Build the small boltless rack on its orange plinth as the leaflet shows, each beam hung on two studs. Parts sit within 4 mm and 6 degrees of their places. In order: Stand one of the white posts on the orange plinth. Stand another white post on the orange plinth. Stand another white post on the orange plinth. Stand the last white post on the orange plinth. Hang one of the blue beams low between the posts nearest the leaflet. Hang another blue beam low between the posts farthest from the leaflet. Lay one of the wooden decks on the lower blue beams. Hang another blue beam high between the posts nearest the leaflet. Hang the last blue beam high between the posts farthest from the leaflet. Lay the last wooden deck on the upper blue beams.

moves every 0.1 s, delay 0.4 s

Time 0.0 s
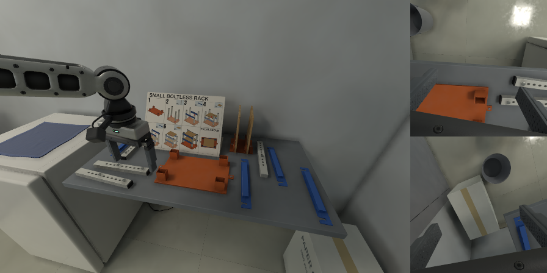C532 R612560274500600500406500535110e618502202 L451576337500600500406500535110e395508293 E521531

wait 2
L500500501501500499500
L499501503502500498500
L498502505503501498500e496501496
L498503507504502497500e496500495
L498503509505502496500e493502493
L497503510507502495500e492505492
L497504512508503494500e489507490
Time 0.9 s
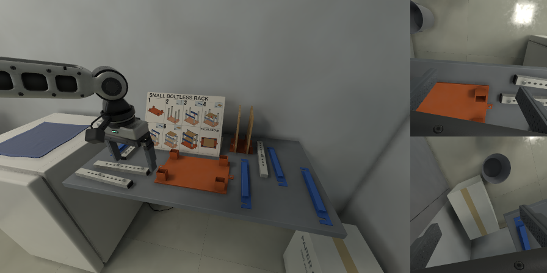C532 R612560274500600500406500535110e618502202 L451577338502600502406501535110e394509293 E521531

L498504513509504493500e489509490
L499504514510504492500e489509489
L501504514512505491500e489511488
L504503514513507491500e488514488
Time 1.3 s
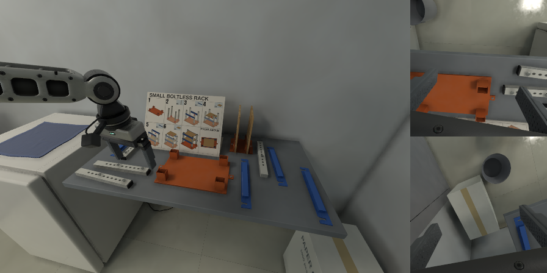C532 R612560274500600500406500535110e618502202 L450578342509599511408504539110e392509290 E521531

L507503515514508490500e489517490
L510502515516508490500e489519490
L514499515518510490500e490521491
L519494515520512490500e492521493
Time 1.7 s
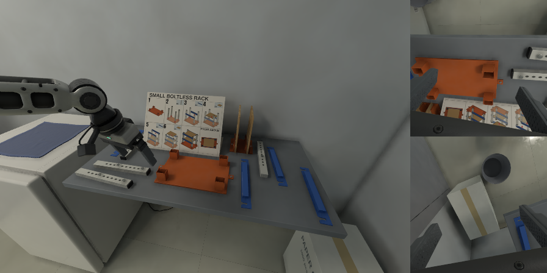C532 R612560274500600500406500535110e618502202 L450580348523594526412508547110e387514285 E521531

L523489515523513490500e493522494
L526482515527513491500e495521496
L528474515530514492500e497521499
L530465512533516494500e498519501
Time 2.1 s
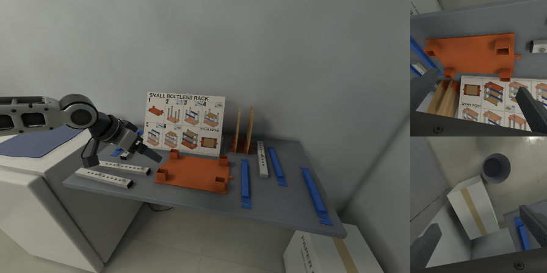C532 R612560274500600500406500535110e618502202 L455580354541580543421507561110e383522281 E521531

L531455507537517496500e500514503
L532448500541518497500
L534445490543519498500
L534446480544520500500e503512507
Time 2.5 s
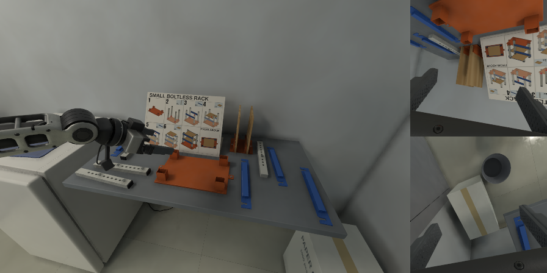C532 R612560274500600500406500535110e618503202 L467571361561551560436487576110e380532279 E521531

Re500500500 L534449469545521501500e504507508
L534455457545523502500
L533463445546525503500
L529476439544526505500e505503511
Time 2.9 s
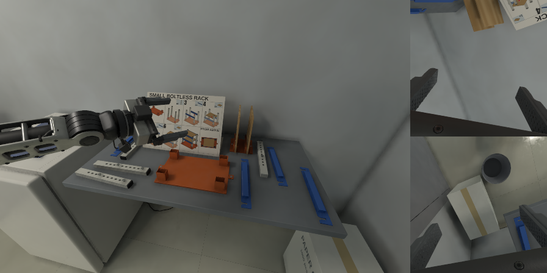C532 R612560274500600500406500535110e618502202 L482548359580510559456441568110e381538281 E521531

L524489437543526506500e506500512
L519501436542527507500e507499513
L512514438541527509500e507498512
L505524443540527511500e507497512
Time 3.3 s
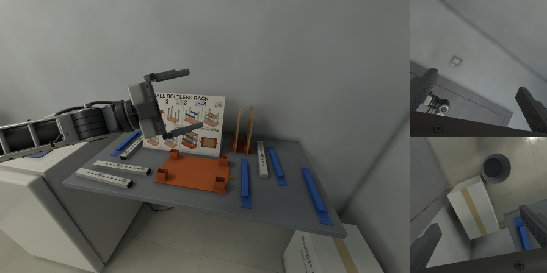C532 R612560274500600500406500535110e618503202 L496530338596484524477406527110e383541285 E521531

L499533451538526512500e507495512
L493539461536525513500e508494512
L486542471535524515500e507492511
L481544481533522517500e507492510
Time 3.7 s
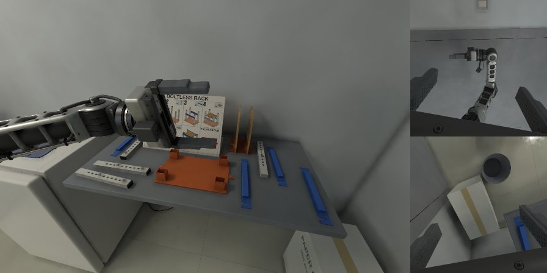C532 R612560274500600500406500535110e618502202 L503531314598492482488403477110e386541290 E521531

Re500500500 L477543491531521518500e507490509
L474540501529519518500e506489507
L472535509527517518500e506487506
L471530514525515518500e507488506
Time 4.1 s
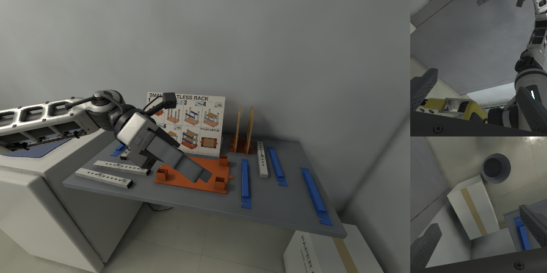C532 R612560274500600500406500535110e618503202 L499550295579536451487431428110e389538294 E521531

L471524519523513518500e505490505
L472518522521511517500e505489504
L473512523519509516500e504490503
L475508522517507515500e503491502
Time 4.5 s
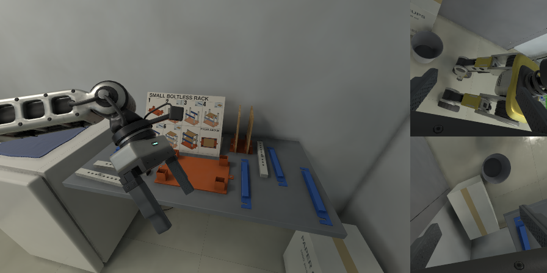C532 R612560274500600500406500535110e618502202 L487567296550575457479462410110e391533297 E521531

L478505521515506514500e503489502
L480502519513505512500
L483500516511504510500
L486499513508503508500
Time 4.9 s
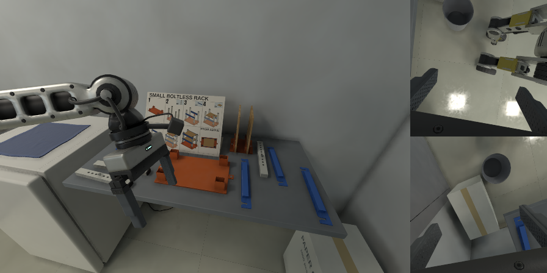C532 R612560274500600500406500535110e618503202 L475574306523595478471485406110e393529299 E521531

L490498510506502506500
L494498506504501504500e502494500
L497499503502500503500
L499500501501500501500
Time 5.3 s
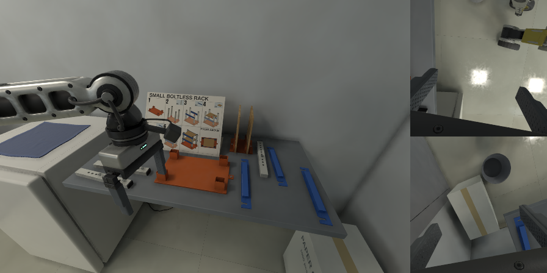C532 R612560274500600500406500535110e618502202 L467575313507600493466496406110e394526299 E521531

hold
hold
hold
hold
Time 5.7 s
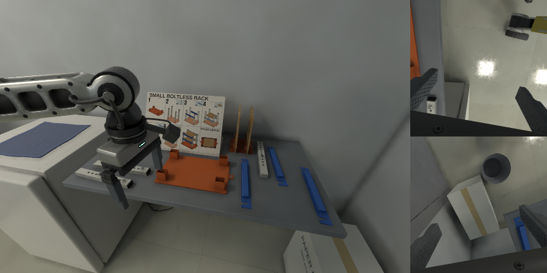C532 R612560274500600500406500535110e618503202 L464574316500600500465500406110e394524299 E521531

R502500501501498498500
R505500502502495495500
R507499504502492493500
R509498505502488490500e496492500
R511497507503485487500e495490499
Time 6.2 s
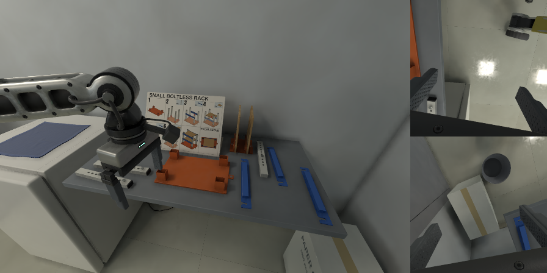C532 R612560274500600500406500535110e618502202 L464574316500600500464500407110e394524299 E521531

R514494508504482485500e495492497
R515492510503479482500e494491497
R516489512503476479500e493490497
R515485514502473477500e492488496
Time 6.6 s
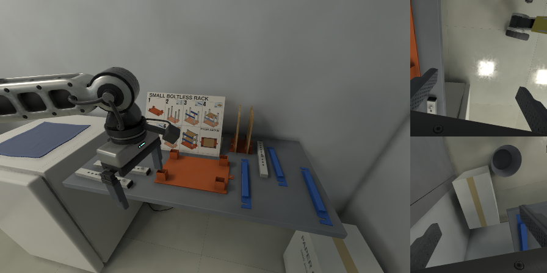C532 R616559276513599505403512521110e618501202 L464574316500600500464500407110e394524299 E521531

R514481515500471474500e491488495
R512477517499468471500e490488494
R508473519498466470500e489488492
R503470519497466468500e489488490
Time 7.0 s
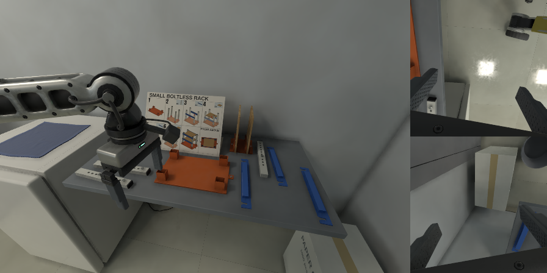C532 R622555281537591518409539489110e615497201 L464574316500600500464500407110e394524299 E521531

R498468520497465466500e489490489
R493466522497465466500e491493486
R487464522499466467500e492498484
R481464520503467469500e495503481
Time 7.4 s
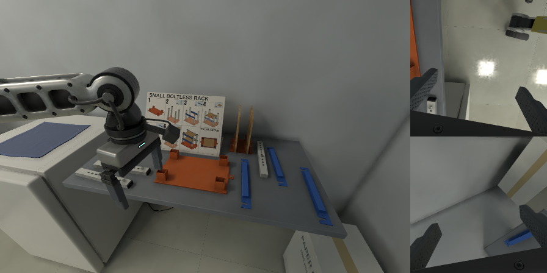C532 R627545289559570541449571451110e611492198 L464574316500600500464500407110e394524299 E521531

R476464518506468472500e499509478
R472465516508468475500e504516477
R469468512511468479500e507523477
R467473506512468484500e510528479
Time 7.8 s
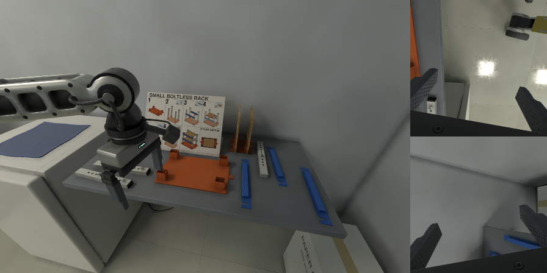C532 R623529298558540571519578440110e606488192 L464574316500600500464500407110e394524299 E521531

R466479501510469487500e514534483
R465487497508470488500e515536488
R464496494506471488500e515536493
R464504491504472488500e515536498
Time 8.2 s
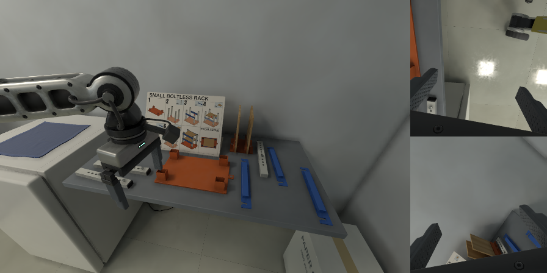C532 R610515304526512596568568473110e607494183 L464574316500600500464500407110e394524299 E521531

R466512489501473487500e514535502
R468521488498475485500e513533506
R471528488497476483500e512529510
R474532488496478483500e511527513
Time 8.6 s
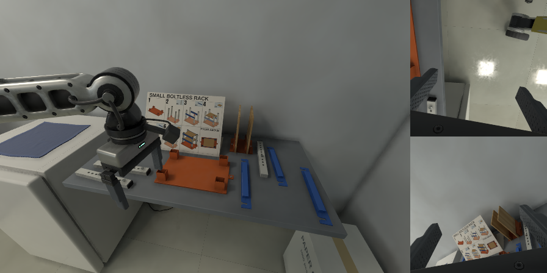C532 R594511302482501598583555515110e613509177 L464574316500600500464500407110e394524299 E521531

R479535488494480482500e510525515
R483537489492482482500e509520517
R488537491492484482500e508518518
R492536492492486482500e507517518
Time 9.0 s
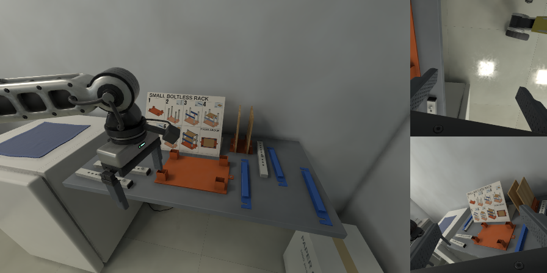C532 R582519298452509587582538542110e619524179 L464574316500600500464500407110e394524299 E521531

R496534492492488483500e506515518
R500530494493490484500e505510517 Le500499499
R502527495493492485500e505508516
R504522496494494486500e503506515
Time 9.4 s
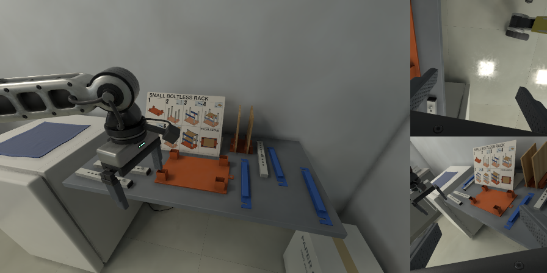C532 R574536293435536567575520563110e623533186 L464574316500600500464500407110e394524299 E521531

R505519497494495488500e503505513
R505515498495496490500e503503510
R504512499496497492500
R502507499498498494500
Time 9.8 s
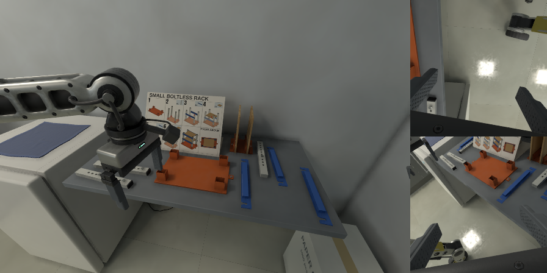C532 R574549290437558552569510572110e625538194 L464574316500600500464500407110e394524299 E521531

R501504499499499497500
hold
hold
hold
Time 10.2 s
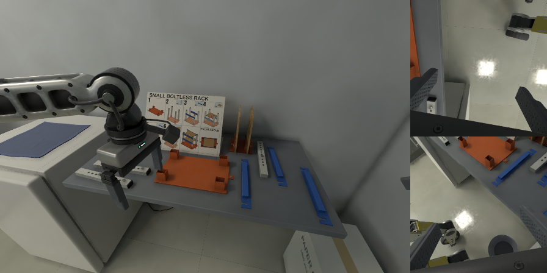C532 R576555289444569545566505575110e626540199 L464574316500600500464500407110e394524299 E521531

B500500502
B500500509
B500500521
R500500501 B500500533
L499500500 B500500543
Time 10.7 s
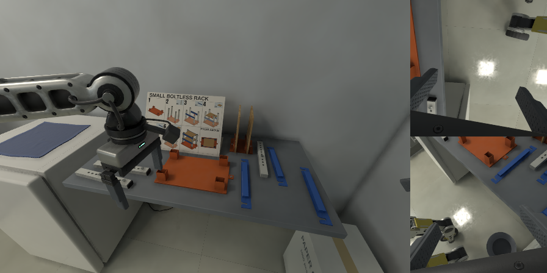C532 R576556289444571544566505575110e626540199 L464574316500600500464500407110e394524299 E521531

B500500552
B500500560
R499500500 B500500566
L499500499500499500500 B500500572
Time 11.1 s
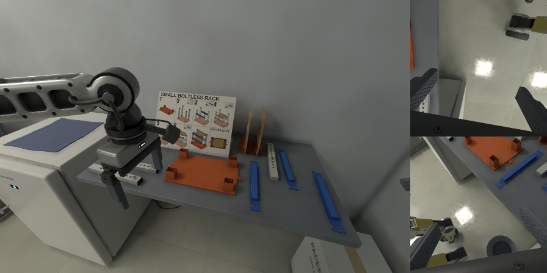C532 R576556289444570544566505575110e626540199 L464574316500600500464500407110e394524299 E521531

B500500575
B500500577
B500500577
B500500575
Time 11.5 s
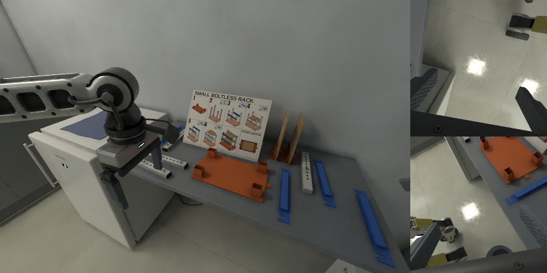C532 R576556289444570544566505575110e626540196 L464574316500600500465500406110e396524302 E521531

B500500571
B500500566
B500500559
B500500550
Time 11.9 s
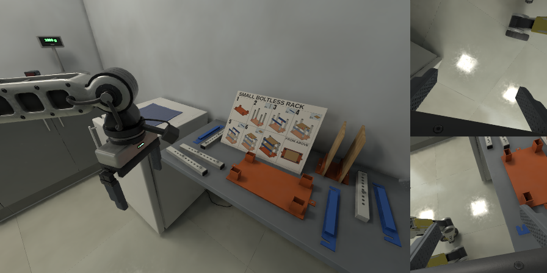C532 R576556289444570544566505575110e626540200 L464574316500600500465500406110e394524299 E521531

L501500500 B500500541
B500500531
R501500500 B500500520
L501500501
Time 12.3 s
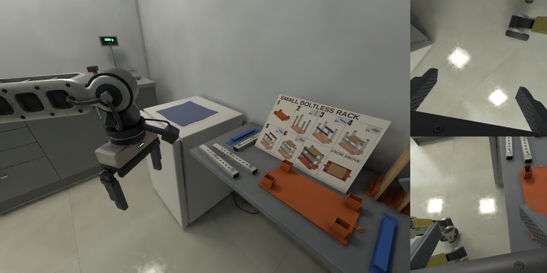C532 R576556289444571544566505575110e626540197 L464574316500600500465500406110e395524301 E521531

R501500499 L501500501500501500500 B505500501
B514500499
B525500500
B535500500
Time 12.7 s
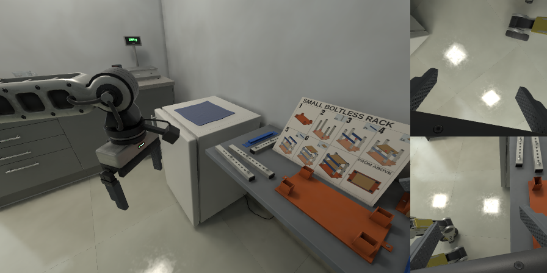C532 R576556289444571544566505575110e626540199 L464574316500600500465500406110e394524299 E521531

B545500500
B552500500
B558500500
B562500500
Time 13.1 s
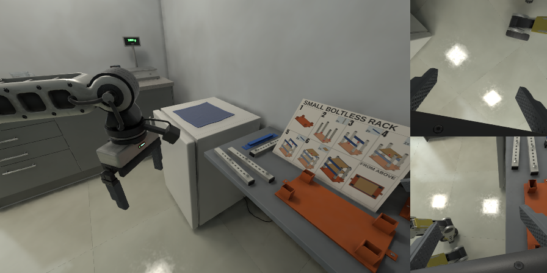C532 R576556289445570544566504575110e626540200 L464574317500600500464500407110e394524299 E521531

B565500500
B566500500
B565500500
B563500500
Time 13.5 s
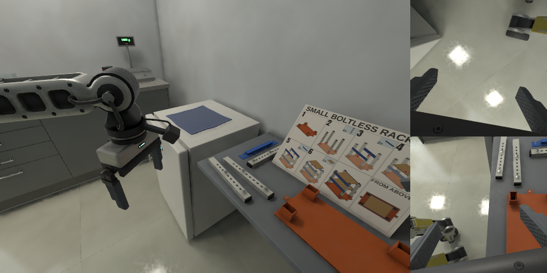C532 R576556289444570544566505575110e625540196 L464574316500600500464500407110e393524296 E521531

B558500500
B552500500
B545500501
B536500501
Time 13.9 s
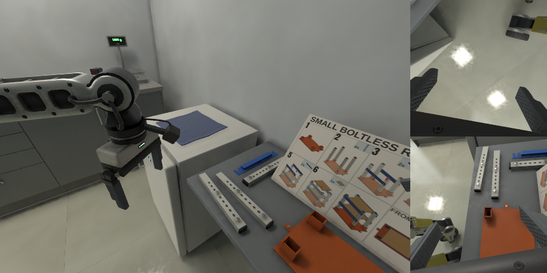C532 R576556289444570544566505575110e625540196 L464574316500600500464500407110e393524296 E521531

B526500500
B516500499
hold
B500500493
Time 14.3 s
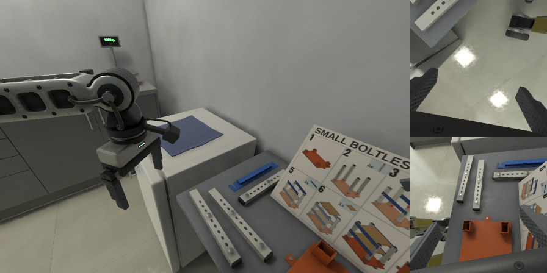C532 R576556289444571544566505575110e625540197 L464574316500600500464500407110e393524297 E521531

B499500481
B500500467
B500500455
R501500499 L501500500 B501500445
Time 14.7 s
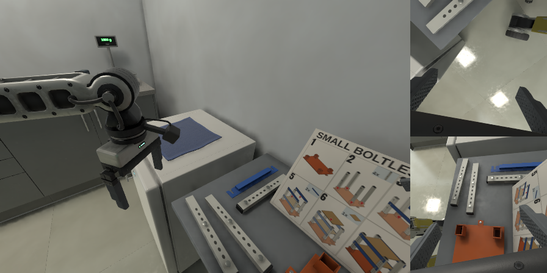C532 R576556289444571544566505575110e626540199 L464574316500600500464500407110e394524299 E521531

B501500437
L501500500 B500500431
L501500500 B500500427
B500500425
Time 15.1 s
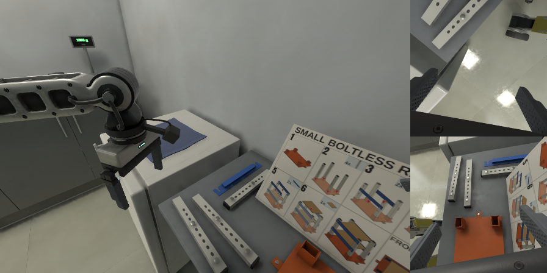C532 R576556289444570544566505575110e627540202 L464574316500600500464500407110e392524297 E521531

B500500426
B500500430
B500500435
R500500500 B500500443
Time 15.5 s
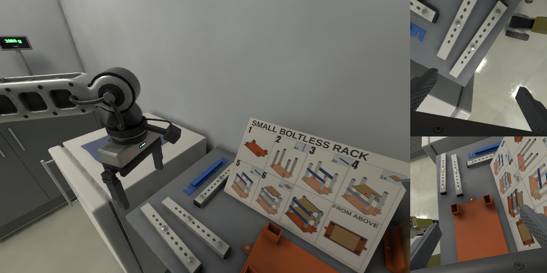C532 R577556289444570544566505575110e627540203 L465574316500600500464500407110e392524296 E521531

B500500452
L499500500 B500500463
B500500475
R499500501 B500500488
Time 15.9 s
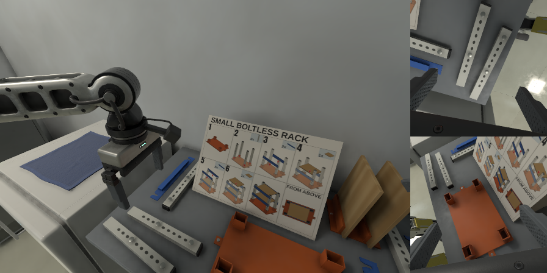C532 R577556289444570544566505575110e627540202 L465574316500600500464500407110e393524297 E521531

L499500500
hold
hold
hold
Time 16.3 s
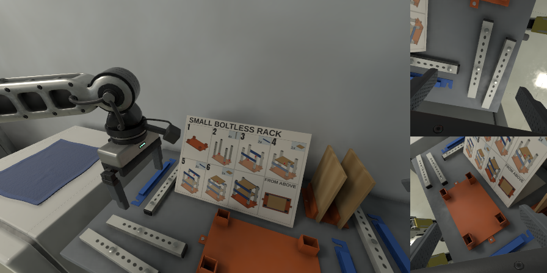C532 R577556289444570544566505575110e626540199 L464574316500600500464500407110e394524299 E521531

E496504
E477523
E450551
E429574
E425577
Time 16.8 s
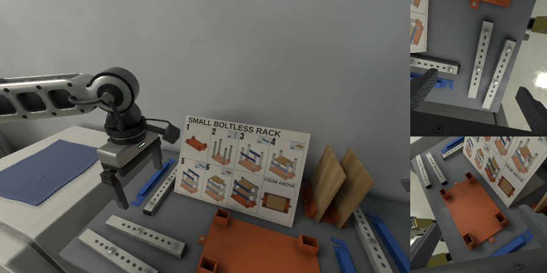C532 R576556289444570544566505575110e626540199 L464574316500600500464500407110e394524299 E521531

E444558
hold
hold
hold
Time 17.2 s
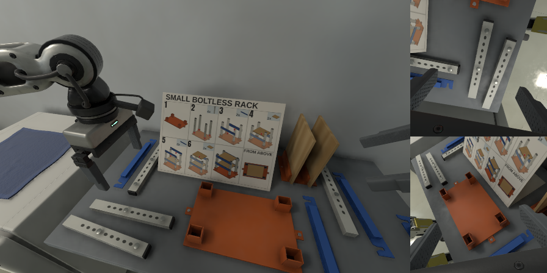C542 R565552302438570534552505585110e629536222 L450570310500600500480500402110e384520282 E511541

hold
hold
hold
L499505499
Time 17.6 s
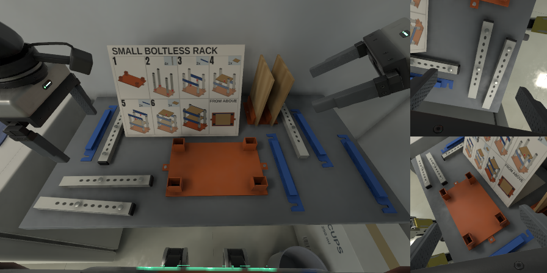C553 R550548316432570522535505594110e628532249 L435566302500600500499500400110e376516261 E500552

L498511499
L497521498
L496531498500499500460
L495539497500499500460
L495544496500499500460
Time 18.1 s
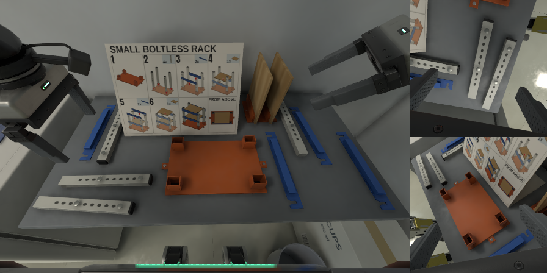C553 R550548316432570522535505594110e628532249 L435568301500600500500500400110e376517260 E500553

L495546496500499500480
L495546497
L497541498e501508504
L498535499e502505506
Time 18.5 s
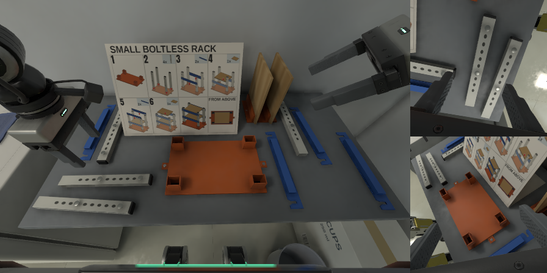C553 R550548316432570522535505594110e628532249 L433583300500600500501500400059e374521259 E500553

L499524499
L499514499500499500500
L500506500
L500502500
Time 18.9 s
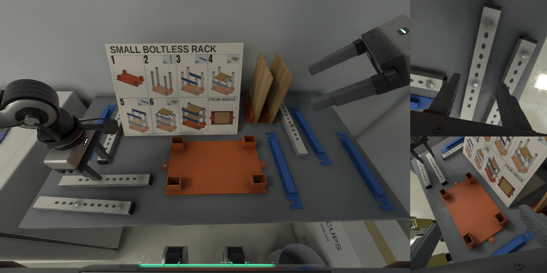C553 R550549316432570522535505594110e628532249 L432602299500600500501500400050e374527259 E500553

hold
hold
L500504500
L500510501
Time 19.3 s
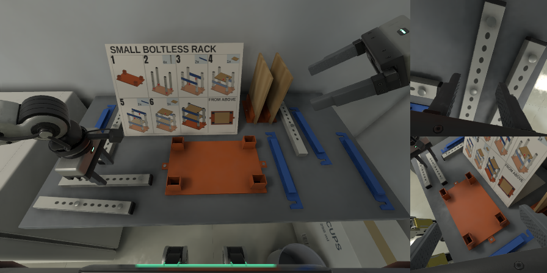C553 R550549316432570522535505594110e628532249 L431608299500600500502500400050e375528261 E500553

L500518500
L500523500
L501522500
L501519500
L500515501501500500500
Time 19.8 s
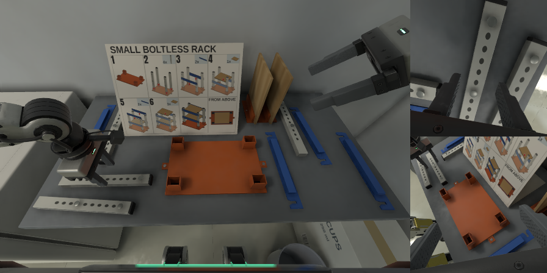C553 R550548316432570522535505594110e628532249 L431610299500600500502500400050e375529262 E500553

L500512500
hold
L500502500
hold
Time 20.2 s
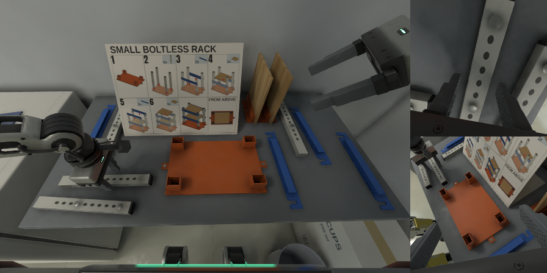C553 R550548316432570522535505594110e628532249 L431619299500600500502500400050e377532265 E500553

L500500500500500500460
L500499500500500500460
L500499500500500500460
hold
hold
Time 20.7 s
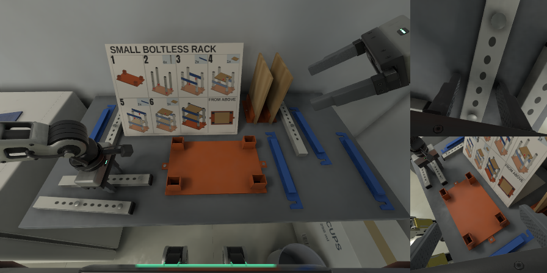C553 R550548316432570522535505594110e628532249 L431622299500600500502500400050e377533266 E500553

L500500500500500500465
hold
hold
hold
hold
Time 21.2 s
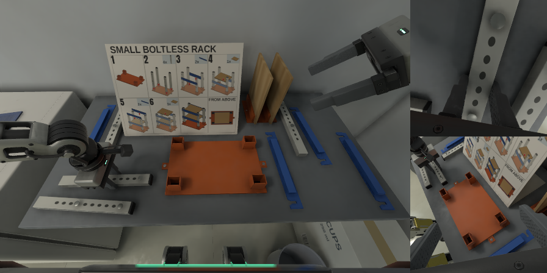C553 R550548316432570522535505594110e628532249 L431622299500600500502500400029e377533266 E500553

R495499500 L500495500
R488498499 L500488500
R477496498498499499500 L501478501500500499500
R466495498497498498460 L504468501498501497500
R458495498496497497460 L512462503495502489500
R454494497495496497460 L520461504493503481500
R452494496494496497500 L527462506491503476500
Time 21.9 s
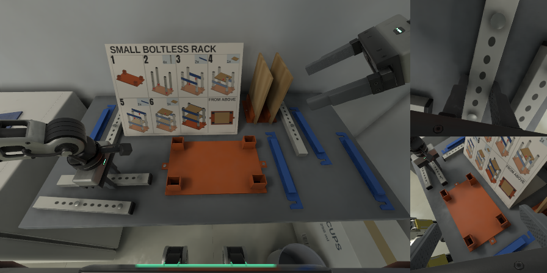C553 R547548316432571521535505594110e628533251 L431620299500600500502500400029e376532265 E500553

R451495496494497497500 L532463507491503474500
R451496497495497497500 L535464508491503474500
R452497496495496497500 L536466508491503474500
R452499496494496497500e459490535 L537467509491502473500e508497516
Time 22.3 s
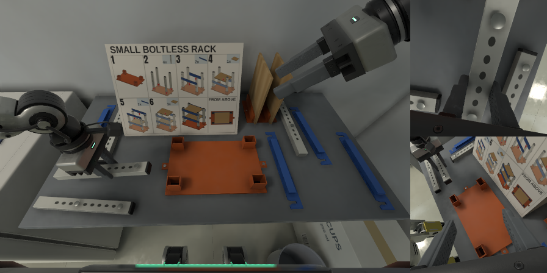C553 R530546315434574514531509595052e620537271 L436604300516599494499494400029e374529260 E500553

R452501496494496497500 L536468510492502474500
R457504496496497498500 L533470510494502477500
R464507496497498499500 L529475508494501481500
R476508498498499499500 L522482505496501489500
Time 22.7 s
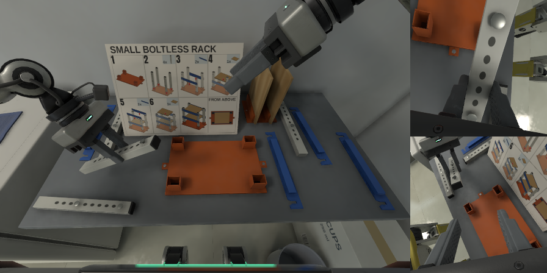C553 R511544313437578505527515595052e603535291 L449591303548586481491484402029e375528262 E500553

R486507499 L513489503499500495500
L506495502
R499501499 L501499500500500500500
hold
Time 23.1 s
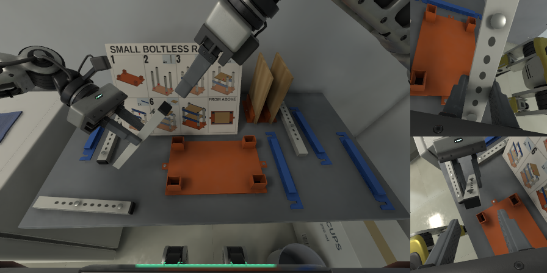C553 R490546311441581495522522595052e586532302 L466576308576558470480478405029e379529270 E500553

hold
R496505500500499501500
R491511500
R487518499
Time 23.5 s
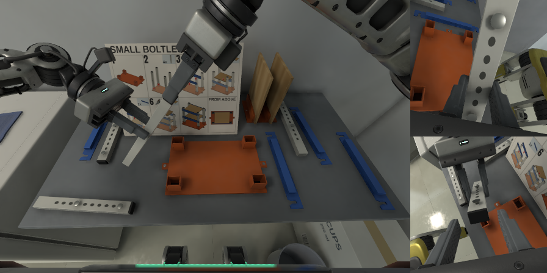C553 R486548311442581494522523595052e583532303 L469573309578554470479478405029e380529272 E500553

R484522498
R486519498
R490514499
R495507500
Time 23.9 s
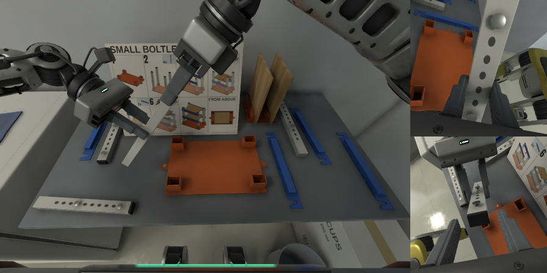C553 R484550311441581494521523595052e582534303 L469573309578555470478478405029e380529272 E500553

R498503500
hold
R500500500500500500460
R501500500500500500460
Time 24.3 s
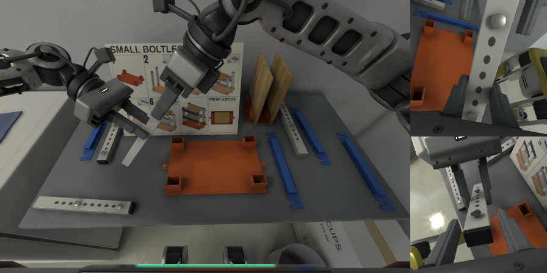C553 R479557310441581494521523595052e578537304 L469573309578555470478478405029e380529272 E500553

R501500500500500500462
hold
hold
L500499500
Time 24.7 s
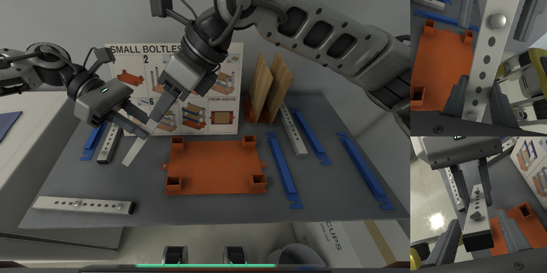C553 R477559310441581494521523595051e578538304 L469573309578555470478478405029e380529272 E500553

hold
hold
R500500500
hold
hold
L500500499500500500521
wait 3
L497498501
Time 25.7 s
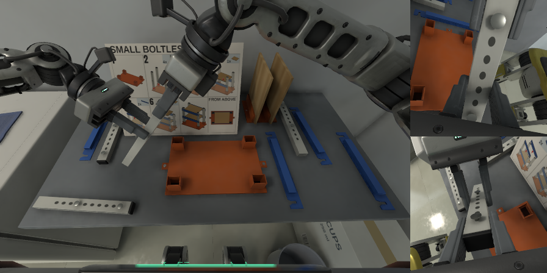C553 R478559310441580494521523595029e578538304 L469573309578555470479478405029e380529272 E500553

L493495503
L487491506
L479486508
R500497502499501500500 L470485506501500501500
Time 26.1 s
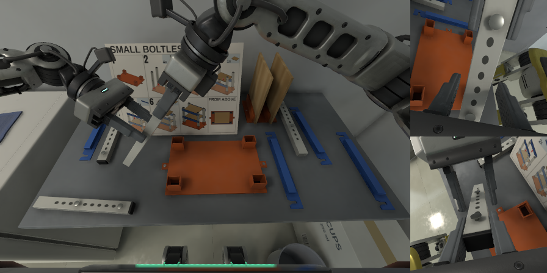C553 R478559310442581494521523595029e578538304 L469573308578555470479478405050e380529272 E500553

R499494505498504498500 L461489502502500505500
R498492508495509495500 L456496495504499508500
R499492509492514491500 L455506486505499511500
R500491510490519488500 L457515479506499513500
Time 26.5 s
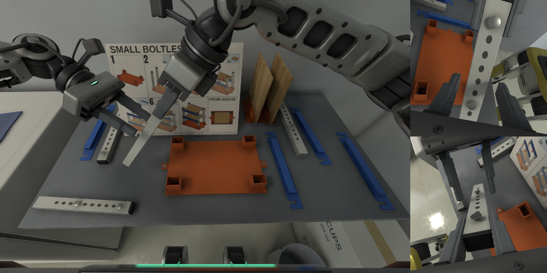C553 R478559310441581494521523595029e577538304 L463569311578555470479478405050e379528269 E500553

R500489512489523486500 L459521476506498514500
R499489513490525486500 L462524474506498514500
R499490513491526486500 L464526474507499514500
R500490513493526486500 L466529474507499514500
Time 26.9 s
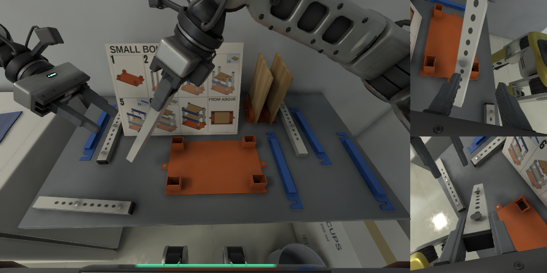C553 R477556313448585495535527589029e573533306 L445567309572565474482481403050e374527258 E500553

R500489514494527486500 L469532474506498514500
R500490514495527486500 L472534474506498513500
R500490514497527486500 L475537475506499513500
R499494514498526487500 L481538478506499513500
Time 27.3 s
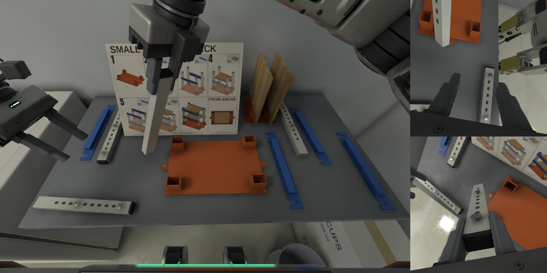C553 R477552319466594497571528565029e563522308 L428578298557580483488488401050e370529240 E500553

R499500514500524489500 L488537484505499510500
R499506512500517492500 L494531490503499507500
R500511507500508496500e491500499 L499521495e501509497
R500511502500503499500e498504501 L502511498
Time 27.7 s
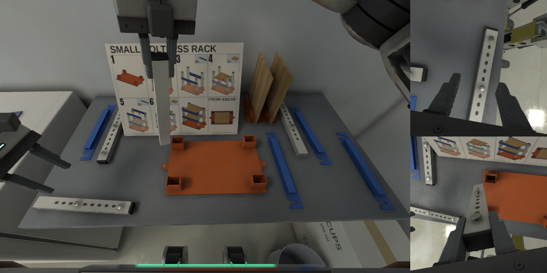C553 R477547325487599499595513528029e551512306 L415593286540591493493496400050e370530223 E500553

R500505500
R500501500
hold
hold
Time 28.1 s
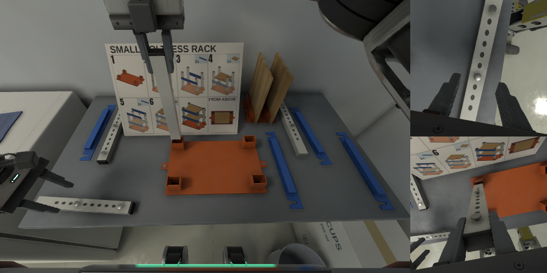C553 R477549330499600500600501503029e543509305 L412606281530595498494500400050e371531218 E500553

R500502500500499499500 L500500500
R501505500
R500507500
R500508500
R500509500
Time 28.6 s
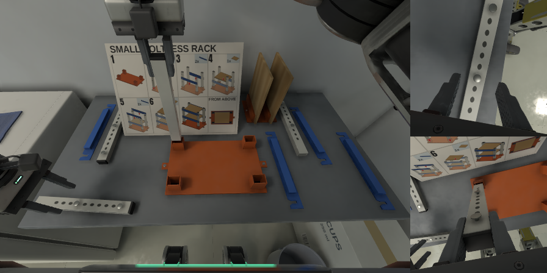C553 R477551330500600500600500502029e543510305 L412607281530595498494500400050e371531218 E500553

R500511500
R501513500
R501514500
R500514500
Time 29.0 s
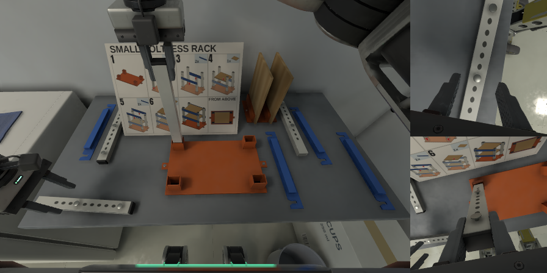C553 R477554330500600500600500503029e543512305 L412607281530595498494500400050e371531218 E500553

R500513499
R500510499
R501507500
hold
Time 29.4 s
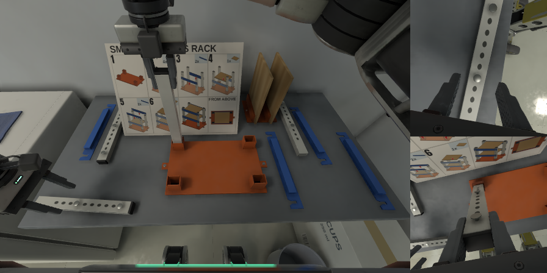C553 R477560330500600500600500503029e544515306 L412607281530595498494500400050e371531218 E500553

R500501500
hold
hold
R500500500
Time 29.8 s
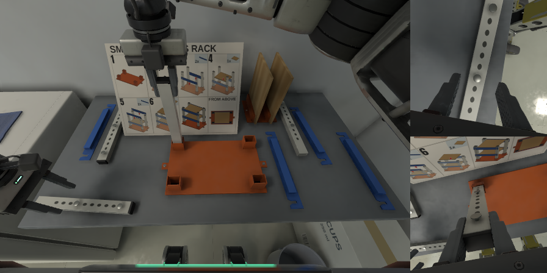C553 R477564330500600500600500503029e545517307 L412607281530595498494500400050e371531218 E500553

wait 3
R500500500500500500520 L501505500
L503510500
L505517499
R500499500 L507522499
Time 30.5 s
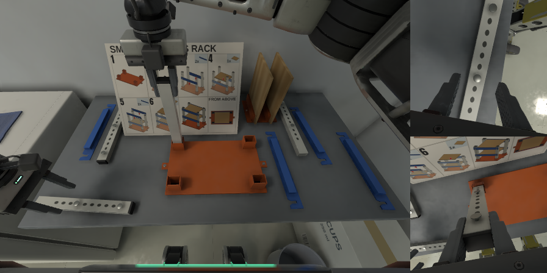C553 R477564330500600500600500503029e545517307 L412607281530595498494500400050e371531218 E500553

R500495500 L507522500
R500488500 L506519500
R500478500 L504515500
R500471500 L503511500
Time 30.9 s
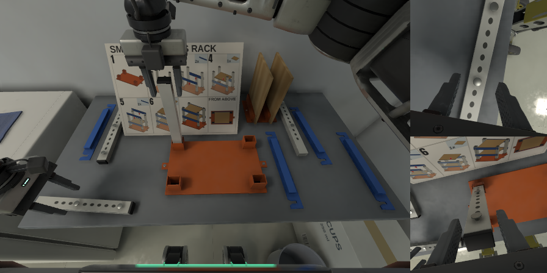C553 R477564330500600500600500503049e545517307 L414611281530595498494500400050e371531221 E500553

R500475499 L502505500
R500483500
R500492500 L500500500
hold
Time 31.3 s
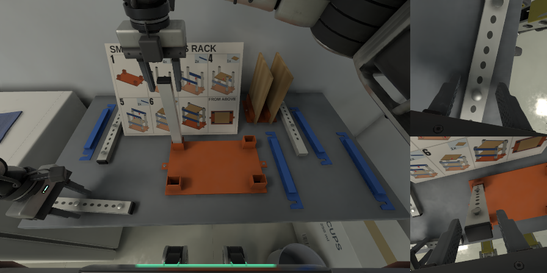C553 R477559330500600500600500503049e544514306 L416620281530595498494500400050e370531227 E500553

R500500500 L500500500500500501500
L500500500500500501460
L500500500500500500460
L500500500500500500460
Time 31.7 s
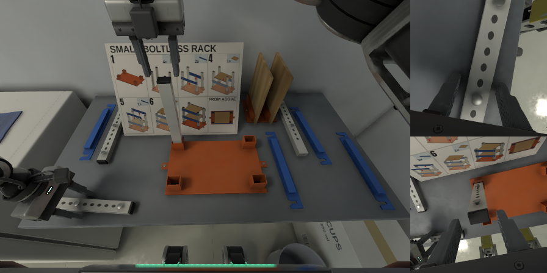C553 R477551330500600500600500503049e543510305 L417621281530595498494500400050e370531228 E500553

L500500500500500500490
L500500500500500500490
L500500500500500500490
hold
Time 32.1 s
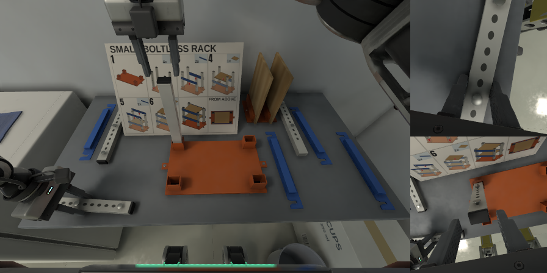C553 R477551330500600500600500503049e543510305 L417621281529596498494500400029e370531228 E500553

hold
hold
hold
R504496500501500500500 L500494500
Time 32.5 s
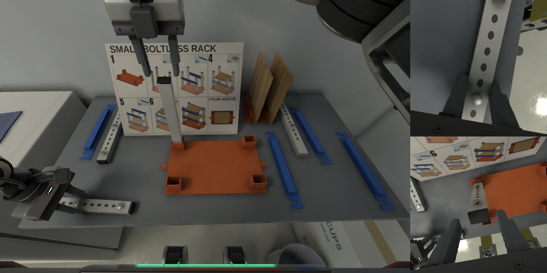C553 R477551330500600500600500503049e543510305 L417621281529596498494500400029e370531228 E500553

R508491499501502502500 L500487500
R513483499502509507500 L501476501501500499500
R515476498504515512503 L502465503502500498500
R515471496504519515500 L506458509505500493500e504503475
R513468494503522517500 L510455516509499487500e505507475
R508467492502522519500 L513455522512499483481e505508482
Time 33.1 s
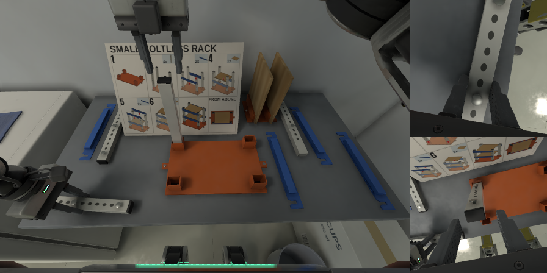C553 R479548330498600501600502500049e545509305 L417617281529596498494500400030e370531227 E500553

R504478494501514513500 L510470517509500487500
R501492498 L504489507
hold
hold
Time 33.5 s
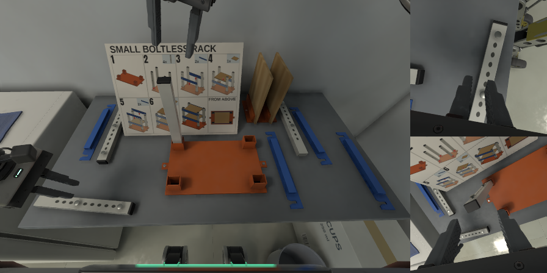C553 R485535328476596511592526471052e562506304 L420599286542590508496511401017e372532217 E500553

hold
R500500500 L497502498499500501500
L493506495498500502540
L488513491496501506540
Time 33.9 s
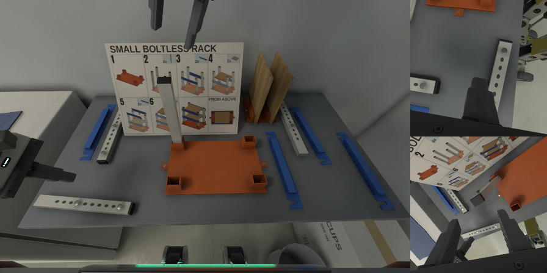C553 R486531327469594514587534464052e568505303 L422594289549586513497517401000e372533214 E500553

L483519487493502510540
L483522486491502512519
L485523488491501512500
L491518492494501508500
L497511496498501504500
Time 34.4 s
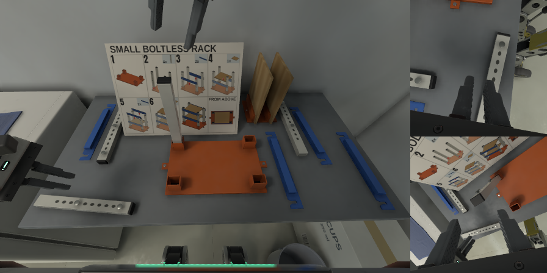C553 R486531327469594514587533464052e568505303 L419596287545589510496513401030e372533214 E500553

L500505498
hold
L500500500
hold
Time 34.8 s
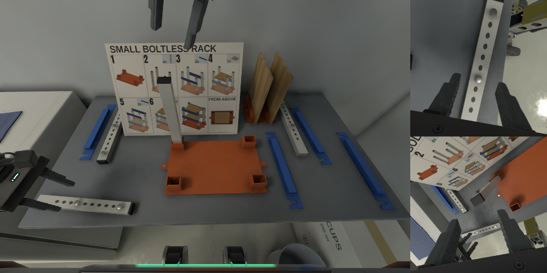C553 R486531327470594514587533464052e568505303 L412606282531595498492501400049e371531218 E500553

L500501500
L501505500499500500500
L503510500
L505517501
L507522500
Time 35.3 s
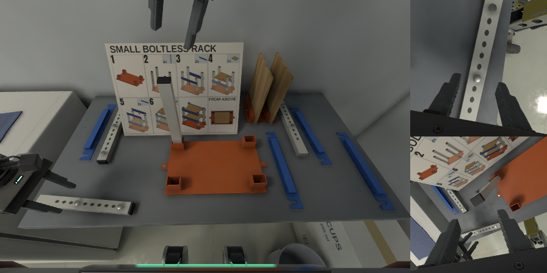C553 R486531327470594514587533464052e568505303 L412607281530595498492501400049e371531219 E500553

L507522500
L506519500
L504515500
L503511499
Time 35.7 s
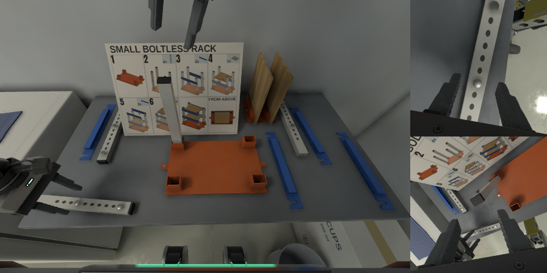C553 R486531327470594514587533464052e568505303 L414613281530595497492499400049e371531222 E500553

hold
L501501500
hold
L500500500500500500460
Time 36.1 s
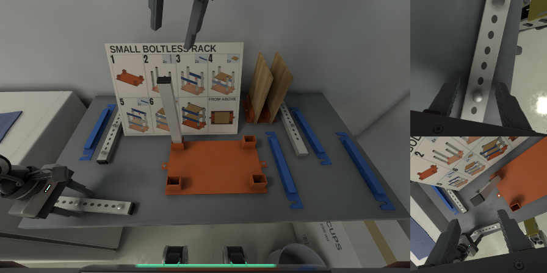C553 R486531327470594514587533464052e568505303 L416621281530595497492500400049e370531228 E500553

L500500500500500500460
L500500500500500500460
L500500500500500500490
L500500500500500500490
L500500500500500500490
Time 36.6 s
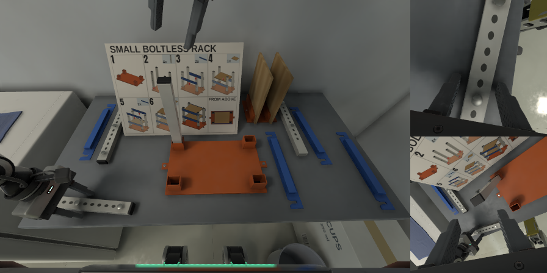C553 R486531327470594514587533464052e568505303 L417621281530595497492500400044e370531229 E500553

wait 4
R496499502499503501500 L500493500
R491497503498506503500 L500485501
R486496504495512505500 L501473502500499499500e502501482
R482496506492518507500 L503462505501499497500e502502480
R480495507490522509500 L509455515503498489500e502503484
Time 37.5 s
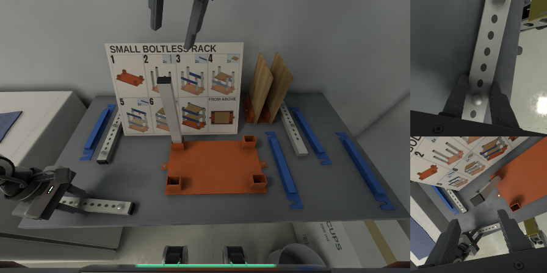C553 R485531327469594514587533463052e568505303 L417621281530595497492499400029e370531229 E500553

R478495508489524510500 L515454525505497481500e501503492
R477496508487525510500 L519456533507497477500e500504503
R477497507487525510500 L521459538507497476500
R479498507488523509500 L522461541507496476500
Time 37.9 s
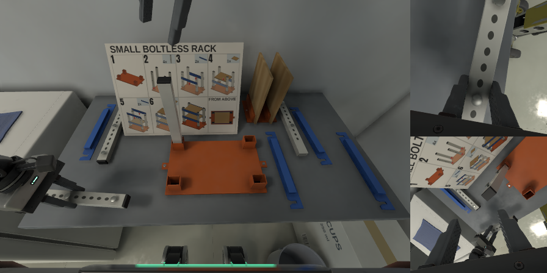C553 R479529329464593512574536443052e564505304 L418608283533594499493501400029e370531223 E500553

R482499507488520508500 L523463542507496475500
R485501504491513505500 L523465543507496475500
R489503503496507503500 L522466545507496476500
R494503502499503501500 L522467545507496476500
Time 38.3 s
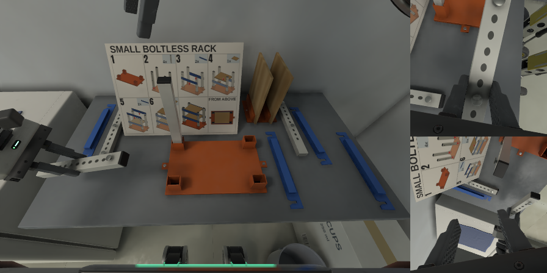C553 R470528332456589510545532417052e558505304 L425591296560580508499511401029e370533224 E500553

R499501501 L522469544507496476500
R500500500500500500500 L521472542506497479500
L518476538504497483500
L513484527502498489500
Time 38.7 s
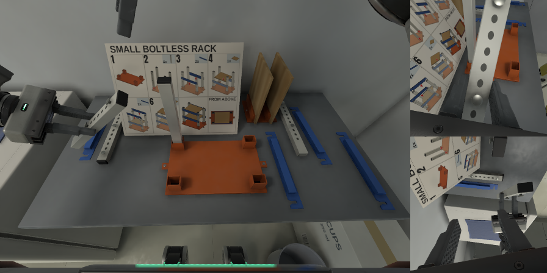C553 R463529334451586509523523406052e554506305 L436573317586547520512520403029e370530237 E500553

L508491516501499495500
L503495507
hold
hold
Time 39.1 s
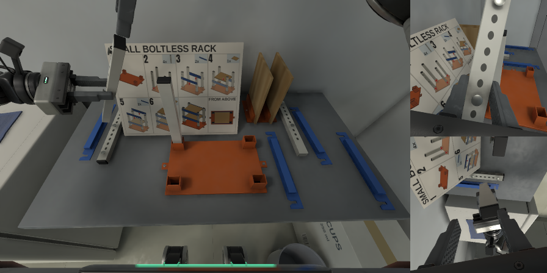C553 R463529334451587509523523405052e553506305 L444562335594520527522523405029e372529253 E500553

R497505501
R494512502500500501500
R490520502
R487524502
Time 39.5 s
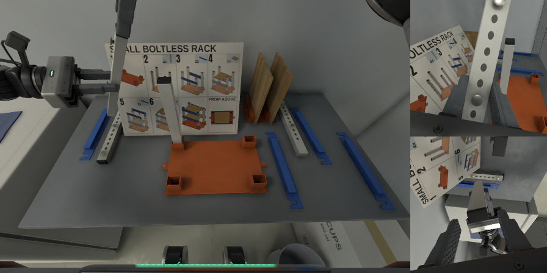C553 R463529334451586509523523405052e553506305 L446560338595517527523523405029e373529257 E500553

R488521502
R491515502
hold
R499502500
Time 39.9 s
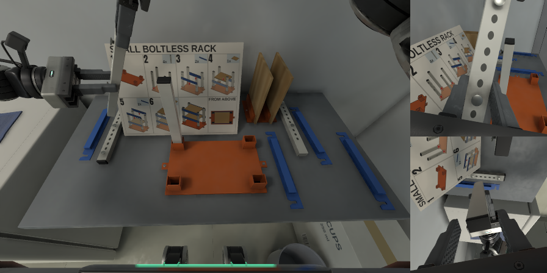C553 R459535335450586509523523405052e552509305 L446561338595517527523523405029e373529257 E500553

hold
R500500500500500500460
R500499500500500500460
R500499500500500500460
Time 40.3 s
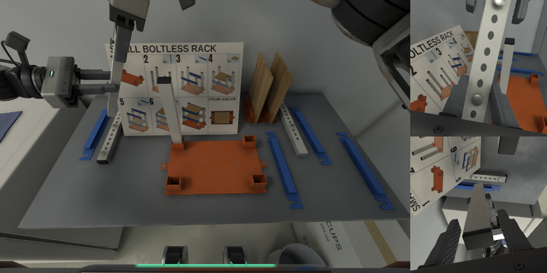C553 R456540335450586509523523405052e549512306 L446561338595517527523523405029e373529257 E500553

hold
R500500500
hold
hold
L501500500500500500521
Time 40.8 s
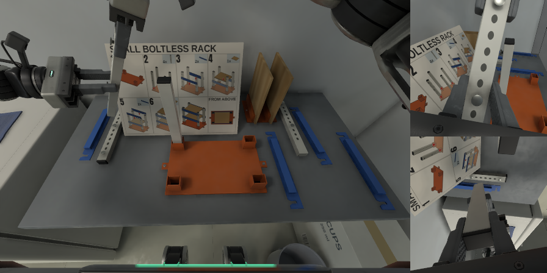C553 R456540335450586509523523405029e549512306 L446561338595517527523523405029e373529257 E500553

hold
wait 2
Re500499500 L496500499e500496499
L491499497
L482496495501500501500
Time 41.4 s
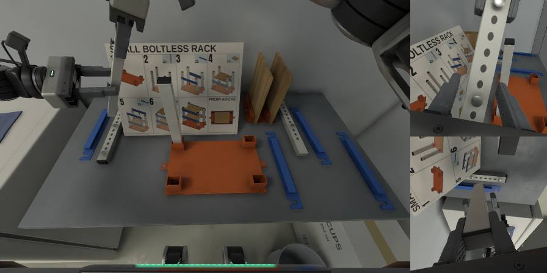C553 R456541335450586509523523405029e549512306 L446560338595517527523523405050e373529257 E500553

L471496492502501503500
R501499497500499500500 L468499492505502508500
R504498492500498499500 L474505495510504517500
R507497486503494497500 L481509497514506523500
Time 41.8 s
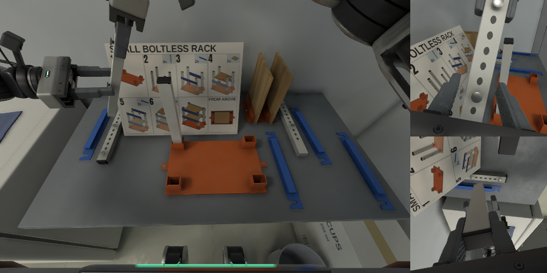C553 R456541335450586509523523405029e549512306 L443560337595517527523523405050e373528256 E500553

R510497480506487494500 L484512499515508525500
R512498475508481491500 L485513499514510525500
R514497474508478489500 L485514500513512524500
R515497473508476488500 L485514500513513524500
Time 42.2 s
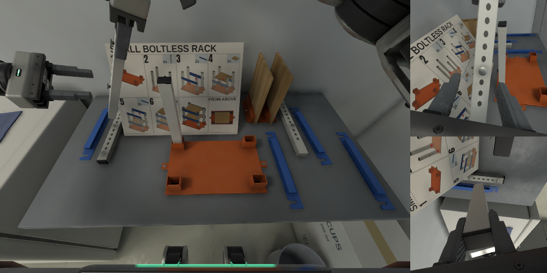C553 R457540333451587508526523406029e550511306 L431561334591531526513537408050e372528250 E500553

R515498473508475488500 L485514500512514524500
R514500472506475488500 L486514500510515524500
R514500472505475488500 L486514501509517524500e504491511
R514502473504475489500 L485515501508518523500e504490512
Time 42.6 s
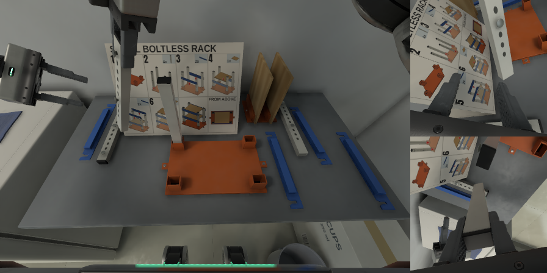C553 R462539324461592506551527418029e552508305 L425566334580555523486554417050e372526250 E500553

R515503472503474489500 L485514500507519522500
R514504473502474489500 L485515500505520522500
R514507473501474489500 L486514500504520522500
R512513478500477491500 L485514501502520521500
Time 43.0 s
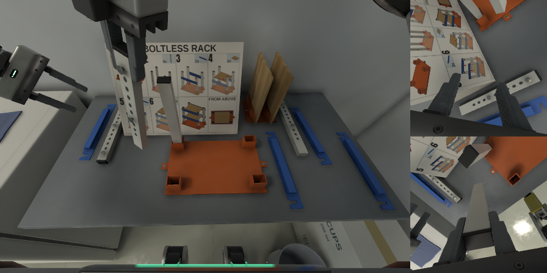C553 R469539310479598503585520451029e551504304 L418573334558580516443553437050e373524254 E500553

R509520484500483493500 L486513501501522521500
R506522490499490496500 L486513501499521520500
R502518495499496498500 L487512501498520518500
R500510499 L488511501498515514500
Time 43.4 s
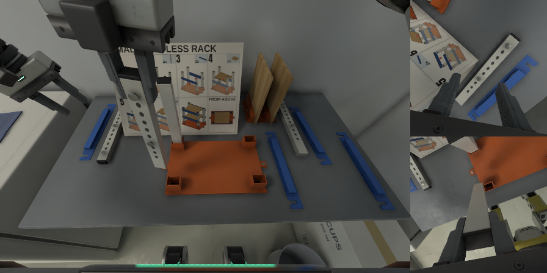C553 R475542300493600501598507484029e549503303 L412579334535593510416536459050e374521259 E500553

R500504500500500500500 L491510501498510508500e505497509
L494507501499505504500e503497505
L497503501
hold
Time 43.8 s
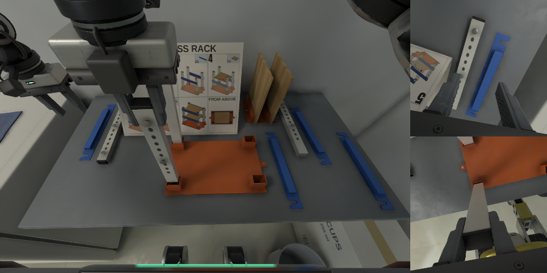C553 R478551295500600500600500502029e548506304 L405585335506600502400506492050e378519266 E500553

hold
hold
R500502500
R500505500500499500500
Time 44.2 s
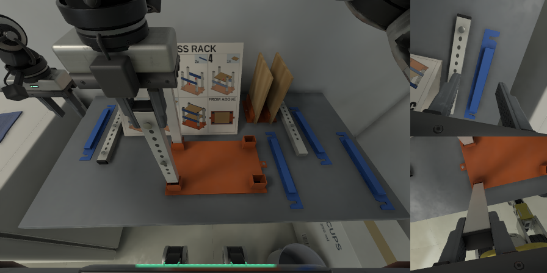C553 R478551295500600500600500502029e548507305 L403587335500600500400500499050e379518268 E500553

R500507500
R500507500
R500509500
R500511500
R500513500
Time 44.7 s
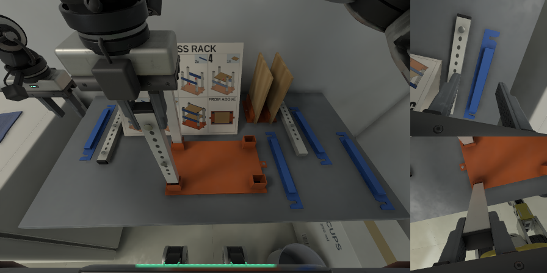C553 R478553295500600500600500503029e549508305 L403587335500600500400500498050e379518268 E500553

R500513500
R500513500
R500512500
R500509500
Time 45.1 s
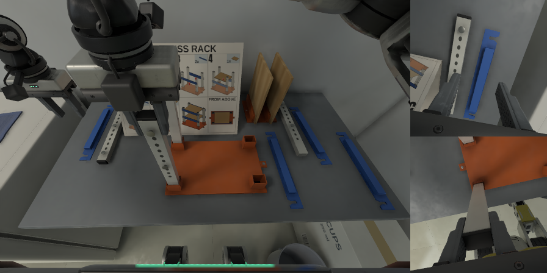C553 R478557295500600500600500503029e549510306 L403587335500600500400500498050e379518268 E500553

R500506500
R500503500
hold
hold
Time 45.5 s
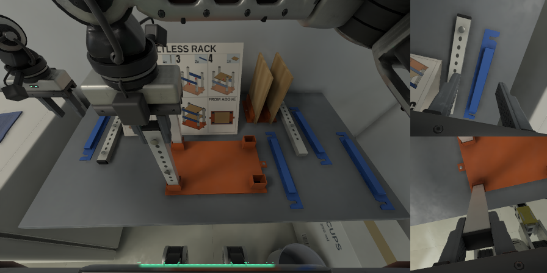C553 R478563295500600500600500503029e549513306 L403587335500600500400500498050e379518268 E500553

L504504500
L509510500
L517520500
L522528500
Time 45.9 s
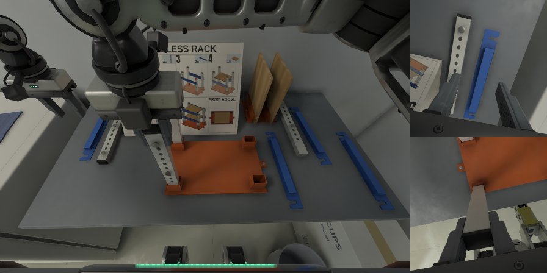C553 R478564295500600500600500503029e549513306 L403587335500600500400500498050e379518268 E500553

L523533500
L519533499
L512526500
L506516500
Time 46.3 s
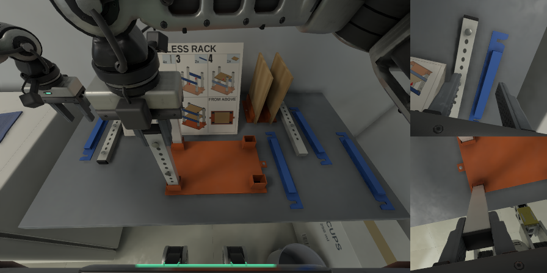C553 R478564295500600500600500503029e549513306 L408594335500600500400500498050e380519270 E500553

L502507500
L500502500
hold
hold
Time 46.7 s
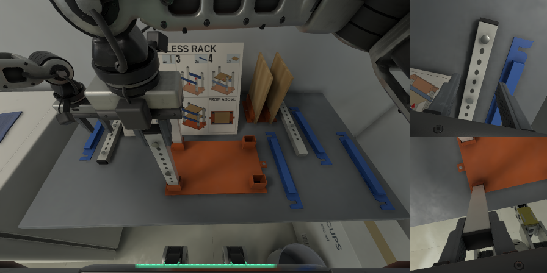C553 R478564295500600500600500503029e549513306 L415606335500600500400500498050e383523276 E500553

R500501500500500500520 L500505500
L500510500e503500504
L500518500
R500499500 L499522501
R500493500 L499523500
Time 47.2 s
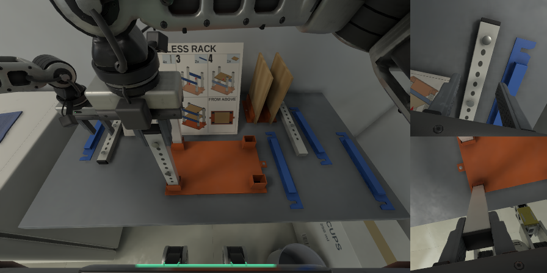C553 R478564295500600500600500503029e549513306 L415608335500600500400500498050e383524277 E500553

R500487500 L500520501
R500478500 L500515500
R500471500 L500511500
R500475500 L500506500
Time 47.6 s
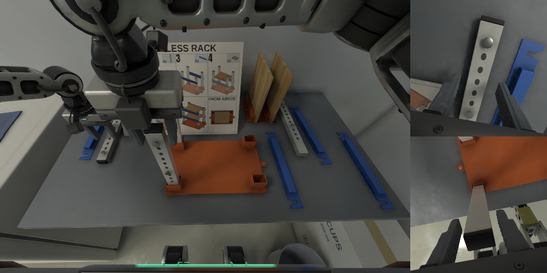C553 R478564295500600500600500503049e549513306 L415615335500600500400500498050e385525279 E500553

R500483500
R500492500 L500500500
R500498499
hold
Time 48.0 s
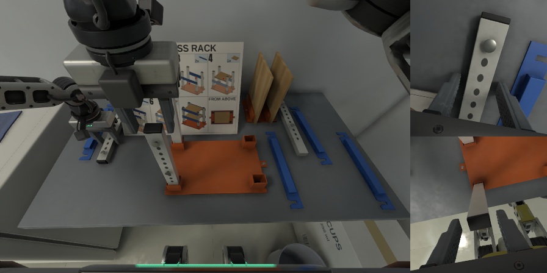C553 R478555295500600500600500503049e549509305 L415621335500600500400500498050e386529281 E500553

L500500500499500500460
L500500500499500500460
L500500500500500500460
L500500500501500501490
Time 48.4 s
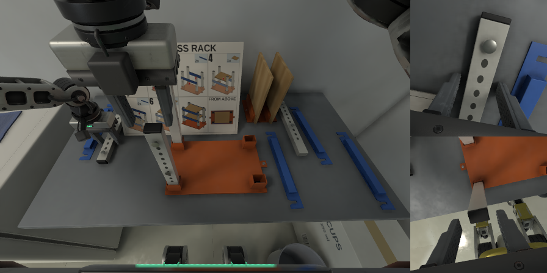C553 R478550295500600500600500503049e548506305 L415622335500600500400500498050e386529281 E500553

L500500500500500501490
L500500500500500500490
hold
hold
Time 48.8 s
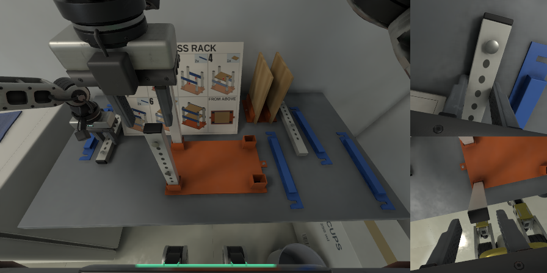C553 R478550295500600500600500503049e548506304 L415622335500600499400500498029e386529281 E500553

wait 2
L500494500
R500499500 L500486500e494499493
R500494501 L501474496500499499500
R500488502 L502464490499497498500
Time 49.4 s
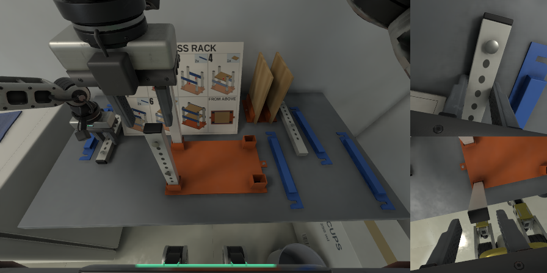C553 R478551295500600500600500503049e548506305 L415622335500600499400500498029e387529281 E500553

R500478506501498501500 L508456484498491492500
R499471510502494502500e504479493 L513454479495485487500
R498474511505487505500e508482494 L518453478492481484500
R497481511508479508503e512494499 L523452480490479483500
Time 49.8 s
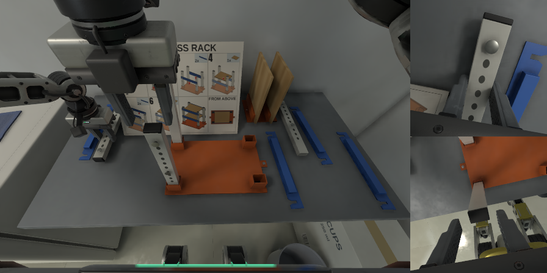C553 R478549295500600499600500503049e548506304 L415616334500600499400500498029e384528278 E500553

R498486512509475509500e514501501 L526453482488479483500
R497487512510475509500 L529453484487480483500
R497487513512476508500 L532453486486481484500
R497487513513476507500 L533453488485481484500
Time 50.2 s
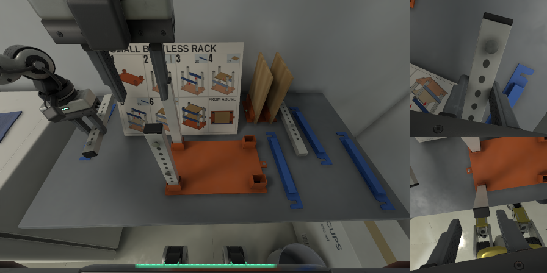C553 R477540298497600502600503510049e550500302 L419599327514599495403513481029e378523268 E500553

R496487514514476506500 L535455491483482484500
R496487514515476505500 L536456494482483485500
R496488515515477505500 L538456498481484486500e505491509
R496490515516478504500 L539459503481485486500e508490514
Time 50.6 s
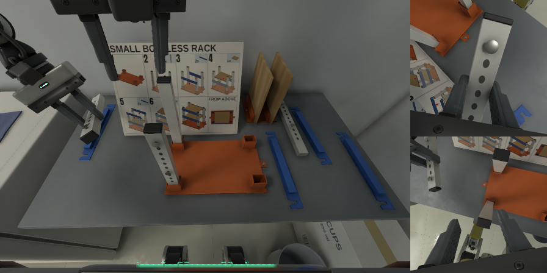C553 R476533304479597514586511550052e556500303 L433576319544588486422530445029e376521262 E500553

R496492515516480503500 L536468513483488488500e512492521
R495495514514483502500 L529478520486492491500e514495524
R495499512510489502500 L518490520492495495500e512498520
R495502508505494501500 L507500515e508499512
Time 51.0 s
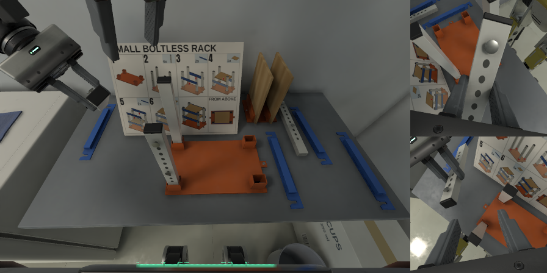C553 R474528309466591524565504576052e561502303 L446558316565573479444528422029e377519264 E500553

R497502503502497500500 L501502508
R499500501 L499500502500500500500
L500500500
L500500500
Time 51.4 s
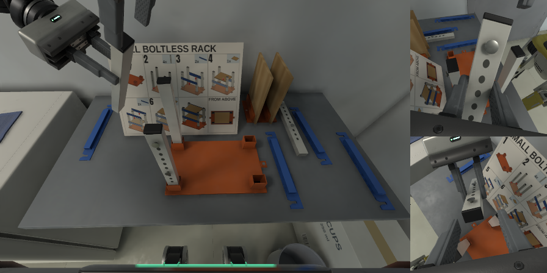C553 R472525316454583532540487591052e565505304 L461546323579556475461514409029e382517273 E500553

R500501500
R497506502500500501500
R494512504
R490518507500500501500
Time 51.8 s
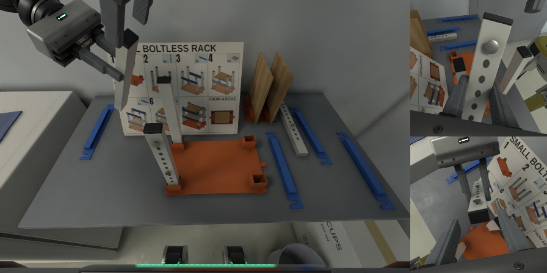C553 R471525317453582533538486591052e564506304 L461546325579556475462514409029e383516275 E500553

R487522509
R488520508
R491514506
R496507503
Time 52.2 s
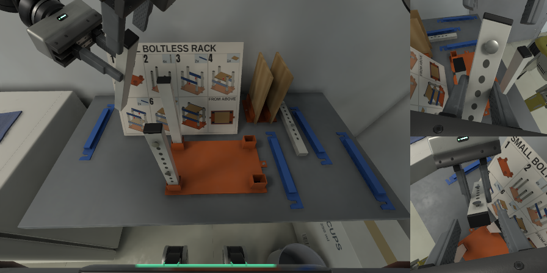C553 R469529319452582532538486591052e564507305 L461546325579556475462514409029e383516275 E500553

hold
hold
R500500500500501500460
R500500500500500500460
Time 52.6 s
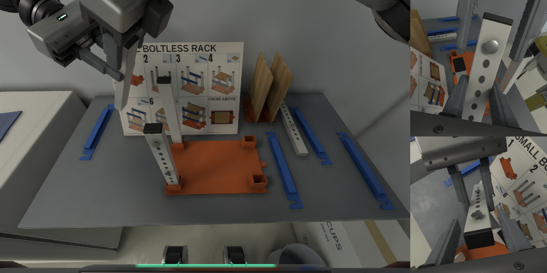C553 R465536322452581532538486591052e561511306 L461546325579556475462514409029e383516275 E500553

R500500500500500500462
hold
hold
hold
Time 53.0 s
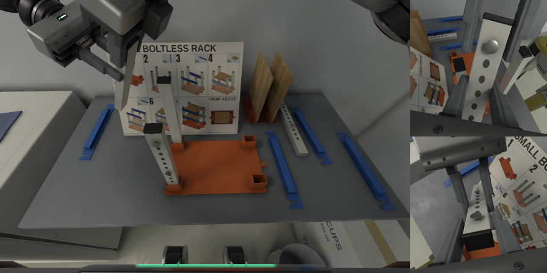C553 R465537322452581533539486591038e561512306 L461546325579556475462514409029e383516275 E500553

L500500500500500500521
hold
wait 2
L498499500
L493496502
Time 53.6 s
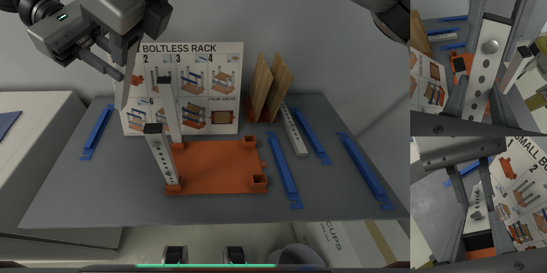C553 R465537322452581533539486591029e561512306 L461546325579556475462514409041e383516275 E500553

L486490504
L479484505
R503497501 L479478498500497502500
R508495504 L486474486500492505500
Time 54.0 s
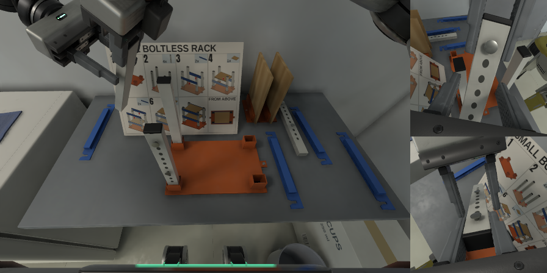C553 R465537322452582533539486591029e560512306 L461546325579556475462514409050e383516275 E500553

R517489509 L496473474500489508500
R528482514 L505476465501487509500
R537478518500501500500 L511480464501487509500e488495469
R543477520498504500500 L512483466500488508500e492495475
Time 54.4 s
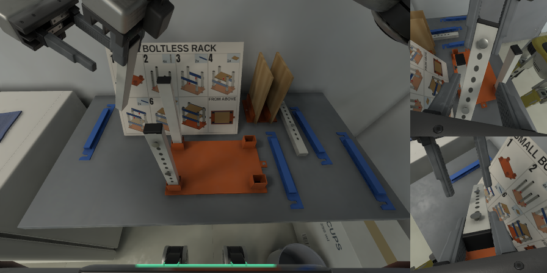C553 R466536322452582532539486591029e561512306 L453538325579557478465513407050e382515272 E500553

R545478519492510499500 L510488473499491505500
R546481516486517498500 L507493483499495502500
R547485513483522497500 L504496491500498501500
R549489511482525496500
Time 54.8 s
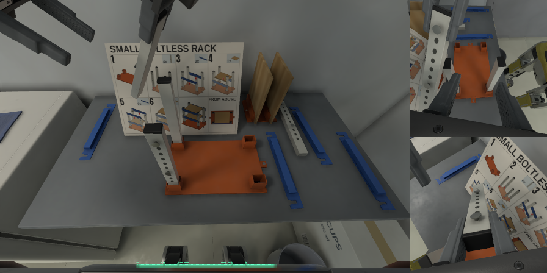C553 R479529329453582533540487591029e570511305 L455528311573568494482511402050e376513259 E500553

R551496508483526495500
R551504505484526494500
R549515501485526493500e520493489
R544525496487527492500e522494487 L500499500
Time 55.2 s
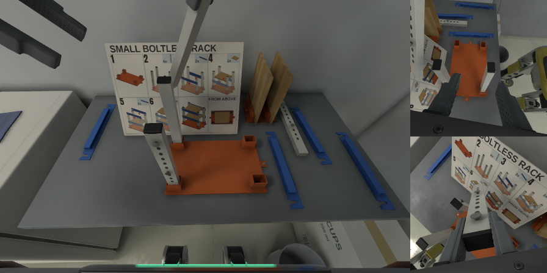C553 R500521335464590525563504578029e579507301 L458525304571570499489510401050e374512254 E500553

R538533492488527491500e520496488
R532539490489527490500e517502491
R525540489491523491500e513508495
R518539489494517494500
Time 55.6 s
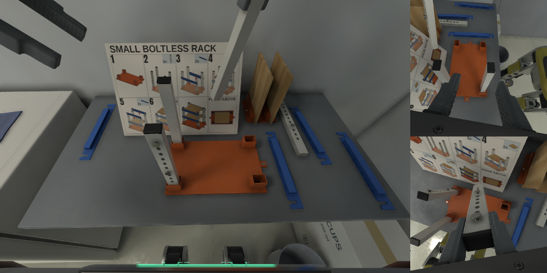C553 R522525337481597513589511545029e586504297 L458525304571570499488510401050e374512253 E500553

R511532492497510496500 L500500500
R505523496
R501513499
hold
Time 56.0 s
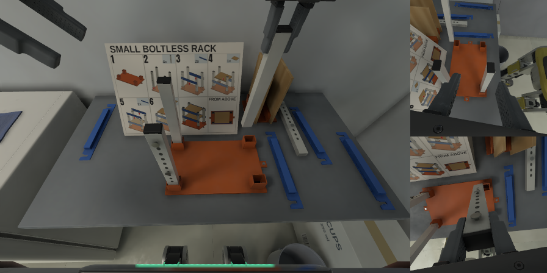C553 R535542332497600502600503508029e594505293 L458525304571570499488510401050e374512254 E500553

R500500500
hold
hold
R499502500499500500500
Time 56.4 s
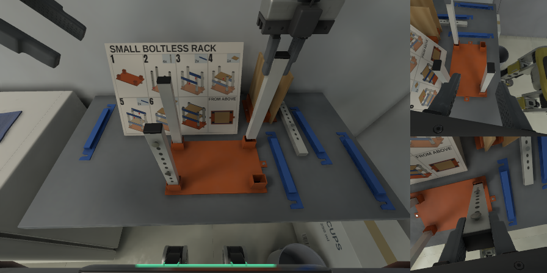C553 R537551331500600500600500502029e597510293 L458525304571570499488510401050e374512254 E500553

R499505501
R500507501
R500508500
R500509500
R500510500
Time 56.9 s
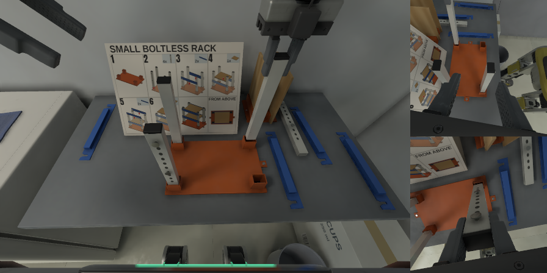C553 R537552331500600500600500502029e597510293 L458525304571570499488510401050e374512254 E500553

R500513500
R500514500
R500514499
R500512499
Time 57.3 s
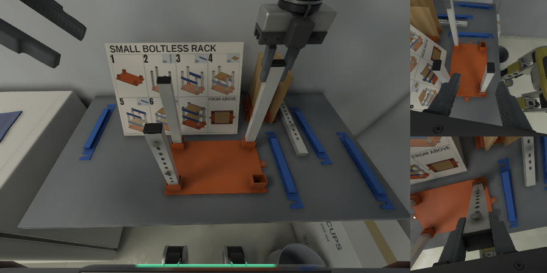C553 R537556331500600500600500502029e597512293 L458525304571570499488510401050e374512254 E500553

R500509500
R500506500
R500503500
hold
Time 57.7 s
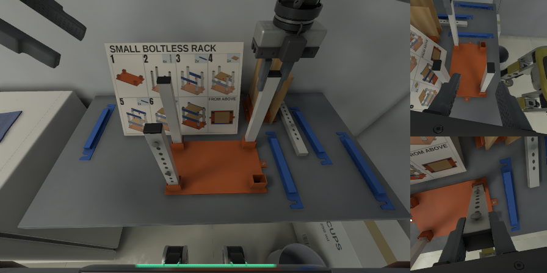C553 R537562331500600500600500502029e598514293 L458525304571570499488510401050e374512254 E500553

hold
R500501500500501500520
hold
hold
hold
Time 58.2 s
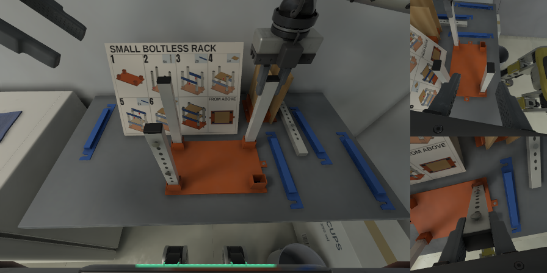C553 R537564331500600500600500502029e598516294 L458525304571570499488510401050e374512254 E500553

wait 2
R500496500
R500490500
R500481500
R500472500
R500465500
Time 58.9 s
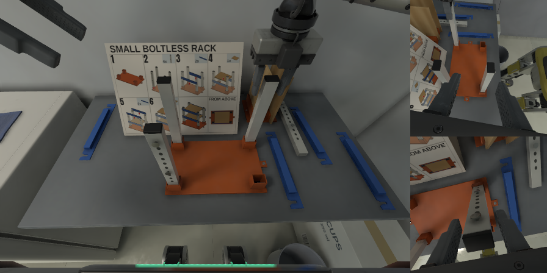C553 R537564331500600500600500501049e598516293 L458525304571570499488510401050e374512254 E500553

R502462501
R513470502
R530488504e515495487
R540509506
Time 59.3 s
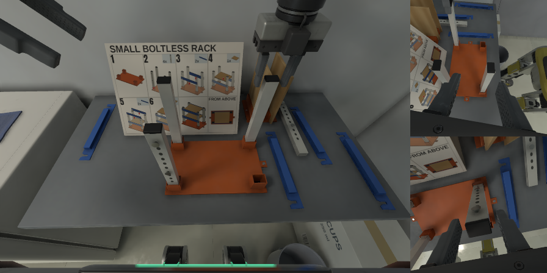C553 R537556331500600500600500501049e597513293 L458525304571570499488510401050e374512254 E500553

R540527506501500500500
R536539506503499500500
R533542507506500500500
R531544508508500500500
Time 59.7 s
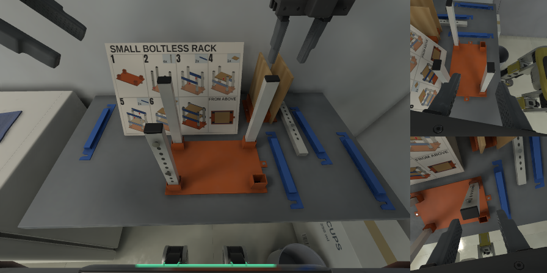C553 R543545332500600500600500502049e599508290 L458525304571570499488510401050e374512254 E500553

R529545508508500500500
R527545508508500500500
R526546508508500500500
R524547509508500500500
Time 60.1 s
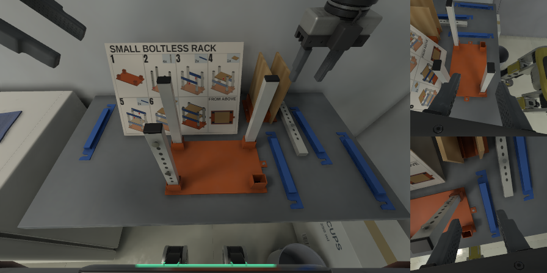C553 R560560335500600504600500502049e610516282 L458525304571570499488510401050e374512254 E500553

R522548510508500500500e508513487
R519546510508500500500
R515543510507500500500
R510535509505500500500
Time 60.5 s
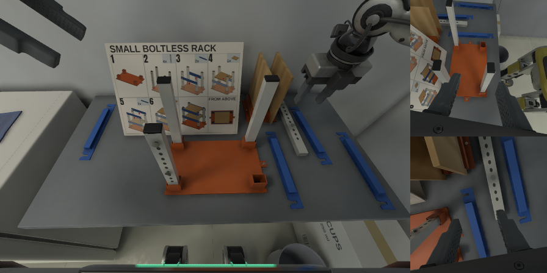C553 R572580339499599516600500502049e618525274 L458525304571570499488510401050e374512254 E500553

R504524506
R501513503
hold
hold
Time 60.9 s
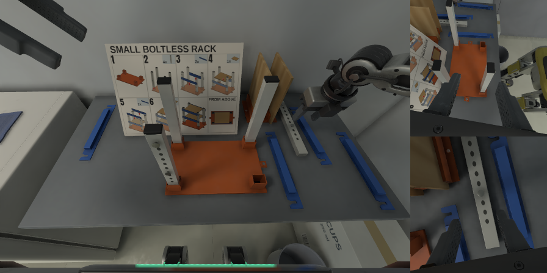C553 R580601343499596527600500502049e620532270 L458525304571570499488510401050e374512254 E500553

hold
R500504502
R500510504
R500517506
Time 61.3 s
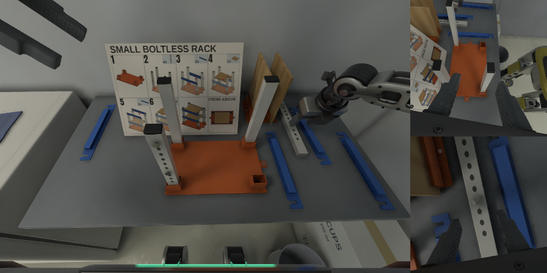C553 R581607345499596529600500502049e620534271 L458525304571570499488510401050e374512253 E500553

R499521508501500500500
R499522507
R500519506
R501514505
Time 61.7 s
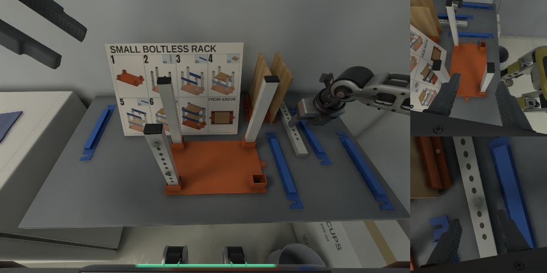C553 R581610346499596529600500502049e619535272 L458525304571570499488510401050e374512254 E500553

R500510503
R500506501
hold
hold
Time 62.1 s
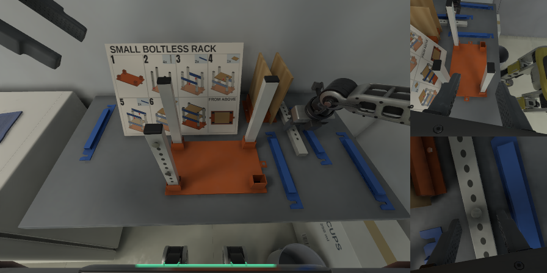C553 R581619349499595530600500502049e617539275 L458525304571570499488510401050e374512254 E500553

R499500500500500500460
R499500500500500500460
R500500500500500500460
hold
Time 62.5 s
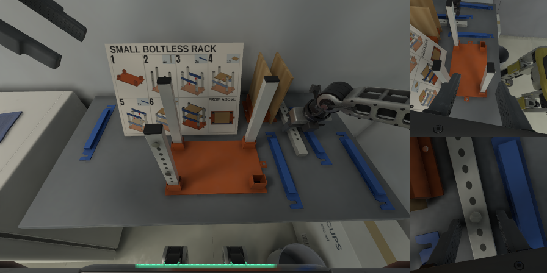C553 R581621349499595530600500502049e616540276 L458525304571570499488510401050e374512254 E500553

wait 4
R500493500 L505499500
R500485500 L512498500
R502472499500500501500e506487494 L523497499
R505461495499500503500e510483488 L533497500
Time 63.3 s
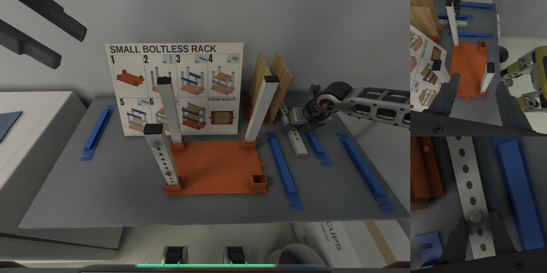C553 R581621349499595530600500502029e616540276 L458525304571570499488510401050e374512254 E500553

R506454490498499509500e515483478 L541496500
R505450486497497516500 L547496500
R503448483499495520500 L549497499
R501447481501494521500 L548499500e526476525
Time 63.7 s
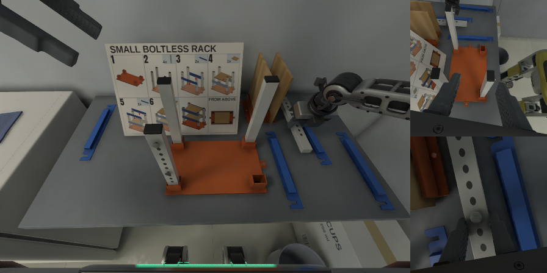C553 R582613349498596529600501502029e617537275 L465525304571570499488510401050e376510256 E500553

R498447479504493520500 L543501500e526478521
R495448478508491518500 L536503500e523483518
R492450475511490515500 L525505500e516490513
R488452472513488513500 L514505500
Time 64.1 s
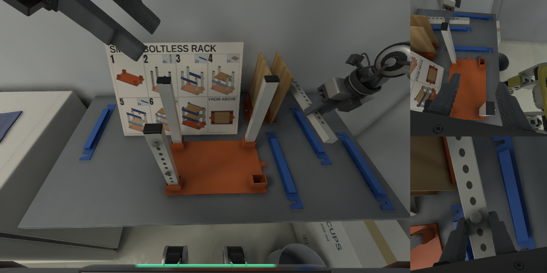C553 R584591342474593526597525507029e624531263 L485523304571571498488510401050e384500267 E500553

R483455469515486511500 L505503500
R479459467517485509500 L501501500
R473464466519484507500
R467470465520482505500
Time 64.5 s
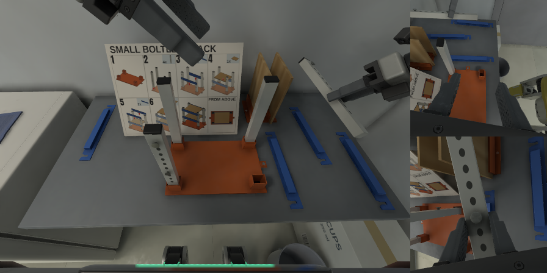C553 R581569332448579532585546525029e629529247 L499525304571571498488510401050e394493275 E500553

R462479465521481503500
R460486467522479502500e497506481
R458494472522478500500e499507492 Le500503500
R458500477521478499500
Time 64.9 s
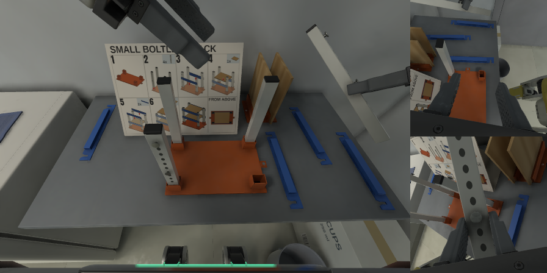C553 R573553319433565537573546551029e630528230 L500525304571570499488510401050e395492276 E500553

R458505483520477499500
R459511489520477498500
R461516498517481498500
R465518505513485498500
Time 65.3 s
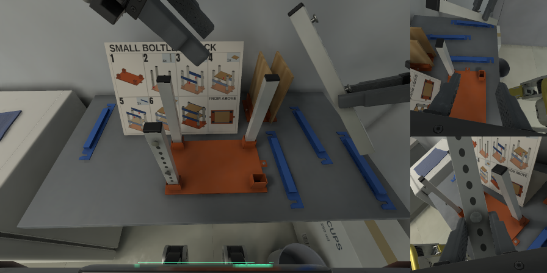C553 R553546304420551532547521586029e629530222 L500524304571570499488510401050e395492276 E500553

R475514508507491499500
R486509509503496500500
R495504505
R499501501
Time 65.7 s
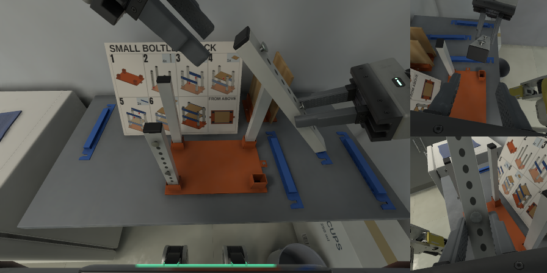C553 R535552300413546518518495598029e630529233 L500525304571570499488510401050e395492276 E500553

R500500500
hold
L501501500
L505505499
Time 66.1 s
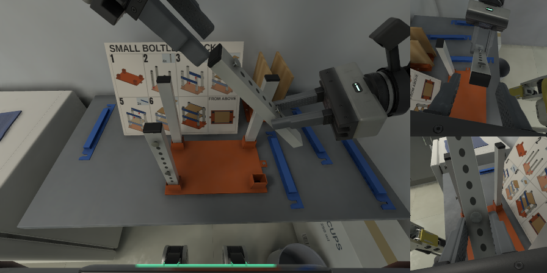C553 R530555303412546515511490599029e629529244 L500525304571570499488510401050e395492276 E500553

L509511498e506495504
L515516499
L519519500
L517518499
L512512499
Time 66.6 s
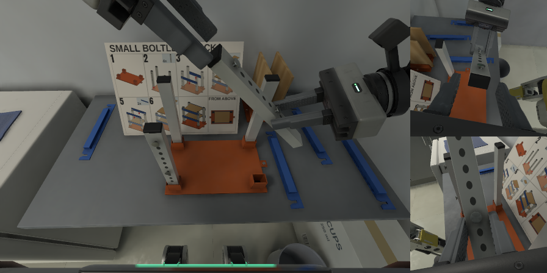C553 R530555303413546515512490599029e629529244 L502526303571570499488510401050e396492277 E500553

L506506500
hold
hold
L500500500500499500460
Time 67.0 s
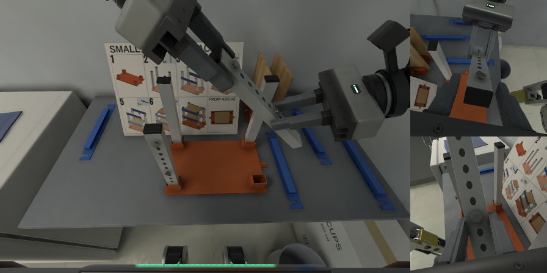C553 R530556303412546515512490599029e629529244 L509534303571570498488510401050e401491281 E500553

L500500500500499500460
L500500500500500500461
hold
hold
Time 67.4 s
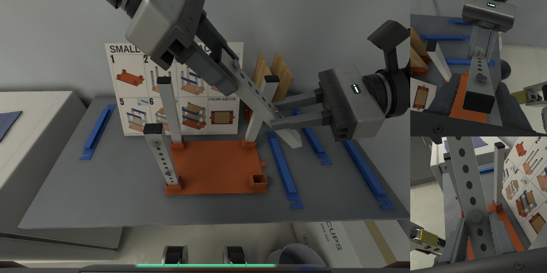C553 R530556303412546515512490599029e629529244 L510535303571570499488510401050e402491282 E500553

hold
hold
hold
R500500500500500500521
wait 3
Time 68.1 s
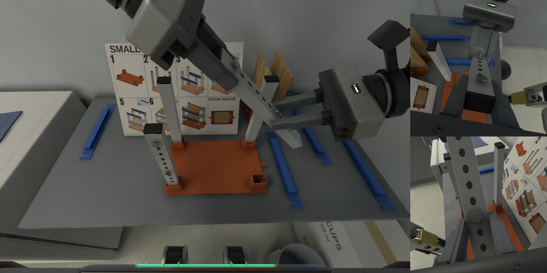C553 R530556303413546515512490599029e629529244 L510535303571570499489510401029e402491282 E500553

R503498499
R508495498
R518491497
R528487496499501500500
R538488499495503497500 L498497498501501500500
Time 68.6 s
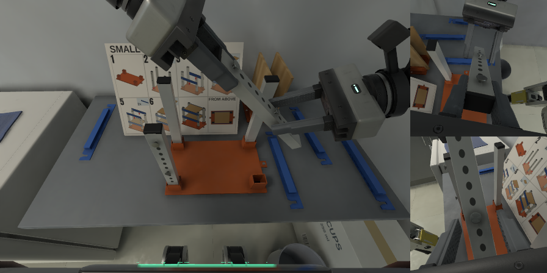C553 R530556303413546515512490599050e629529244 L510535303571571499489510401029e402490282 E500553

R546494504488506492500 L495493496502502501500
R548504510482510489500 L499493496506506504500
R546514515479513486500 L509496497511513509500
R543522519478515484492 L518500498514518512500
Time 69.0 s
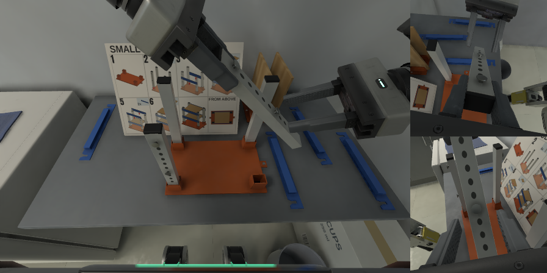C553 R537552302413546515512490599050e630529236 L510535303571571499489510401029e402490282 E500553

R541527522478517484500 L521503499516520513500
R537530522479519484500 L521505500515522513500
R534532522482520484500 L521506499514523514500e544489511
R533534523483521483500 L521508499513524514500e545491509
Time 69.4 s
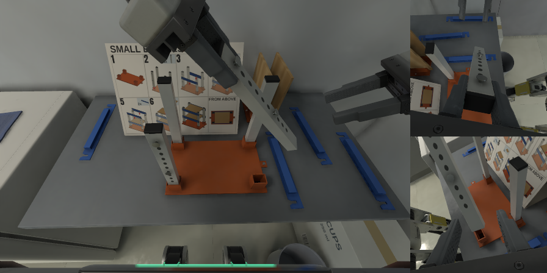C553 R558553306423562514526511596050e630528233 L511533302565576499477518404029e406488283 E500553

R532535522484522483500e496497525 L521508498512525514500e545495508
R529536522487522483500 L520510497509525514500e545499507
R528537521489523482500 L519510497508525514500
R526540519489524482500 L518510496507526514500
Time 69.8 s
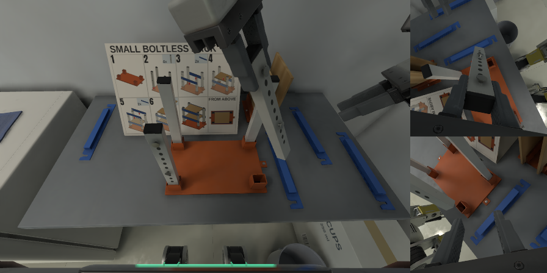C553 R574566315443582510555529578042e629528242 L520535301546589499443529423029e424482288 E500553

R524540518491524482500 L518512495505527514500
R520541516494522483500 L517514493503525513500
R516542512496520485500 L516517491502521511500
R510536508498514489500 L512518492502514507500
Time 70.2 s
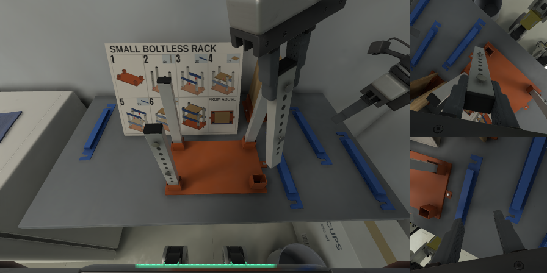C553 R588581325469595505584525548042e627528253 L528540300524597499413521455029e444481291 E500553

R504525504499507494500 L506516496501507503500
R501513501 L502511498500502501500
R500505500
hold
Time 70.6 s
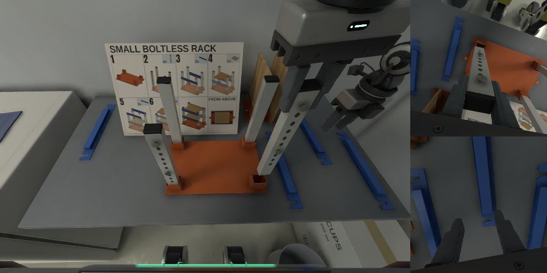C553 R597600331495600500599505514042e623530264 L536546297504600499400504492029e462486292 E500553

hold
hold
hold
L500502500500500501500
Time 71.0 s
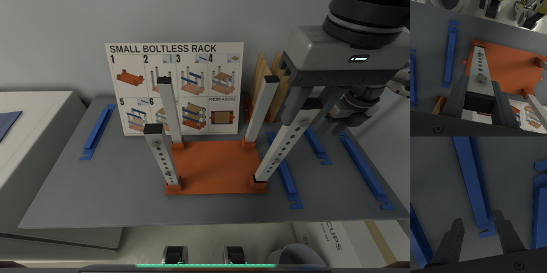C553 R598607332500600499600500508042e622532267 L538551296500600500400500498029e466488292 E500553

L499505501
L499508501
L500508500
L500509500
L500511500e502501500
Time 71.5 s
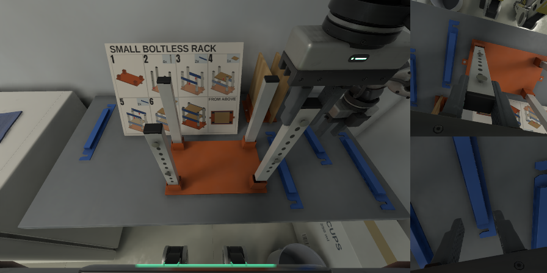C553 R598607332500600500600500508042e622532267 L538551296500600500400500498029e466488292 E500553

L499513500
L500514500
L500514500
L500512500
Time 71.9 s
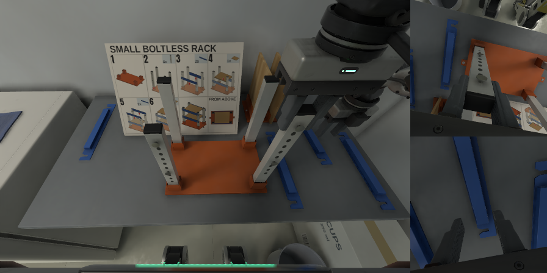C553 R598607332500600500600500508042e622532267 L538555296500600500400500498029e466489293 E500553

L499509500
L500507500
L500503500
hold
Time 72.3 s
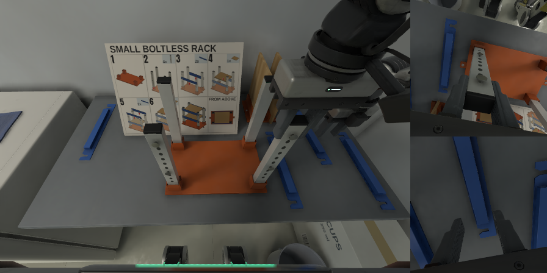C553 R598607332500600500600500508042e622532267 L538561296500600500400500498029e467491294 E500553

hold
L500500500
hold
hold
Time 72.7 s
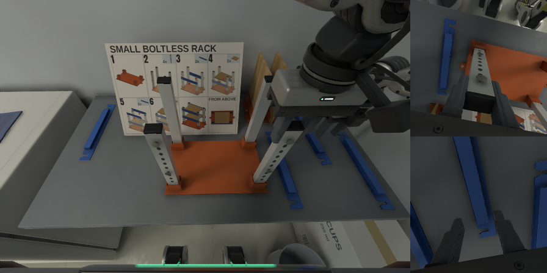C553 R598607332500600500600500508042e622532267 L538564296500600500400500498029e468492294 E500553

hold
R500504500 L500500500500500500520
R501510501
R501518501
R500524501501500500500 L500499500
R500524501 L500495500
R500520500 L499488500
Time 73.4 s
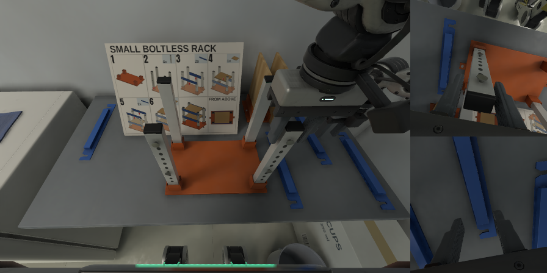C553 R598608332500600500600500508042e622533267 L538564296500600500400500498050e468492294 E500553

R500515500 L499478500
R500511500 L500472500
R500506500 L501475500
L500483500
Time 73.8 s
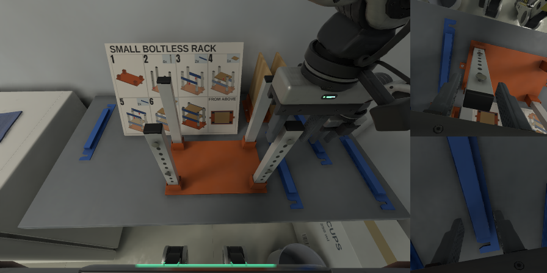C553 R598618333500600500600500508042e621536269 L538563296500600500400500498049e468492294 E500553

R500500500 L500491500
hold
hold
R500500500500500500460
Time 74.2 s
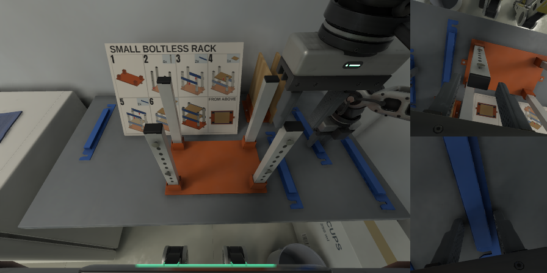C553 R598622333500600500600500508042e620537270 L538552296500600500400500498049e466488292 E500553

R500500500500500500460
R500500500500500500460
hold
hold
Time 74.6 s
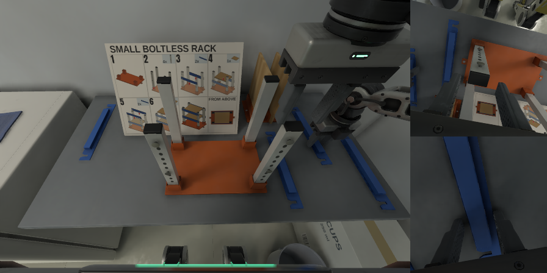C553 R598622333500600501600500508042e620537270 L538551296500600500400500498049e466488292 E500553

hold
R500499500 L499500500
R500494500 L495496501
R501486500 L489490502
R503474500 L479482504
R505464500 L470474507e470487498
R506455502 L465469513e466487497
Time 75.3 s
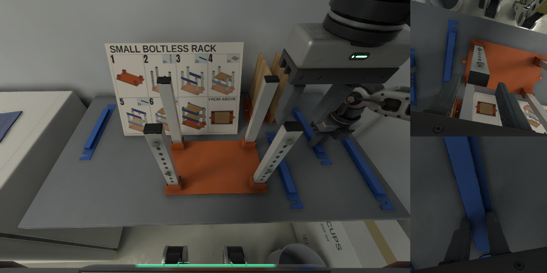C553 R598622333500600501600500508021e620537270 L537551296500600500400500498049e466488292 E500553

R507450503 L464468519500499500500e467490498
R504448505 L469472522499493498500e470494498
R499448507500499500500 L477478523499485495500
R494450509502493501500 L486485519499478493500
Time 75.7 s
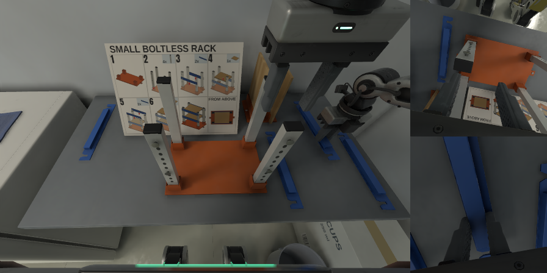C553 R599611333500600501600500508021e622534267 L529543298500600500400500498049e457484292 E500553

R490453511505487502500 L493490515498473491488
R488461510509480503500 L496493513496471491500
R488469510512475503500e503493493 L497493513495471490500
R488473510513474502500e503492492 L497494514494472490500
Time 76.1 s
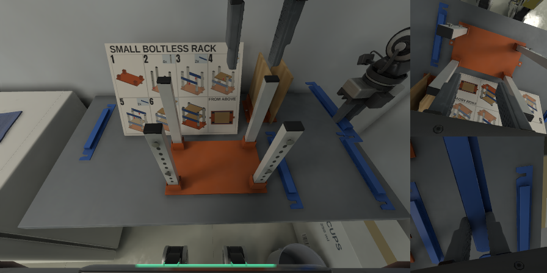C553 R601589335500600501600500509021e623528266 L516531307504600500401504487049e443481291 E500553

R487474510513474501500 L498494514493472490500e486499496
R486475510514474499500 L499495515492472490500
R484475510515474499500 L500495515491472491500
R484476510515475498500 L499497516490473491500
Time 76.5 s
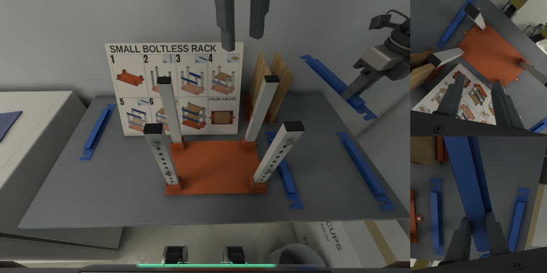C553 R596571339494599512593501537021e623525265 L513527314518598499417515447037e435481290 E500553

R483476510515475497500 L500497516489474490500
R482476510516476495500 L501497516488474490500
R481477510517476494500 L502498516487474491500
R481478510517476493500 L503499516486474491500e495503501
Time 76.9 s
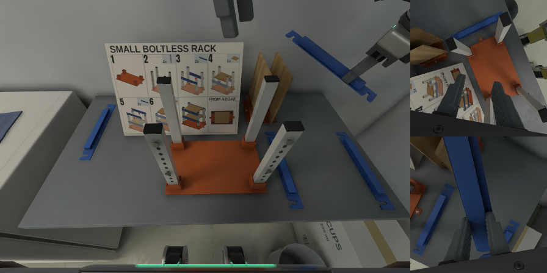C553 R590560344487595529571489569021e624522262 L512525320533594498450516415037e430481289 E500553

R481478511517477493500 L504499516485475490500e496503501
R479478511517478492500 L504499515484476490500
R478479510518479491500 L504501516483477491500
R477480510519480490500 L506502520482478491500
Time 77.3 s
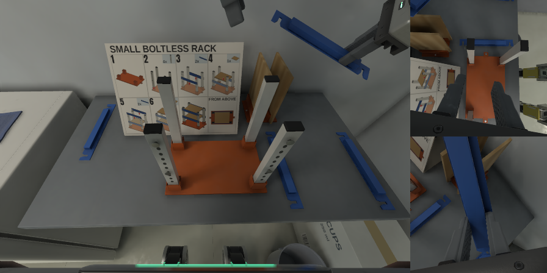C553 R582550348479587544540466585021e624522262 L513524327547588498489504401037e426484290 E500553

R478481510519481489500 L508504524483480492500
R477481510519481488500 L511508530490488495500
R476482509520482487500 L514512534
R476484509520483487500 L512511528
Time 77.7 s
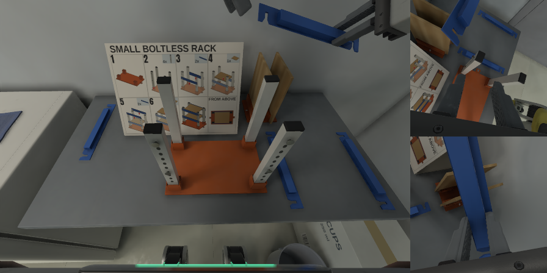C553 R573540353472577558504441580021e624521263 L515524334561579497524478406037e425486291 E500553

R475484509520484486500 L508507517
R473485509521485485500e496495507 L504503507
R472487508521487485500e496497508
R470490507519489487500e493500513
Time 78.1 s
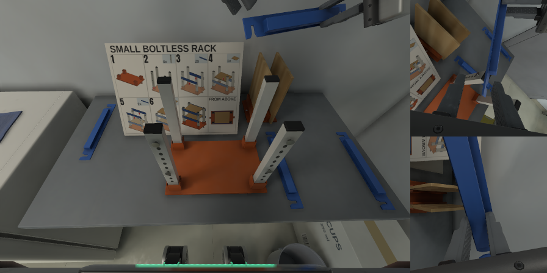C553 R563532357467563570471423556021e623521265 L519527347567574497539461417037e432492298 E500553

R470494506515491488500e491498515
R476498504510494492500
R483501502
R492502500
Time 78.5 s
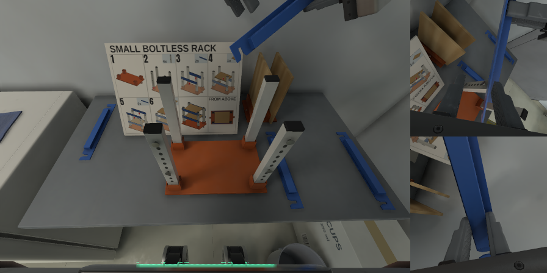C553 R551526361463547580443420521021e621520269 L522529352567574497539461416037e436495300 E500553

hold
R501500500500500500500
hold
hold
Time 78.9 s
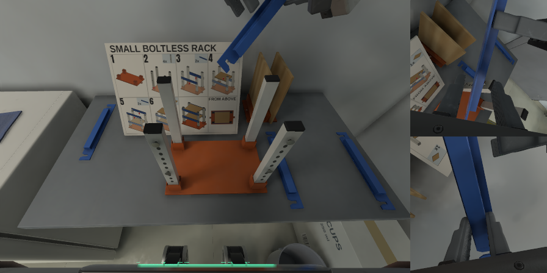C553 R540524363460539583433426503021e617519274 L521529352567574497539461416037e436495300 E500553

R500499500 L504505500
L509510500
L515517499500499501500
L518520499
L516518499500500500500
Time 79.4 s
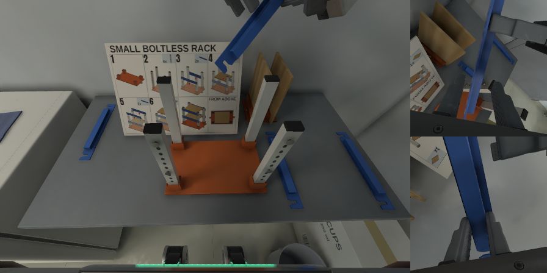C553 R540525363460539583433426503021e617520274 L521529352567574497539461416037e436495300 E500553

L511513500e509503502
L505506500
L502501500
hold
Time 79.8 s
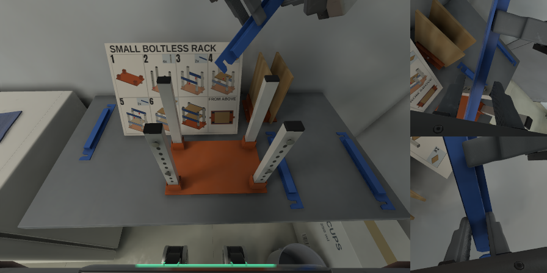C553 R540525363460539583433426503021e617519274 L526534351567574498540462417037e440497301 E500553

L499500500500500500462
hold
hold
L500500500
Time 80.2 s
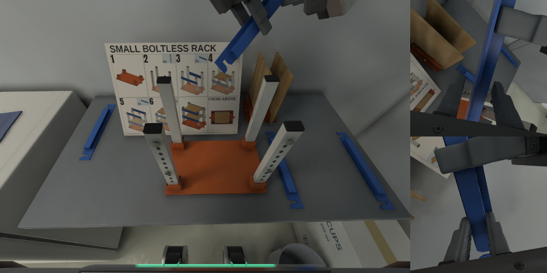C553 R540525363460539583433426503021e617519274 L530539351567574498540462417037e442498302 E500553

hold
hold
R500500500500500500521
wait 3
R501499497
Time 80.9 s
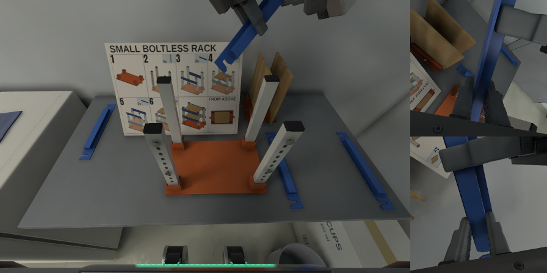C553 R540525363460539583433426503021e617519274 L530539351567574498539462417015e442498302 E500553

R504497491
R509492483
R513488474
R520490467496502503500 L498502499
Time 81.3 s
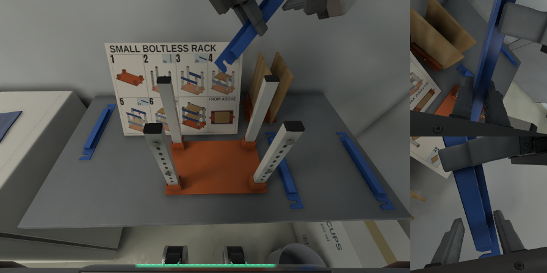C553 R540525363460539583433426503042e617519274 L530539351567574498540461417015e442498302 E500553

R529497464490505508500 L494507498500501501500
R534506467485509512500 L487517495503503506500
R535513474481512515500 L478528492506508513500
R535519480478514517500 L471536490509512518500
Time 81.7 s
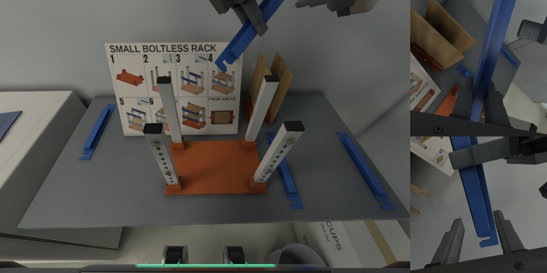C553 R544521354460539583433426503042e621519268 L530539351567574498540461417015e442498302 E500553

R535522484478515517500 L467542489509514522500
R534525486479516515500 L467544487509516524500
R534526488479517514500 L469545486508517524500
R533527490479519514500 L471545486506518524500e515496499
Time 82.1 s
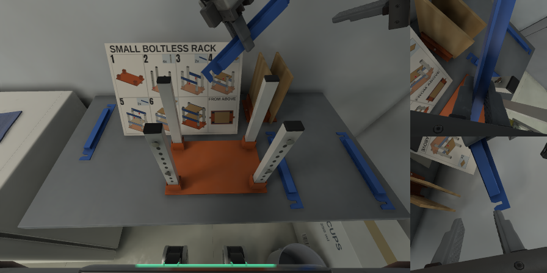C553 R559524341464551578451418531042e627522253 L523548349556583497537472411015e439498301 E500553

R533529490479520513500 L474545485504518523500e521499500
R533529491480520512500 L481541485502514519500e517506503
R532529492481521511500 L490534485501507511500e506513506
R530530493482522510500 L496525487500503504500e500511505
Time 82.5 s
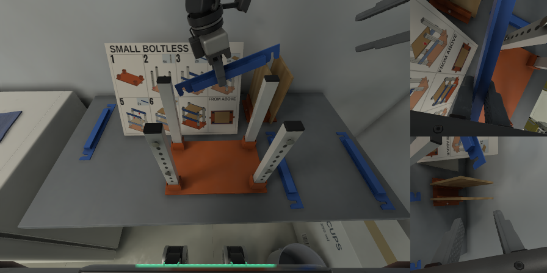C553 R574535335468567567483426565042e629525244 L509568343523597499519495402015e440496300 E500553

R530531493482523509500 L499517489e500505502
R530531493482524508500 L500509493
R529531494483525507500 L500504497
R528532494483525506500 L500501499
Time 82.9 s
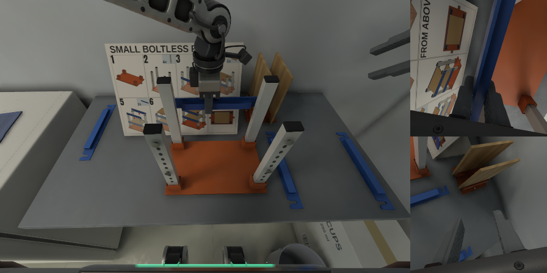C553 R588548331474580554519449584042e630527239 L502585336500600500502500400015e447498302 E500553

R528533495484525505500
R527533495485526504500
R527534495485527502500
R526534496485527501500 L500499500
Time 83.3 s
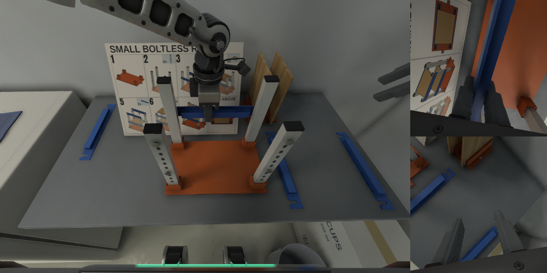C553 R601562328481590540555476580042e630528238 L502589334500600500502500400015e447500302 E500553

R524535496486527500500
R523535496487528499500
R521536496488528498500
R519539497489525497500e497502518
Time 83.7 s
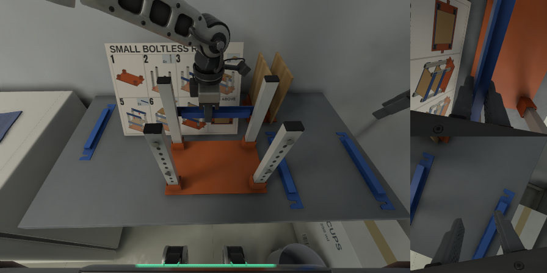C553 R613577326489596524583496555042e629528241 L502589334500600500502500400015e447500302 E500553

R516541498491520497500e497502519
R511535499495514498500
R505524499498507499500
R501514499
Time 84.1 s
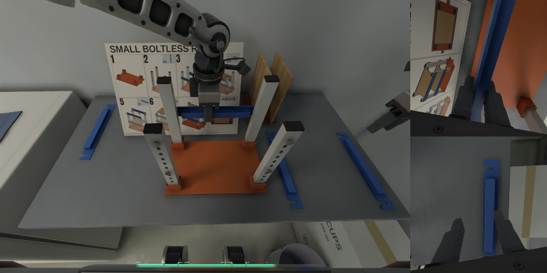C553 R623593324496600507599502516042e628530248 L502589334500600500502500400015e447500302 E500553

hold
hold
hold
hold
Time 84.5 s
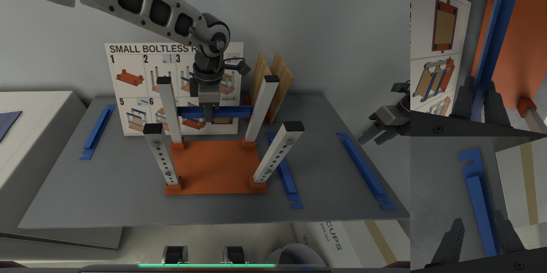C553 R627606324499600500600501498042e627532254 L502589334500600500502500400015e447500302 E500553

hold
L500500497
L500500495
L500500495
L500501495
L499503496501499500500
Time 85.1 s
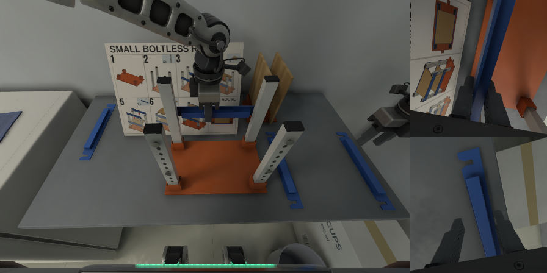C553 R627607324499600500600501499042e627532254 L502589334500600500502500400015e447500302 E500553

L499504498
L500505499500500500500
L500506499
L500505500
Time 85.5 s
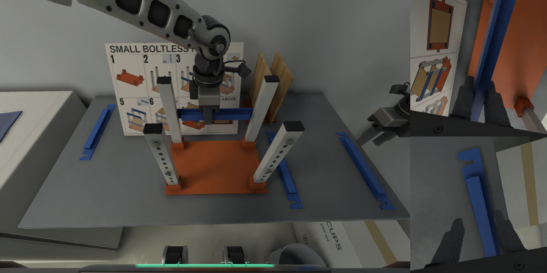C553 R627607324499600500600501499042e627532254 L502589332500600500502500400015e446499302 E500553

L500505500
L500506500
L500506501
L500505501
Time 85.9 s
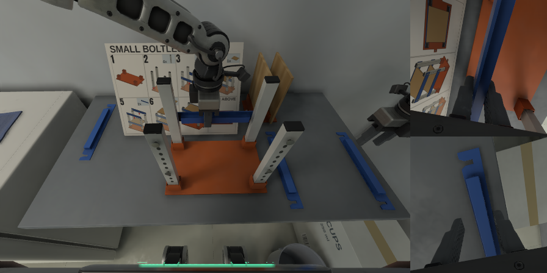C553 R627607324499600500600501499042e627532254 L502591331500600500503500400015e447499302 E500553

L500505501e498507503
L501505500e497508503
L500505500e497507503
L500504500e498505502
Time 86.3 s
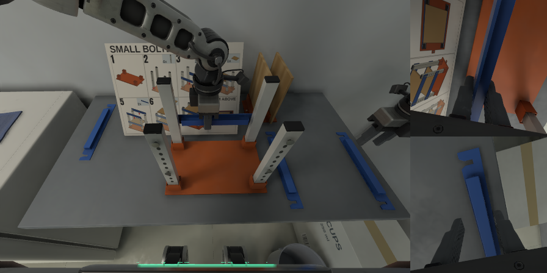C553 R627607324499600500600501499042e627532254 L501594331500600500503500400015e447501303 E500553

L500503500
hold
hold
L500500500
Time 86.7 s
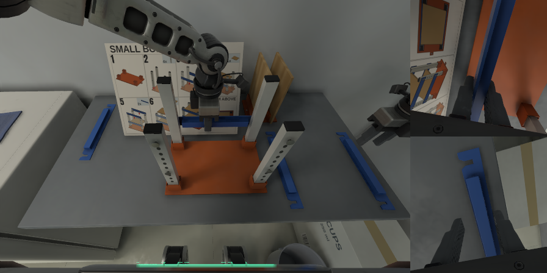C553 R627607324499600500600501499042e627532254 L502596331500600500503500400015e446504304 E500553

hold
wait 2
R501505500 L500500500500500500520
R501511501
R500518501499500499500
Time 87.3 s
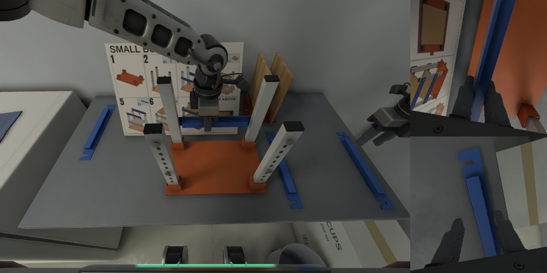C553 R627607324499600500600501499042e627532254 L502596332500600500503500400015e446504304 E500553

R500523502
R501523501 L500495500
R500520500 L500488499
R500515500 L500478499
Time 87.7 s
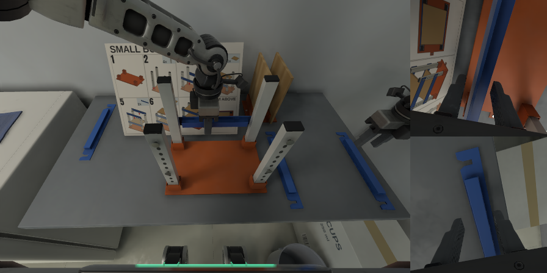C553 R627610324500600500600500499042e627532255 L502597332500600500503500400035e446504304 E500553

R500511500 L500472500
R500506500 L500475500
L500483500
L500492500
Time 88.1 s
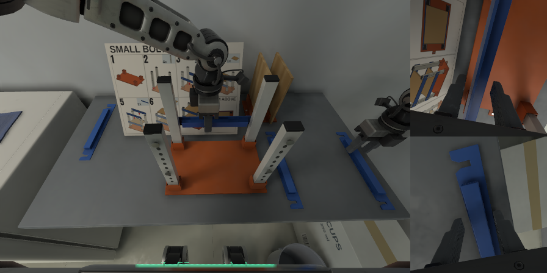C553 R627620324500600499600500499042e625535259 L502593331500600500503500400035e445503304 E500553

hold
hold
R500500500500500500460
R500500500500500500460
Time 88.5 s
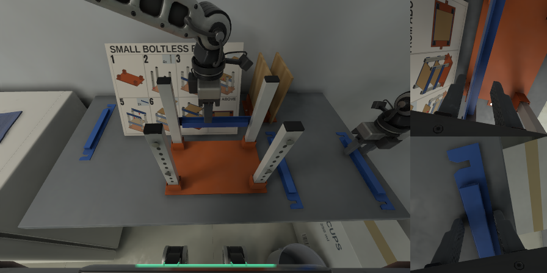C553 R627622324500600499600500499042e625536260 L502583331500600500503500400035e443498302 E500553

R500500500500500500460
hold
hold
hold
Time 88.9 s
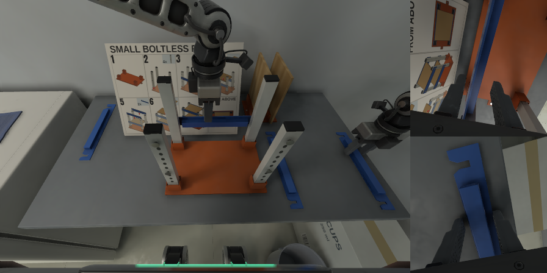C553 R627622324500600499600500499025e625536260 L502583331500600500503500400035e443498302 E500553

R500493500 L497495502
R500485500 L493487504
R499472500500499500500 L489474506
R497461499499496501500 L487463507
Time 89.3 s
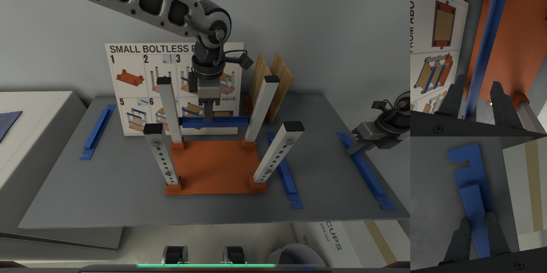C553 R627622324500600499600500499021e625536260 L502583331500600500503500400035e443498302 E500553

R493454497498487504500 L489453506500502499500e487481489
R488454495498477506500 L494448503500505497503e488480487
R485460494498472508500 L502447499501513493500
R483465493498471509500 L509449494502521488500
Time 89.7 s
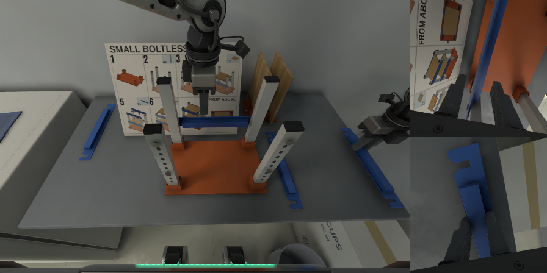C553 R627613324500600499600500500021e626534257 L498575333500600500503500400035e440495300 E500553

R481468493499470509500 L514451490504525486500
R480469492500470509500 L518453487506526485500
R479470491500471510500 L523455483507526485500
R478471491501471511500 L527457480508525485500e492495494
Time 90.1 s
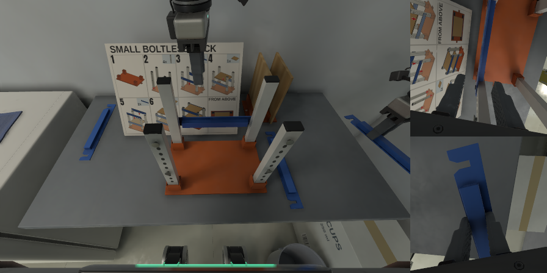C553 R622594322491600495593510534021e627530253 L497553334508600501488502401038e434488295 E500553

R476472492502471511500 L530461477510524485500
R476473491503471511500 L531466473512524485500
R475473490504471511500 L532476468513524486500
R474473490505472512500 L532487465514523486500
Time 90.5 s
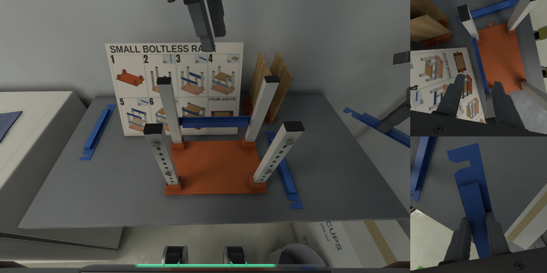C553 R613581318480597489567521571021e628529252 L506532328531595503453518413038e426486292 E500553

R474474490505473513500 L525505466513519487500
R473475490506473513500e498493502 L514519471511515489500
R472476490507473513500e499494502 L505521481506509493500e489508501
R472476489508473513500 L500516490502504497500
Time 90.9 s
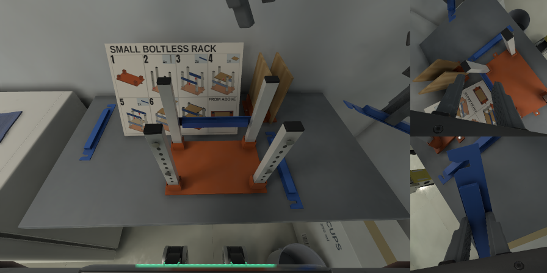C553 R602569314470594484525524594021e628527252 L520519315552585504433544441038e424485290 E500553

R472477488508474514500 L500508496
R472477489509474514500 L500503499
R471478489510475515500
R471479489510475515500
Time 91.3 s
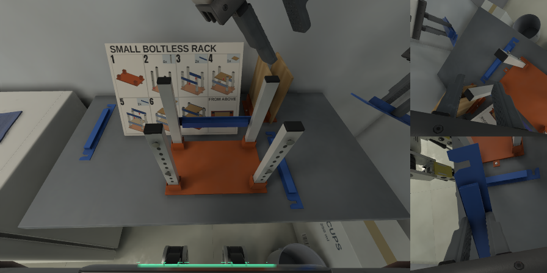C553 R590558310460589478481515597021e627525253 L525526304564577504430561461038e419489291 E500553

R470479488511476516500
R470479488512477516500
R470480488513477516500
R469481489513478516500
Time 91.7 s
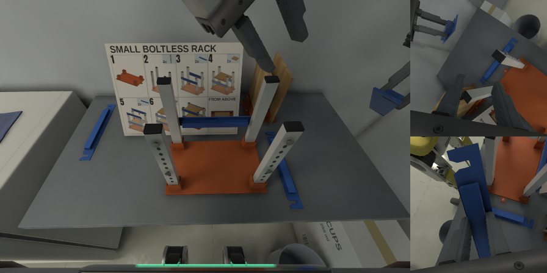C553 R577548305450582473444493582021e627525254 L525527303564576504430561462038e418489291 E500553

R469481489514479517500
R469482488515479518500e498495504
R468483487515479518500e498495505
R466484487515481517500e497498508
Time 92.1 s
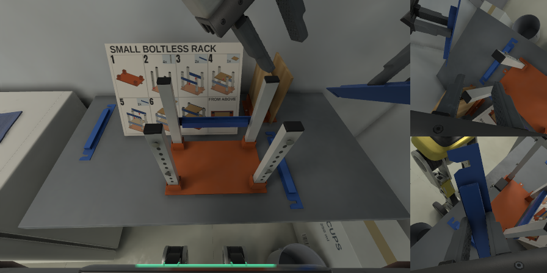C553 R564539299442575469424463553021e626524256 L525527303564576504430561462038e418489291 E500553

R463488486514484515500e496502511
R463493486511488512500e495501512
R473500490506493508500
R486506495503497503500
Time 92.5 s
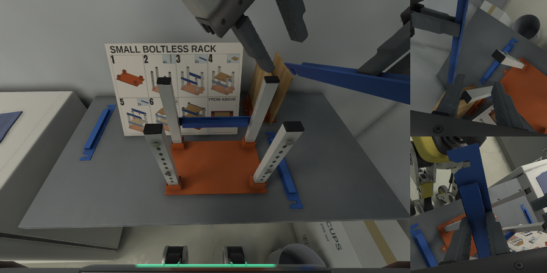C553 R549531294434566464426435517021e625523259 L525527303564576504430561462038e418489292 E500553

R495506498
hold
hold
hold
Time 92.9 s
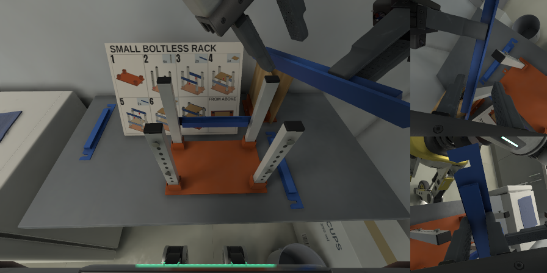C553 R537529289430561462436424497021e624523264 L525527303564576504430561462038e419489291 E500553

hold
L504505501501500500500
R500500500500500501500 L508511501
L513518500501499500500
L517521501
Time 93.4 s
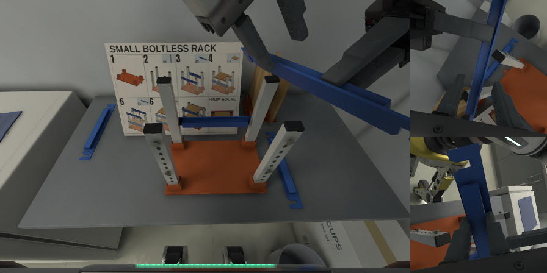C553 R535531288430561462436423496021e623523264 L525527303564576504430561462038e418489291 E500553

L515518501
L511513501
L505507501
hold
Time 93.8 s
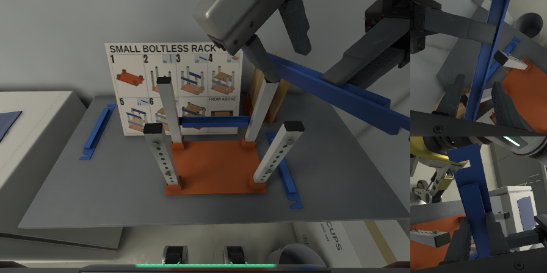C553 R535531288430560462436423496021e623524264 L529532304564576505431561462038e421489293 E500553

hold
L500499500500500499462
hold
hold
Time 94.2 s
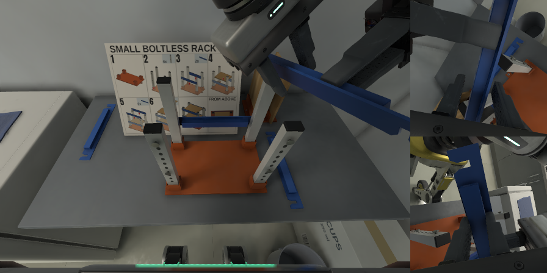C553 R535531288430560462436423496021e623524264 L533537304564576505431561462038e426490295 E500553

hold
hold
hold
R500500500500500500521
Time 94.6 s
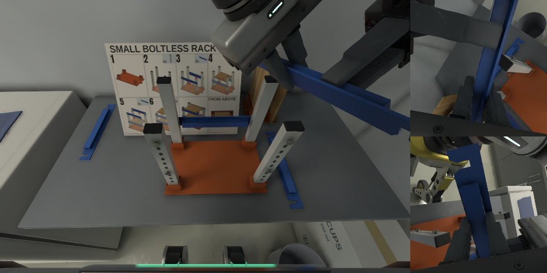C553 R535531288430560462436423496021e623524264 L533537304565576506431562462015e426490295 E500553

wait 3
R503498502
R507494504
R513488507
R520483511
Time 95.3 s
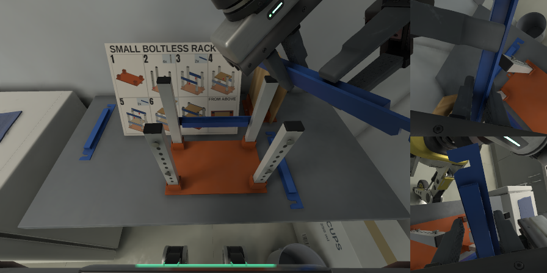C553 R535531288430560462436423496042e623524264 L534537304565576506431562462015e426490295 E500553

R525481520501501498500 L498498499499500501500
R526483532503502494500 L493494498
R522491543505502489500e486486524 L486489496495498504500
R515501550507503486500e482484528 L479486493487495510500
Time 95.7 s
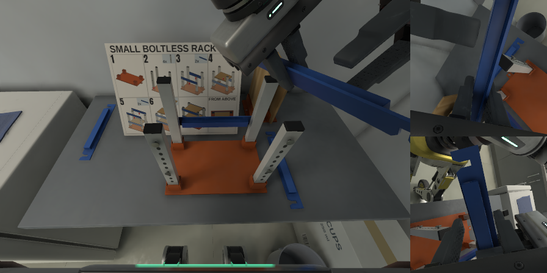C553 R540527291430560462436423496042e623523264 L534537304565576506431562462015e426490295 E500553

R509510553508504484488e479485529 L476484490482493514500
R504517554509504484500 L477485488479492517500
R501520554509504484500 L478487486478492519500
R499523553509505484500 L478488485478491519500e513489496
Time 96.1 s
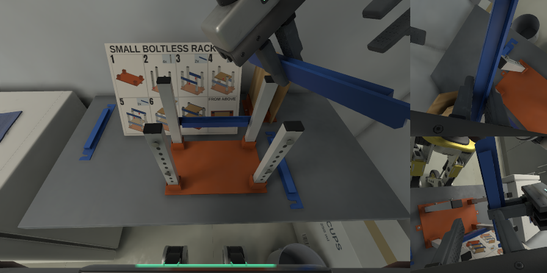C553 R550521306436570468428431494042e620520270 L529534303561579502429556457015e424490294 E500553

R498526552510505484500 L478489482479491520500
R497528550510505484500 L477490478480491521500
R496530549510505484500 L478495474481491521500
R495533547510505484500 L480501470482490522500
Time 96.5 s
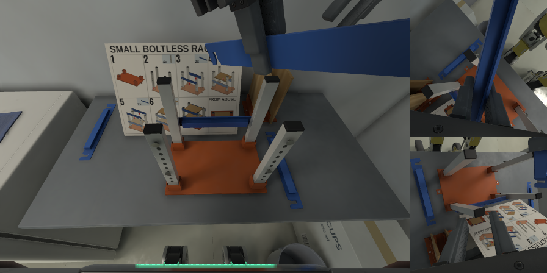C553 R552527327450584479415448491030e610514282 L520529298543589484426525438015e426487293 E500553

R495535545510505484500 L484510467484490523500
R496538542511505485500 L489520466485490524500e516497500
R496539537510504486500e478505513 L495530468488490524500e520499502
R497540530508503489500 L500539472493490522500e525501504
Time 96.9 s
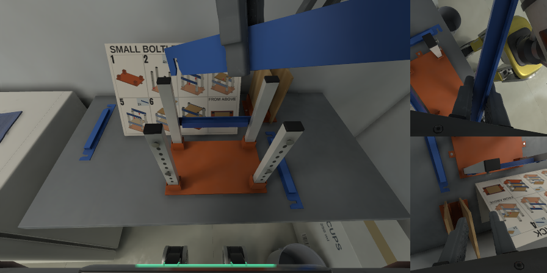C553 R551540351473596496404473492030e599513292 L509525287516589458437476426015e431483291 E500553

R498533520506502493500 L502547480500490519500e526502503
R499524511503501496500 L503551488506491515500e526502501
R499514504 L503552498513491511500e523499498
R499506501 L502553509519491506500e519493493
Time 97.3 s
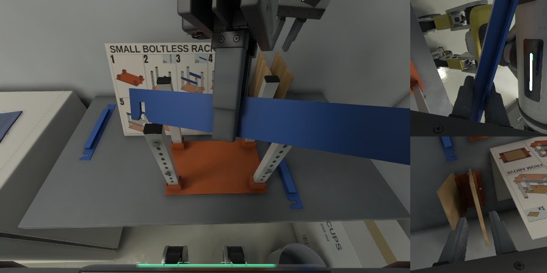C553 R549557368494599510400495497030e588515299 L505535273492581442464443426015e438482291 E500553

L500550517524491500500
L498544523527491496500
L496538528527492493500
L495533532526492491500
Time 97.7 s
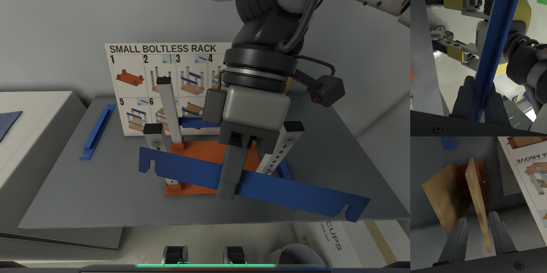C553 R548566372500599513400500498030e584518302 L506558269482585450488448416015e449482292 E500553

L494528531520494492500
L494523526511497495500
L496518520505499497500e510504502
L499514514e508506504
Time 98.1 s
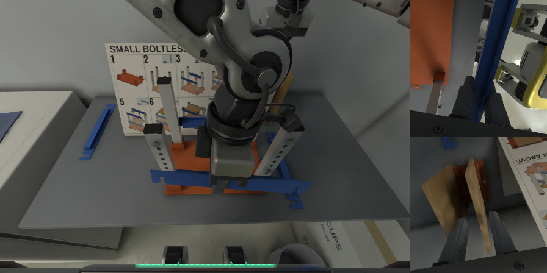C553 R549566372500599514400500498030e584518302 L505577280493599485498485401015e454476286 E500553

L500509508
hold
L500500501
hold
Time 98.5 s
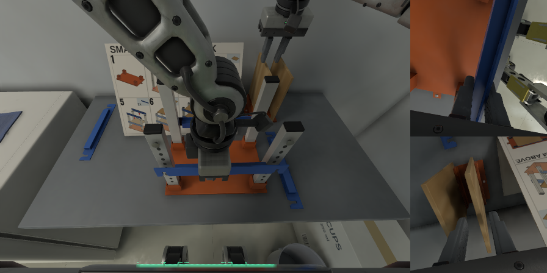C553 R549566372500599514400500498030e584518302 L503587290500600500502500400015e459475283 E500553

hold
L500500501
L499500503
L499500505
L499501505
L500502504500500501500
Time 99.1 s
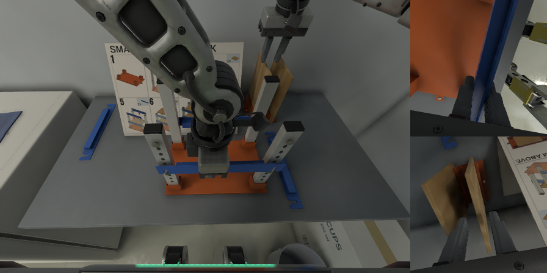C553 R549566372500599514400500498030e584518302 L503589292500600500502500400015e460476284 E500553

L500504503
L500505502
L500505501e500505505
L500505500e499505505
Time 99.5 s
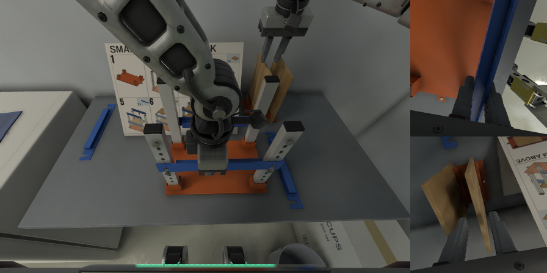C553 R549566372500599514400500498030e584518302 L502589293500600500502500400015e459477285 E500553

L500505500e500504504
L500505499e500504504
L500505499
L500506499
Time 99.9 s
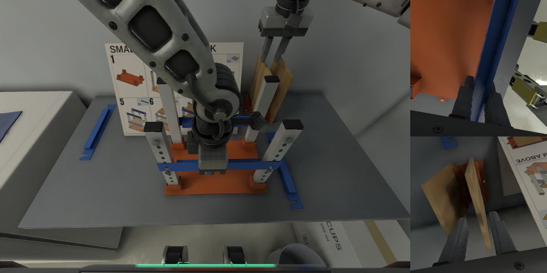C553 R548566372500599514400500498030e584518302 L502591294499600500502500400015e460479287 E500553

L500506500e500505504
L500505499e498506505
L500505500e499505505
L500505500e500504504
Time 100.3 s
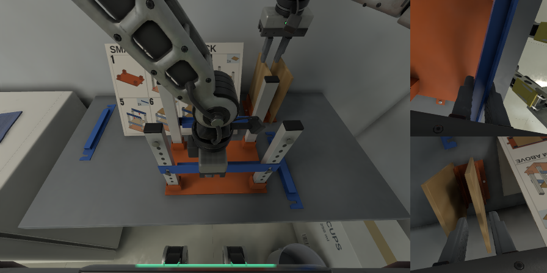C553 R548566372500599514400500498030e584518302 L502594294499600500502500400015e461481288 E500553

L500503500
hold
hold
L500500500
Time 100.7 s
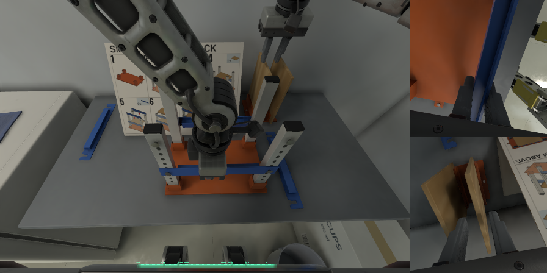C553 R549566372500599514400500498030e584518302 L502596294499600500502500400015e461483290 E500553

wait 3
R500504501 L500500500500500500520
R499510502
R499518503
R500523504 L500499500
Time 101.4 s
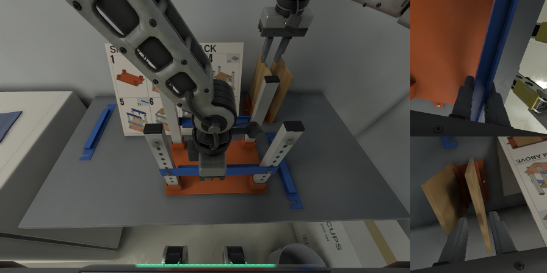C553 R549566372500599514400500498030e584518302 L503597294499600500502500400015e460483290 E500553

R500523503 L500495500
R500520503 L500489500
R500516502 L500479500
R500511502 L500472500
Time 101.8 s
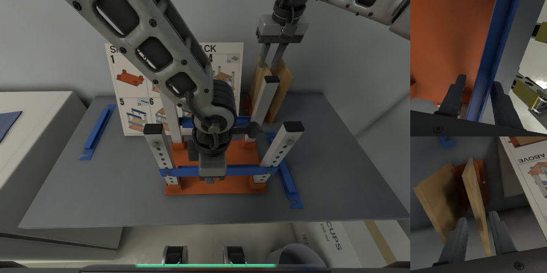C553 R548571373500599514400500498030e584520302 L503597294499600500502500400035e461483290 E500553

R500506501 L500475500
L500483500
L500492500
hold
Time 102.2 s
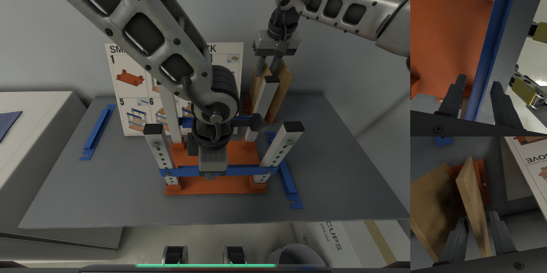C553 R548580374500599514400500498030e583525303 L503590294500600500502500400035e457481289 E500553

L500500500
R500500500501500500470
hold
R500500500
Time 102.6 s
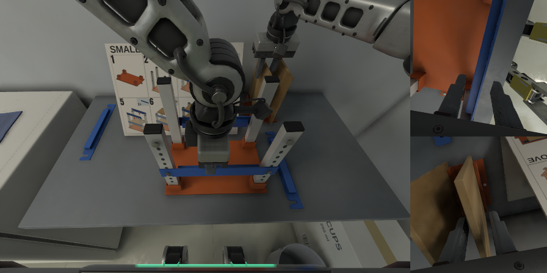C553 R548581374500599514400500498030e583525303 L502584294499600500502500400035e452478287 E500553

hold
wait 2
R500493500 L503494499
R500486500 L506487498499500500500
R500474500 L509475497497499499500
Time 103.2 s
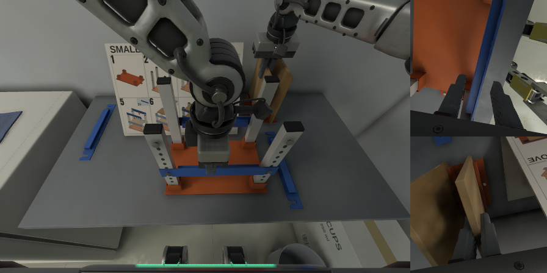C553 R548581374500599514400500498007e583525303 L502584294499600500502500400035e452478287 E500553

R500465500 L509464497495498498500
R499460500 L503455499491497497500
R499460499499501501500 L494452501487496496500e463500499
R498457495497507504500 L480456505486495496500
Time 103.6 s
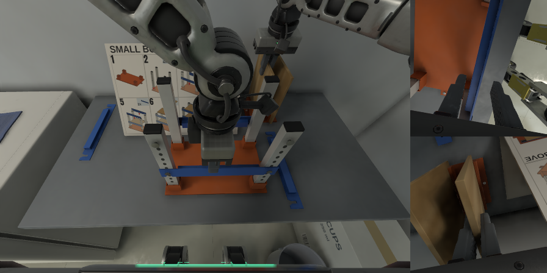C553 R548577374500599514400500498007e583524303 L504580293499600499502499400035e451477287 E500553

R497455490496515508500 L469463509486493497500
R496461486495520511500 L460474512487492499500
R496469484493524513500 L455482515488492501506
R496474483491525514500 L452490516490491502500e466510494
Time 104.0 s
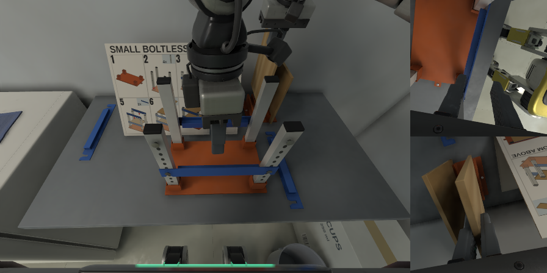C553 R548559374498599513400498500007e581517303 L504560293505599484507484402035e439476286 E500553

R495475483491525514500 L451496516491490503500e469509492
R495475482491525513500 L451501516492489504500
R496476481490525512500 L451505517494488505500e471519496
R496477481489525513500 L451510517496487506500e470525498
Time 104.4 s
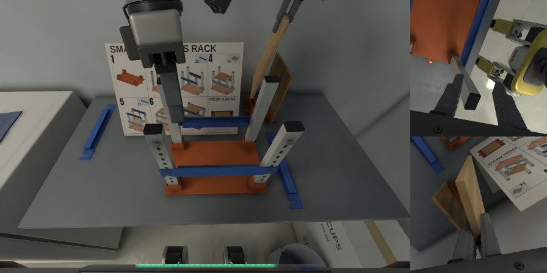C553 R546543367484599506407483533007e582511301 L486549299510594467518466408041e420480285 E500553

R495476480489525513500 L452513518497486507500e473524497
R495476479489525513500 L453517518498486507500e478519495
R495476478488524513500 L454520517500485508500e479520494
R495477477486524513500 L455523517501483509500e480521494
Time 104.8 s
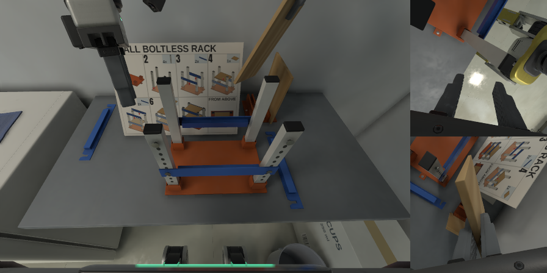C553 R544533359467594502431474567007e588509298 L464550306511590459536458417041e407486282 E500553

R495477476486524513500 L456525517502482509500e481522493
R495477474486523513500 L458528516504482509500e482521492
R495476473485522513500 L459530516506481509500e483521491
R495477472484521514500 L461533516507479509500e483524490
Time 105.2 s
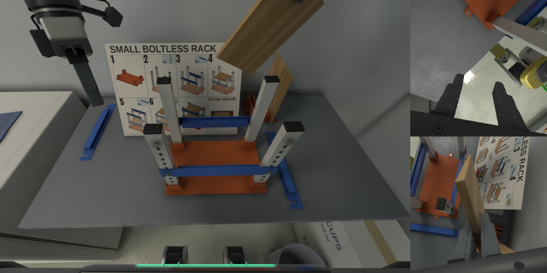C553 R542524351451587501461477589007e597509292 L446556313511590459555460427041e395496280 E500553

R494479472483520515500e521502477 L462536516508478509500e484524489
R494479470482519515500 L465538516510477509500e485523487
R494480468481519515500 L466539515512476509500e486522486
R492483465480517515500 L468541514512476508500
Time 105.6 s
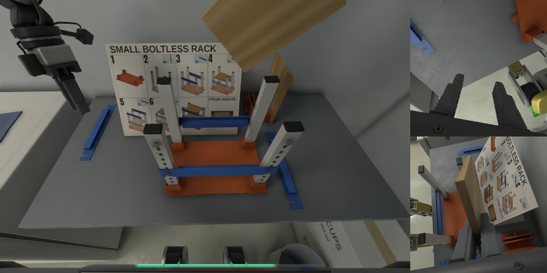C553 R540512338434575504502497600007e606509285 L425570321510594468581474448041e387506276 E500553

R491487463480515515500 L471542514512478507500
R490495463479514516500 L475541512510483506500e494517493
R489504464478512517500 L480536509507489504500e496518496
R488519472476510517500 L486526506504494502500e499511500
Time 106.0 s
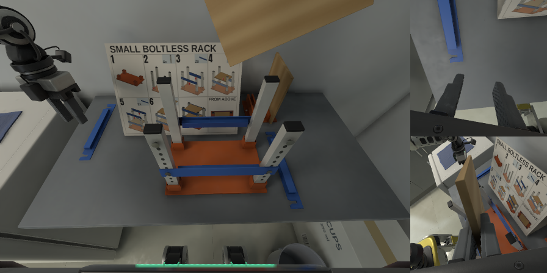C553 R537504325420560507529527592007e615511274 L409587328506599486597491478041e381516271 E500553

R488531482476508516500 L492516503e501505503
R489538493475504516500 L497508502501500500500e501500502
R490541500475501516500
R492542505474499514500
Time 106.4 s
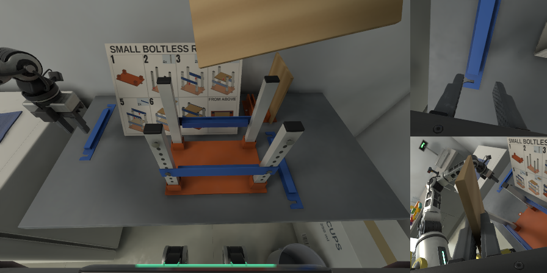C553 R533502310410543508535558574007e624516261 L400603332500600498600500499041e378524269 E500553

R493542508474497513500
R493542512475494511500
R494543514478492509500
R494542513484493506500
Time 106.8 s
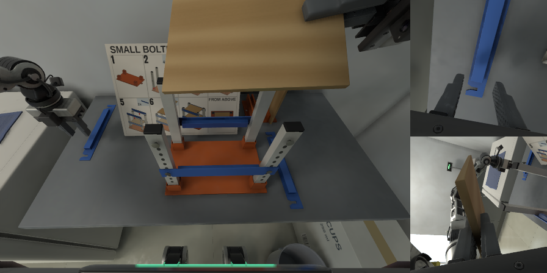C553 R527520306402520501519590539007e627525252 L397607333500600500600500501041e379525269 E500553

R495537512491495503500e490511522
R497527508496498501500
R499517504
R500508501
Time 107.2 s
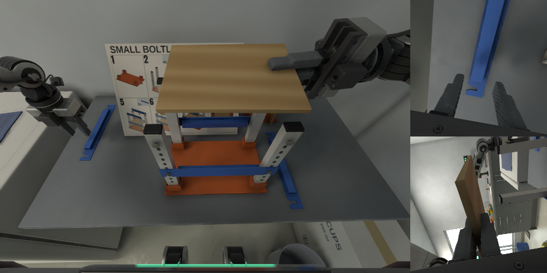C553 R525537311401504489503600508007e625532261 L397607333500600500600500501041e379525269 E500553

hold
R500499500500500501500
hold
hold
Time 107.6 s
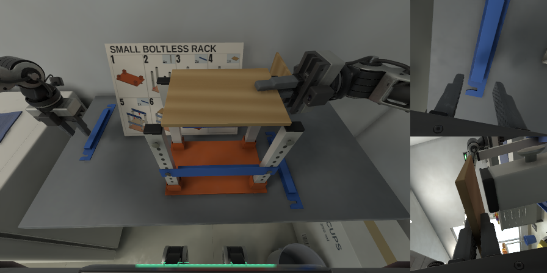C553 R523550314401500485500600500007e622536267 L397607333500600500600500501041e379525269 E500553

R499501501500499501500
R498504502
R498509502500499501500
R499513501
R500517500
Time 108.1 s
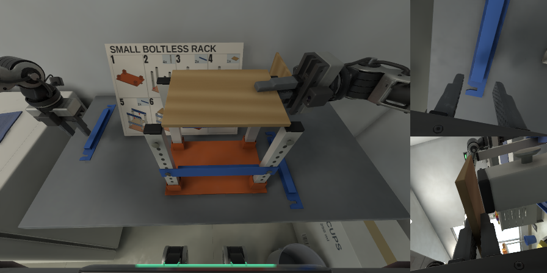C553 R523550315401500485500600500007e622536267 L397607333500600500600500501041e379525269 E500553

R500521500
R500527500
R500531500
R500533500
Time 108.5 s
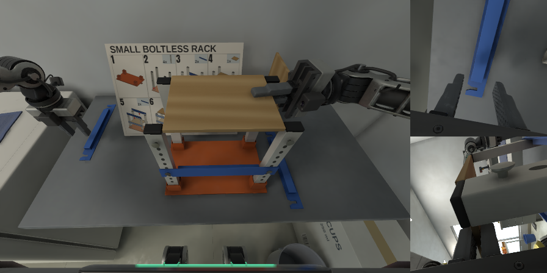C553 R523555315401499483499600500007e620538269 L397607333500600500600500501041e379525269 E500553

R500533500
R500532500
R500530499
R500523499
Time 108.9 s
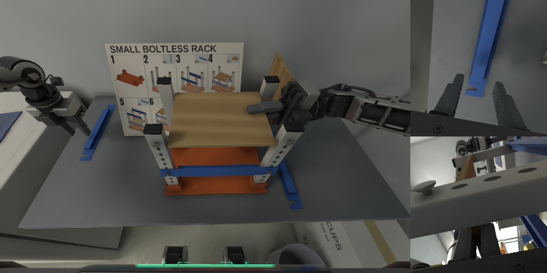C553 R523567315401499483499600500007e619543270 L397607333500600500600500501041e379525269 E500553

R499515500e496504504
R499507500
R500502500
hold
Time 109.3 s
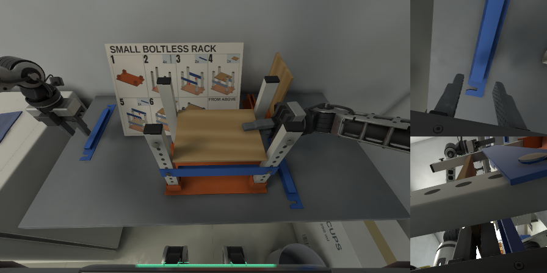C553 R523581315401499483499600500007e616549272 L397607333500600500600500501041e379525269 E500553

hold
hold
R500502500
R501504500
R500505500
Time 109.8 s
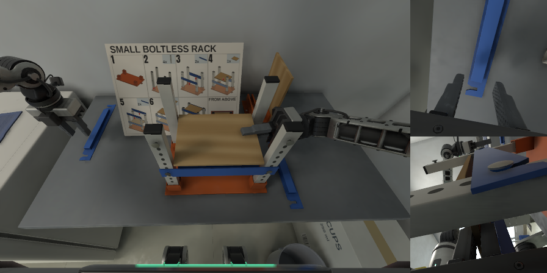C553 R523584315401499483499600500007e615550273 L397607333500600500600500501041e379525269 E500553

R500505500
R500505500
R500505500
R500506500
R500504500
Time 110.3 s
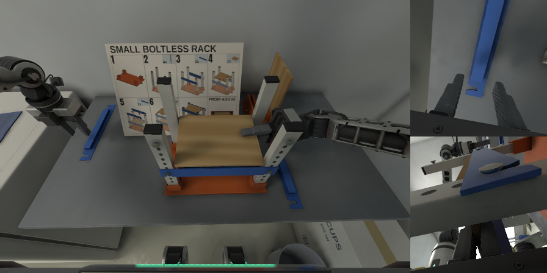C553 R523586315401499483499600500007e614551273 L397607333500600500600500501041e379525269 E500553

hold
hold
R500500500500500500518 L500501500
L500505500
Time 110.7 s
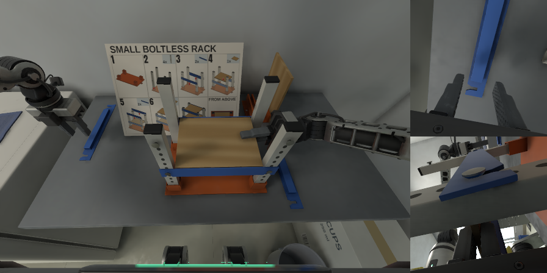C553 R523588315401499483499600500007e614552274 L397607333500600500600500501041e379525269 E500553

L501510500
L501517500
L500523500500499500500
R505501501 L500523500
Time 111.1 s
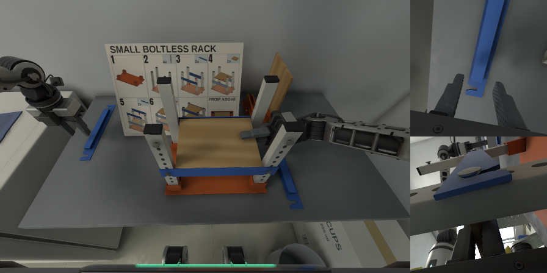C553 R523588315401500483500600500024e614552274 L397607333500600500600500501041e379525269 E500553

R513501502 L500519500
R523500504 L500515500
R528500505 L500511500
R525500504 L501506500
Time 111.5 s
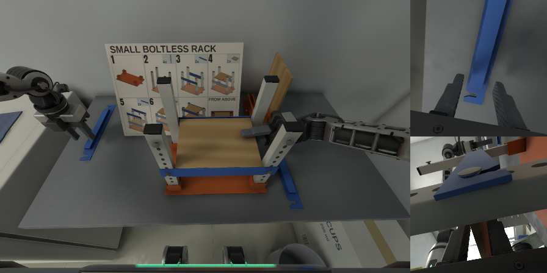C553 R523588315401499483499600500025e614552274 L398614333500600500600500501041e380527271 E500553

R517500503 L500502500
R508500501
hold
R500500500
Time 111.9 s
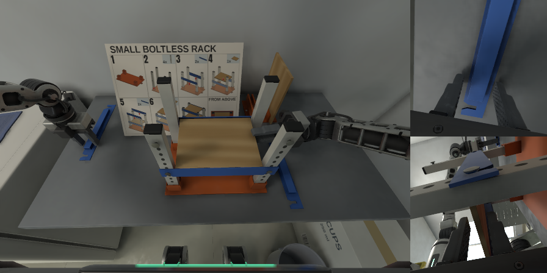C553 R532589317401499484499600500025e615551272 L398621333500600500600500502041e381530273 E500553

L500500500500500500460
L500500500500500500460
L500500500500500500467
hold
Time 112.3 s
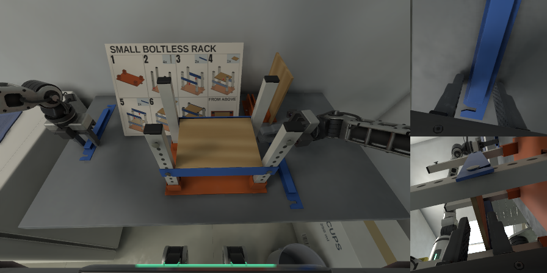C553 R536589317401499483499600500025e616551271 L398622333500600500600500501041e381530274 E500553

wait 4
R506498497 L500493500
R511493494500500499500 L501485499
R513481490500500496500 L502473496501500499500
R510469487501500494500 L502464492501500497500
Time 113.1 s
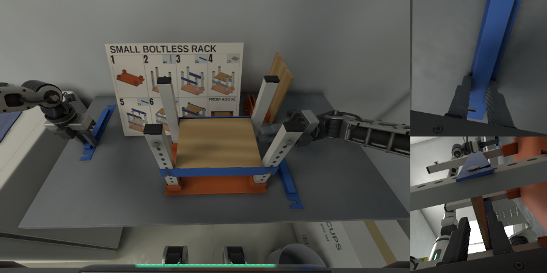C553 R536589318401499483499600500025e616551271 L398622333500600500600500501021e381530274 E500553

R498460488502499490500 L507457486502498491500
R484457491502499487512 L514453481502497484500
R475457495502500486500 L520453479502497481500
R471459498501500486500e500477506 L525453480502497479500
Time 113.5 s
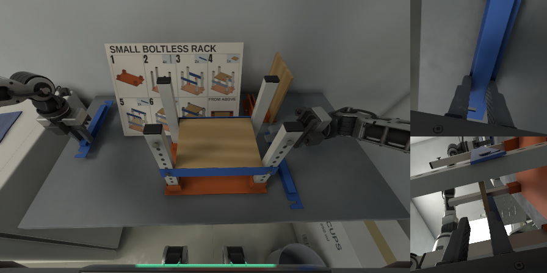C553 R541583314401503483503600500025e619547267 L398614332501600500600499501021e379528270 E500553

R468461500501500485500 L529454481501497479500
R465462501502500485500 L531455482501497478500
R464463502502500486500 L533456482501497478500
R463465503502500486500 L535456483501497478500
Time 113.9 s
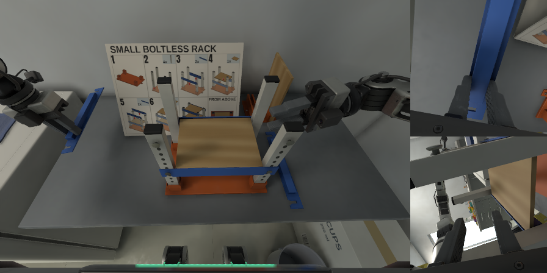C553 R533564311404523483523597503037e624537261 L405593324524597504597476505021e373526256 E500553

R462466504501500486500 L536456484501497479500
R462467506501500486500 L537457486501498479500
R461469506502500486500 L539458487500498478500
R459471507502500486500e456455527 L540459488500498479500
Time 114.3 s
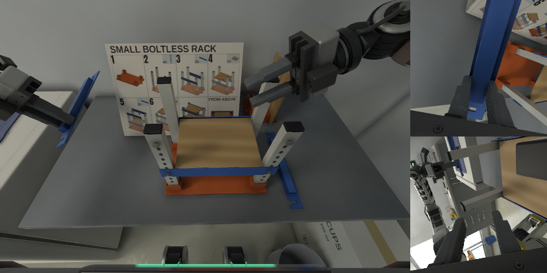C553 R520550311411542484541591506037e621526270 L417576317550586507586449508021e370527243 E500553

R458472509502501486500 L540461489500498485500
R458474510502501485500 L540463490500499491500
R457478513502500486500 L541465493501500495500
R455483515502500487500 L542468497
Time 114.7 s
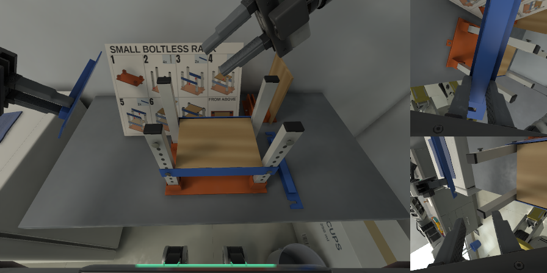C553 R500534314424563485562578509037e607511284 L435555309577563510562423511021e370529236 E500553

R458493518502500489500 L540474504e505481529
R464503520502500492500 L534481511e507479531
R476508516 L521491515e507484524
R488509511500500499500 L509499514
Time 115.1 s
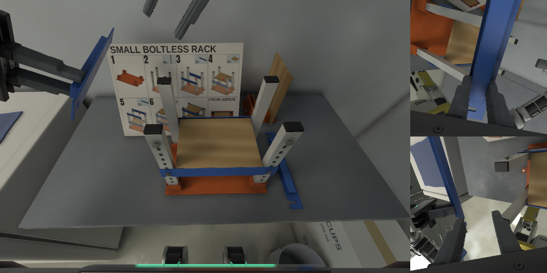C553 R482523319439578487578562511037e582493293 L453539306584554511552416511021e370528239 E500553

R496506506 L502501508
hold
hold
L500500500
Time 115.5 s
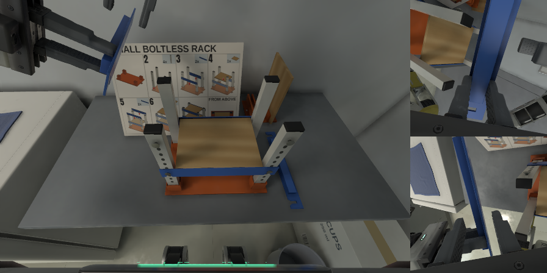C553 R468524326448585488584553512037e560490297 L466533310584553511552416511021e372520251 E500553

R499500500
R496505499
R492511497501501500500
R488519496
R486523496
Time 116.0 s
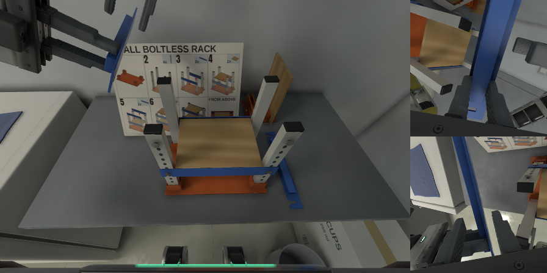C553 R468525327448585488584553512037e558491298 L466533311584553511552415511021e373519253 E500553

R487521497
R491515499
R496508499
hold
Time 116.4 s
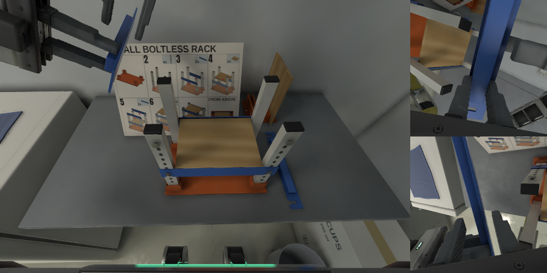C553 R464530326448585490584553511037e556492298 L466533311584553511552415511021e373519253 E500553

hold
R500499500500500500462
hold
hold
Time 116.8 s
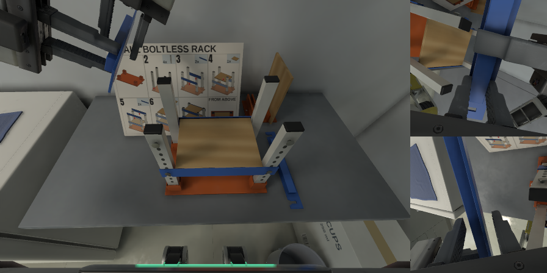C553 R460537325448585490584553511037e554494300 L466533311584553511552415511021e373519253 E500553

hold
hold
hold
L500501500500500500521
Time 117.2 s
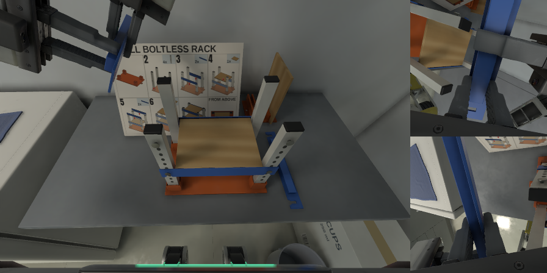C553 R460537325448585490584553511015e554494300 L466533311584553511552415511021e373519253 E500553

hold
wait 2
L498498500
L493495499
L485490498501501501500
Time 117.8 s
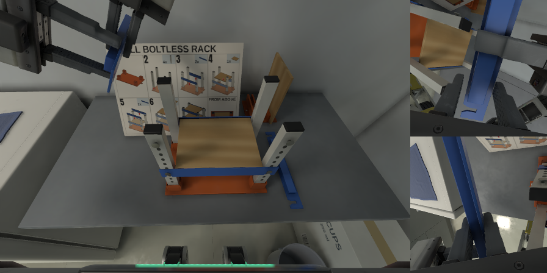C553 R460537325448585490584553511015e554494300 L466533311584553512552415511042e373519252 E500553

R500500500 L477485497503502502500
R503500501 L479487497509506504500
R508500503501499500500 L488493497516512507500
R516501506504494498500 L495498498520516510500
R523503508508487496500 L498499499521517511500
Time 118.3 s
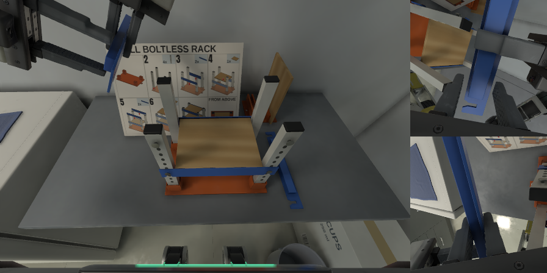C553 R460537325448585490584553511015e554494300 L463531311584554511553416510042e372520251 E500553

R528504509512482494500 L498499499521518510500
R530504510513478493500 L498499498520519510500
R531504510513476492500 L498500498519519510496
R531505510512475491500e508499498 L499499498519519510500
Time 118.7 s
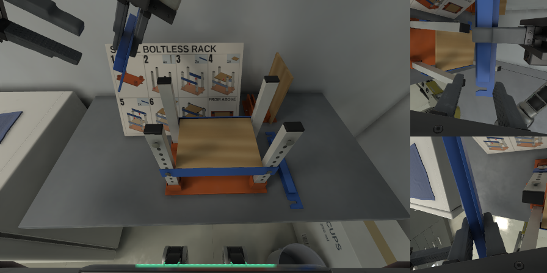C553 R464537327449586490584552516015e556494300 L456527310580560510560422484042e372519250 E500553

R531506510511475491500e508498497 L499499497519520510500
R531506509510474492500 L499499497518521510500e503491505
R531507509510474492500 L499499498517522509500
R531508509509474491500 L500499498517522509500
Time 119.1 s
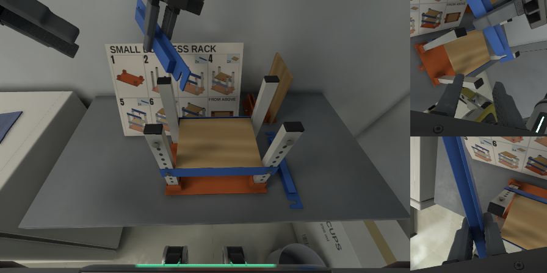C553 R477539331461592492578537551015e561495300 L455527309572569509561443445038e373517253 E500553

R531510507507473490500 L499500497516522510500
R530511507506473490500 L499499497516523510500
R529514505505474491500 L500499498515524509500
R528517503504474491500 L500499498514524509500
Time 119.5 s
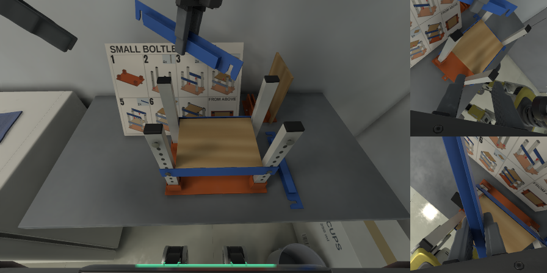C553 R491542335476597495555518582015e565495300 L455526308564576507545471415038e375513256 E500553

R522520499503479492500 L500500498513524509500
R512523493502488495500 L500500497513525508500e505493507
R505521490500495498500 L500499497512526508500
R502515490 L500499497511526509500
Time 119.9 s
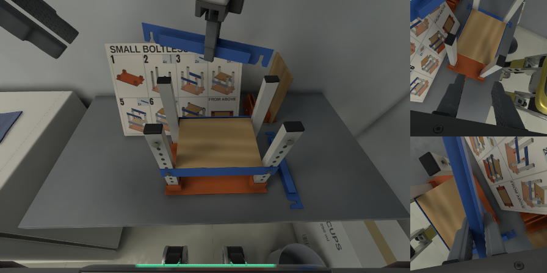C553 R504547338491600498519504598015e569497300 L455526307555584506514498401038e377511260 E500553

R500509493500500500500 L500500498510525508500
L500499498509523507500
R500500499 L500499498507518506500e505493505
L501499498504512504500
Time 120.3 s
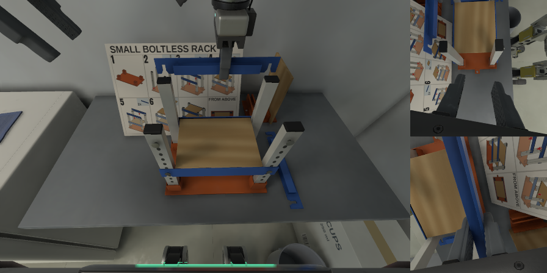C553 R510557336500600500498500600015e573500300 L455526306545589504475517405038e379508263 E500553

L501499498502506502500
L500499499501502501500
hold
L500500500
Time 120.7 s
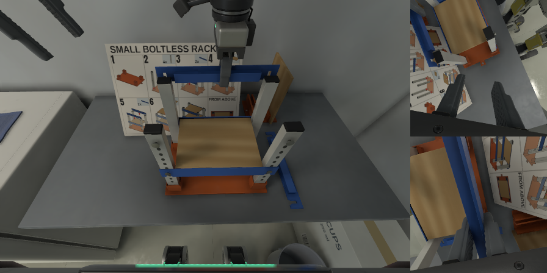C553 R511559334500600500498500600015e574501300 L455526305536593502443524421038e381506267 E500553

hold
R500500499
R500500496
R500500495
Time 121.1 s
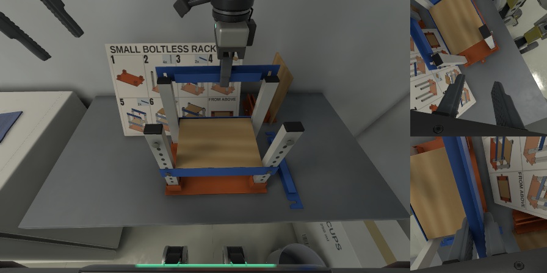C553 R511559334500600500498500600015e574501300 L455525304534594502438524425038e382505267 E500553

R500500495500500501500
R500502495
R500504496
R499505498
R499505500
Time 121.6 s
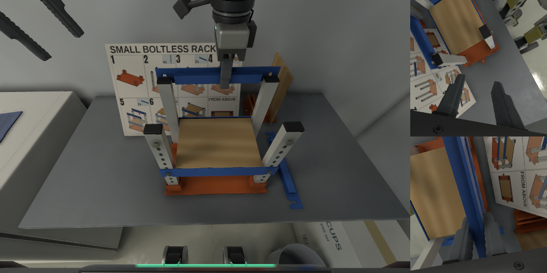C553 R511559332500600500498500600015e575501300 L455525304534594502438524425038e382505267 E500553

R500505500
R500506500
R500506500
R500505501
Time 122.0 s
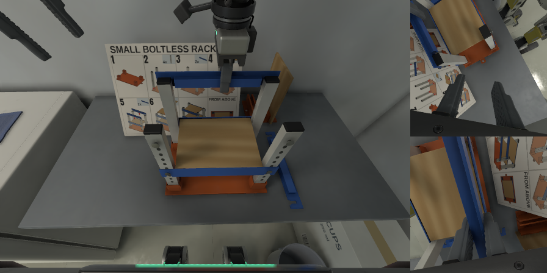C553 R510561331499600500498500600015e576501300 L455525304534594502438524425038e382505267 E500553

R500505501
R500505501
R500505500
R500505500e499498499
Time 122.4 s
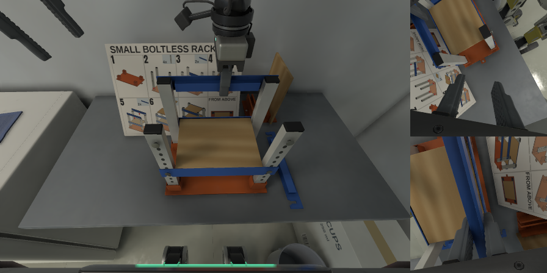C553 R510564331499600500498500600015e576502300 L455525304534594502438524425038e382505267 E500553

R500505500e500498499
R499503500
hold
hold
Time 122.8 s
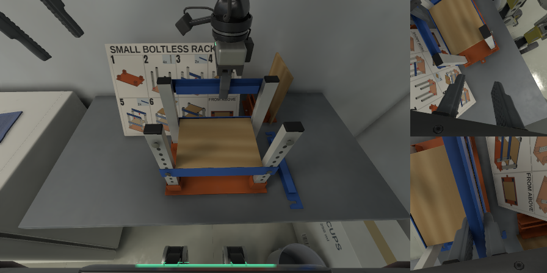C553 R510566332499600500498500600015e576503301 L455525304534594502438524425038e382505267 E500553

R500502500500500500520
hold
hold
hold
hold
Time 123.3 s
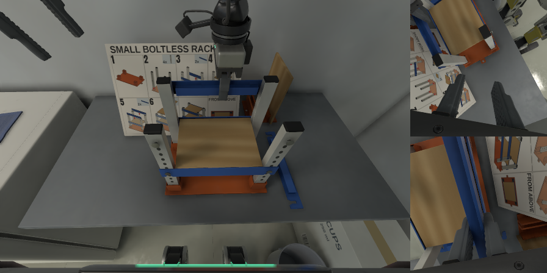C553 R510567332499600500498500600015e575503301 L455525304534594502438524425038e382505267 E500553

hold
hold
R500496500
R500489500
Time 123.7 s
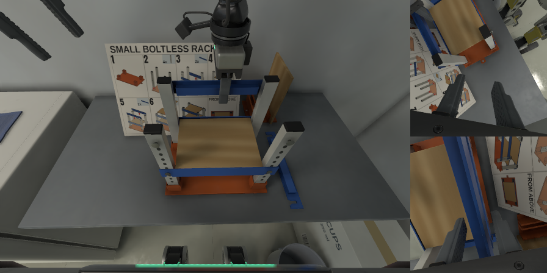C553 R510567332500600500498500600035e575503301 L455525304534594502438524425038e382505267 E500553

R500480500
R501471500
R505467499500499500500
R511465498500498500500
R523468495500492500500
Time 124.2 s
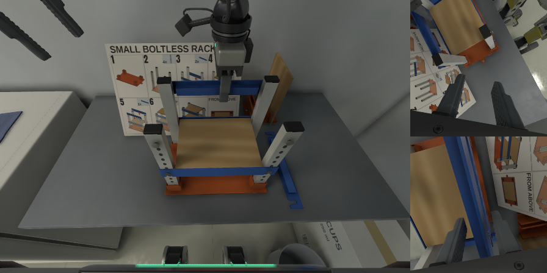C553 R510565332500600500498500600035e575502300 L455525304534594502438524425038e382505267 E500553

R535473490500485500500
R543486484500480500500
R546498479500477500507e543506478
R545510477500475499500e543511476
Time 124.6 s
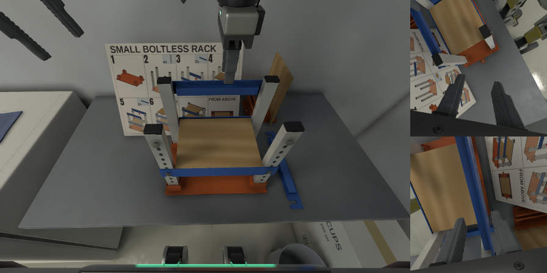C553 R513551331499600500496500600035e577497298 L455525304534594502438524425038e382505267 E500553

R542518476500475499500
R539525476499475500500
R537529477499476500500
R534532477500476499500
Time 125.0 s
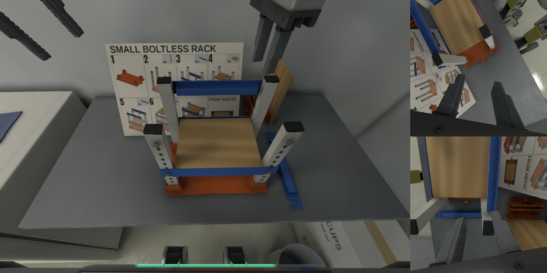C553 R530544325499600500469499595037e593497289 L455525304534594502438524425038e382505267 E500553

R530535477500475499500
R527538478500475499500
R525541479500476500500
R521543479499476500500e517521473
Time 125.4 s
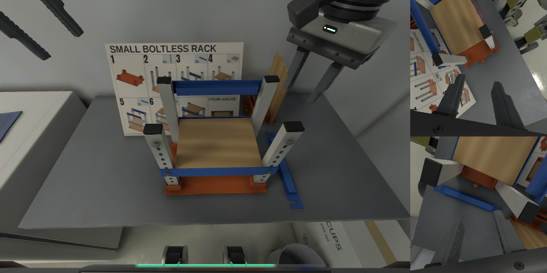C553 R548554314499600500436499577042e611507278 L455525304534594502438524425038e382505267 E500553

R517545480499475500500e512518477
R511547483500475500500e508517483
R506549485501476500500e505514489
R500546489500479499500
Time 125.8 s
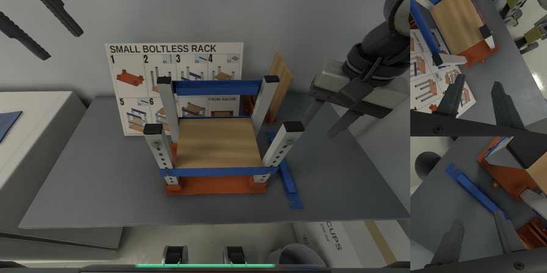C553 R560571305499600500412499548042e622518266 L455525304534594502438524425038e382505267 E500553

R494541493500485500500
R492532496500491500500
R493520498
R495509499
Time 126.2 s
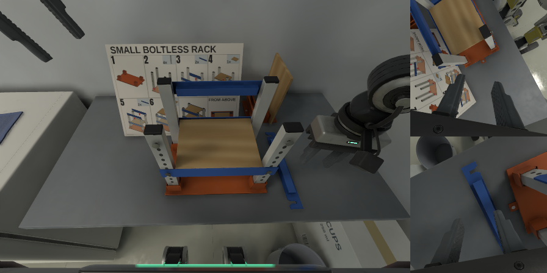C553 R566593297499600500401499512042e626526258 L455526304534594502438524425038e382505267 E500553

R498503500
hold
hold
R500504500
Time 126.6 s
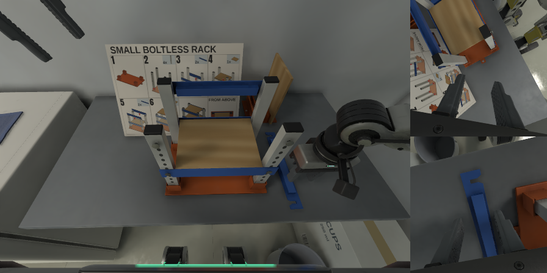C553 R563607294500600499400500496042e624530263 L455526304534594502438524425038e382505267 E500553

R501510501
R501518501500499500500
R500523501
R500522501
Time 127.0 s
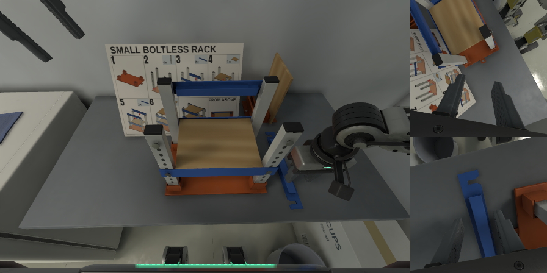C553 R562608294500600500400500497042e624530264 L455526304534594502438524425038e382505267 E500553

R500519500501500500500
R500515500
R500511500
R500506500
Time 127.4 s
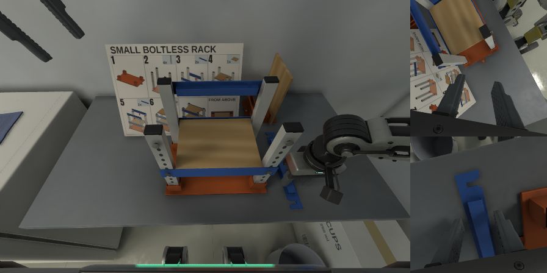C553 R562616295500600499400500496042e623532266 L455526304534594502438524425038e382505267 E500553

R500502500
hold
R500500500500500500460
R500500500500500500460
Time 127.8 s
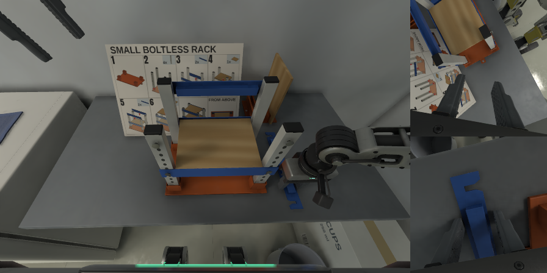C553 R563622295500600500400500496042e622535267 L455526304534594502438524425038e382505267 E500553

R500500500500500500460
hold
hold
hold
R500493500
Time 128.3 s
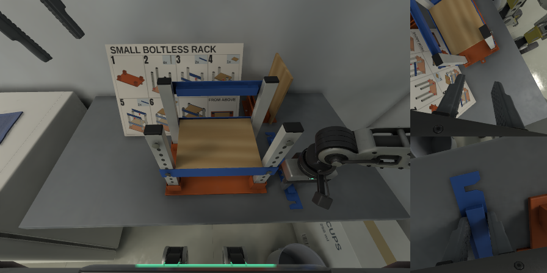C553 R562622295500600500400500496021e621535268 L455526304534594502438524425038e382505267 E500553

R501485500
R502473498499502501500
R504463496498505502500
R505458493495513506500
R504459491491521510500
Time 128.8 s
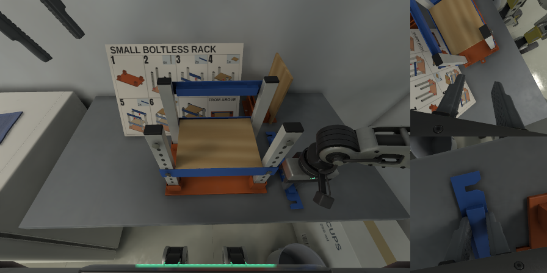C553 R563620295500600500400500496021e622535267 L455526304534594502438524425038e382505267 E500553

R502465491488525511500
R501469493487525511500
R499470494486525511500
R498470494486525510500
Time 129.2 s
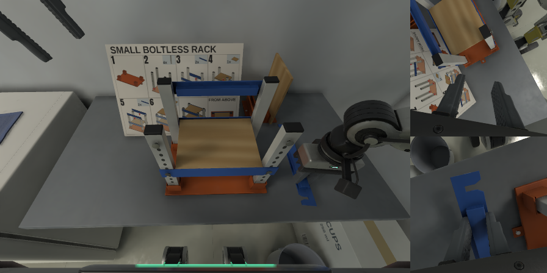C553 R564604292493600495401493510021e626531259 L455526304534594502438524425038e382505267 E500553

R497469494485524510500
R496467495483524509500
R495466496482524509500
R493465496482523508500
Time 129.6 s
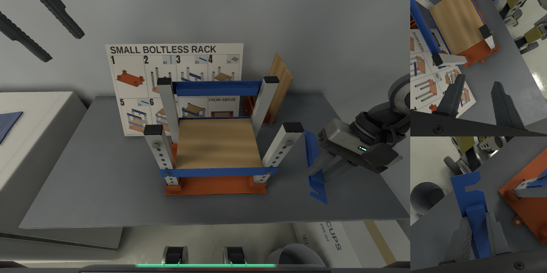C553 R564590289471594482415484549021e629529248 L455526304534594502438524425038e382505267 E500553

R491464497481522507500
R489463499479521507500
R486462500478519507500
R483461501477518506500
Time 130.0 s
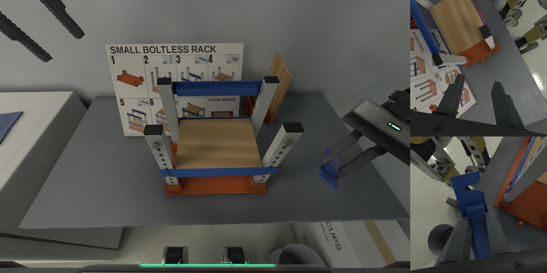C553 R563577287453584474437489577021e629529242 L455526304534594502438524425038e382505267 E500553

R479462503475517504500
R475463505474516503500 L501500500
R470465508473514502500e494489523 L505499500
R467468510472512501500e492485529 L511498500
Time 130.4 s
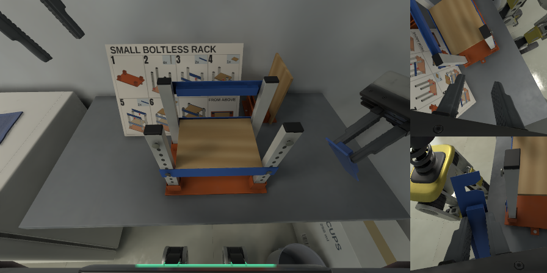C553 R557559287433567467468515594021e629528242 L455526304534594502438524425038e382505267 E500553

R464472513471510498500e488484536 L522496500
R461477515470508496500e485485539 L532495500
R460482516470505495500e479483543 L541495500
R459486518471503492500e473485546 L545495500
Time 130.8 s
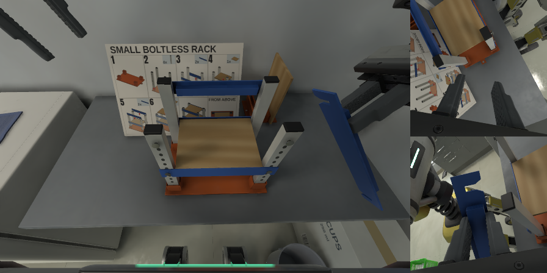C553 R545542289423549460488551585021e628525250 L456525304534594502438524425038e382505268 E500553

R459492519472500489500e466487548 L547495500
R460497519472498487500e460489547 L548496500
R463501520474496485500e454491545 L548498500
R464505521477495484500e450493541 L547500500
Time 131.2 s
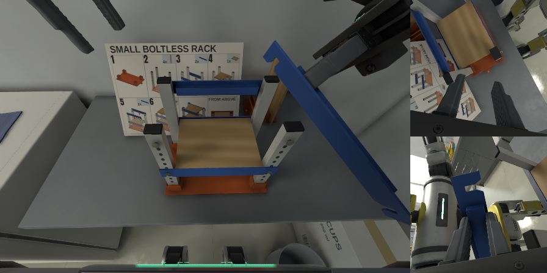C553 R528533296421534449500584555021e621517267 L471523304534594502438524425038e390499275 E500553

R465509522481495485500 L542503500
R469512522486496487500 L535507500
R477511518493498492500 L523509500
R487508511498499497500 L512508500
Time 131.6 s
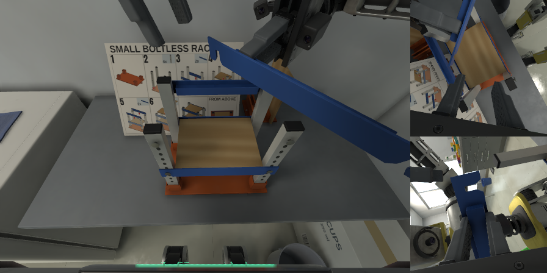C553 R511532305430525433518597518021e603512288 L493521304533594502438524425038e405490284 E500553

R495504505 L505504500
hold
L500500500
hold
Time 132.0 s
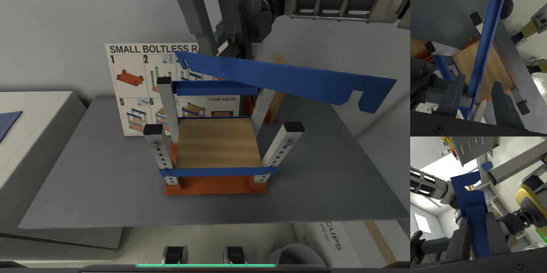C553 R499536313438524425533594502021e583513301 L506524304534594502438524425038e417487290 E500553

L500501500
R500500500499500500500 L501506500
L504513500500501499500
L507521501e502504504
L509526501
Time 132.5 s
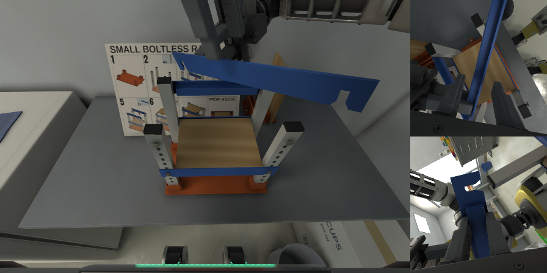C553 R498537314438524425533594503021e581514302 L507525304534594502438524425038e418488290 E500553

L508523500
L506516500
L503508500
L501502500
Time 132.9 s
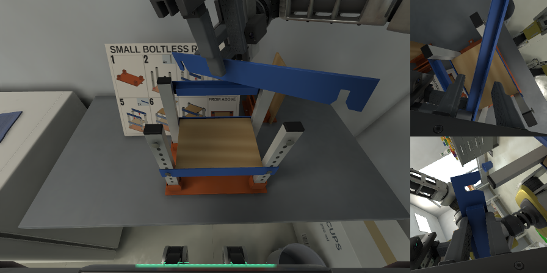C553 R499537314438523425533594502021e581514302 L509532305535594502438525426038e419489291 E500553

hold
L500499500501500500462
hold
L500500500500500500500
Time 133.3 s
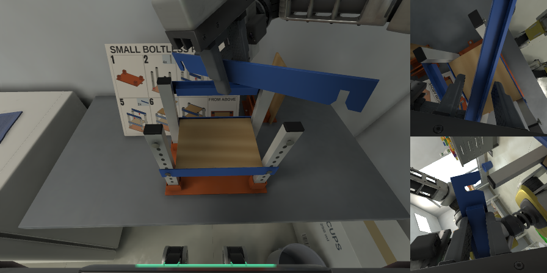C553 R498537314438523425533594502021e581514302 L511538305535594502438525426038e420491294 E500553

hold
hold
hold
R500499500500500500521
hold
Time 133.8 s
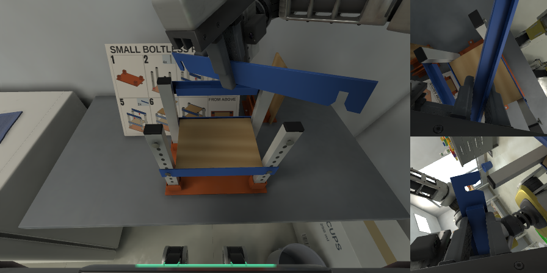C553 R498537314438524425533594502021e581514302 L511538305535594503438525426015e421491294 E500553

hold
hold
R502500502
R506498507
R512495513
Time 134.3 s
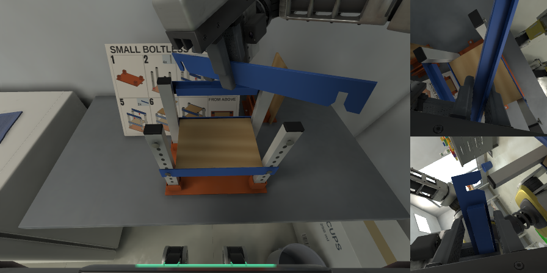C553 R498537314438524425533594502042e581514302 L511538305535594502438525426015e421491294 E500553

R520491518
R530488519502501495500 L500497498499499500500
R540487516506502488500 L500494493498499500500
R546491515510503481500e509474489 L501489487494497499500
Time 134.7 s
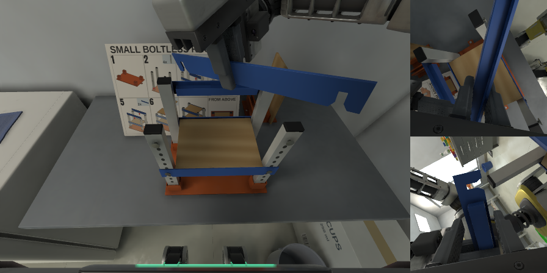C553 R500536316438524425533594502042e580514302 L511538305535594502438525426015e420491294 E500553

R549499520512505477500e505474489 L501484480487493499500
R549506525514506475488e501479493 L501480475481489500500
R548513528514507474500e498483494 L501477472477487501500
R546518531515508475500 L500477468477486503500
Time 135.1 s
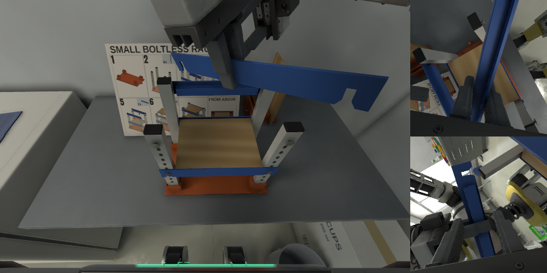C553 R515531324440536428545589507042e582511301 L511536303535594501439523424015e420491293 E500553

R544521533516509475500 L497477463478485506500
R541525534517510476500 L493493473483484510500
R538530536517510477500 L490522495490485514500e503495498
R534534538518511478500e502501500 L488543512499486517500e507495500
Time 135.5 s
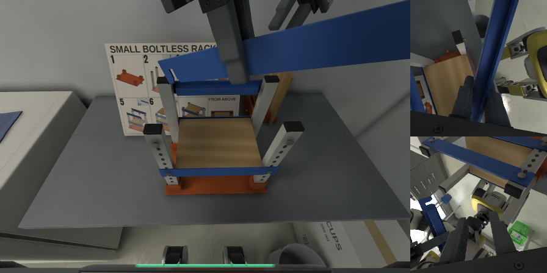C553 R536535335453569445575564516030e583501297 L511527292536591479453498412015e421489292 E500553

R530537539519512479500e506506500 L489548517508487519500e514490498
R524538535518511481500e506510502 L492544513515488519500e521484494
R516537531516509485500e504514504 L493539508519490517500e526479489
R508531525512506490500e501514505 L495534505517493513500
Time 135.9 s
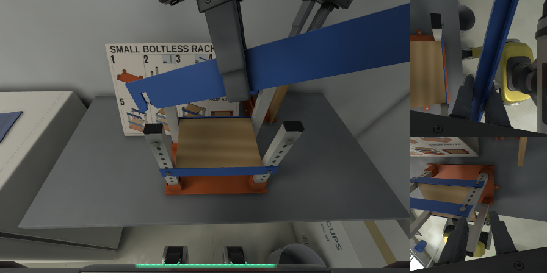C553 R554546350475592471594530515030e583498296 L508530284527591468478474406015e422486291 E500553

R503522516506503495500 L497530504511496507500
R500513508 L499524504505499503500
L499516505
R499501501 L500509505500500500500
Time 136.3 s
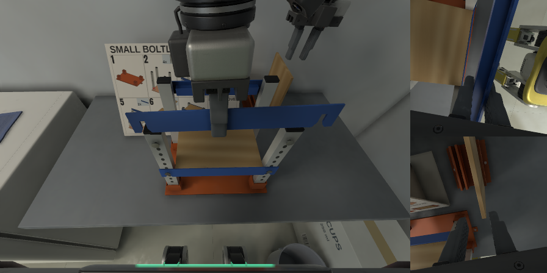C553 R563561365497600496600503503030e585503297 L504549289504600493500493400015e430480288 E500553

hold
hold
hold
L500499500
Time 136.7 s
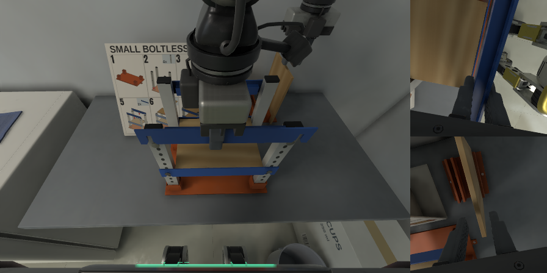C553 R564566368500600499600500502030e583506299 L504559291500600500502500400015e436479288 E500553

hold
L500499503
L500499505
L500501505
L500502505501500499500
L500503504
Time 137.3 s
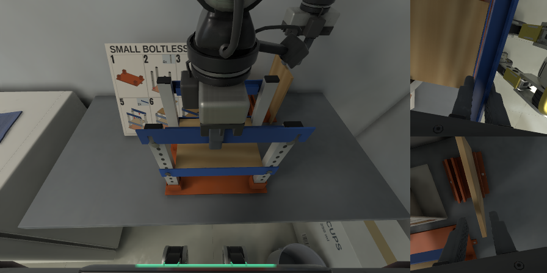C553 R563566368500600499600500502030e583506299 L504559292500600500502500400015e436479289 E500553

L500504502
L500505501
L500506500
L500506500
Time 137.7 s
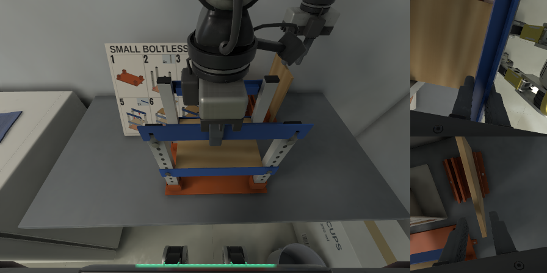C553 R563566368500600499600500502030e583506299 L504559294500600500502500400015e436480289 E500553

L500505500
L500505500
L500505499
L500505499
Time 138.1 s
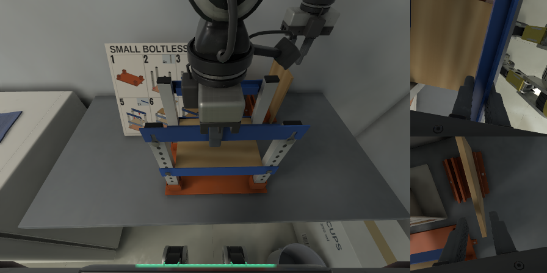C553 R563566368500600499600500502030e583506299 L504562294501600500502500400015e436481290 E500553

L500505499
L500505499
L500506500
L500505500
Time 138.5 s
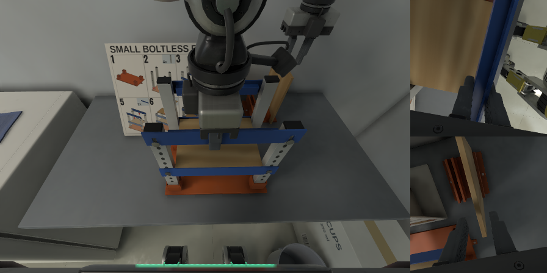C553 R563566368500600499600500502030e583506299 L504564294501600500502500400015e437482291 E500553

hold
hold
L500500500
hold
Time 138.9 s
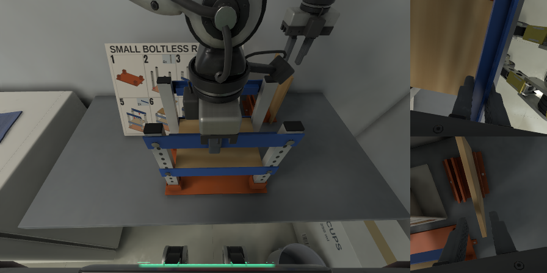C553 R563566368500600499600500502030e583506299 L504567294501600500502500400015e438482292 E500553

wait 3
R500505500 L500500500500500500520
R500511500501500500500
R500518500
R501522500 L500499500
R501523501 L500495500
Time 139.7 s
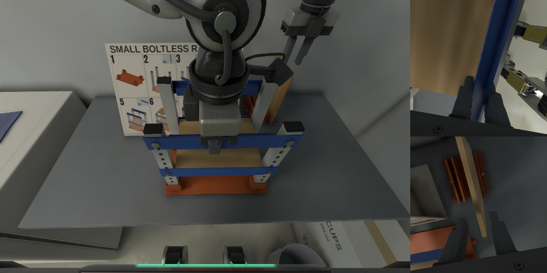C553 R563566368500600499600500502030e583506299 L504567294500600500502500400015e438483292 E500553

R500520500 L500488500
R500515500 L500478500
R500512500 L500472500
L500475500
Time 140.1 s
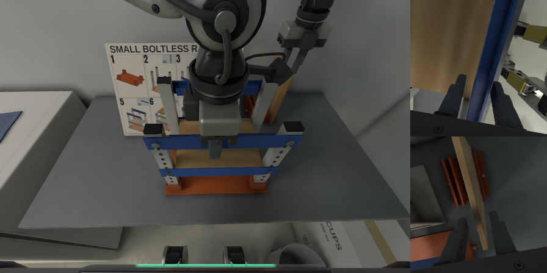C553 R564574368500600500600500502030e584509299 L504566294500600500502500400035e438482292 E500553

L500483500
R500500500 L500492500
hold
L500500500
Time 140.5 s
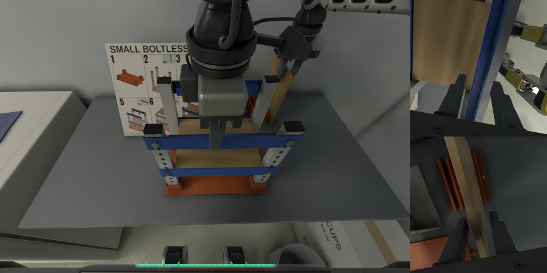C553 R563581368500600500600500502030e585512300 L504557294501600501502501400035e435480290 E500553

R500500500500500499470
hold
hold
hold
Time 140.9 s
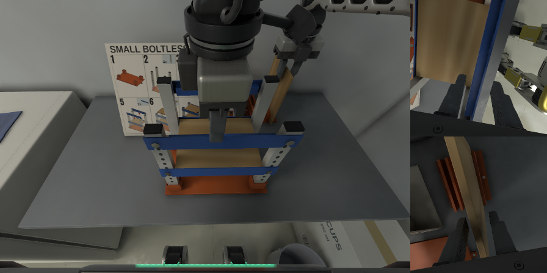C553 R563581368500600500600500502030e585512300 L504553294501600500502500400035e434479288 E500553

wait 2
R500494500 L496495502
R500486500 L492488505
R500474500 L483478509
R500466500 L475470512500500500504
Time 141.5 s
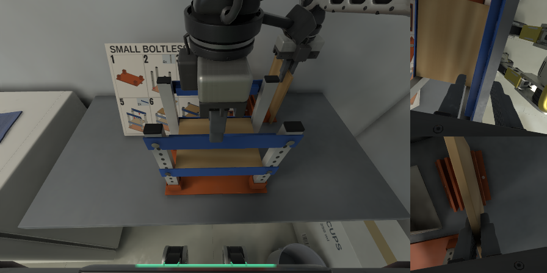C553 R563581368500600500600499502007e585512300 L504553294500600500502500400035e434479288 E500553

R499461500 L468465514e469496485
R498459498 L462465515e467498483
R497456493500500502500 L456471512e463503483
R494453489500500505500 L452478509e461507483
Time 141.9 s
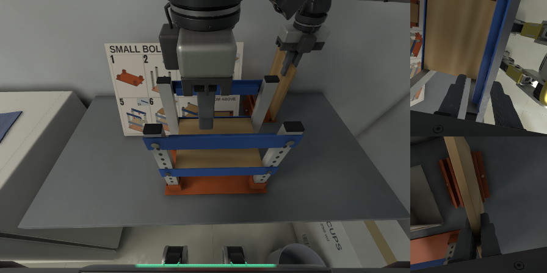C553 R564573368500600500600500502008e584510300 L498546297500600500502500400036e429479287 E500553

R492451485500500511500 L449490503e459512481
R490450482500500517500 L448503498e458518480
R489451480500500520500 L451517492e458523479
R487451479500500521500 L456526486e461526478
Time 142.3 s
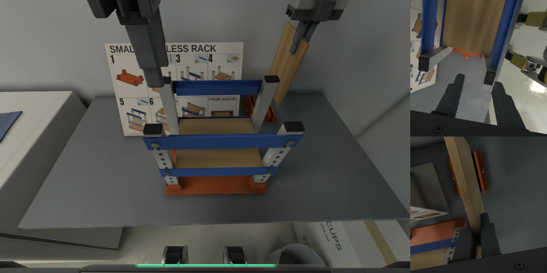C553 R563557367499600500600501502007e584502297 L484534302501600501502501400039e414479280 E500553

R486452477500500522500 L463531483e466527479
R486453474500500522500 L471531484
R486455470499500522500 L482524487
R484458467499500522500 L490515492
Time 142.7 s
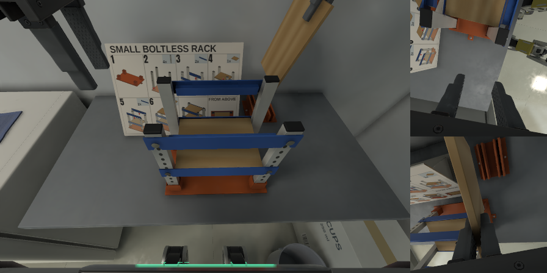C553 R558533358473596500596527502007e590496291 L459536301501600501502501400039e396486271 E500553

R482464462499500522500e529505473 L495507496
R481471458500500523500e532510470
R479484456500500523500e534520468
R477498456499500522500e533528468
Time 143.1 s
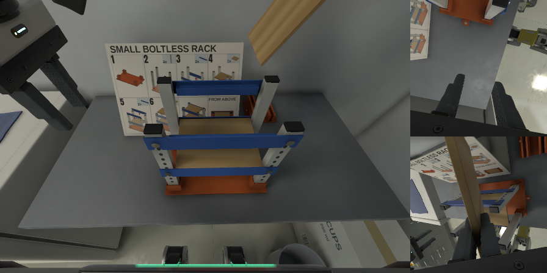C553 R552513346443582499582557502007e600494283 L448548294501600501502501400039e383497263 E500553

R476513459499500522500e530534469
R477526464499500522500e526537470
R479534471499500523500
R481539477499499523500
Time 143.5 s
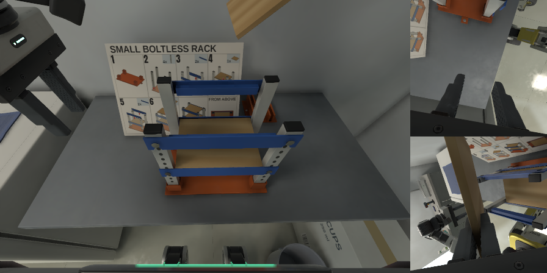C553 R543503327419558499558581501007e613499270 L447549294500600501502501400039e382499262 E500553

R483543482500500521500
R484545486500500520500
R486547488499500515500
R487548491499500509500
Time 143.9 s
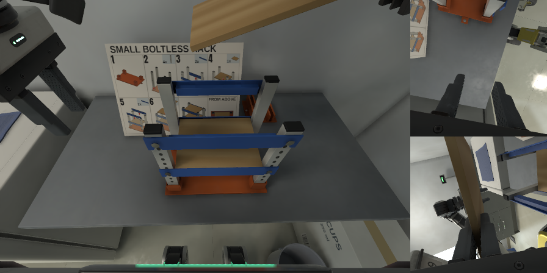C553 R533514312404528498528596500007e625515257 L447549294500600501502501400039e382499262 E500553

R488544493
R490539495
R495529497501500500500
R498518498
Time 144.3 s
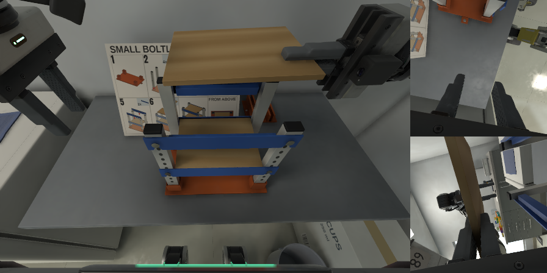C553 R526534306400502498502600499007e628526252 L447549294500600501502501400039e382499262 E500553

R499508499
hold
hold
hold
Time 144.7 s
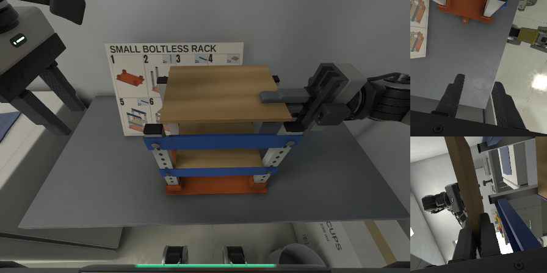C553 R523549304400500498500600499007e627530255 L447549294500600501502501400039e382499262 E500553

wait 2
R501501501
R501504501501500502500
R501505501e500499503
R501505500
R500505500
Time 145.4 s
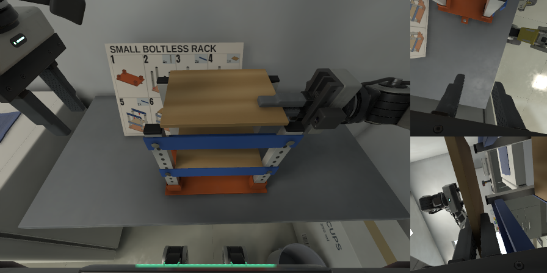C553 R523550304400500498500600500007e626531256 L447549294500600501502501400039e382499262 E500553

R500505500
R500505500
R500505500
R500505500
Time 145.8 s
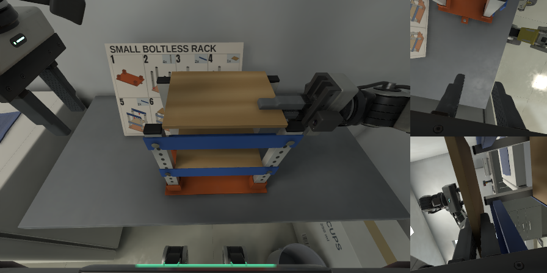C553 R523552305400499498499600500007e626531257 L447549294500600501502501400039e382499262 E500553

R500505500
R500505500
R500505500
R500505500
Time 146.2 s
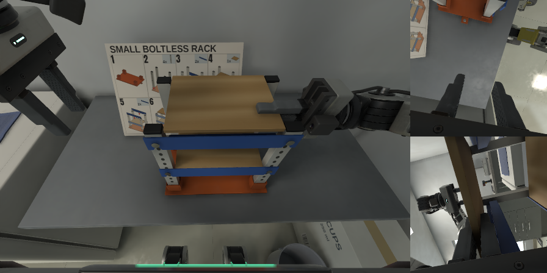C553 R523554305400499498499600500007e626531257 L447549294500600501502501400039e382499262 E500553

R500505500
hold
hold
R500501500500500500518
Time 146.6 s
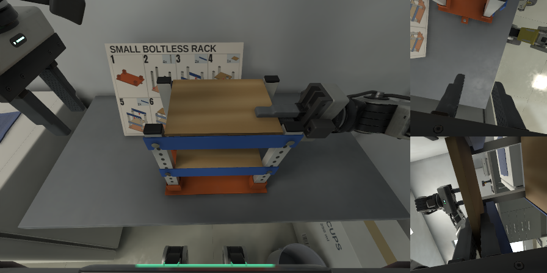C553 R523557305400499498499600500007e626532258 L447549294500600501502501400039e382499262 E500553

hold
R500500500500500500500
hold
hold
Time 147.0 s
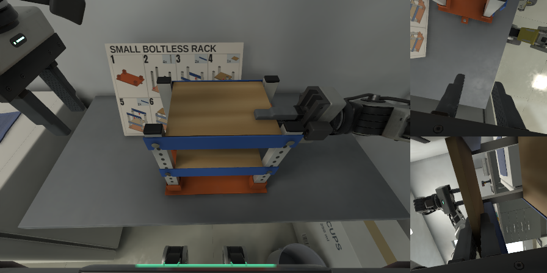C553 R523558305400499498499600500007e626532258 L447549294500600501502501400039e382499262 E500553

hold
hold
R505500500
R511500500
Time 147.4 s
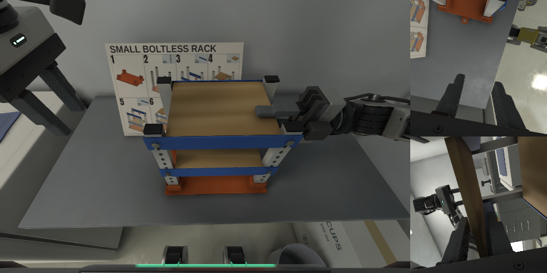C553 R523558305400499498499600500025e626532258 L447549294500600501502501400039e382499262 E500553

R519500500
R526501501
R530501501
R532500500500500500534
R537500500
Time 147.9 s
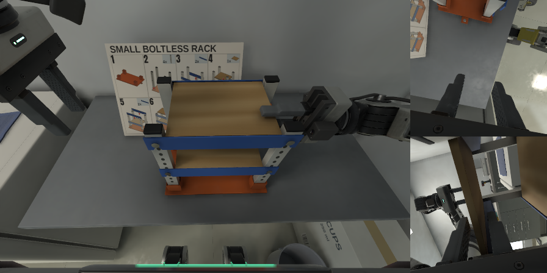C553 R525558305400499498499600500025e626532257 L447549294500600501502501400039e382499262 E500553

R542500501
R540501501
R534500501
R524500501
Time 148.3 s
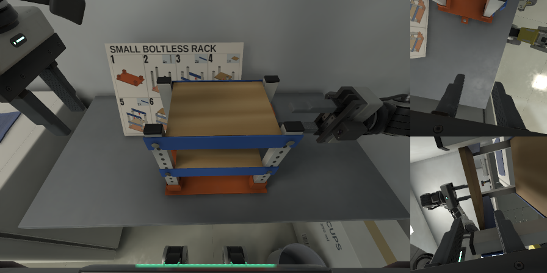C553 R540558305400499498499600500057e628532249 L447549294500600501502501400039e382499262 E500553

R515500500
R507500500
hold
hold
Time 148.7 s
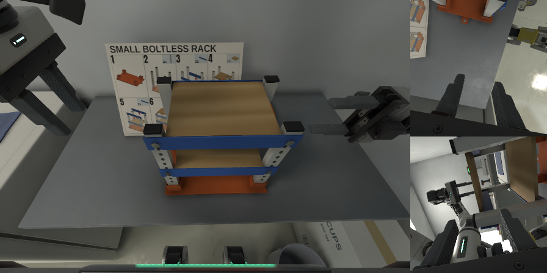C553 R555559305400499498499600500059e629531242 L447549294500600501502501400039e382499262 E500553

hold
hold
hold
hold
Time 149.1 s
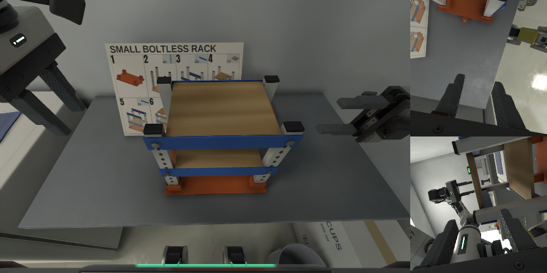C553 R559559305400499498499600500059e629531241 L447549294500600501502501400039e382499262 E500553

hold
hold
hold
hold
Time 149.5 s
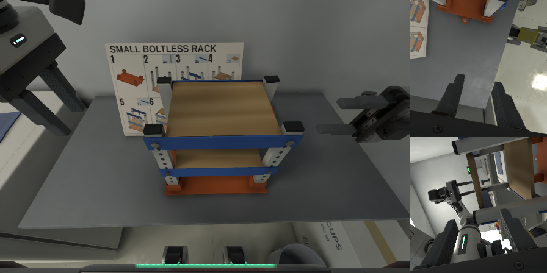C553 R559559305400499498499600500059e629531242 L447549294500600501502501400039e382499262 E500553

hold
hold
hold
hold
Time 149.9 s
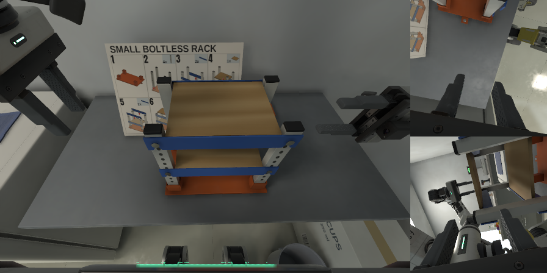C553 R559559305400499498499600500059e629531242 L447549294500600501502501400039e382499262 E500553

done
